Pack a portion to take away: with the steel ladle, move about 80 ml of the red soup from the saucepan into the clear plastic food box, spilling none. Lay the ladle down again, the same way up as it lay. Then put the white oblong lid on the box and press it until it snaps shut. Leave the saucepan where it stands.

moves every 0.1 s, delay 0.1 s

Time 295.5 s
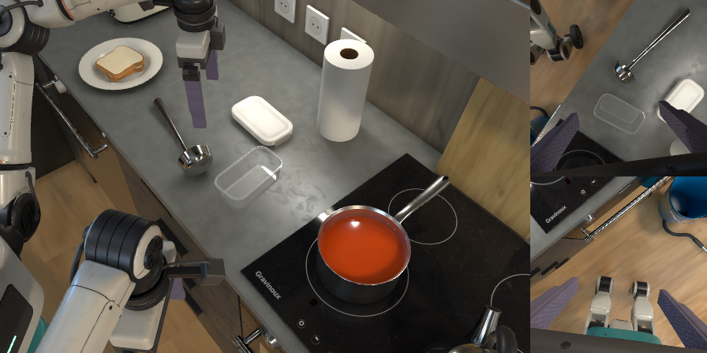C551 R463678314500600500490500401128e437624245 L470667429500600500510500599128e397618420

hold
R503501499501498498500 L501503499500498499500
R507502498502494496500 L504509498501494496500
R510503497503491493500 L506514497503490494500
R514503497504489491500 L508517496503488492500
R516503496504487490500 L509520495503487491500e486510510
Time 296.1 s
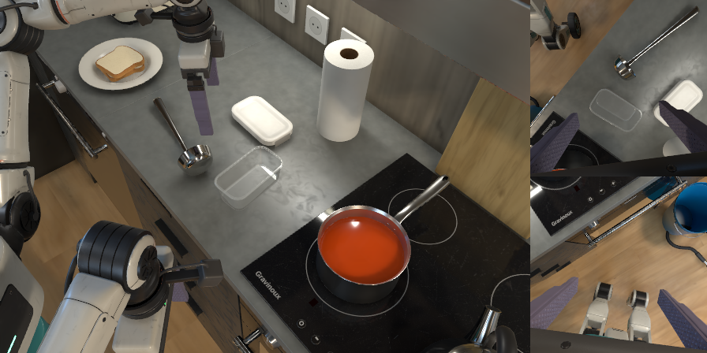C551 R467679313508600504500504400128e437625241 L472671428506600503499497600128e395619421

R516504495504486489500 L510521495504486490500e487511511
R516504496505486489500 L510521495504485490500
R516504496505486489500 L510520494503485490495
R516504496505486489500 L509520495503486490500
R516503497504486489500 L509521496503486490490
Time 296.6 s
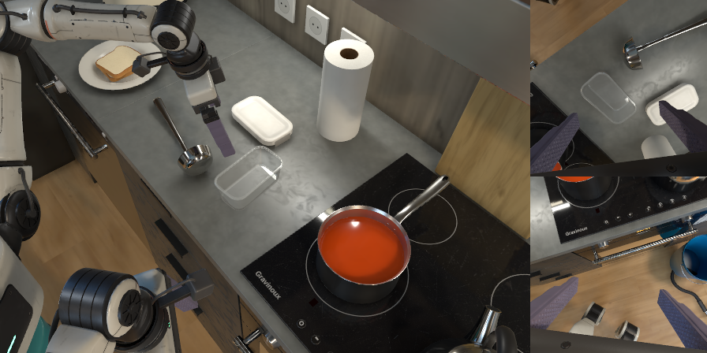C551 R475681311525595517527510404128e438628229 L477683425522596514471493596128e388622424

R516503496504487489500 L509521496504485490500e498502502
R516504496505487489500 L509521495504485491500e502506505
R516503496505486489500 L509520495503486490500e504503502
R515503497505486489500 L509520496503486490500e507499499
R515503497505486489500 L508520496503485490500e511500501
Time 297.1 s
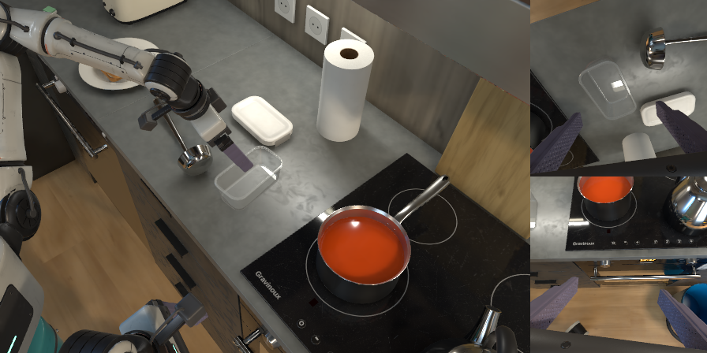C551 R484683309538586533553509416128e438635216 L482694423534590528446494584118e387622424

R515503497504487490500 L508519496503486490500e515500499
R515502496504487490500 L507517496503488491500e515496496
R514502496505487489500 L505514497502490493500e515499497
R512502497504488490500 L503509497501493496500e511503501
R509502498503490493500 L501504499500497498500
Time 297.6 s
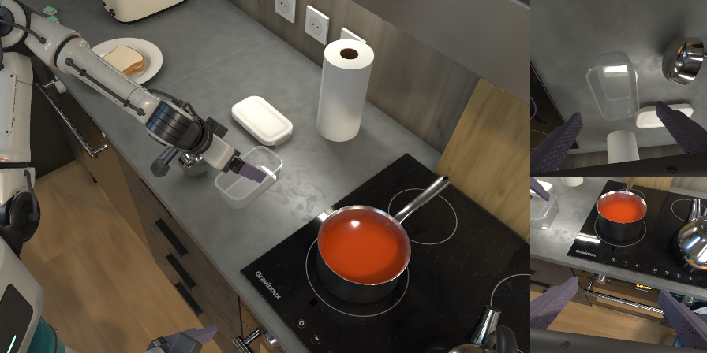C551 R492685307543575551574503433128e436645205 L485703421539582541428500569118e395621423

R506501499502494495500
hold
hold
hold
L502507502
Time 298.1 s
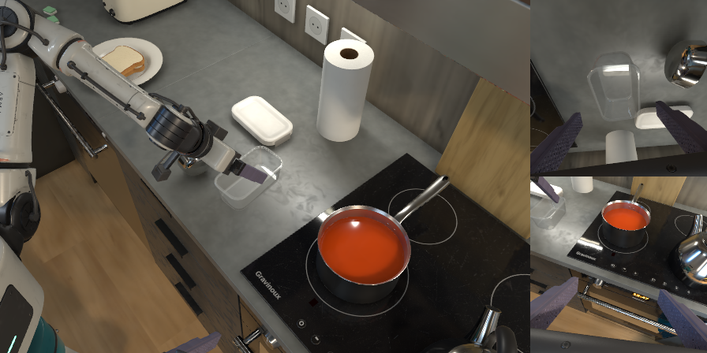C551 R494685307544571556579499439128e436650201 L485704421539582542427500568118e396622424

L503515504500500500497
L504523505
L505526506
L506524506
L507521507
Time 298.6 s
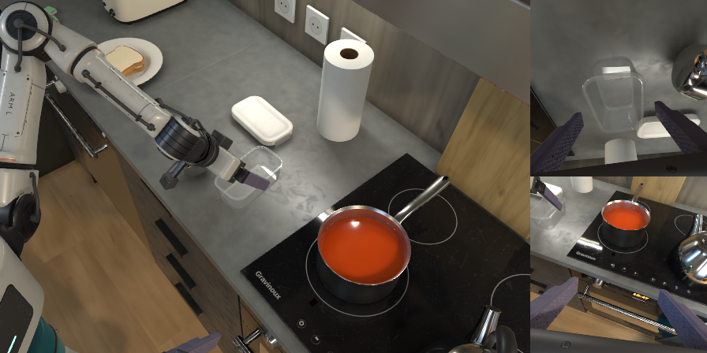C551 R494685307544571555579499438128e436650201 L488714423539582542427500568115e400625425

L506516506
L505511505
L503505503
hold
hold
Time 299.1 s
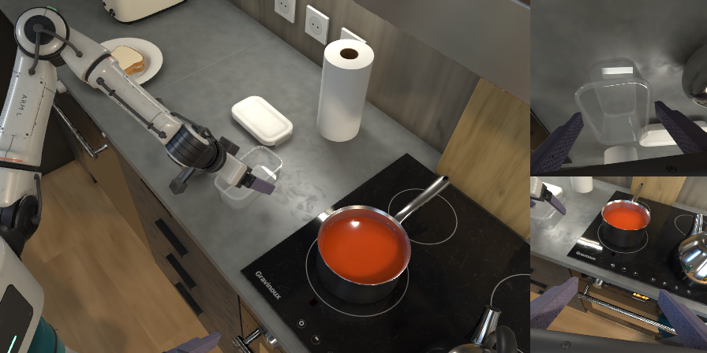C551 R494685307544571555579499438128e436650201 L490720426539582542427500568115e405629427

hold
L499500500500500500460
L500500500500500500460
L500500500500500500460
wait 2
L500500500500500500460
L500500500500500500490
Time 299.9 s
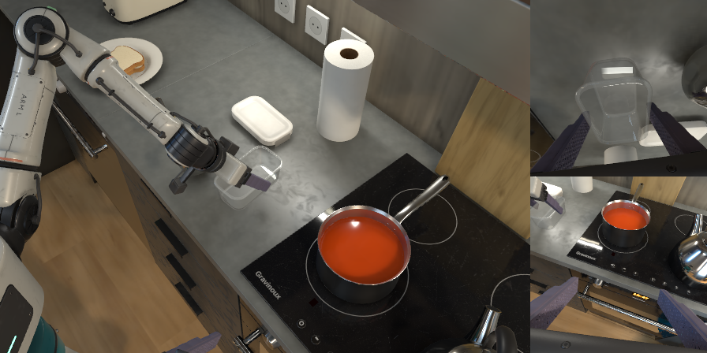C551 R494685307544571555579499438128e436650201 L490720426539582542427501568090e404629427

L500500500500500500490
L500500500500500500490
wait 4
L500493500e499494496
L500486499
L502478498500502500500
L504473498500506500500
L508469496500510500500
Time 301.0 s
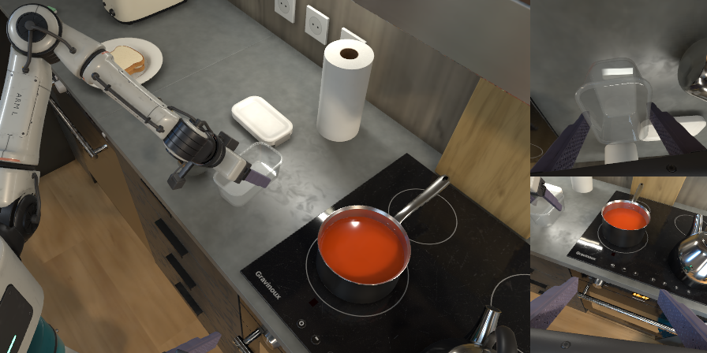C551 R494685307544571555579499438128e436650201 L490715425540582541428501569090e402627426

R500500500 L513468493500514500500
L518468489501516500500
L523469486501516500500
L528474484500515500500
L532480482500515500500
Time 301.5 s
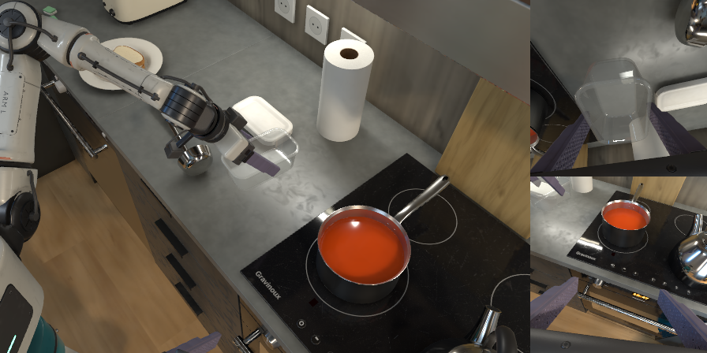C551 R494685307544571555579499438128e436650201 L498698421549582530447500585090e397626427

L535486480500514499500
L537490478500513499500
L538494477500512499500
L538497477500512499500
L538499478500512499500
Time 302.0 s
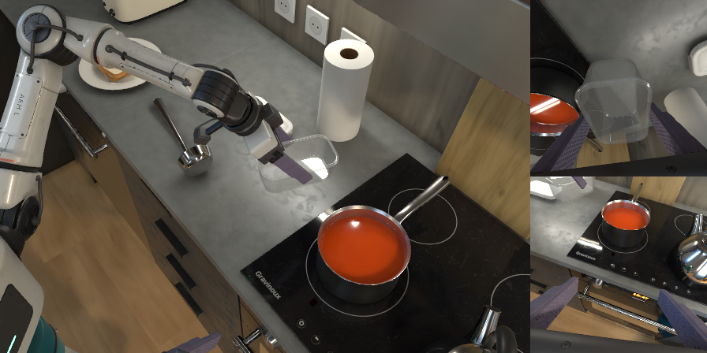C551 R494685307544571555579499438128e436650201 L517691410554582517470500595090e410626423

L538500478500511499500
L538500477500511499500
L537501478500511499500
L534503480500510499500
L530506483500508499500
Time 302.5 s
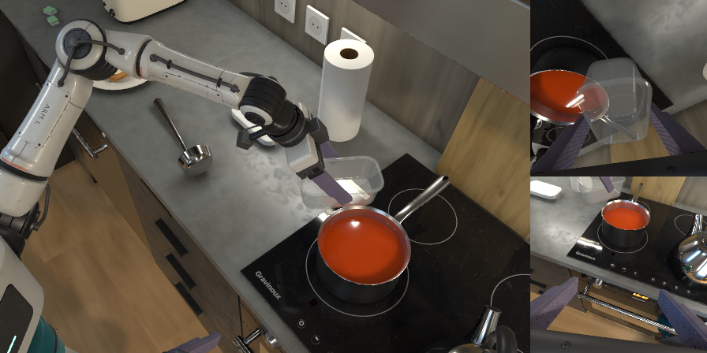C551 R494685307544571555579499438128e436650201 L538691397557582505491500600090e428628415

L521508488500506499500
L512509493500504499500
L505507498
L501504500
L500502500
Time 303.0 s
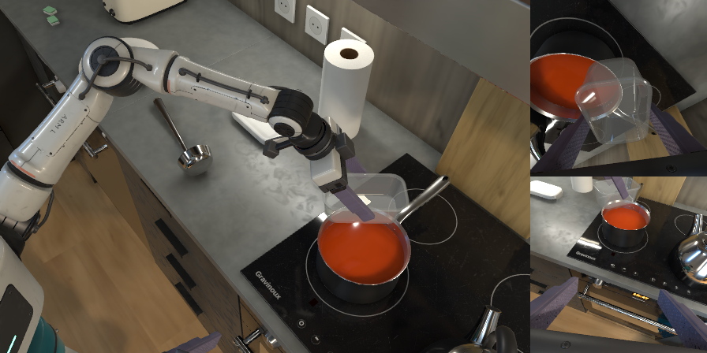C551 R494685307544571555579499438128e436650201 L548695392558582499501500600090e437632411

hold
hold
L500501499
L500501498500500500522
L500501498
hold
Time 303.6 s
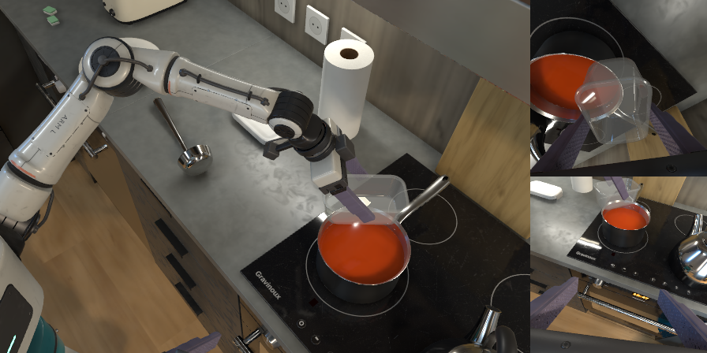C551 R494685307544571555579499438128e436650201 L548695391558582500501500600090e437632411

hold
hold
hold
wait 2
Le500496497
Le499492493
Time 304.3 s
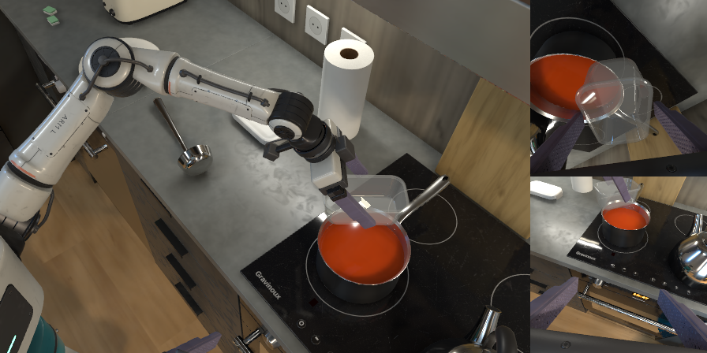C551 R494685307544571555579499438128e436650201 L548696391558582499501500600112e437632411

Le499491492
L498497500
L495492500
L491486500
L489479500
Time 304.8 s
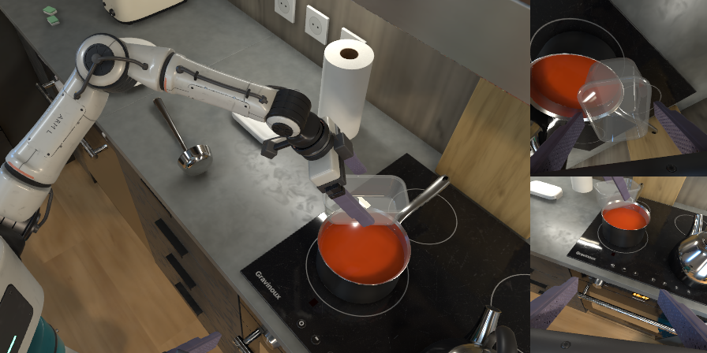C551 R494685307544571555579499438128e436650201 L546693391558582499501500600112e435629409

L486474501500501501500
L482474503500502501500
L476479506501504502500
L467488510502507503500
L460496512502509504500
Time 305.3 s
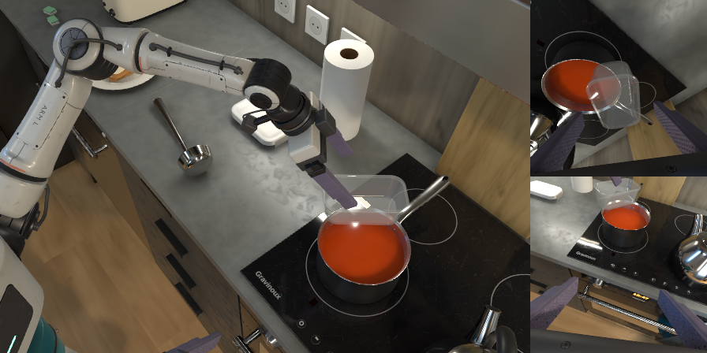C551 R494685307544571556579500438128e436650201 L536681393556583498506499600112e427625413

L454501515502510504500
L451502517502511505500e463514528
L449502517503512505500
L449501518503512506500
L450501520503512506500
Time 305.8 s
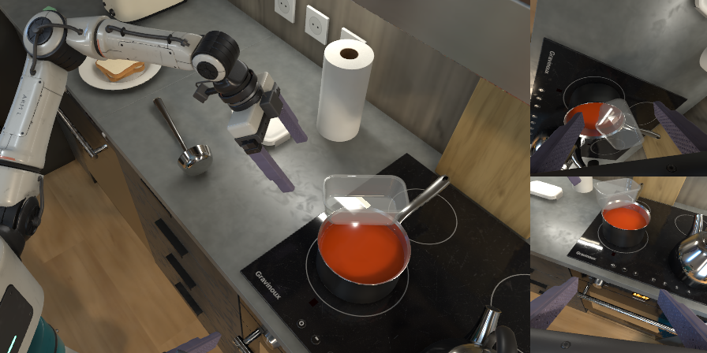C551 R494685307544571556579500438128e436650201 L510681401549587491526495596112e408632428

L451501522503513506500
L452501523503514507500
L454501525504513507500
L458502526504512506500
L462502527503512506500e492525507
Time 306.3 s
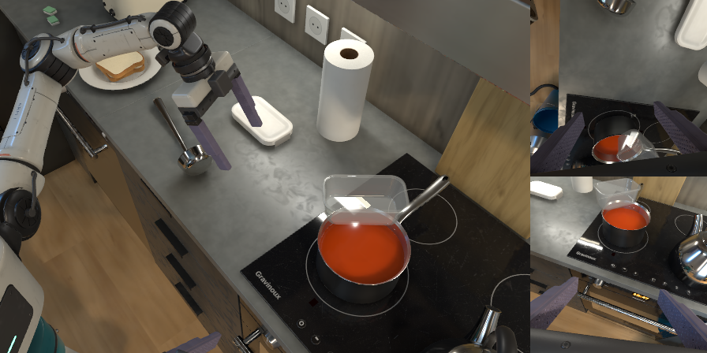C551 R494685307544571556579500439128e436650201 L485681413538591485549494587112e395651439

L463503531504513507500e480501501
L461503536504514507486e470485497
L461506539504514506500e466479494
L465511539503513506460e474486495
L470518538503511506460e481496497
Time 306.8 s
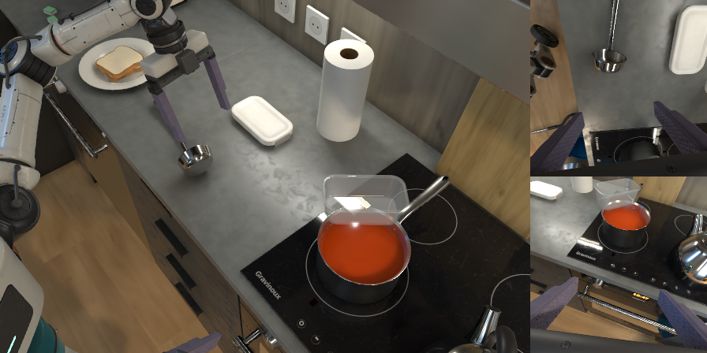C551 R494685307544571556579499438128e436650201 L465683431524595482570495571112e383653440

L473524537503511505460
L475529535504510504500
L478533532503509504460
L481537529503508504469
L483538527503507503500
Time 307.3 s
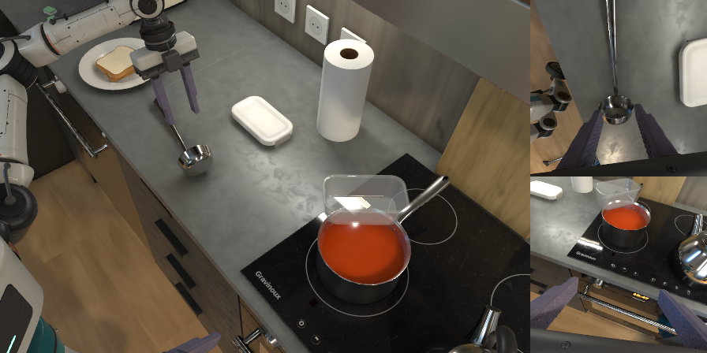C551 R494685307544571556579500438128e436650201 L451698450513598483583499556041e374653439

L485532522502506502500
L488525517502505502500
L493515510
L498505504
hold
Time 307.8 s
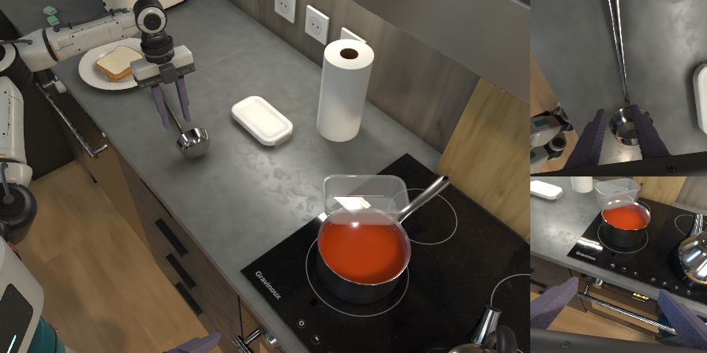C551 R494685307544571555579500438128e436650201 L445712459509598485587500549040e371654439

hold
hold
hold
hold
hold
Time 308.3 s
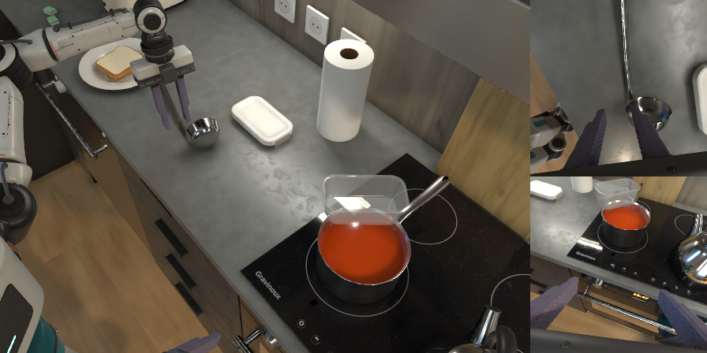C551 R494685307544571555579499438128e436650201 L445712459508599485587500549040e371654439

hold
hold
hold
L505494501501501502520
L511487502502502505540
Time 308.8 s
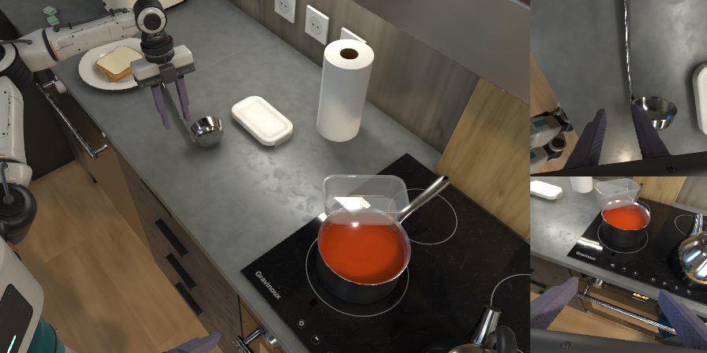C551 R494685307544571555579499438128e436650201 L445711459508599485587500549040e371654439

L518486503504503508540e535504506
L522489503505504509540e542505505
L518495502504504507527
L511500502503502504500
L508501502502501503500
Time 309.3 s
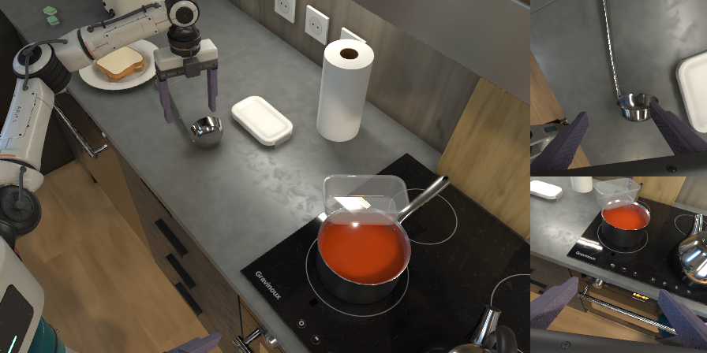C551 R494685307544571555579499438128e436650201 L454706460494599492590509544099e389657441

L508501501502502503500
L508503501502502503500e517513501
L506502503502501503500e513503499
L506501502502501503500
L507503501502501504500
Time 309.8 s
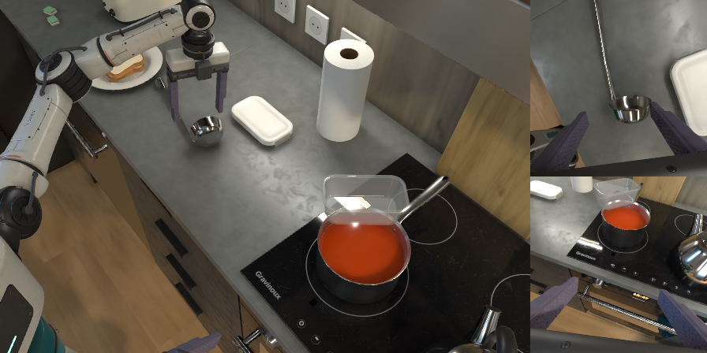C551 R494685307544571555579499438128e436650201 L458707462488599495590513542099e397663442

L510508502501502506500
L512512502501502507500
L509517501500501508500e524477488
L502523500499501508500e524486491
L498524501498500508500e520497493
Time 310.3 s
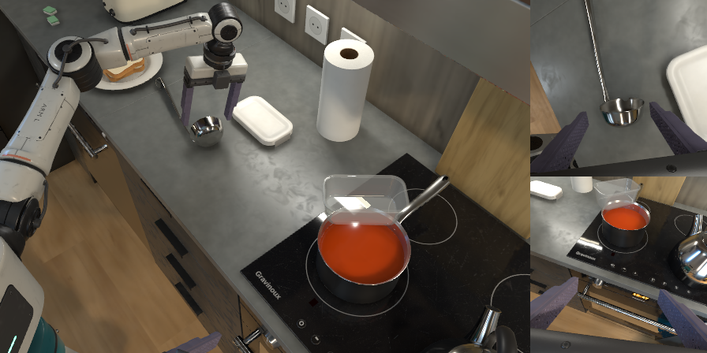C551 R494685307544571555579499438128e436650201 L463713462475597497589524540099e408651437

L496522501497499507500
L495517500497499505500
L496512499499500503500
L498507500500500501500
L499503500
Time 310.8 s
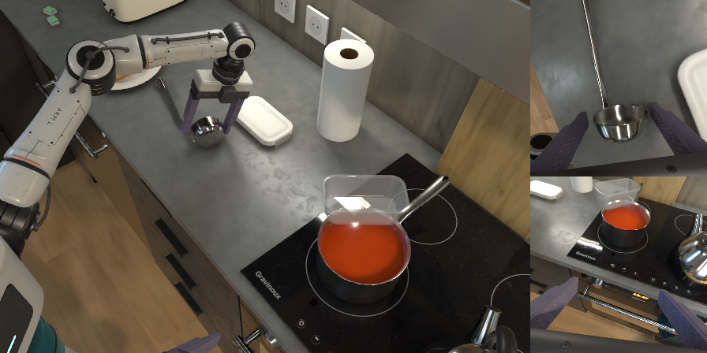C551 R494685307544571555579499438128e436650201 L460722462465594493585534539099e416651435

hold
hold
L500499500500500500494
hold
L500500500
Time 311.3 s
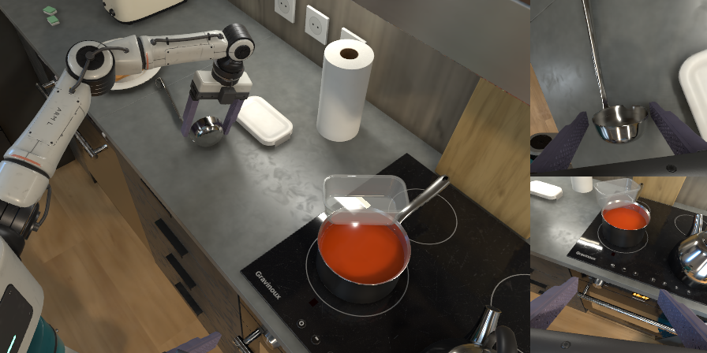C551 R494685307544571555579499438128e436650201 L460723462466594493585534539097e416652435

L500500500500500500494
hold
L500500500500500500494
hold
L500500500500500500494
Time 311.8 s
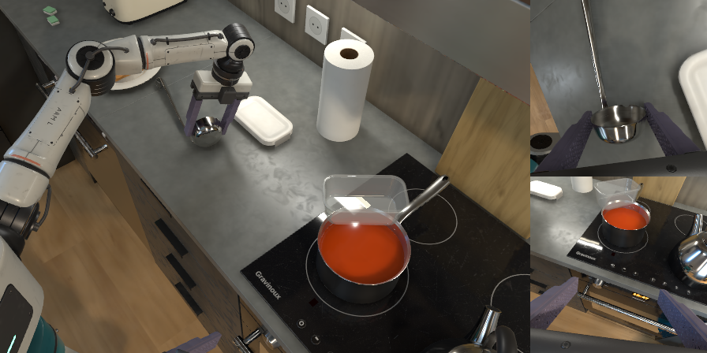C551 R494685307544571555579499438128e436650201 L460723462466594493585534539082e416652435

hold
L500500500500500500494
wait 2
L499499500502500497500
L498498500504500493500
L496498499504500493500
L497499499503500495500
L499499499503499496500
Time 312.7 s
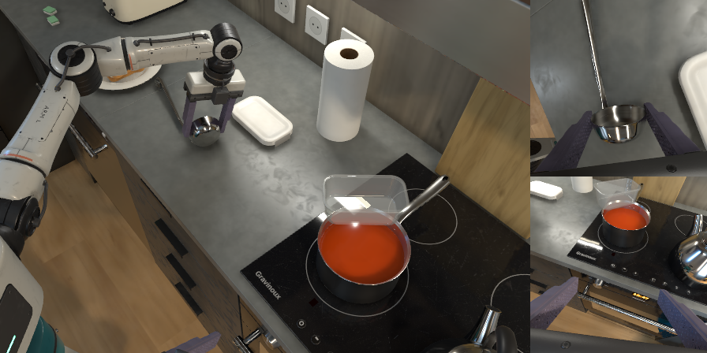C551 R494685307544571555579499438128e436650201 L459722462474597498588525541082e407655439

L498498500503499495500
L498498499503500495500
L502498497504501494500
L501497498506501492500
L498498499506500491500
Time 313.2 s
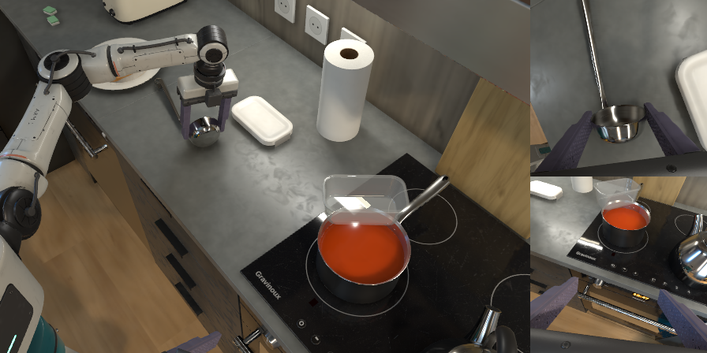C551 R494685307544571555579500438128e436650201 L460722461484599505590512542081e398662442

L495499499506499489500e470474495
L496499498507499488500e466477493
L496498498508499487500
L496498498508499487500
L496499498508500487500
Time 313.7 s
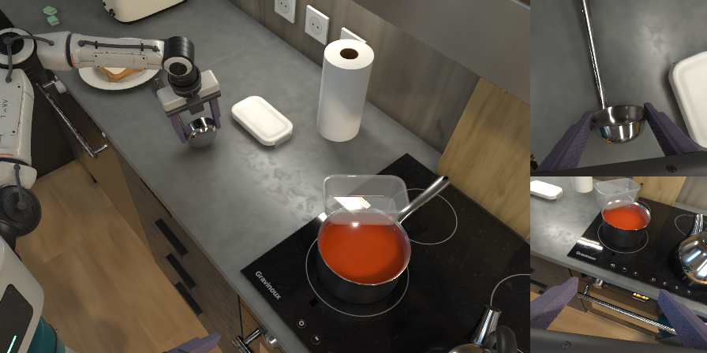C551 R494685307544571555579500438128e436650201 L458721460507598519589486543081e381647438

L496500499508500488500
L497499499508500488500
L497499498508500488500
L497500498507500489500
L497500498506500490500
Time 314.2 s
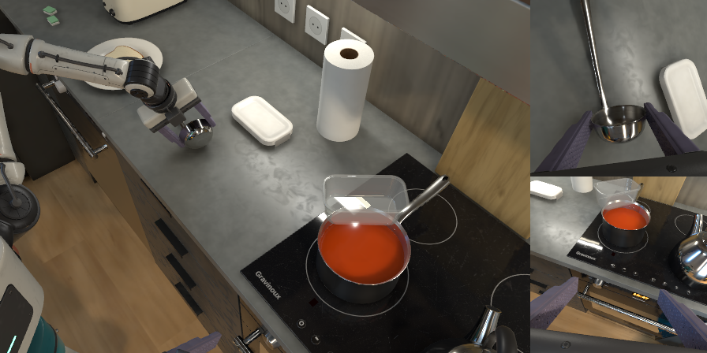C551 R494685307544571555579499438128e436650201 L456721459529589534583459538081e365640432

L498500499505499492500
L498500499504499494500
L499500499502500497500
hold
hold
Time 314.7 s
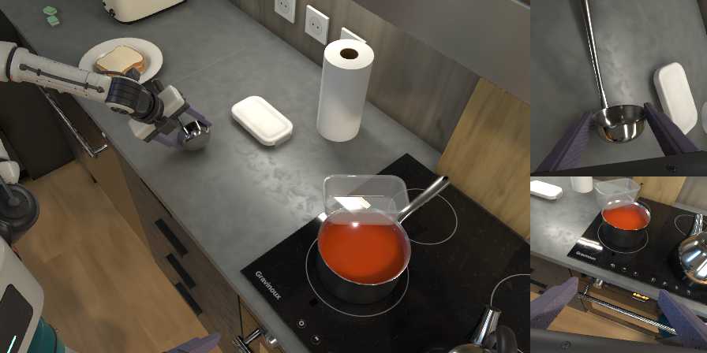C551 R494685307544571555579499438128e436650201 L455721459539583540577447536081e358639428

L500500500501500500513
hold
L500500500
hold
hold
hold
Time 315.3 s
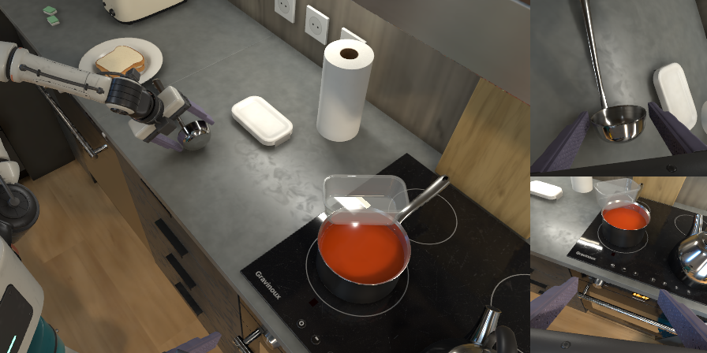C551 R494685307544571555579499438128e436650201 L455721459539583541577446535094e358639428

hold
L496500506498500500500
L492499512496500502494
L490500516493500504500
L490501516491500505482
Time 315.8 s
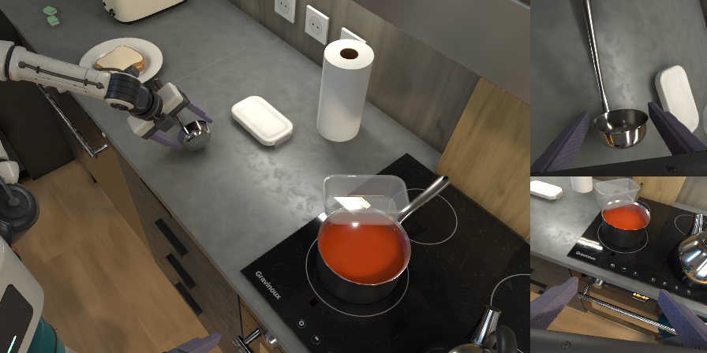C551 R494685307544571555579499438128e436650201 L453721461538584538577448537094e358639428

L490503515488500506500
L491504514486500508476
L492505512485500509500
L492505512485500508488
L492504512485500508500
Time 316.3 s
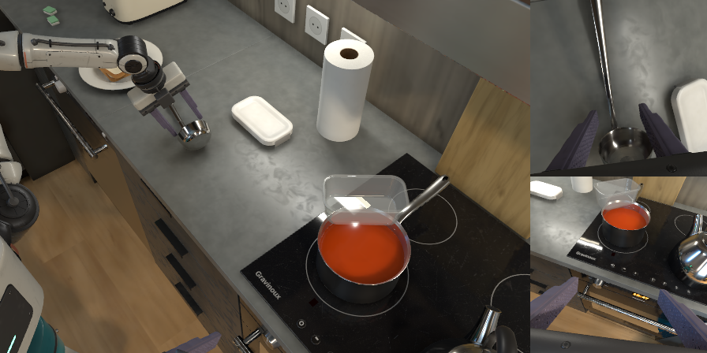C551 R494685307544571555579499438128e436650201 L448723469526595517583469546065e362643432

L492504512485500509488
L492505511486500508500
L493505510487500507496
L495507507491500505500
L498511503495500503497
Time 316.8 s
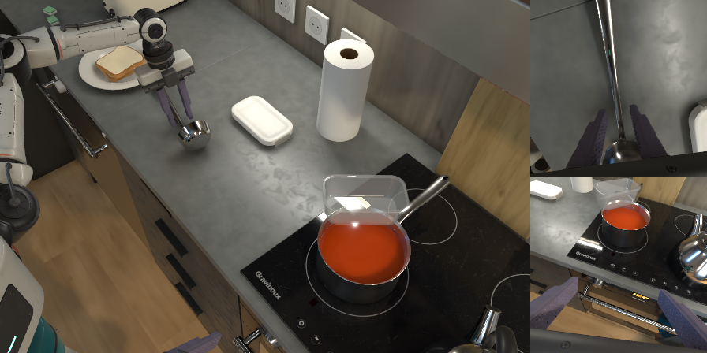C551 R494685307544571555579499438128e436650201 L444725475512599489586495551037e375651439

L499511501
L500509500500499501500
L500505500
L500502500
hold
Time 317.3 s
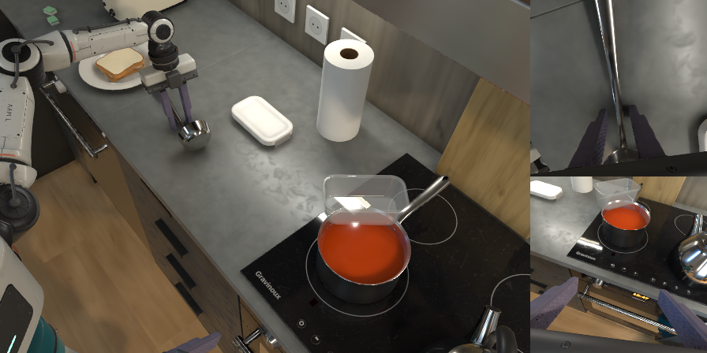C551 R494685307544571555579499438128e436650201 L443730476509598485586500552034e379654440

hold
L501500500500501500492
L501500501500502500500
L501500501
hold
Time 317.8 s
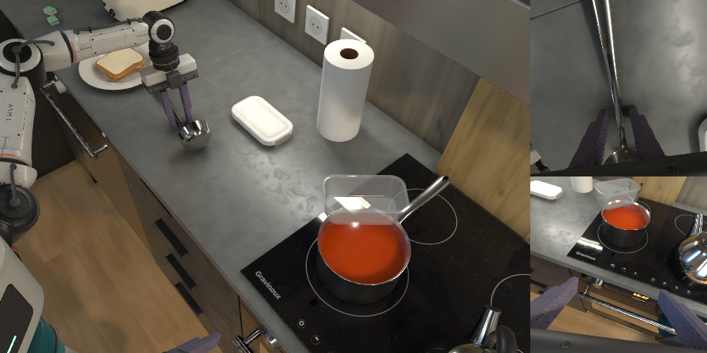C551 R494685307544571555579499438128e436650201 L444730476509598485586500550026e379655440

hold
hold
hold
L500500500500500500474
hold
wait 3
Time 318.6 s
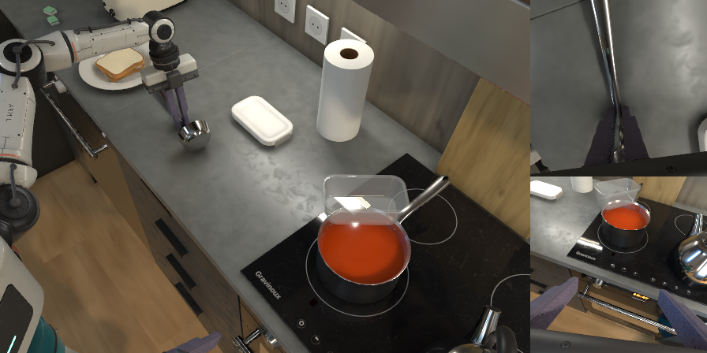C551 R494685307544571555579499438128e436650201 L444730476509598485586500550012e379655440

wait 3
L500493500
L501484499
L503474496502502499500
L506467493503503499500
L510460488504504498500
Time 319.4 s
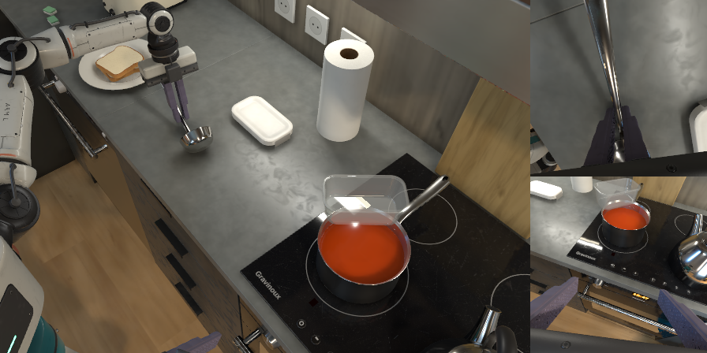C551 R494685307544571555579499438128e436650201 L445722475509599487587499549012e378653440

L514457484505506498500
L516455482507507498500e499486495
L517454482507507497500e502485495
L518454480507508496500
L519456478507508496500
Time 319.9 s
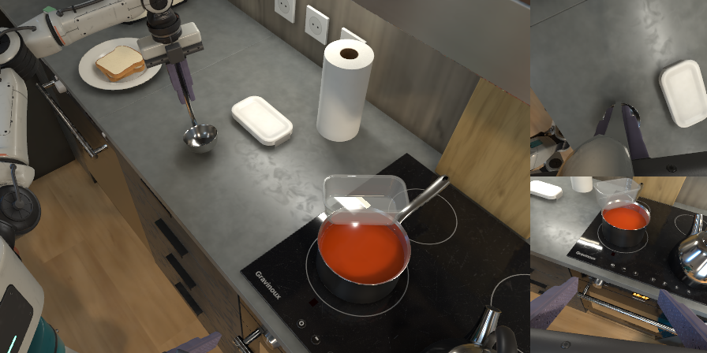C551 R494685307544571555579499438128e436650201 L453698466512599498592490538012e377646437

L521458477508509496500
L524460475509510496500
L526463473510511496500e510480492
L526467471511511495500
L528472470511511495500
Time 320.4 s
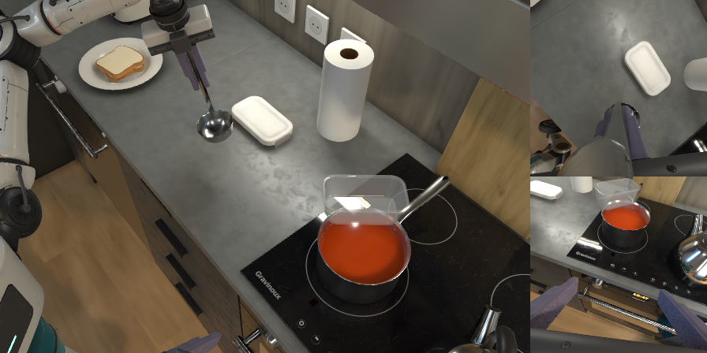C551 R494685307544571555579499438128e436650201 L465676453519597513596479517012e382638434

L529478470511512495500
L530484470511513495500
L530487470512513494500
L531489470512513494500e510483488
L532489469512513495500
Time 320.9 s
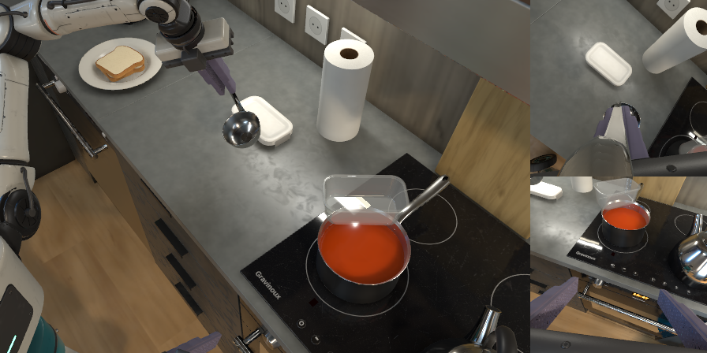C551 R494685307544571555579499438128e436650201 L481666436533590529595469489012e388628429

L533489470512512495500
L533490470512512494500
L534490470512513494500
L535489470512513495500e521492489
L536489470512513495500e526498493
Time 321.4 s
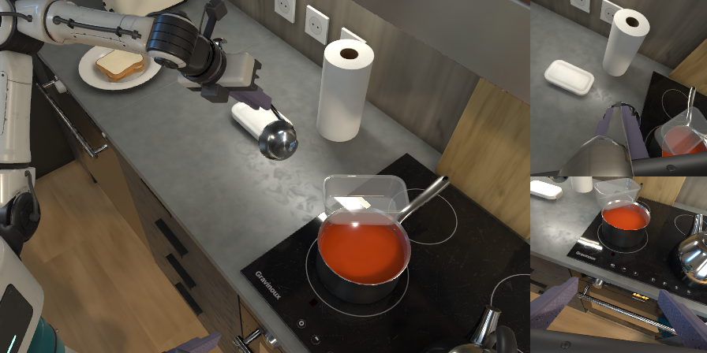C551 R494685307544571555579499438128e436650201 L499661419548578539586467460012e396619420

L537490471512513495500e527501493
L537491471512513495500e529503494
L537491470512513495500e531505494
L538493469512513494500e531506492
L539496469513513494500e532509492
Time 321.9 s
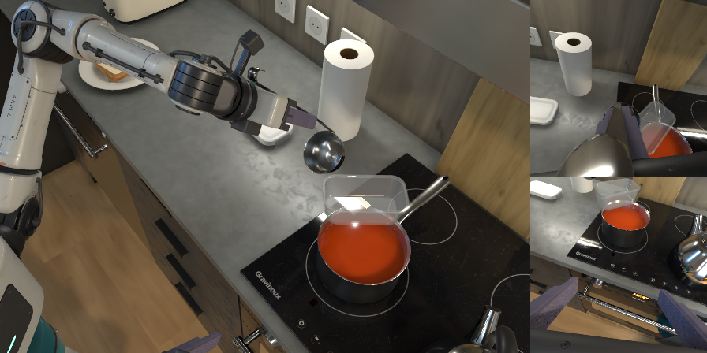C551 R494685307544571555579499438128e436650201 L520656403564564543570474434012e412618416

L540498468513513495500e533510490
L540501468512513495500e533512489
L540504467512513495500e534517490
L540504466512513494500e534520489
L540505467512512494500e529514484
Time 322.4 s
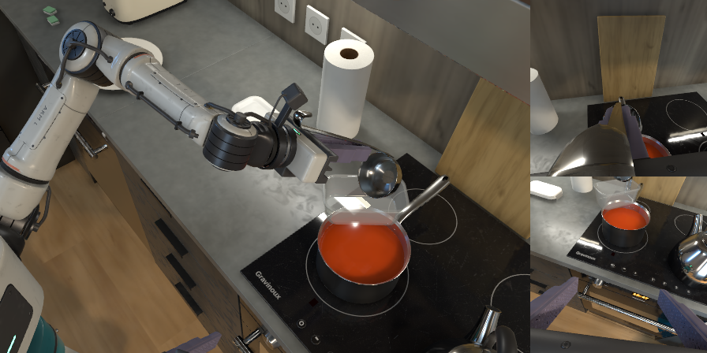C551 R494685307544571555579499438128e436650201 L542657385579548539550486415012e431625410

L538505467512512495500e525509480
L532503471511511496500e522511484
L525503478508508497500e517512489
L514501490504504498500
L504499497
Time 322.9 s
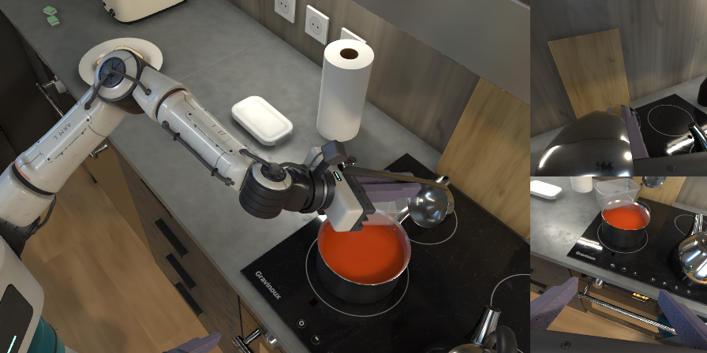C551 R494685307544571555579499438128e436650201 L559659370588535531534500406012e444632401

hold
L499499501500500499500
hold
L500500500
L498499500500500501500
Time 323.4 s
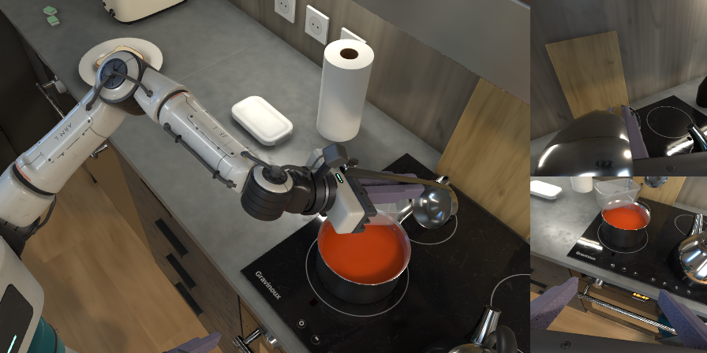C551 R494685307544571555579499438128e436650201 L559659370589534531533500406012e445632401

L489493501498500504500
L478486503496499508500
L467481505495499512500
L462479507494498515500
L460482510493498517500e485491508
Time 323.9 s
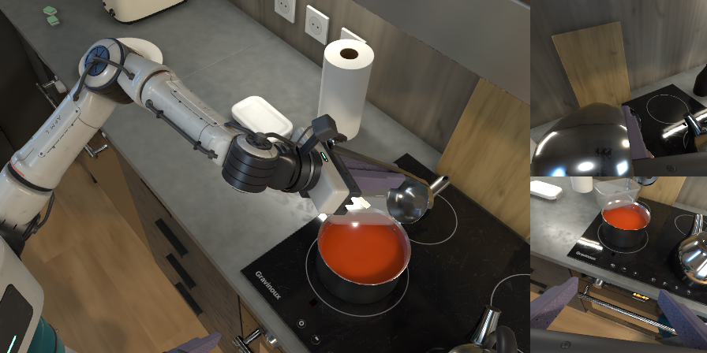C551 R494685307544571555579500438128e436650201 L548653372583548529534499406012e440628403

L461486511492498517500
L463491514492498517500
L464495515493498516500
L465498517493498516500
L467501519493498517500
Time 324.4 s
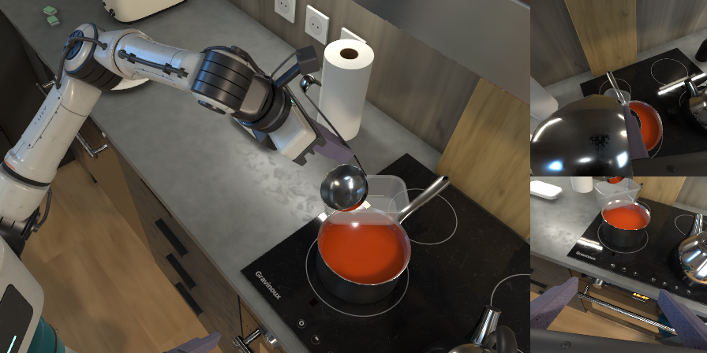C551 R494685307544571555579500438128e436650201 L528647379562575523538497407012e432624407

L470503519493498517500
L471504519493498516500
L472504520493498516500
L473504520493498516500
L475506519493498517500
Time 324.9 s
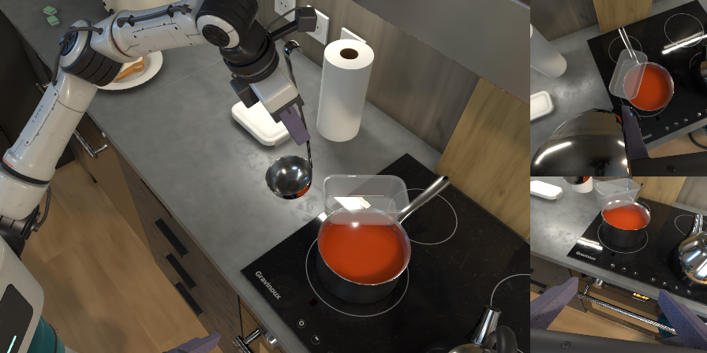C551 R494685307544571555579499438128e436650201 L512649389535593513542496409012e430624410

L476508519493498517500
L477513520493498516500
L478521521493498515500e501506506
L480531521494499515500e498507509
L481538520494499514500e497511513
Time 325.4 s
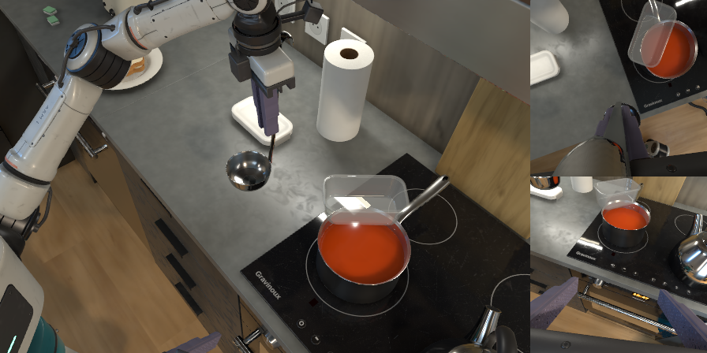C551 R494685307544571555579499438128e436650201 L499657400505600500546497411012e431627411

L483544517495499512500e497516518
L485547515496499511500e496518518
L487548514496499509500e497516516
L489549512496499508500
L490548511497499507500
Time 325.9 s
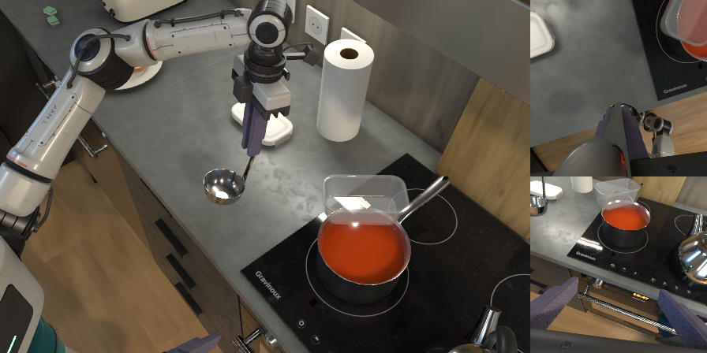C551 R494685307544571555579499438128e436650201 L491682409485598491548499412012e429635420

L491546510497499507500
L494539508498499505500
L497532506499500503500
L503524506
L508519506500500499500
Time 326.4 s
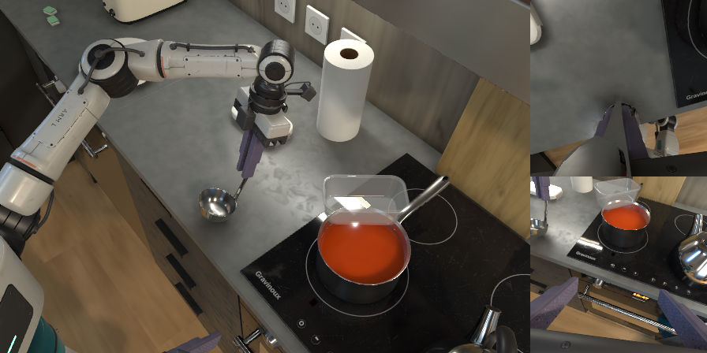C551 R494685307544571555579499438128e436650201 L487704413476596487549500413012e429644425

L512516507501500498500
L514515508
L515515508501500498500
L515516507501500498500
L513516507502500498500
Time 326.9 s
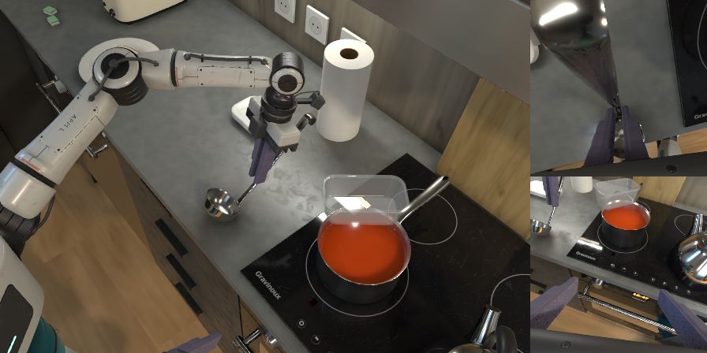C551 R494685307544571555579499438128e436650201 L494713417478597488549500413012e433647423

L512517507502500497500
L511518506
L510519506501500498500
L509518505501500497500
L506516504501500497500
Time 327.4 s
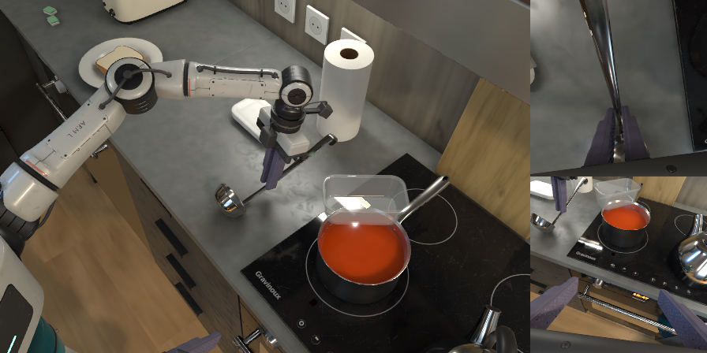C551 R494685307544571555579499438128e436650201 L500723421481598490549500413012e438651421

L504513502501500498500
L503511501
L502509501
L502506501
hold
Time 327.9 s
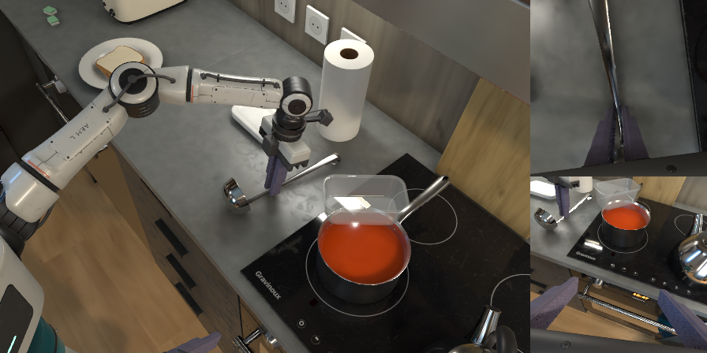C551 R494685307544571555579499438128e436650201 L502729422484598491549500413012e439653422

L501501500501500499500
hold
hold
L500501500499500500510
hold
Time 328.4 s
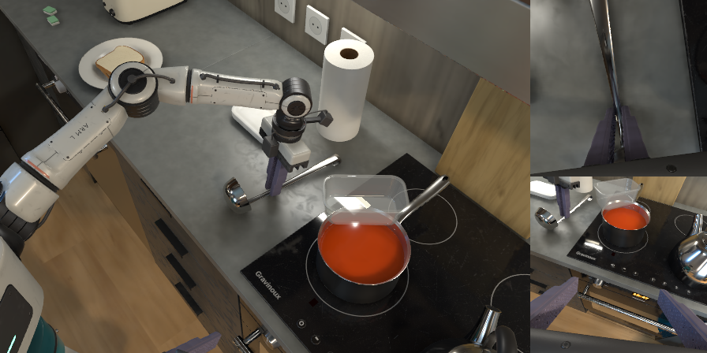C551 R494685307544571555579499438128e436650201 L502730422484598492549500413012e439653422

hold
hold
hold
hold
hold
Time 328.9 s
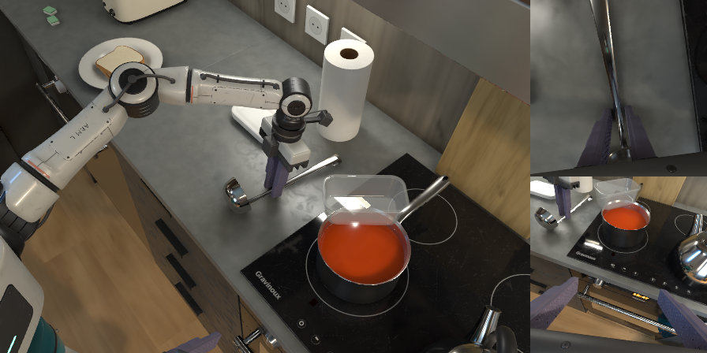C551 R494685307544571555579499438128e436650201 L502730422484598491549500413022e439654422

L500500500501500500500
L499501499501500499500
hold
L499502500501500499500
hold
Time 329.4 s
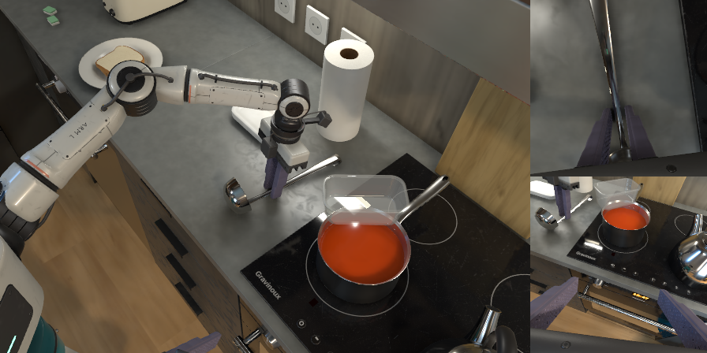C551 R494685307544571555579499438128e436650201 L502730421486599492548500413022e438653422

hold
hold
hold
hold
hold
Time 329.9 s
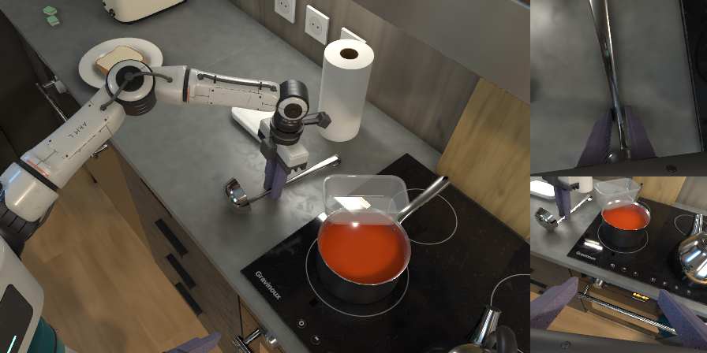C551 R494685307544571555579499438128e436650201 L502730421486599493548500412022e437653423

L500500500500500500478
hold
hold
hold
hold
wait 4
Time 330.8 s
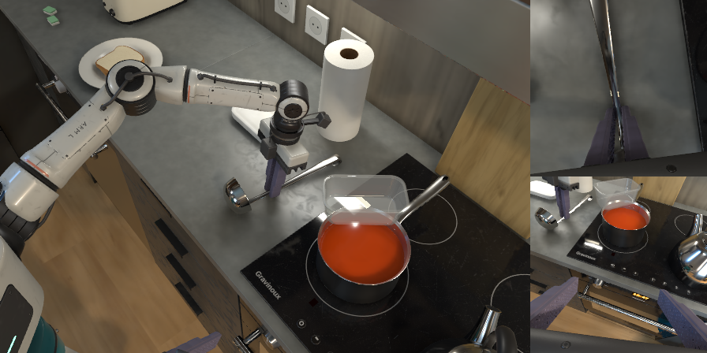C551 R494685307544571555579499438128e436650201 L502730421486599493548500413011e437653423

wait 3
L500494500
L500487500
L500481500
L500478500
L500480500
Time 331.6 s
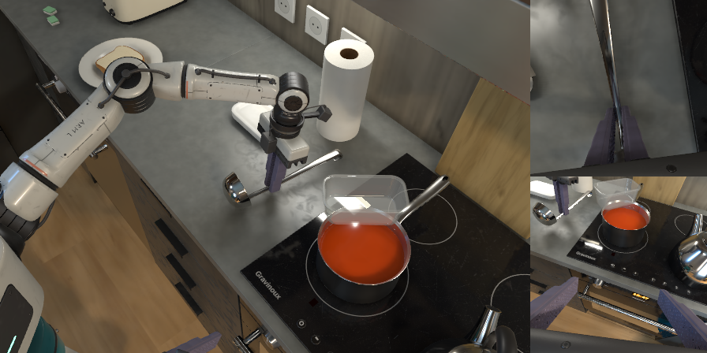C551 R494685307544571555579499438128e436650201 L502725421486599493548500412011e437652423

L500484500
L500491500
hold
hold
hold
L504489497501500498500
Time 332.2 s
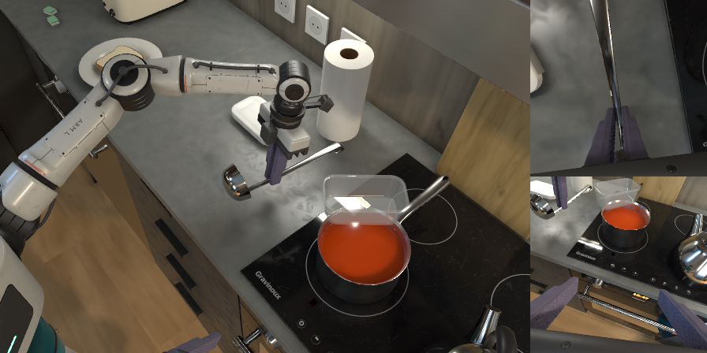C551 R494685307544571555579499438128e436650201 L502719422486599493548500412011e437649422

L508476495502500496500
L512464492502501494500
L515458491503501493500
L517455490504501492500
L518454488504501491500
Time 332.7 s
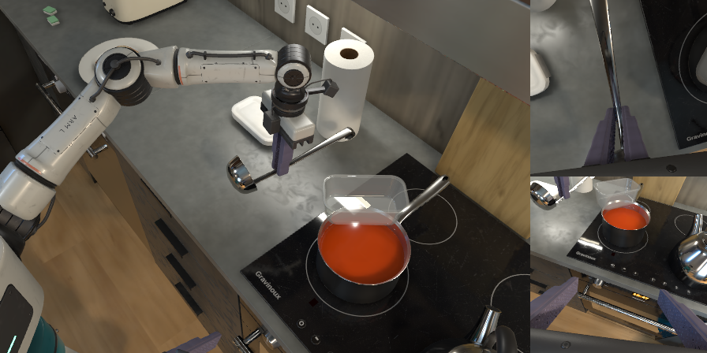C551 R494685307544571555579499438128e436650201 L507705419494600496548499412011e436644420

L521455486504501489500
L523458485505501488500
L525463483506502487500
L527469481507502486500
L528476480507502485500
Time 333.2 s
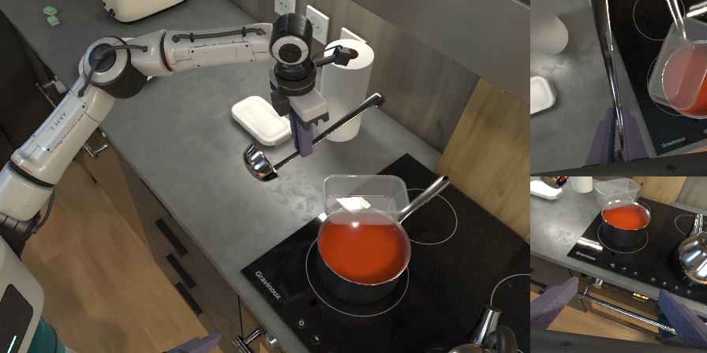C551 R494685307544571555579499438128e436650201 L519682411515599505545498411011e436634413

L528481479506502484500
L528484479506502484500
L527486479507502484500
L526487478507502484500
L524487477506502484500
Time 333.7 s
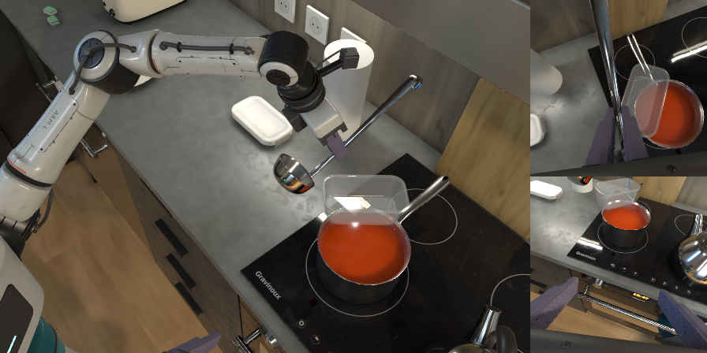C551 R494685307544571555579499438128e436650201 L534672400544588517541497409011e435628409

L524488477507502484500e502498496
L524488477507502484500e505501495
L523489477507502485500e508504495
L522490477507502485500e509504494
L521492476507502484500e509503493
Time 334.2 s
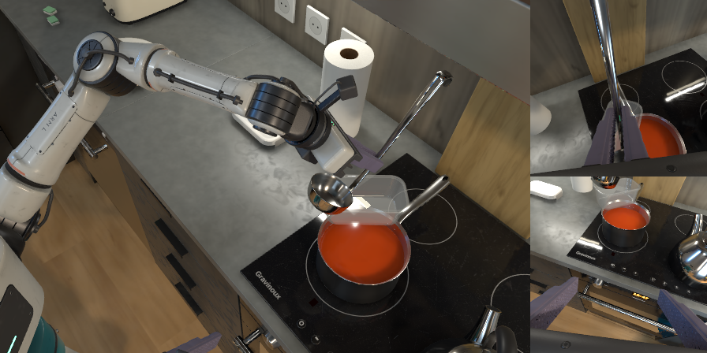C551 R494685307544571555579499438128e436650201 L547665387568569526537498407011e437628406

L520493475507502484500e511507493
L519492476506502484500e512506491
L518492478506501485500e512504488
L515493480506502488500e512506489
L511494484504502491500e511509494
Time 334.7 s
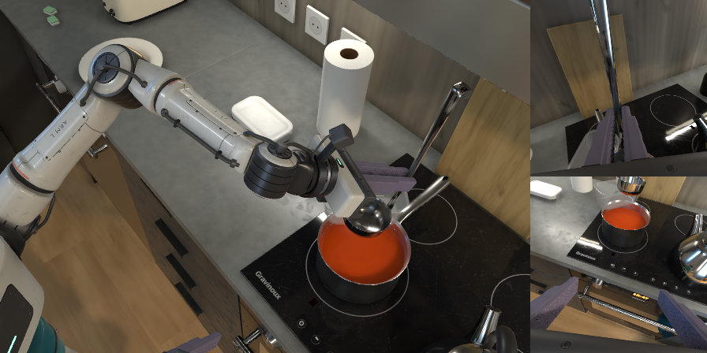C551 R494685307544571555579499438128e436650201 L558661374585542531534499406011e443630401

L506496492502501494500e506507498
hold
hold
hold
hold
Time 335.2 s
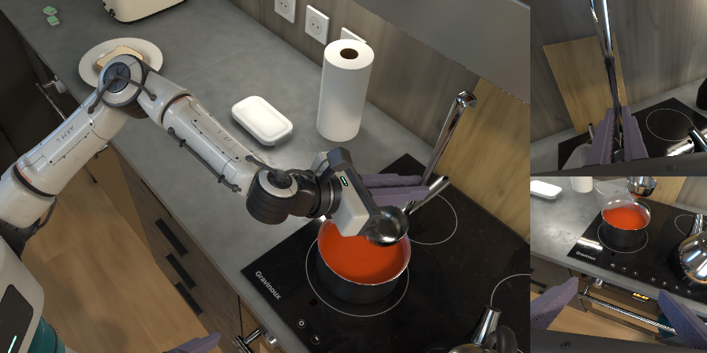C551 R494685307544571555579499438128e436650201 L561660370589533531533500405011e446633400

hold
L500500501
L500500502
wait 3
R500502500 L500501500
R500509500e499507499 L500508500e500508499
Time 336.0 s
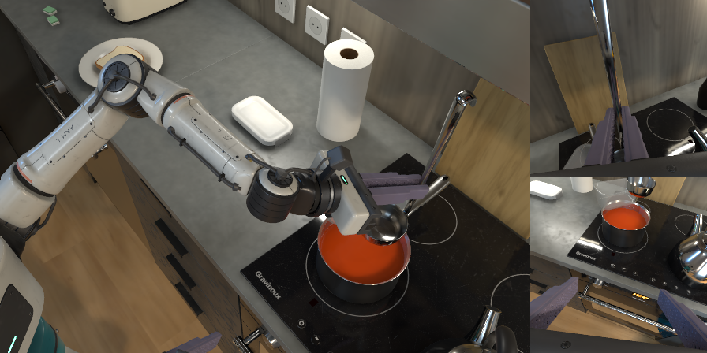C551 R494685307544571555579499438128e436650201 L562660370589533531533500405011e445633400

R500518500e499516499 L500517500e500518499
R500523500e499522500 L500523499e500523500
R500522500e500522499 L500522500e500523500
R500519500e500521500 L499519500e500521500
R500512500e500514500 L500512500e500514500
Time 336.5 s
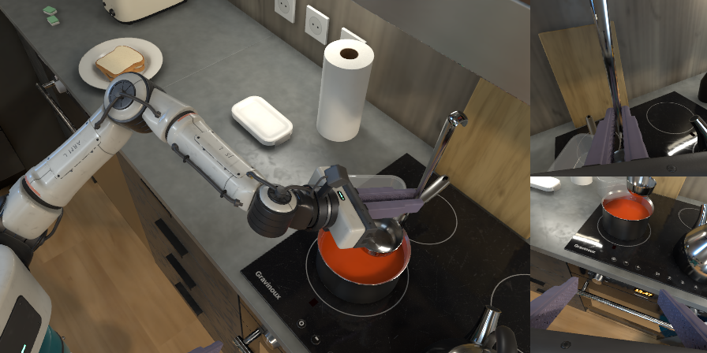C551 R494696307544571555579499438128e436658201 L562670370589533531533500405011e446642400

L500504500
hold
hold
hold
hold
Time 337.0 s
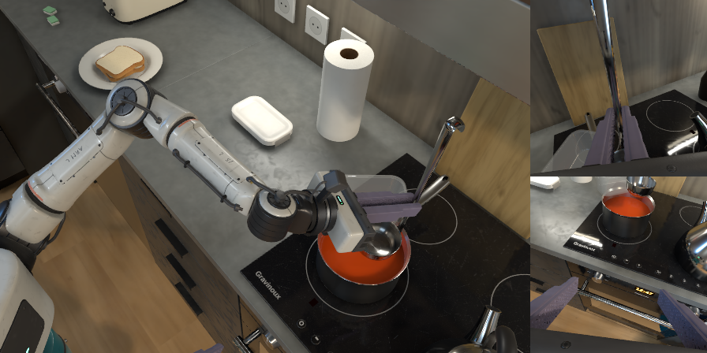C551 R494697307544571555579499438128e436662201 L562672370589533531533500405011e446645400

L499512500
L499525500
L499534500500501500500
L498536500
L498532499e506514504
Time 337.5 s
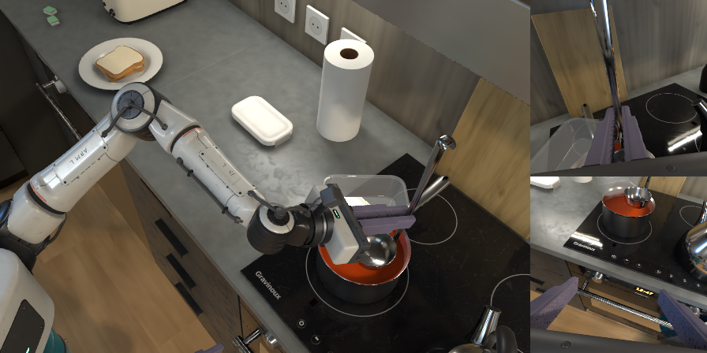C551 R494698307544571555579499438128e436662201 L561683371590533530532500405011e447648401

L499526499
L500522500
L500520501
L500518500
L500515500
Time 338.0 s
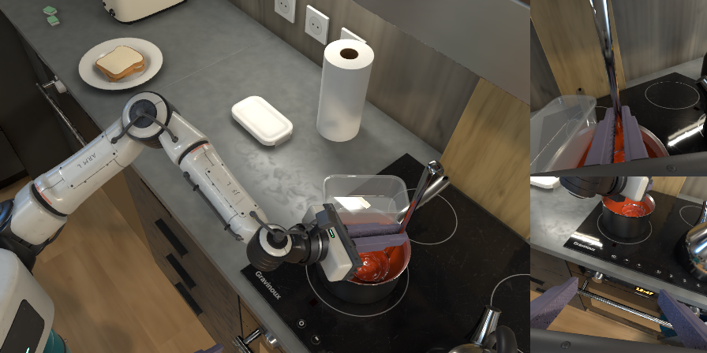C551 R494697307544571555579499438128e436662201 L561697370590533530532500405011e450653402

L500508499500501500500
hold
hold
hold
hold
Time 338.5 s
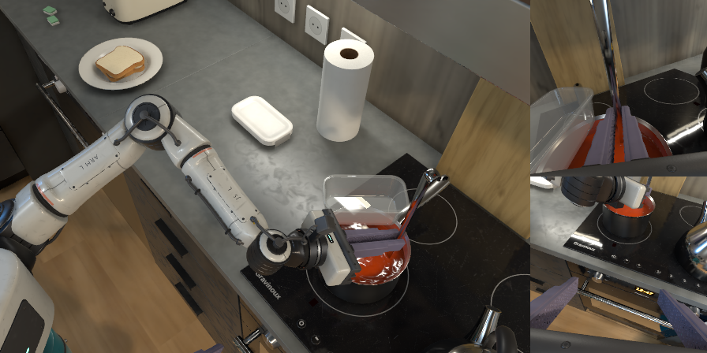C551 R494697307544571555579499438128e436662201 L561700370590533529531500405012e450655402

hold
hold
hold
hold
L500459499e492485500
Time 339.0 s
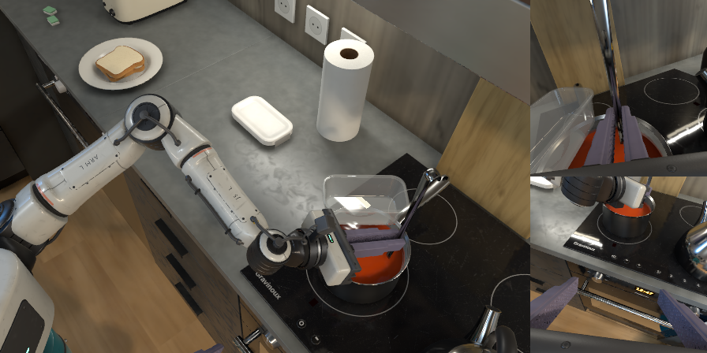C551 R494697307544571555579499438128e436662201 L561700370590533529531500405011e450655402

L500420501e484471499
L499406506e481468499
L499419516e483477501
L502454539e483493516
L502489557e483508530
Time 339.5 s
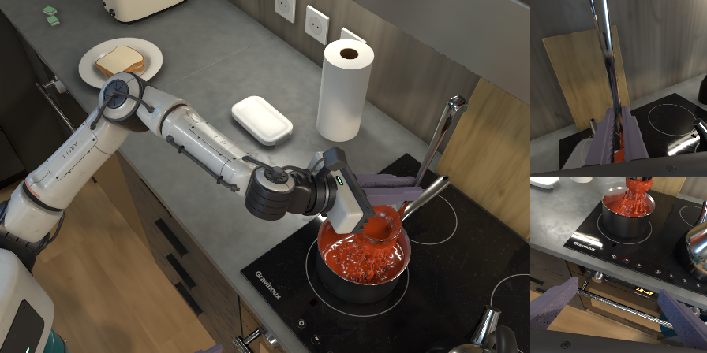C551 R494698307544571555579500438128e436662201 L561662375590533529531500405011e443643402

L502509551e487514529
L501512531
L500508513
R500500499 L499504505
hold
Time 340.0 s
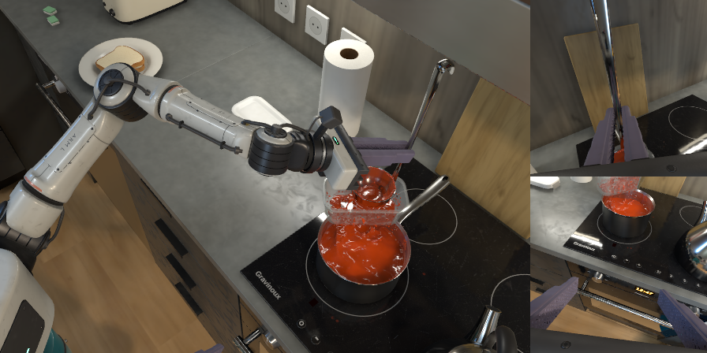C551 R494697307544571555579499438128e436662201 L561665394590532529531500405012e437648413

L500500500
hold
hold
hold
hold
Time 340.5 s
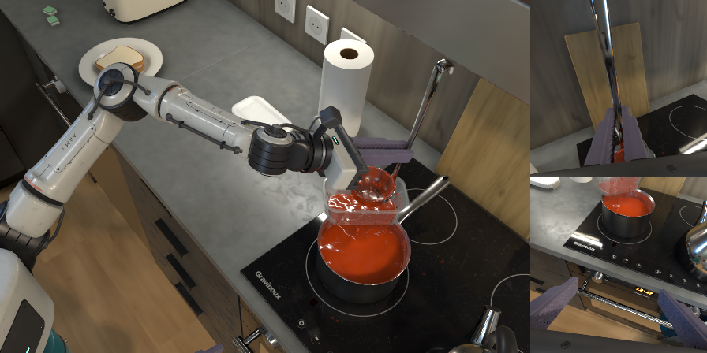C551 R494698307544571555579499438128e436662201 L561665394590533529531500405011e437648413

hold
hold
hold
hold
hold
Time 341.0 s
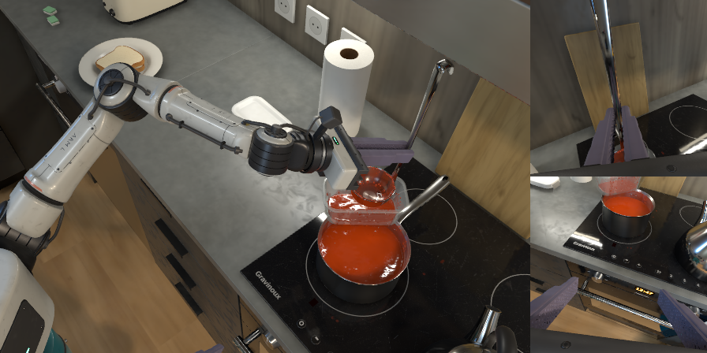C551 R494698307544571555579499438128e436662201 L561665394590533529531500405011e437648413

hold
hold
hold
hold
hold
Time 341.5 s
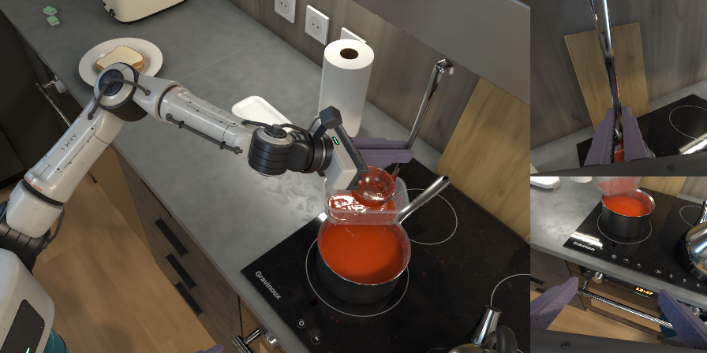C551 R494698307544571555579499438128e436662201 L561665394590533529531500405011e437648413

hold
hold
hold
hold
hold
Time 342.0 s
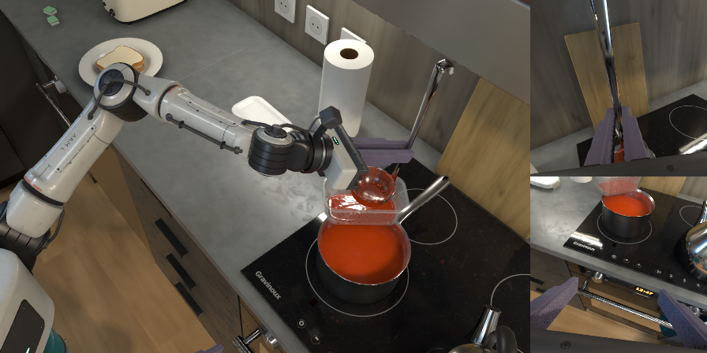C551 R494698307544571555579499438128e436662201 L561665394590533529531500405011e437648413

hold
hold
hold
hold
hold
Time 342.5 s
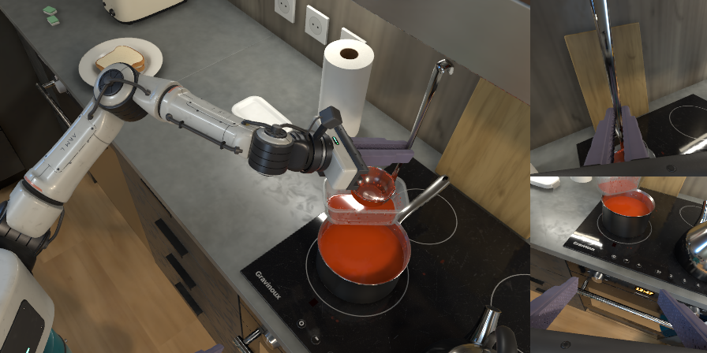C551 R494698307544571555579499438128e436662201 L561665394590533529531500405011e437648413

L500492490
L499486477
L498488464
L499496457
L499506458e514495477
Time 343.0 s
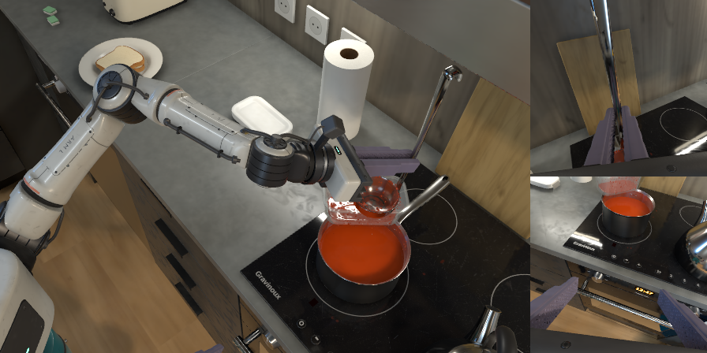C551 R494698307544571555579499438128e436662201 L561661383590533529531500405011e439644408

L499514465e513500483
L500527479e510506492
L500540492e509512500
L500547498e508515504
L500546500e508515503
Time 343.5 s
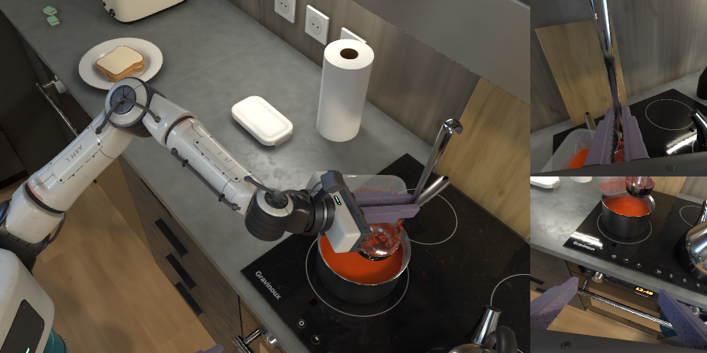C551 R494698306544571555579499438128e436662201 L561675370590532530531500405011e445645401

L499540500e508514501
L500533500e507512501
L500526500e506510500
L500522500
L499519500
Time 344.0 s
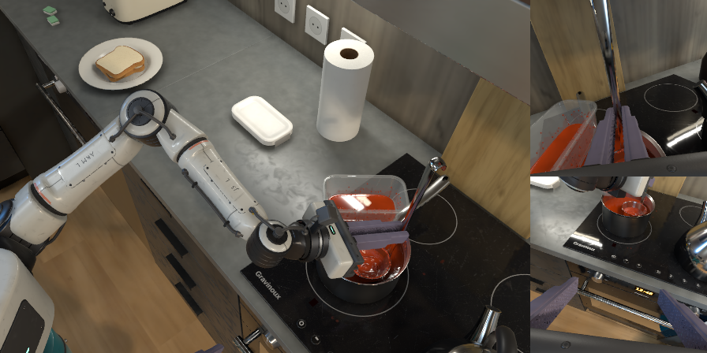C551 R494698307544571555579499438128e436662201 L561694370590532529531500405011e449652402

L499516500
L500509500
hold
hold
hold
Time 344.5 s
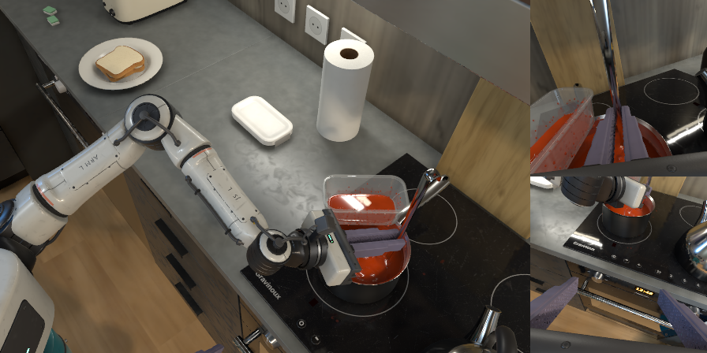C551 R494698307544571555579499438128e436662201 L561700370590533529531500405012e450655402

hold
L500483500
L500464500
L499444499e489480500
L500433501e488479499
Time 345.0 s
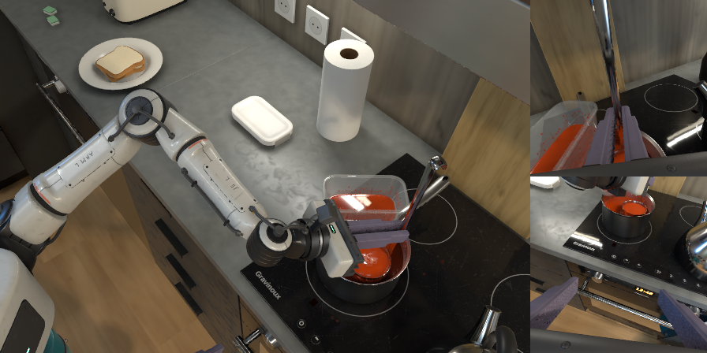C551 R494698307544571555579499438128e436662201 L561689370590533529531500405011e448651401

L500430507e486479499
L500437516e486483502
L501463538e485496517
L502492557e484509531
L502509552e487514529
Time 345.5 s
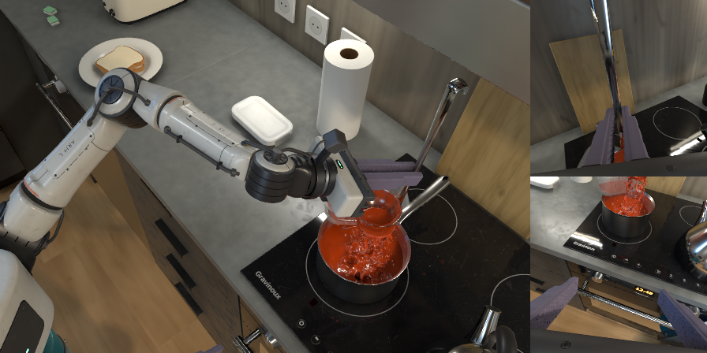C551 R494697306544571556579500438128e436662201 L561661382590533529531500405012e441643404

L501511531
L500507513
L500504505
hold
L499500500
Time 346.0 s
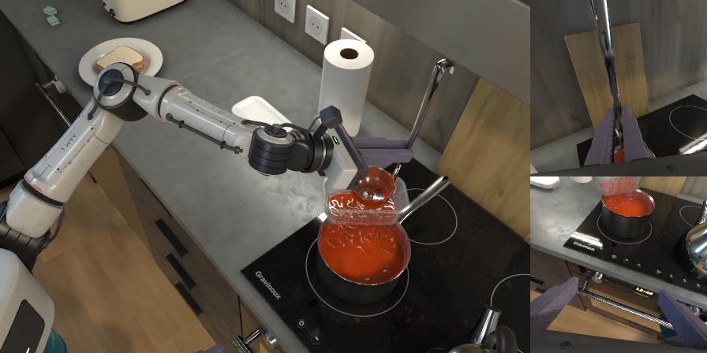C551 R494698307544571555579499438128e436662201 L562665394590533529531500405011e437648413

hold
hold
hold
hold
hold
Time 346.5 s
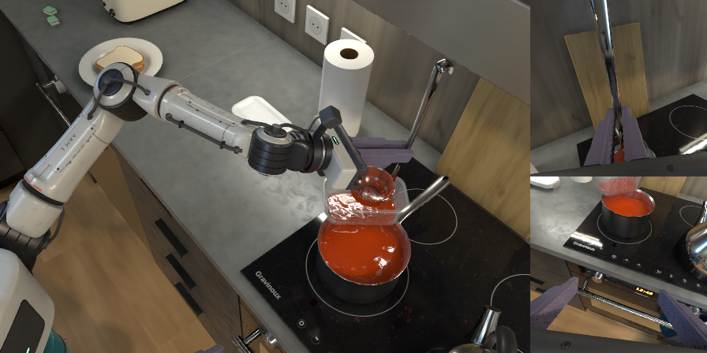C551 R494698307544571555579499438128e436662201 L561665394590533529531500405011e437648413

hold
hold
hold
hold
hold
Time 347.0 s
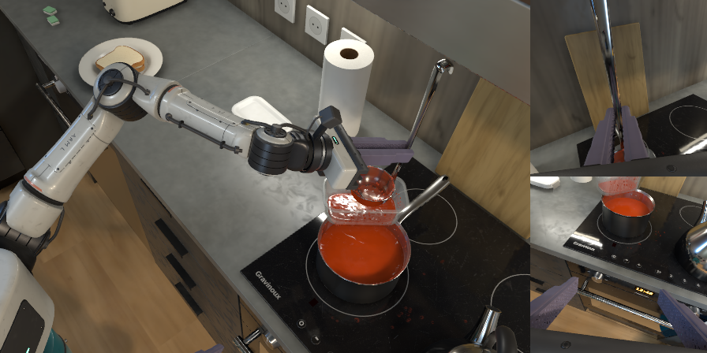C551 R494698307544571555579499438128e436662201 L561665394590533529531500405011e437648413

hold
hold
hold
hold
hold
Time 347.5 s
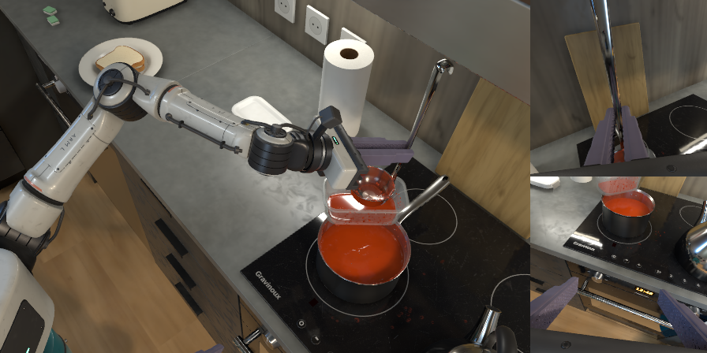C551 R494698307544571555579499438128e436662201 L561665394590533529531500405011e437648413

hold
hold
hold
hold
L498497504496500500500
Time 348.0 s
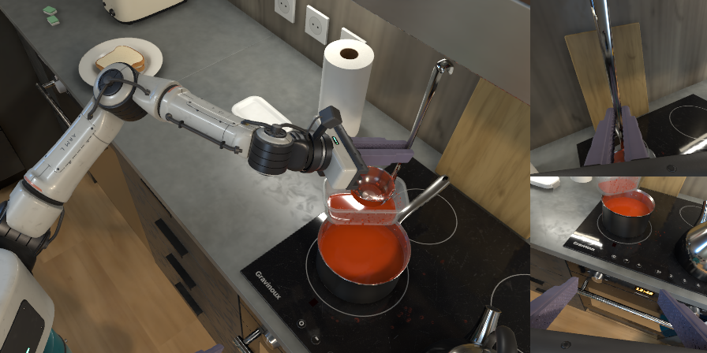C551 R494698307544571555579499438128e436662201 L561665394590533529531500405011e437648413

L495494508492500499500
L494494511488500498500
L495497511485500498500
L497499509484500498500
L498500507483500497500
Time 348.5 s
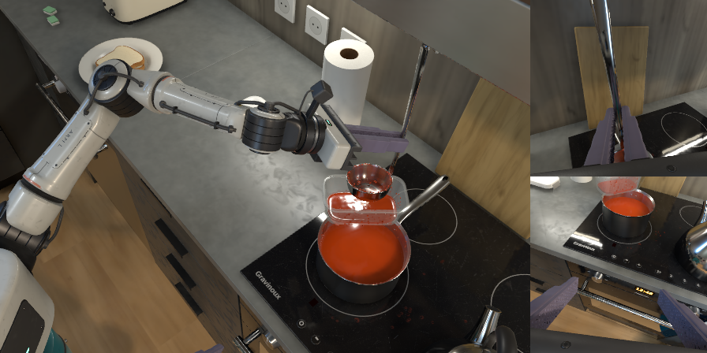C551 R494698307544571555579499438128e436662201 L559663399591536522531480407011e433650418

L499502507483500497500
L499504508483500498500
L499504509483500498500
L499504508482500497500
L499505508482500497500e495515511
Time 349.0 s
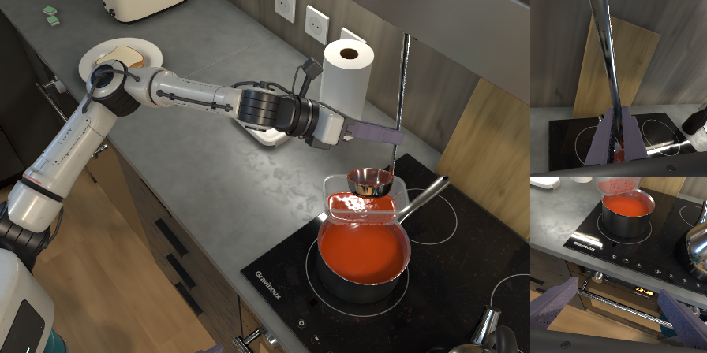C551 R494698307544571555579500438128e436662201 L559665403593537510529450419011e429655424

L498506508483500498500e494515511
L498506508483500498500
L498507508483500497500
L499507508483500497500
L499508508482500498500
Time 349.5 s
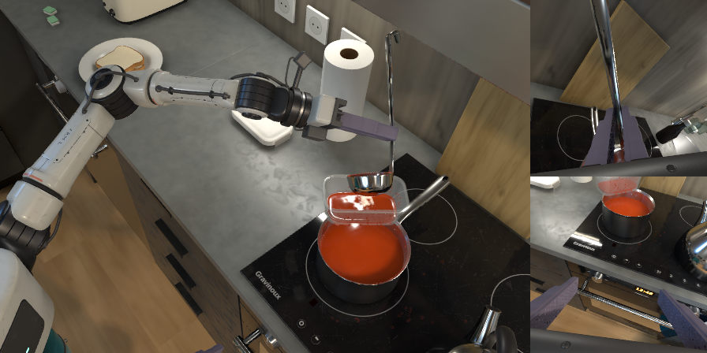C551 R494698307544571555579499438128e436662201 L558668408594533499526425440011e425662430

L499508507482500498500
L499509507483500497500
L499510506484500498500
L499510505484500498500e493503504
L499507504487500498500
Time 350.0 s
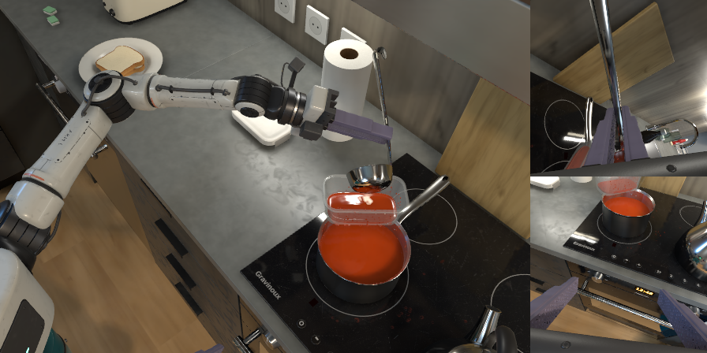C551 R494698307544571555579499438128e436662201 L557673411596527489522408467011e421669434

L499504503491500499500
L500503502495500500500
L500501501
hold
hold
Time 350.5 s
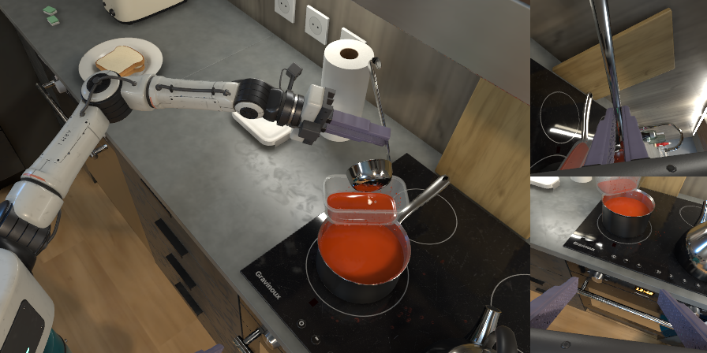C551 R494698307544571555579499438128e436662201 L557675413596524486521405478011e419669435

L500500500499500500500
hold
hold
L500501500496500499500
L500503499492500498500
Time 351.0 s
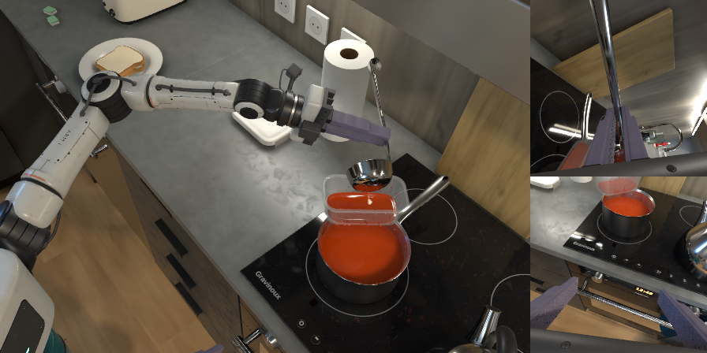C551 R494698307544571555579499438128e436662201 L557676412596524486521404480011e419670435

L500505499488500498500
L500505499486500498500e496502502
L499505499485500498500e496502502
L499505499486500498500e498505502
L500505499489500499500e499504501
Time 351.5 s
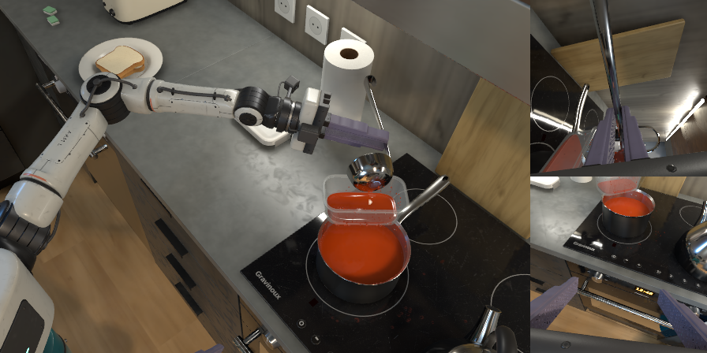C551 R494698307544571555579499438128e436662201 L557678412597516481517402503011e418671436

L500503499493500499500
L500501499
L500500500499500500500
hold
hold
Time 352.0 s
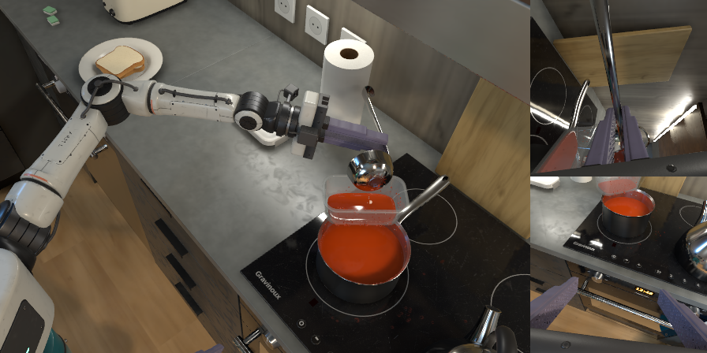C551 R494698307544571555579499438128e436662201 L557680412597513480516402512011e417673436

hold
hold
hold
hold
hold
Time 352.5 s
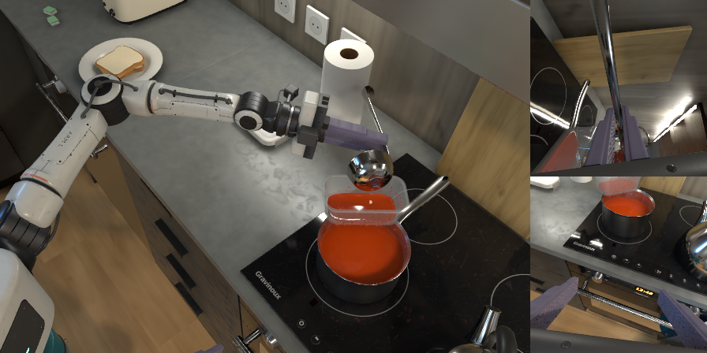C551 R494698307544571555579499438128e436662201 L557680412597513480516402512011e417673436

hold
hold
hold
L500499500
L499495500504501501500
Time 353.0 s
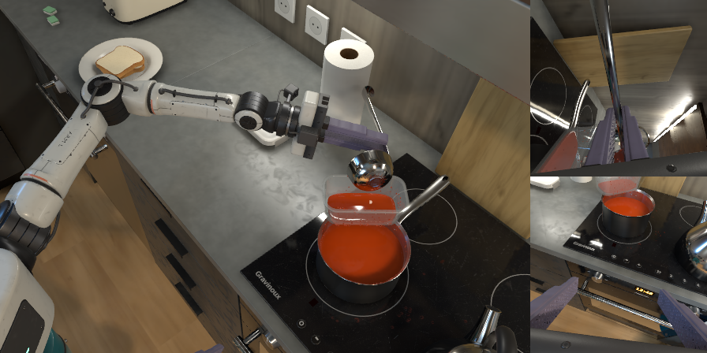C551 R494698307544571555579499438128e436662201 L557680412597513480516402512011e417673436

L499490501510501502500
L499485501514501503500
L498482502516501504500
L496482505515501505500
L492484509513500506500
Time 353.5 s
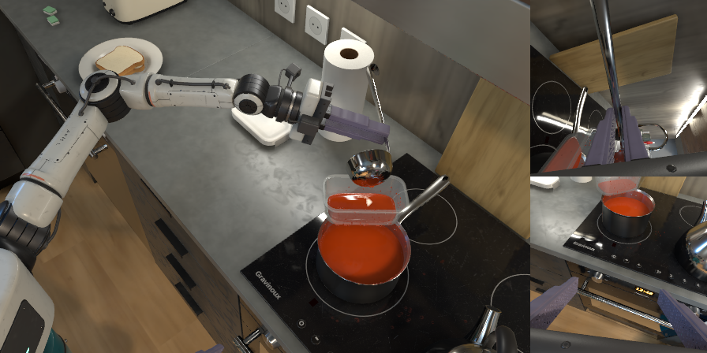C551 R494698307544571555579499438128e436662201 L556673413596523482521403490011e418670435

L483488518507497510500
L475491525500495513500
L468493530496493514500
L465495532494492515500
L463497532493492516500
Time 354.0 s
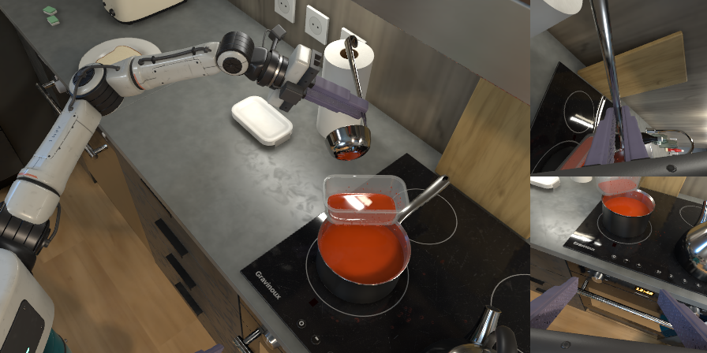C551 R494698307544571555579500438128e436662201 L544667425589544490543410487011e415665436

L461498531493492517500
L458502530494491517500
L457505529494491516500
L455507529494492516500
L453507528494492517500
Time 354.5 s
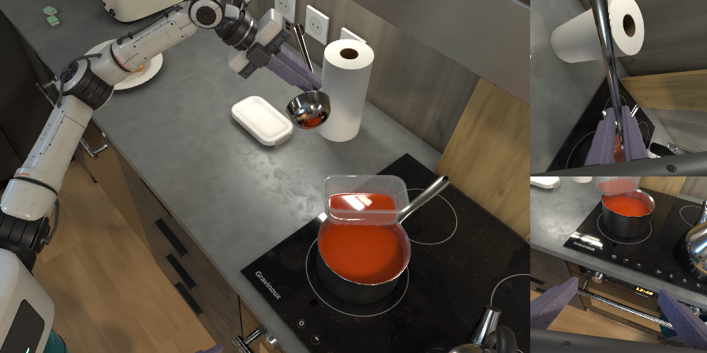C551 R494698307544571555579500438128e436662201 L522668441574568496568427505011e410663437

L451507526494491517500e497497500
L449506524494491517500
L448507523493492517500
L447507521493492517500
L447511518494492516500
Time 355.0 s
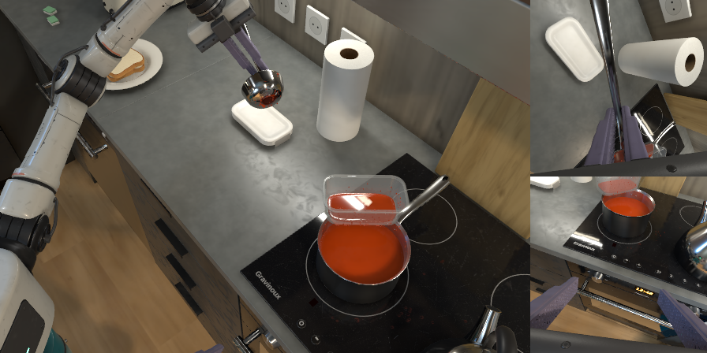C551 R494698307544571555579500438128e436662201 L494671455550586495584452524011e407662437

L450515516495492515500
L459519512496493513500
L469522509497495510500e487508505
L474524507497496508500e482505505
L475525506497496507500e482507505
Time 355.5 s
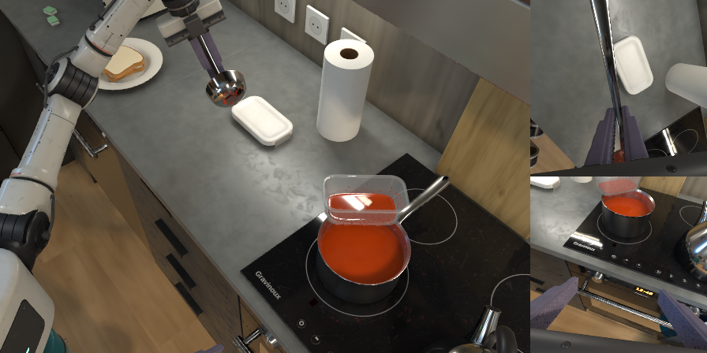C551 R494697307544571555579500438128e436662201 L472681461530595493589474537011e401665439

L476528505497497507500e481510504
L478529505497497507500e482511503
L480529504498497506500e485513504
L483529503499498505500e484510503
L485529502499498505500e479500500
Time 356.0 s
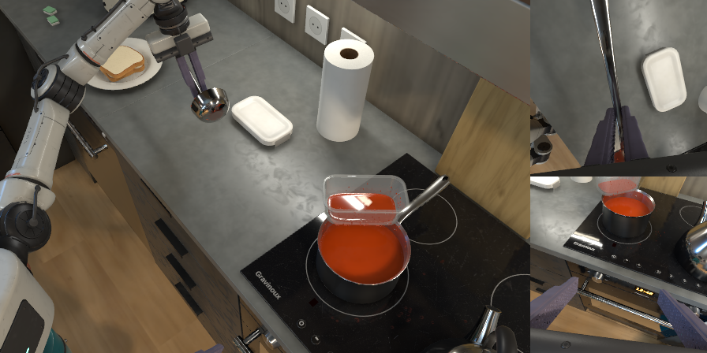C551 R494697307544571555579499438128e436662201 L460696464520597490589486543011e392671442

L483533503498498505500e474490497
L479542504497497506500e473490496
L477546504497496506500
L480544503497497505500
L485537502498498504500
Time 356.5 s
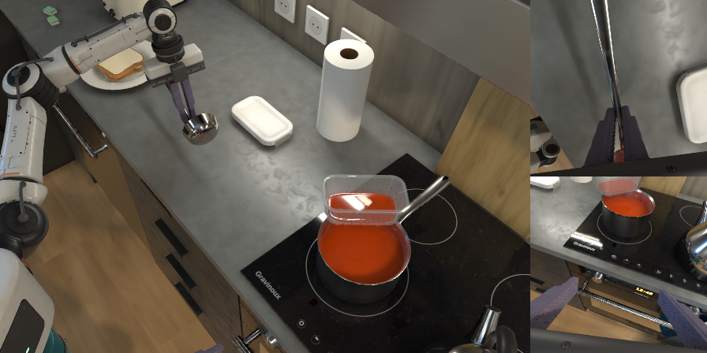C551 R494697307544571555579499438128e436662201 L450717466511599487587497548011e379669441

L492527502500499503500
L496518501
L499513500
L499508500
L500503500499500500500
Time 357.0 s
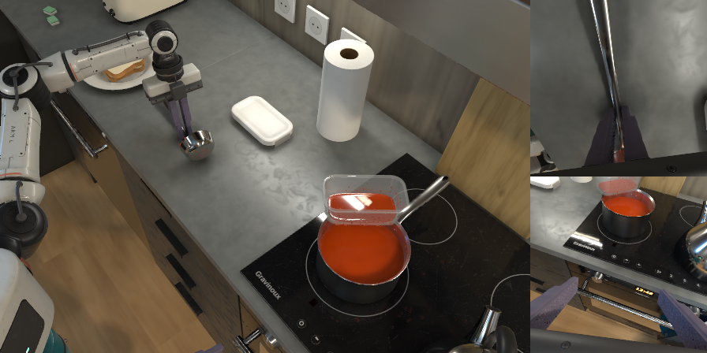C551 R494698307544571555579499438128e436662201 L447730466508599487587500550011e376669440

L500500500
L500499500500500500500
hold
hold
L500500500500500500523
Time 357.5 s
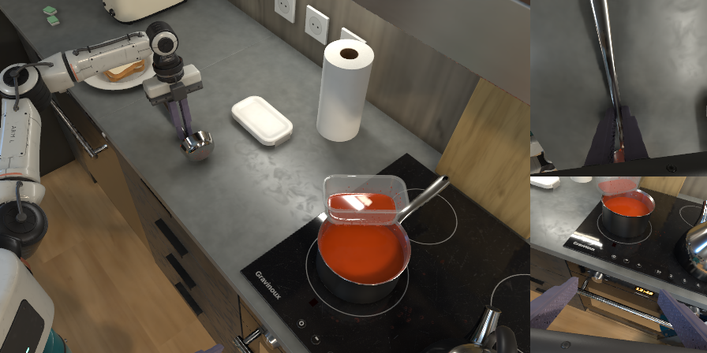C551 R494698307544571555579499438128e436662201 L447730466508599486587500550011e376669440

hold
hold
hold
hold
hold
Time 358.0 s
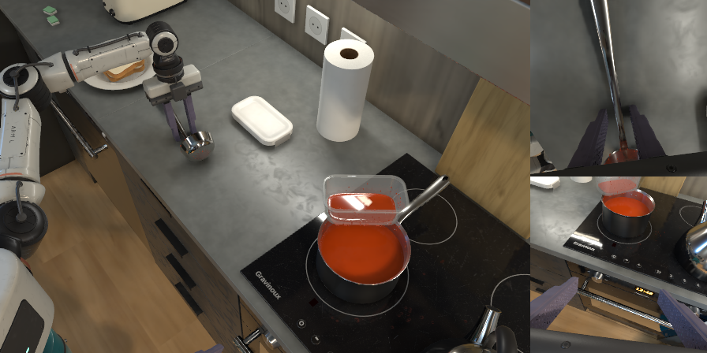C551 R494698307544571555579499438128e436662201 L447730466508599486587500550034e376669440

hold
hold
L500493501
L499483502
L499472502
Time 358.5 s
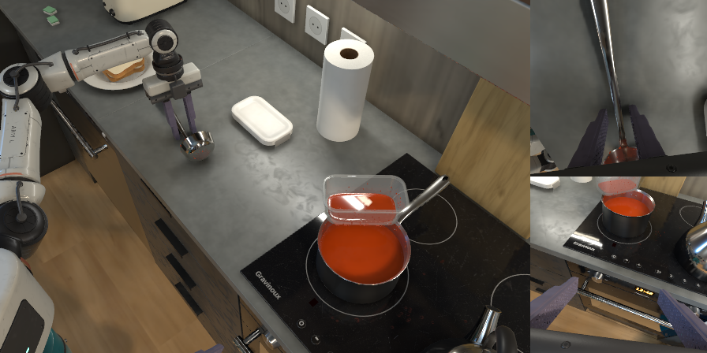C551 R494698307544571555579499438128e436662201 L447728467508599486587500550034e376669440

L499464501
L502459499500499500500e509491499
L507459495499497499519e510480496
L518466486499494498500e510475494
L528474478498492497526e511482495
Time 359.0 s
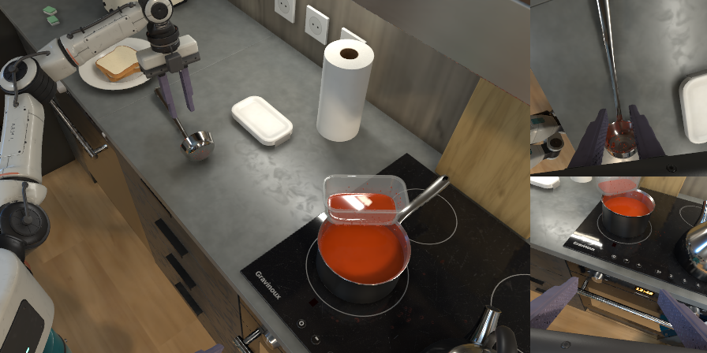C551 R494698307544571555579499438128e436662201 L449708465509599486585500552034e379664439

L535482471497490495500e511492498
L540488468497488494500e512497500
L542489466497487494500e514498500
L542489466496487494500e515495499
L542488466496487494500
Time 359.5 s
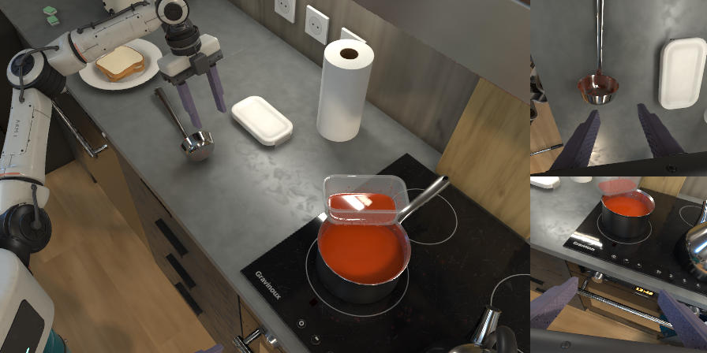C551 R494698307544571555579499438128e436662201 L469699449521597485572496569060e386659438

L542488466497487494500
L542488466497487494500
L542488467496487494500
L542488467496487494500e518478487
L542488467497487494517e518476484
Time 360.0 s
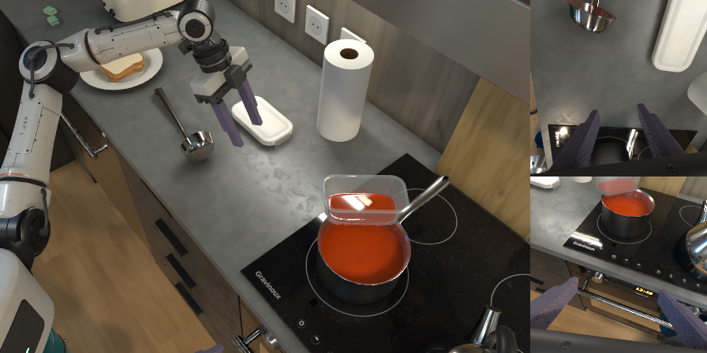C551 R494698307544571555579499438128e436662201 L492693430533593485553495585060e396652435

L542487467497487493500e519478483
L542487468497487493540e521479481
L542487468497487494540e523479479
L542487468497487494540e524480476
L542488468497487493533e525486477
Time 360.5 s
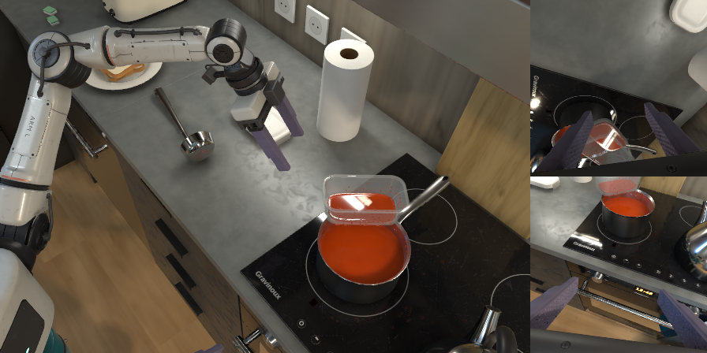C551 R494697307544571555579499438128e436662201 L514686412545589490530495595094e408639424

L542487468497488493500e528495481
L541487469497488494500e530500483
L539488471497488494500e531502483
L533490475497490495500e527504485
L525492481498492496500e521505488
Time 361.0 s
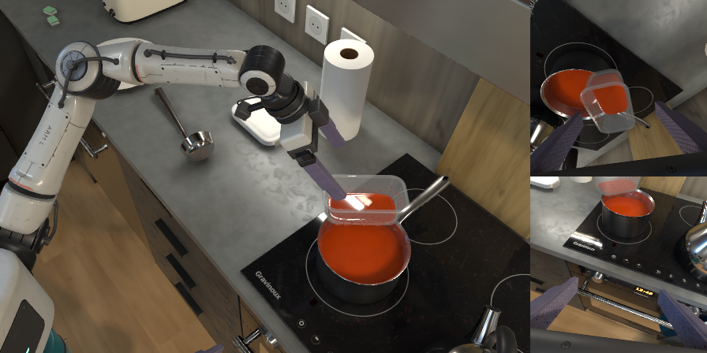C551 R494697307544571555579499438128e436662201 L536680395555584497507499600116e425635413

L514495490499495497500e511504494
hold
L500499500
hold
R500500500
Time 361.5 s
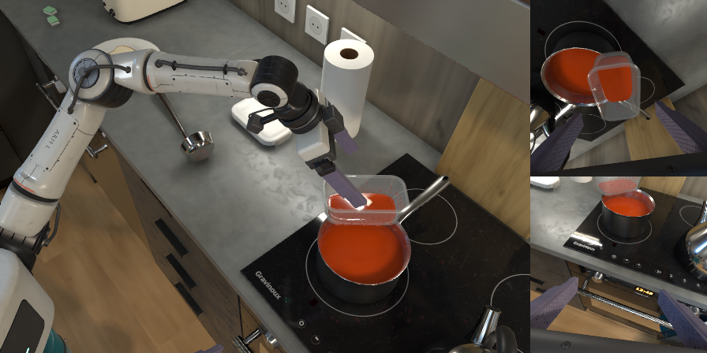C551 R494698307544571555579499438128e436662201 L541679391557582500501500600116e430637409

hold
hold
L500501501
hold
hold
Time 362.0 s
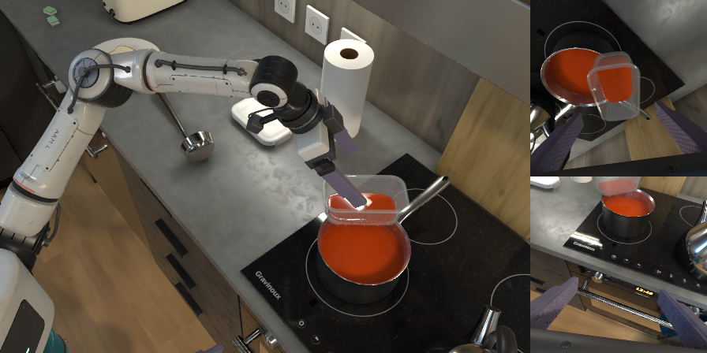C551 R494698307544571555579499438128e436662201 L541679391558582499501500600116e430637410

hold
L502508500
L504516500e505511507
L507523500
L508525500
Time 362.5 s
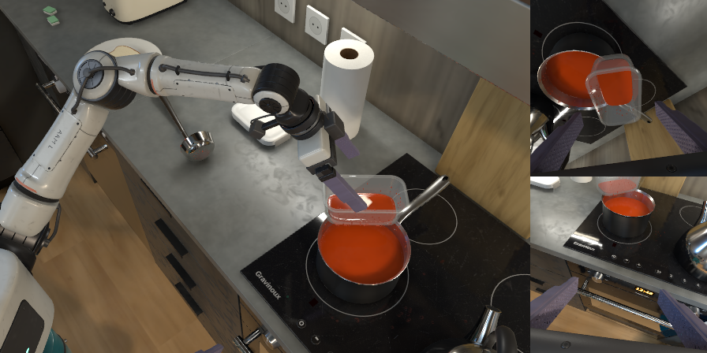C551 R494697307544571555579499438128e436662201 L542683391557582499501500600116e431639411

L509524500
L509521500500501500500
L509516500
L507511500
L504506499
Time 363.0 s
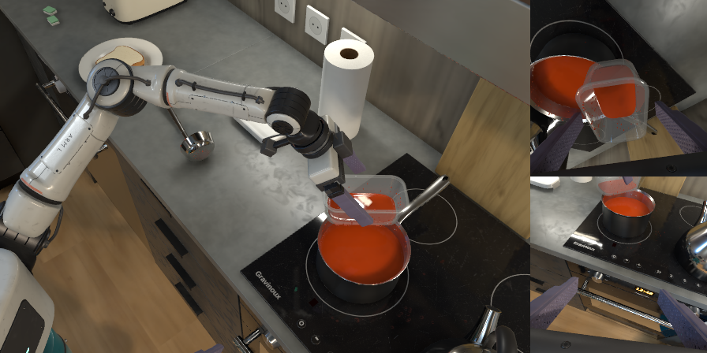C551 R494698307544571555579499438128e436662201 L547695391557582499502500600116e435644411

hold
hold
hold
hold
hold
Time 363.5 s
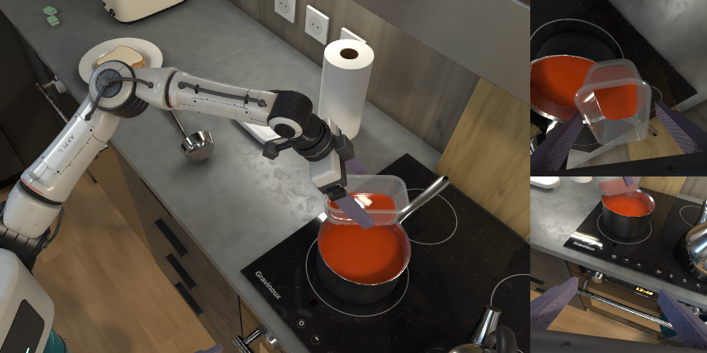C551 R494698307544571555579499438128e436662201 L547696391557582499502500600116e436644411

L500499500
hold
hold
hold
hold
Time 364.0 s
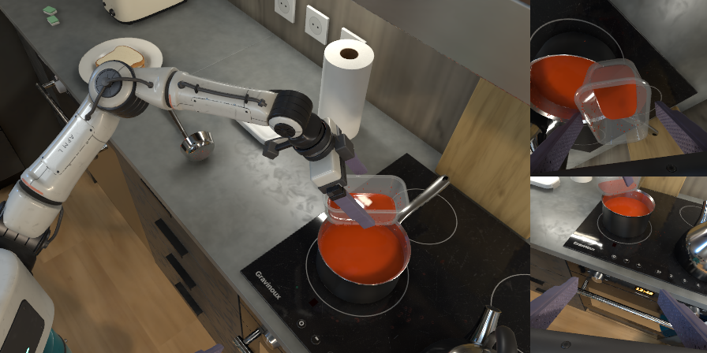C551 R494698307544571555579499438128e436662201 L547695391557582499502500600116e436644411

L500500500500500500460
L500500500500500500460
L500500500500500500460
hold
hold
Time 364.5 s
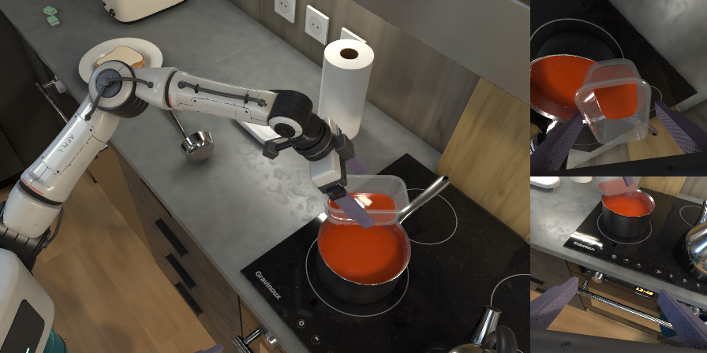C551 R494698307544571555579499438128e436662201 L547695391557582499502500600111e436644411

L500500500500500500460
L500500500500500500490
L500500500500500500490
L500500500500500500490
hold
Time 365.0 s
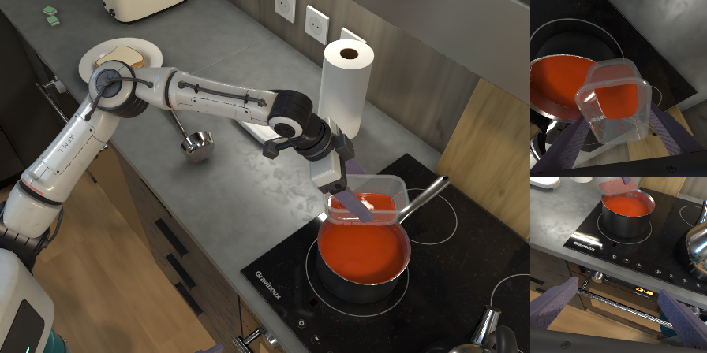C551 R494698307544571555579499438128e436662201 L547695391557582499502500600090e436644411

hold
hold
hold
hold
L500496500
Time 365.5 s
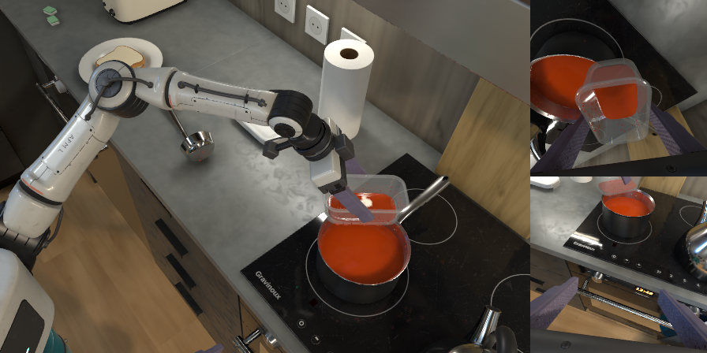C551 R494698307544571555579499438128e436662201 L547695391557582499502500600090e436644411

L500492500
L500489499
L500490499
L500493500
hold
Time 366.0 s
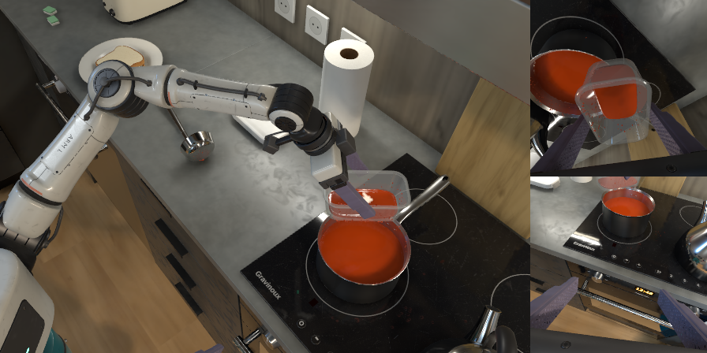C551 R494698307544571555579499438128e436662201 L547692391557582499502500600090e436643410

L500499500
hold
L499500500500499500500
L492499504500497500500
L484498510500495500500
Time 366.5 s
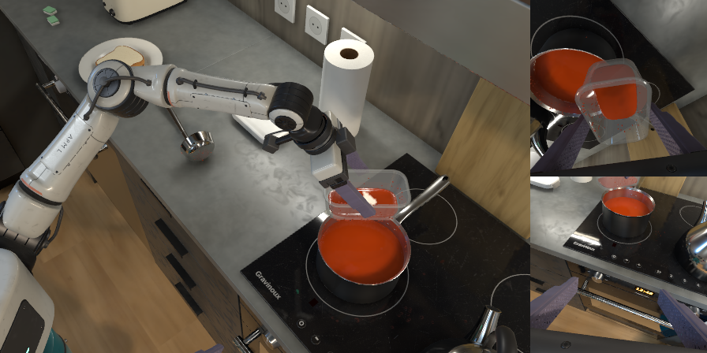C551 R494698307544571555579499438128e436662201 L547691391557582500501500600090e436643410

L475498515500493500500
L470498517500491500500
L467498518500490500500
L466499520500490501500
L466500520500490501500
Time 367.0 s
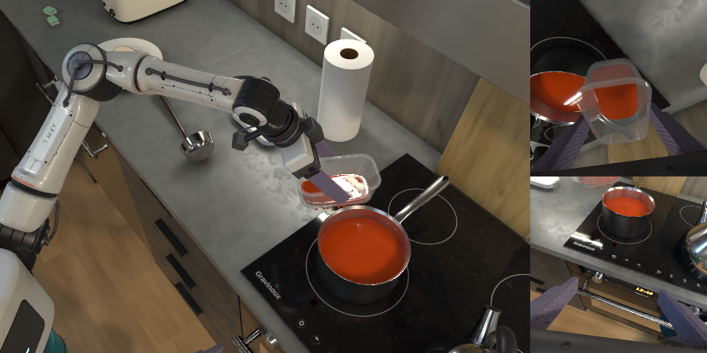C551 R494698307544571556579500438128e436662201 L532690400557581509485500599090e424640418

L466501520500490501500
L466501520500489500500
L466502520500489500500
L467505520500489501500
L467508520500488501500
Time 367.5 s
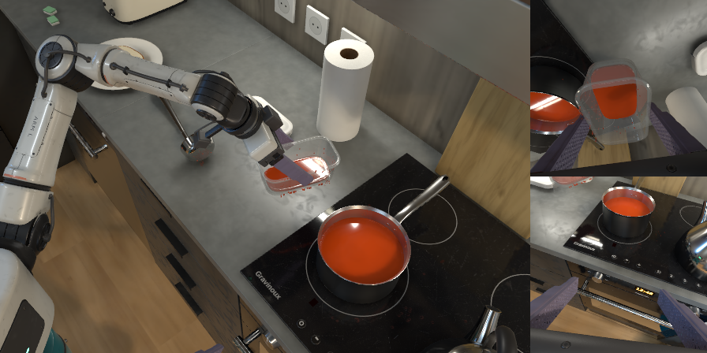C551 R494698307544571556579500439128e436662201 L514691411555581519466500594090e409643427

L469512519500487501500
L471516517500486501500
L474522515500486501500
L477527513500485501500
L482530511500485501500
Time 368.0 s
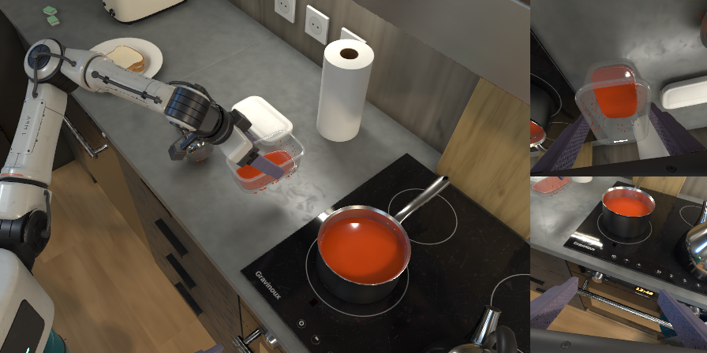C551 R494698307544571556579500438128e436662201 L498700420548582532444501583090e400649433

L486531509501485500500
L490530506500488500500
L493527503500492500500
L496522501500496500500
L499515500500498500500
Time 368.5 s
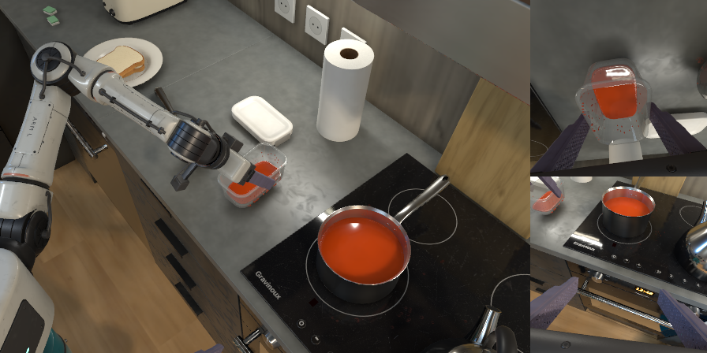C551 R494698307544571555579499438128e436662201 L492716424540582542427500568090e401652434

L500510500
L500505500
L500502500
hold
hold
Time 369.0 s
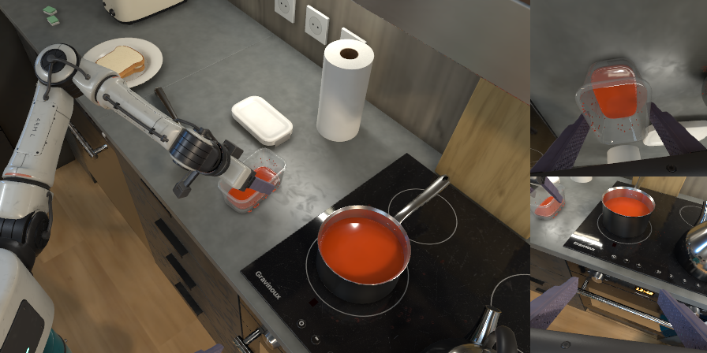C551 R494697307544571555579499438128e436662201 L492720424539582542426500568090e403653434

hold
L500501500500500500518
hold
hold
hold
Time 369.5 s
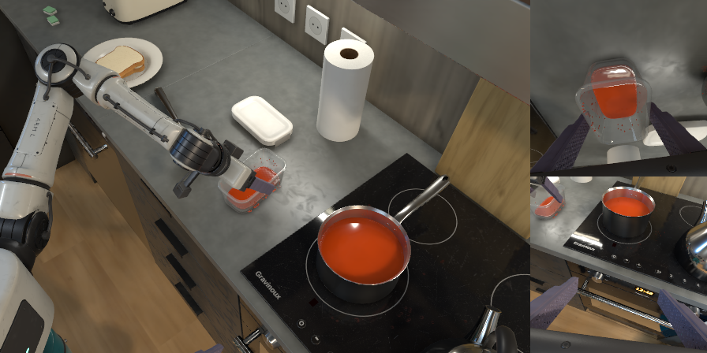C551 R494697307544571555579499438128e436662201 L492720424539582542426500568090e403653434

hold
hold
hold
hold
hold
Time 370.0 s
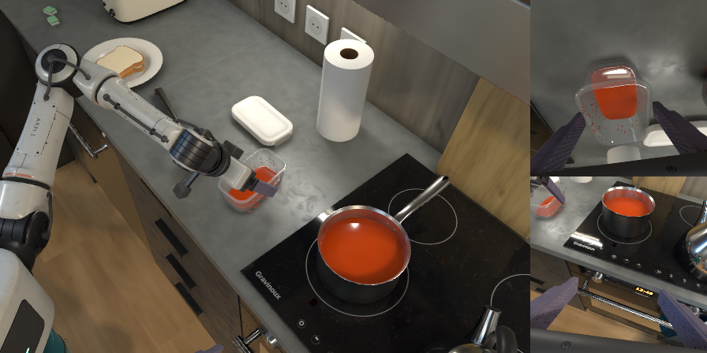C551 R494698307544571555579499438128e436662201 L492720424539582542426500568108e403653434

L498494497
L495487494
L492478492
L492473492
L495471497499498499500
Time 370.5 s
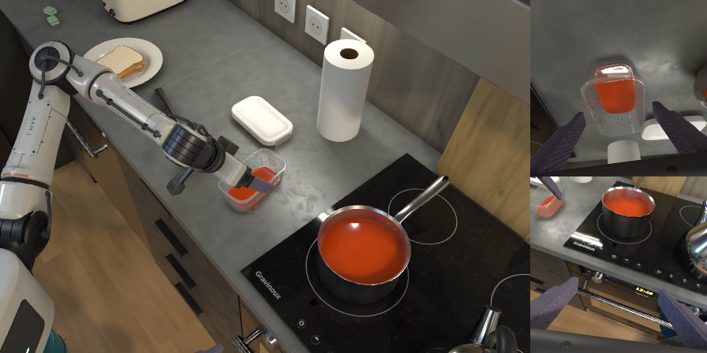C551 R494698307544571555579499438128e436662201 L490713421539582542426500568108e401651434

L498471504497495499500
L502475514495492498500
L505481521494489496500
L507486527493486495500
L509489530492485495500
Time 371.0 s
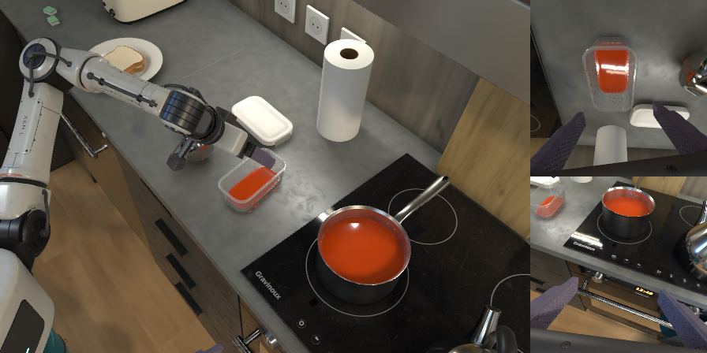C551 R494698307544571555579499438128e436662201 L490700427537583541418509556108e398649433

L509492530492485495500
L509495530493484494500
L509497531493484494500
L510499531492485494500
L510500530492485495500
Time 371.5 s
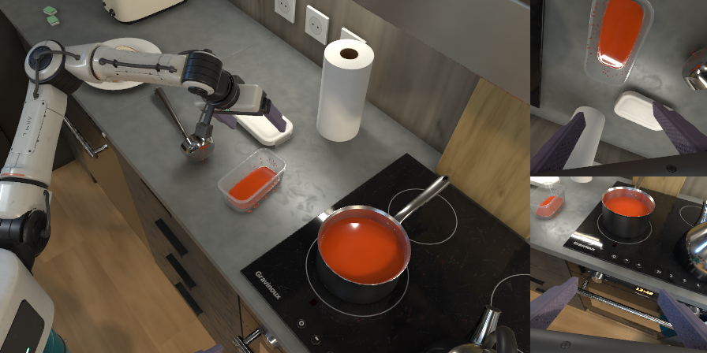C551 R494698307544571555579499438128e436662201 L495697444534586538407525528108e399651434

L509500530493485495500
L509499530493485494500
L509500530493485494500
L510501530492485494500
L510501530492485494483
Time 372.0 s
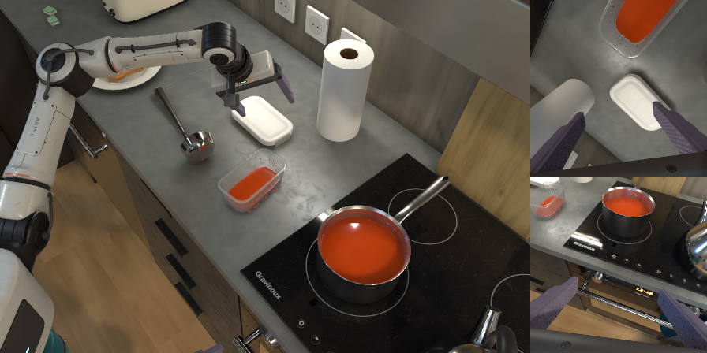C551 R494697307544571555579499438128e436662201 L500697460532588534407536496108e404652434

L509504530493485495500
L510508530493485495460
L510514529493485494460
L510521529493485494460
L509528529492485494460
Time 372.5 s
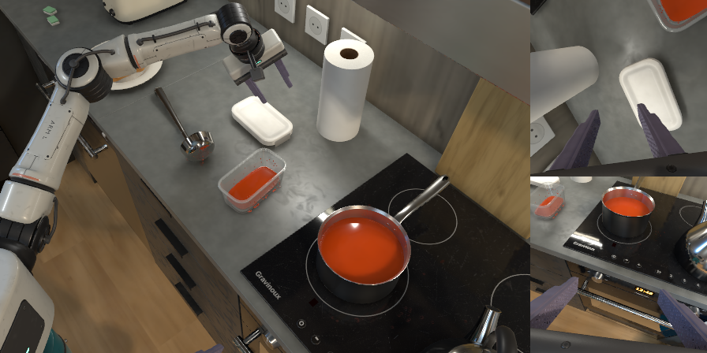C551 R494698307544571555579499438128e436662201 L505702476532590530416542464051e413653432

L509532528493486495460
L508531523495489496500
L506525517496492497500
L503514510498495498500
hold
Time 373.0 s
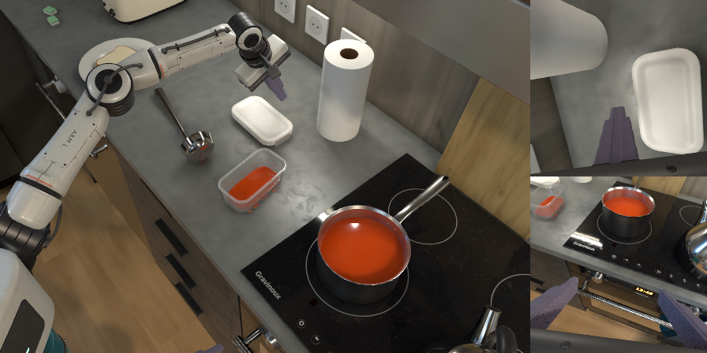C551 R494698307544571555579499438128e436662201 L509717489532591527429542443000e424661430

hold
hold
L500507500
L500514499
L499519498
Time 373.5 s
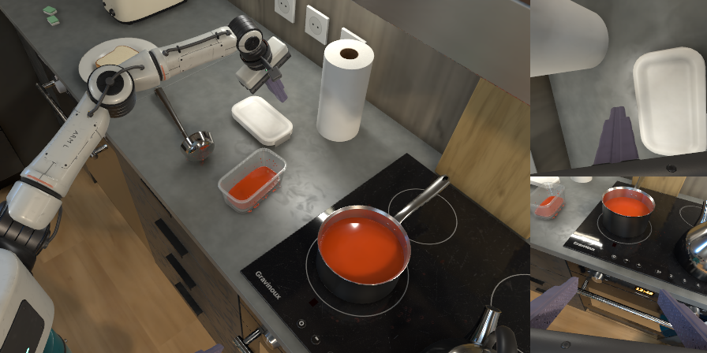C551 R494698307544571555579499438128e436662201 L509719489532591527430542443000e424662430

L498518497
L493513494
L488506490
L482502486
L479501483
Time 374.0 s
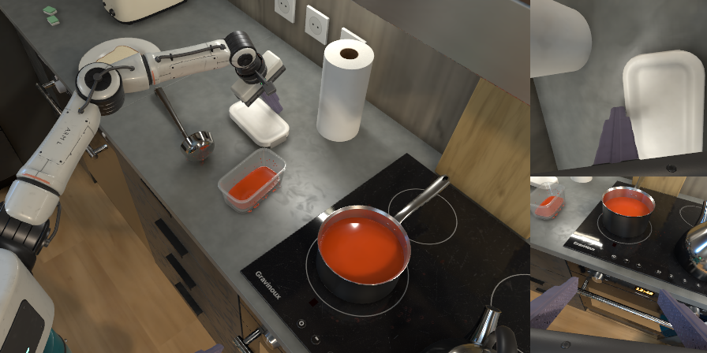C551 R494698307544571555579500438128e436662201 L505726486533590527430543443000e417664434

L481501484499500500500
L487499489e481510507
L494493495
L500486500499500501518
L500483500498500503500
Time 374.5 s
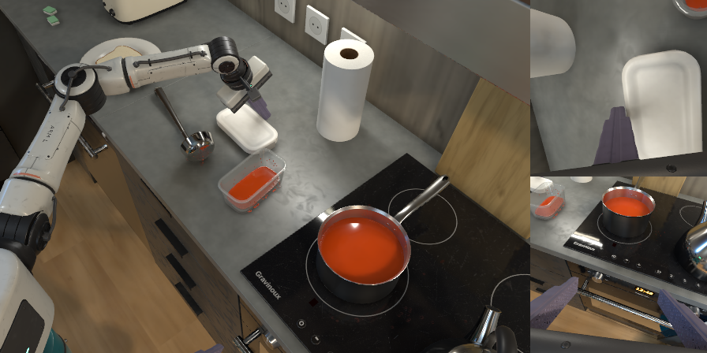C551 R494698307544571555579500438128e436662201 L499724480533591527430542443000e405669439

L496484497495500506540
L489488492492500510540
L484491487490500513540
L482492484489500514540
L482492484489500514540
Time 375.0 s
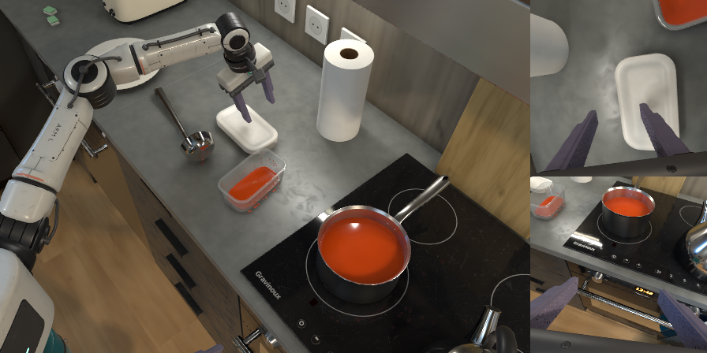C551 R494698307544571555579499438128e436662201 L493717476517597514425522438078e413660434

L484493486490500512534
L487494489492500510500
L493496494495500506500
L498499498
hold
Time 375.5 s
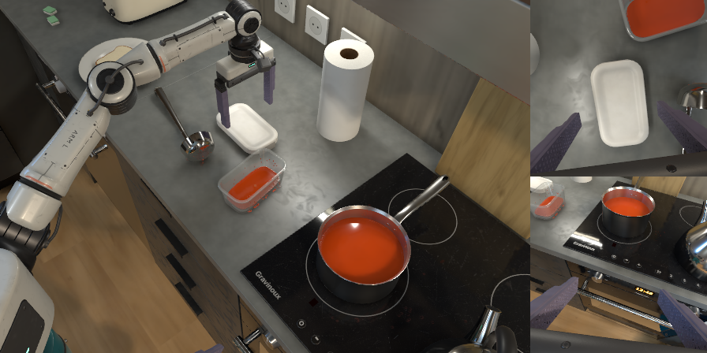C551 R494698307544571555579499438128e436662201 L487714470500600500423500437122e426658428

hold
hold
hold
L499510500500500500497
L498521499
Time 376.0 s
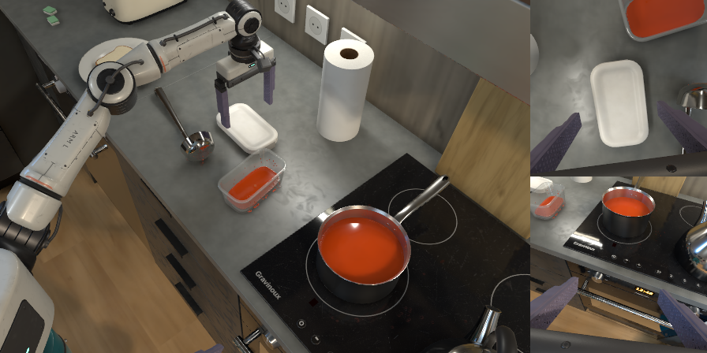C551 R494697307544571555579499438128e436662201 L487715470500600500423500437122e426658428

L498528500
L498528500
L498524499500500500497
L500518499
L500509500
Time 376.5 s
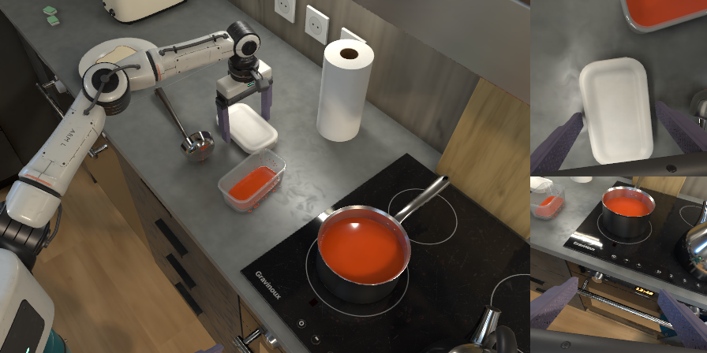C551 R494698307544571555579499438128e436662201 L486728470500600500423500437116e421662432

L500503500
hold
hold
L500500500500500500460
L500499500500500500460
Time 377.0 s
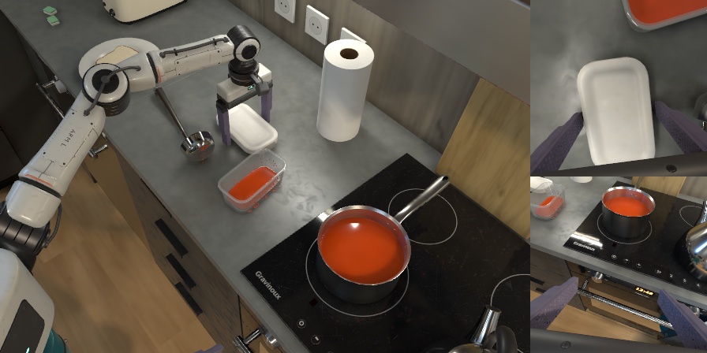C551 R494698307544571555579499438128e436662201 L486730470500600500423500437116e421663432

L500499500500500500460
hold
L500500500500500500460
L500500500500500500490
L500500500500500500490
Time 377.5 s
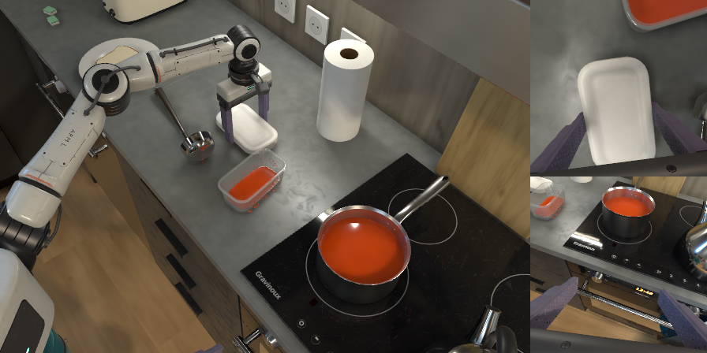C551 R494698307544571555579499438128e436662201 L486730470500600500423500437097e421663432

L500500500500500500490
hold
hold
hold
hold
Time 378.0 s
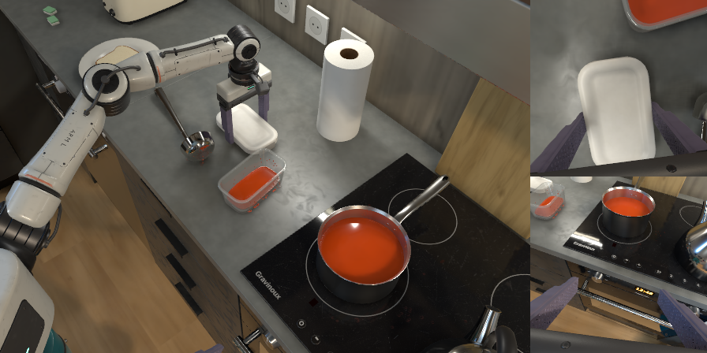C551 R494698307544571555579499438128e436662201 L486730470500600500423500437097e421663432

hold
L500491500
L500481500
L500472498500502500500
L500470496500504499500
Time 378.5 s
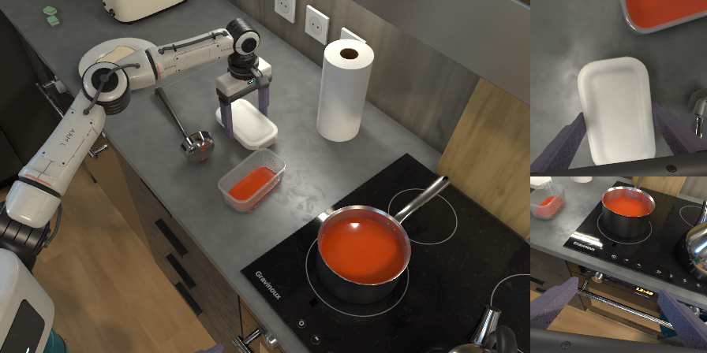C551 R494698307544571555579499438128e436662201 L486724470500600500422500437097e421661431

L501471492500507499500
L501475488500511498500
L502480484500514498500
L501485481500517497500
L502489480500518497500
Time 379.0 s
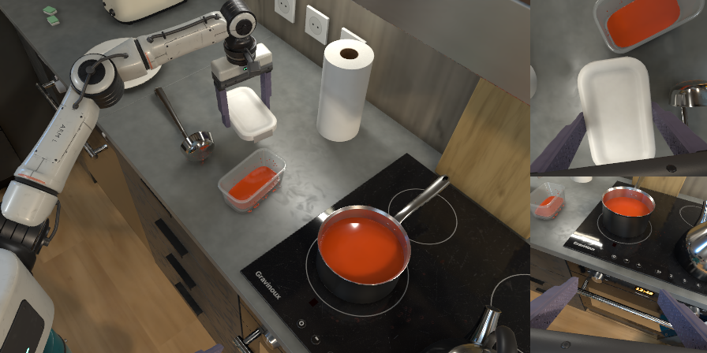C551 R494698307544571555579499438128e436662201 L487711464504600500412503453097e419656431

L502492480499518497500
L502495480499518497500
L501497480499518497500
L501499480499517497500
L502499479500517497500
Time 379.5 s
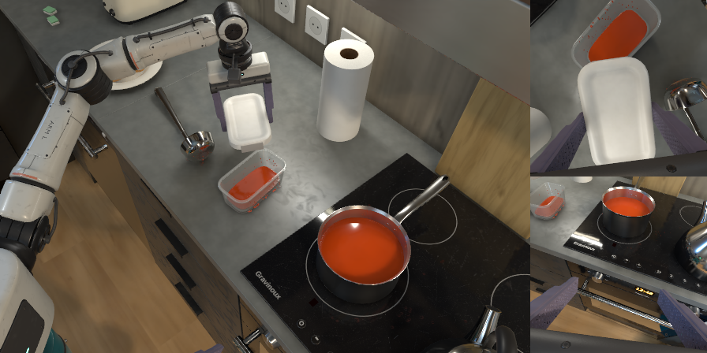C551 R494698307544571555579499438128e436662201 L488707453509600497401509486097e412656434

L502500479500518496500
L502500480499518496500
L502500480499518497500
L502500480499518497500
L502501480499518497500
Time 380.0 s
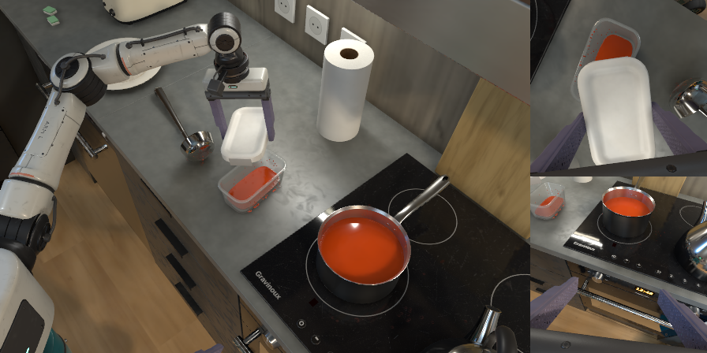C551 R494698307544571555579499438128e436662201 L489707442514599493403515519097e407659436

L502502480500518497500
L502502480500517497500
L502502480499517496500
L502502480499518496500
L501503481500517497500
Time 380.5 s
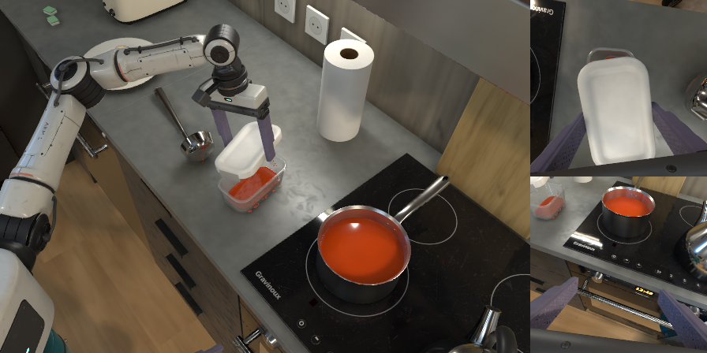C551 R494698307544571555579499438128e436662201 L490708431518598487416522550097e406663438

L501503484500514498500
L501502488499511498500
L501501493499506499500
hold
hold
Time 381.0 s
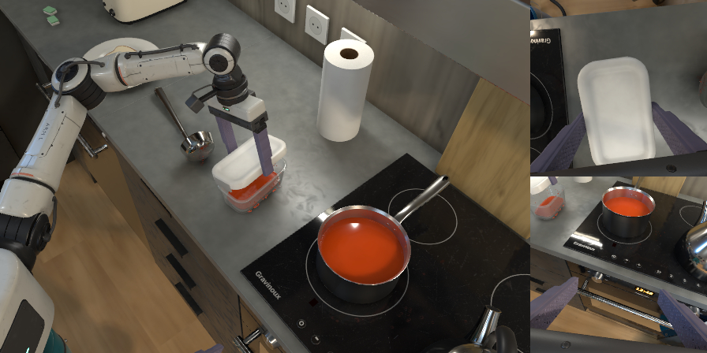C551 R494698307544571555579499438128e436662201 L491709424518597483429525566097e406664438

hold
L500506500
L500512500
L500513500
L500511500
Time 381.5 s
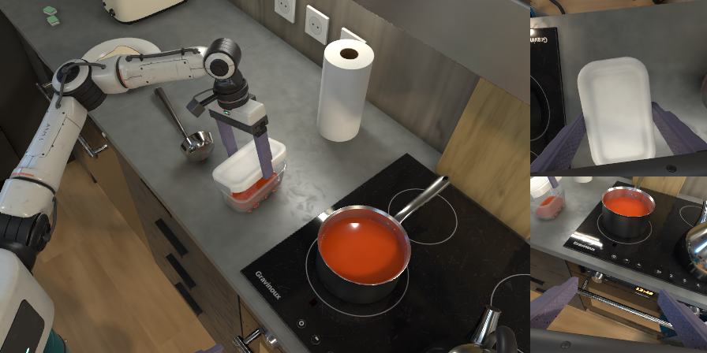C551 R494698307544571555579499438128e436662201 L491713424518597483428524565097e406665438

L501507499
L502503498
L504501496501500500500
L505501495
L504501496502500502500
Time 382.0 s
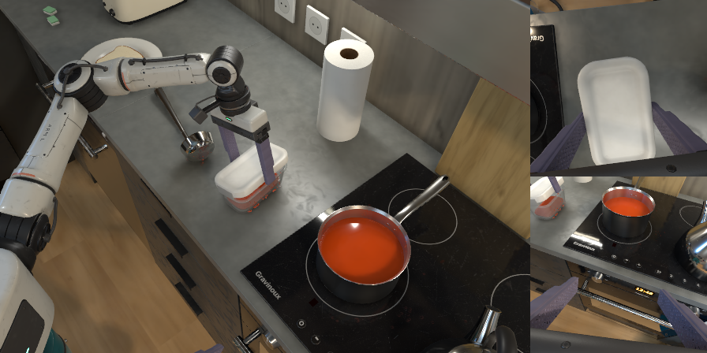C551 R494698307544571555579499438128e436662201 L492715423518597484428524566097e406666438

L503502498504500505500
L502503499506500507500
L501504499507500507500
L500505500507500507500
L500505500507500507500
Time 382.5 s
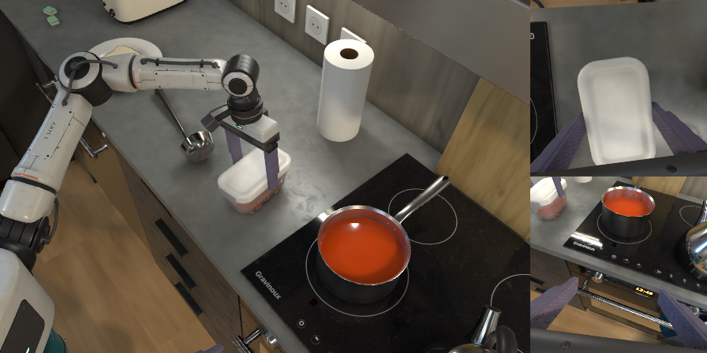C551 R494698307544571555579499438128e436662201 L493717422507600493427510567097e413657434

L500504500505500505500
L500504500503500503500
L499503501
hold
hold
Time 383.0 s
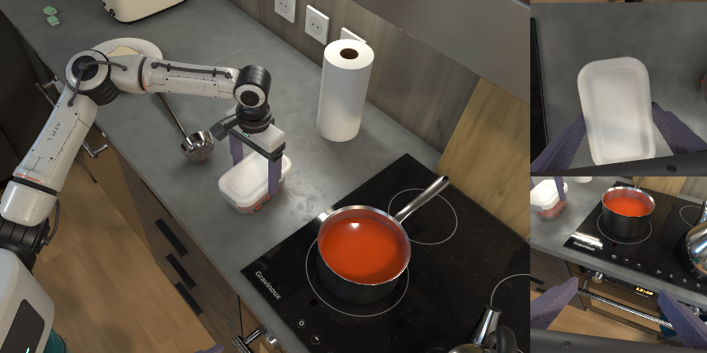C551 R494698307544571555579499438128e436662201 L493719422500600500426500568097e418653429

hold
L500502500
L500505500
L500508500
L500511500
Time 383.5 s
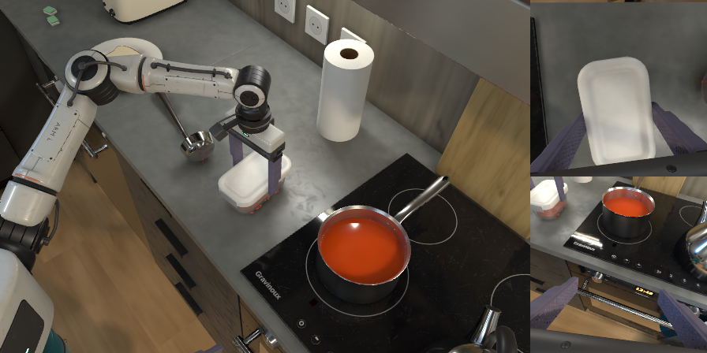C551 R494697306544571555579499438128e436662201 L493719422500600500426500568097e418653430

L500514500
L500515500
L500515500
hold
hold
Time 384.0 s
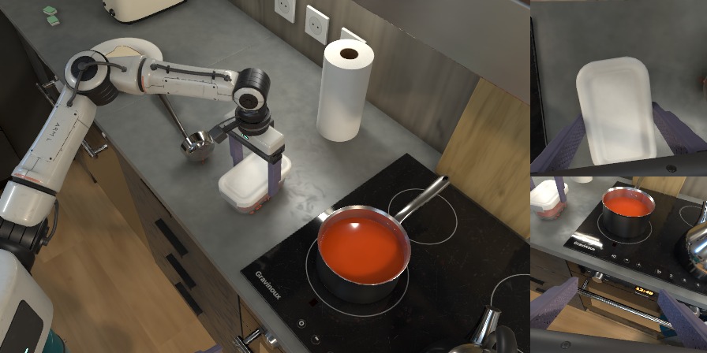C551 R494697306544571556579499438128e436662201 L493721422501600501427500568098e418653430

hold
L500509500
L500506500
L500502500
L500498500
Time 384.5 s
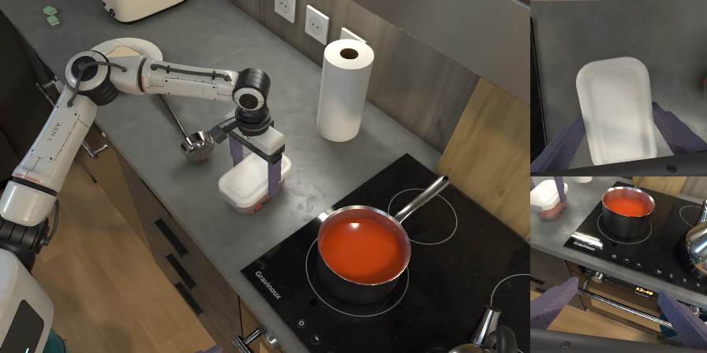C551 R494698306544571555579499438128e436662201 L493721422501600501427500568097e418653430

L499495500
L500493500
hold
hold
hold
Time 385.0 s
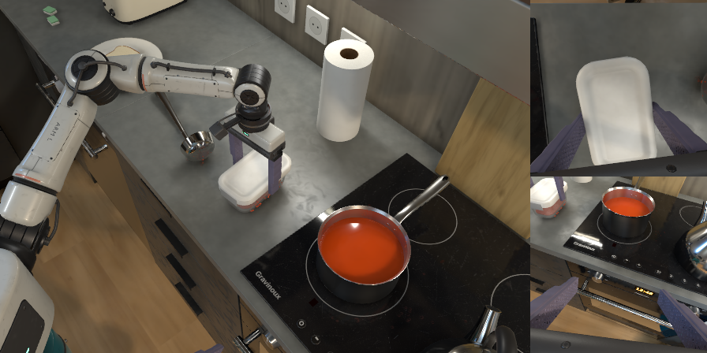C551 R494697307544571555579499438128e436662201 L493719422500600500426500568097e418653429

L500503500
L500506500
hold
hold
hold
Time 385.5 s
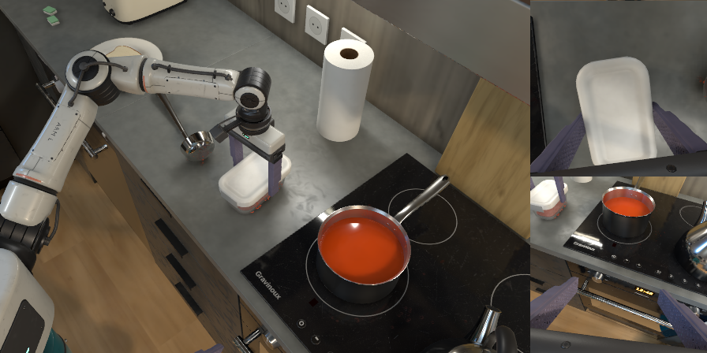C551 R494697307544571555579499438128e436662201 L493721422500600500426500568097e418653430

L500500500500500500525
hold
hold
hold
hold
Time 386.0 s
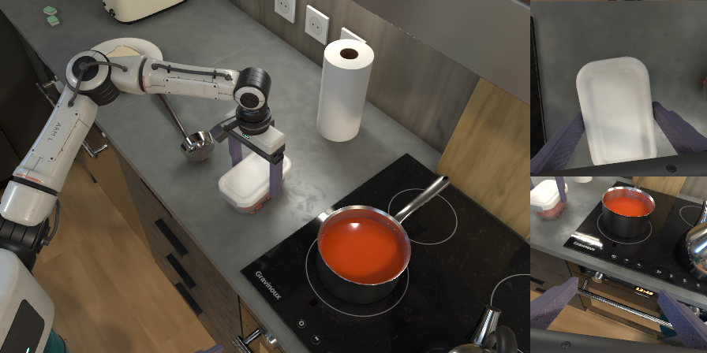C551 R494697307544571555579499438128e436662201 L493721422500600500426500568115e418653430

hold
hold
hold
L500491500
L500481500
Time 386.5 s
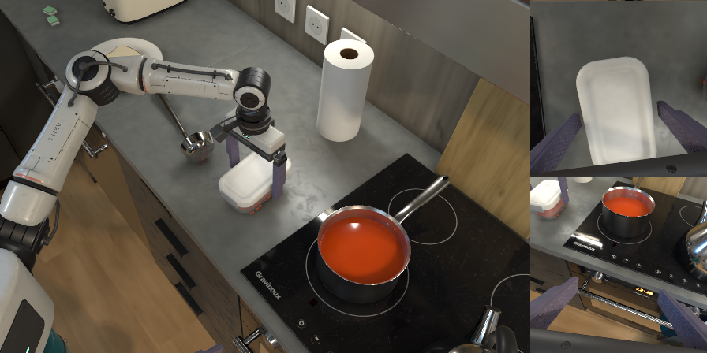C551 R494698307544571555579499438128e436662201 L493720422500600500426500568122e418653430

L500470500
L500462500
L500456499
L500454500
L500458500
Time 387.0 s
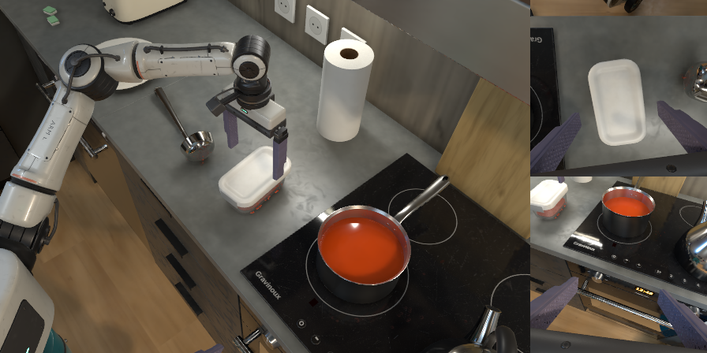C551 R494698307544571555579499438128e436662201 L493701422500600500426500568122e418647426

L500467500
L500482500
hold
hold
hold
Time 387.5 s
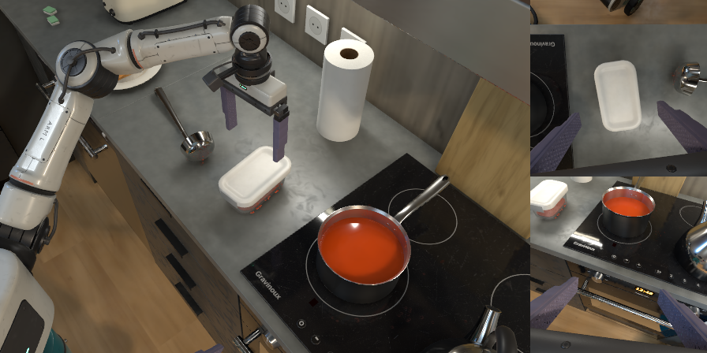C551 R494698307544571555579499438128e436662201 L493689422500600500426500568122e420642421

L500500500
hold
hold
hold
hold
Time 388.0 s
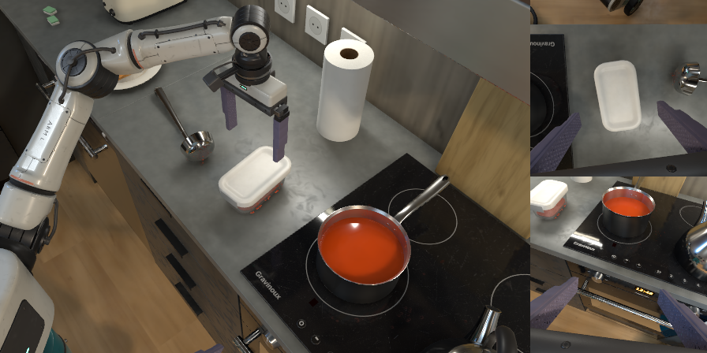C551 R494698307544571555579499438128e436662201 L493689422500600500426500568122e420642421

hold
hold
hold
hold
hold
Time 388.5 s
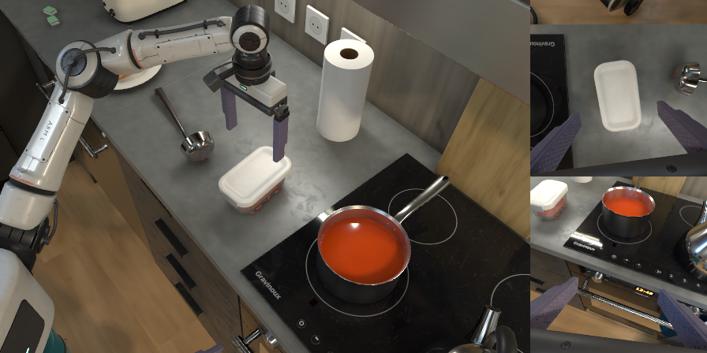C551 R494698307544571555579499438128e436662201 L493689422500600500426500568122e420642421

hold
hold
hold
hold
hold
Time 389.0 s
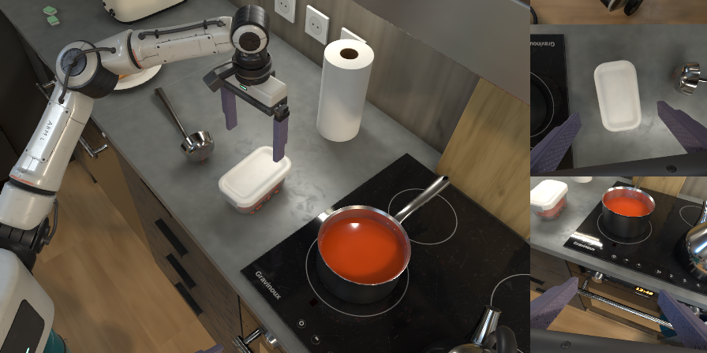C551 R494698307544571555579499438128e436662201 L493689422500600500426500568122e420642421

done
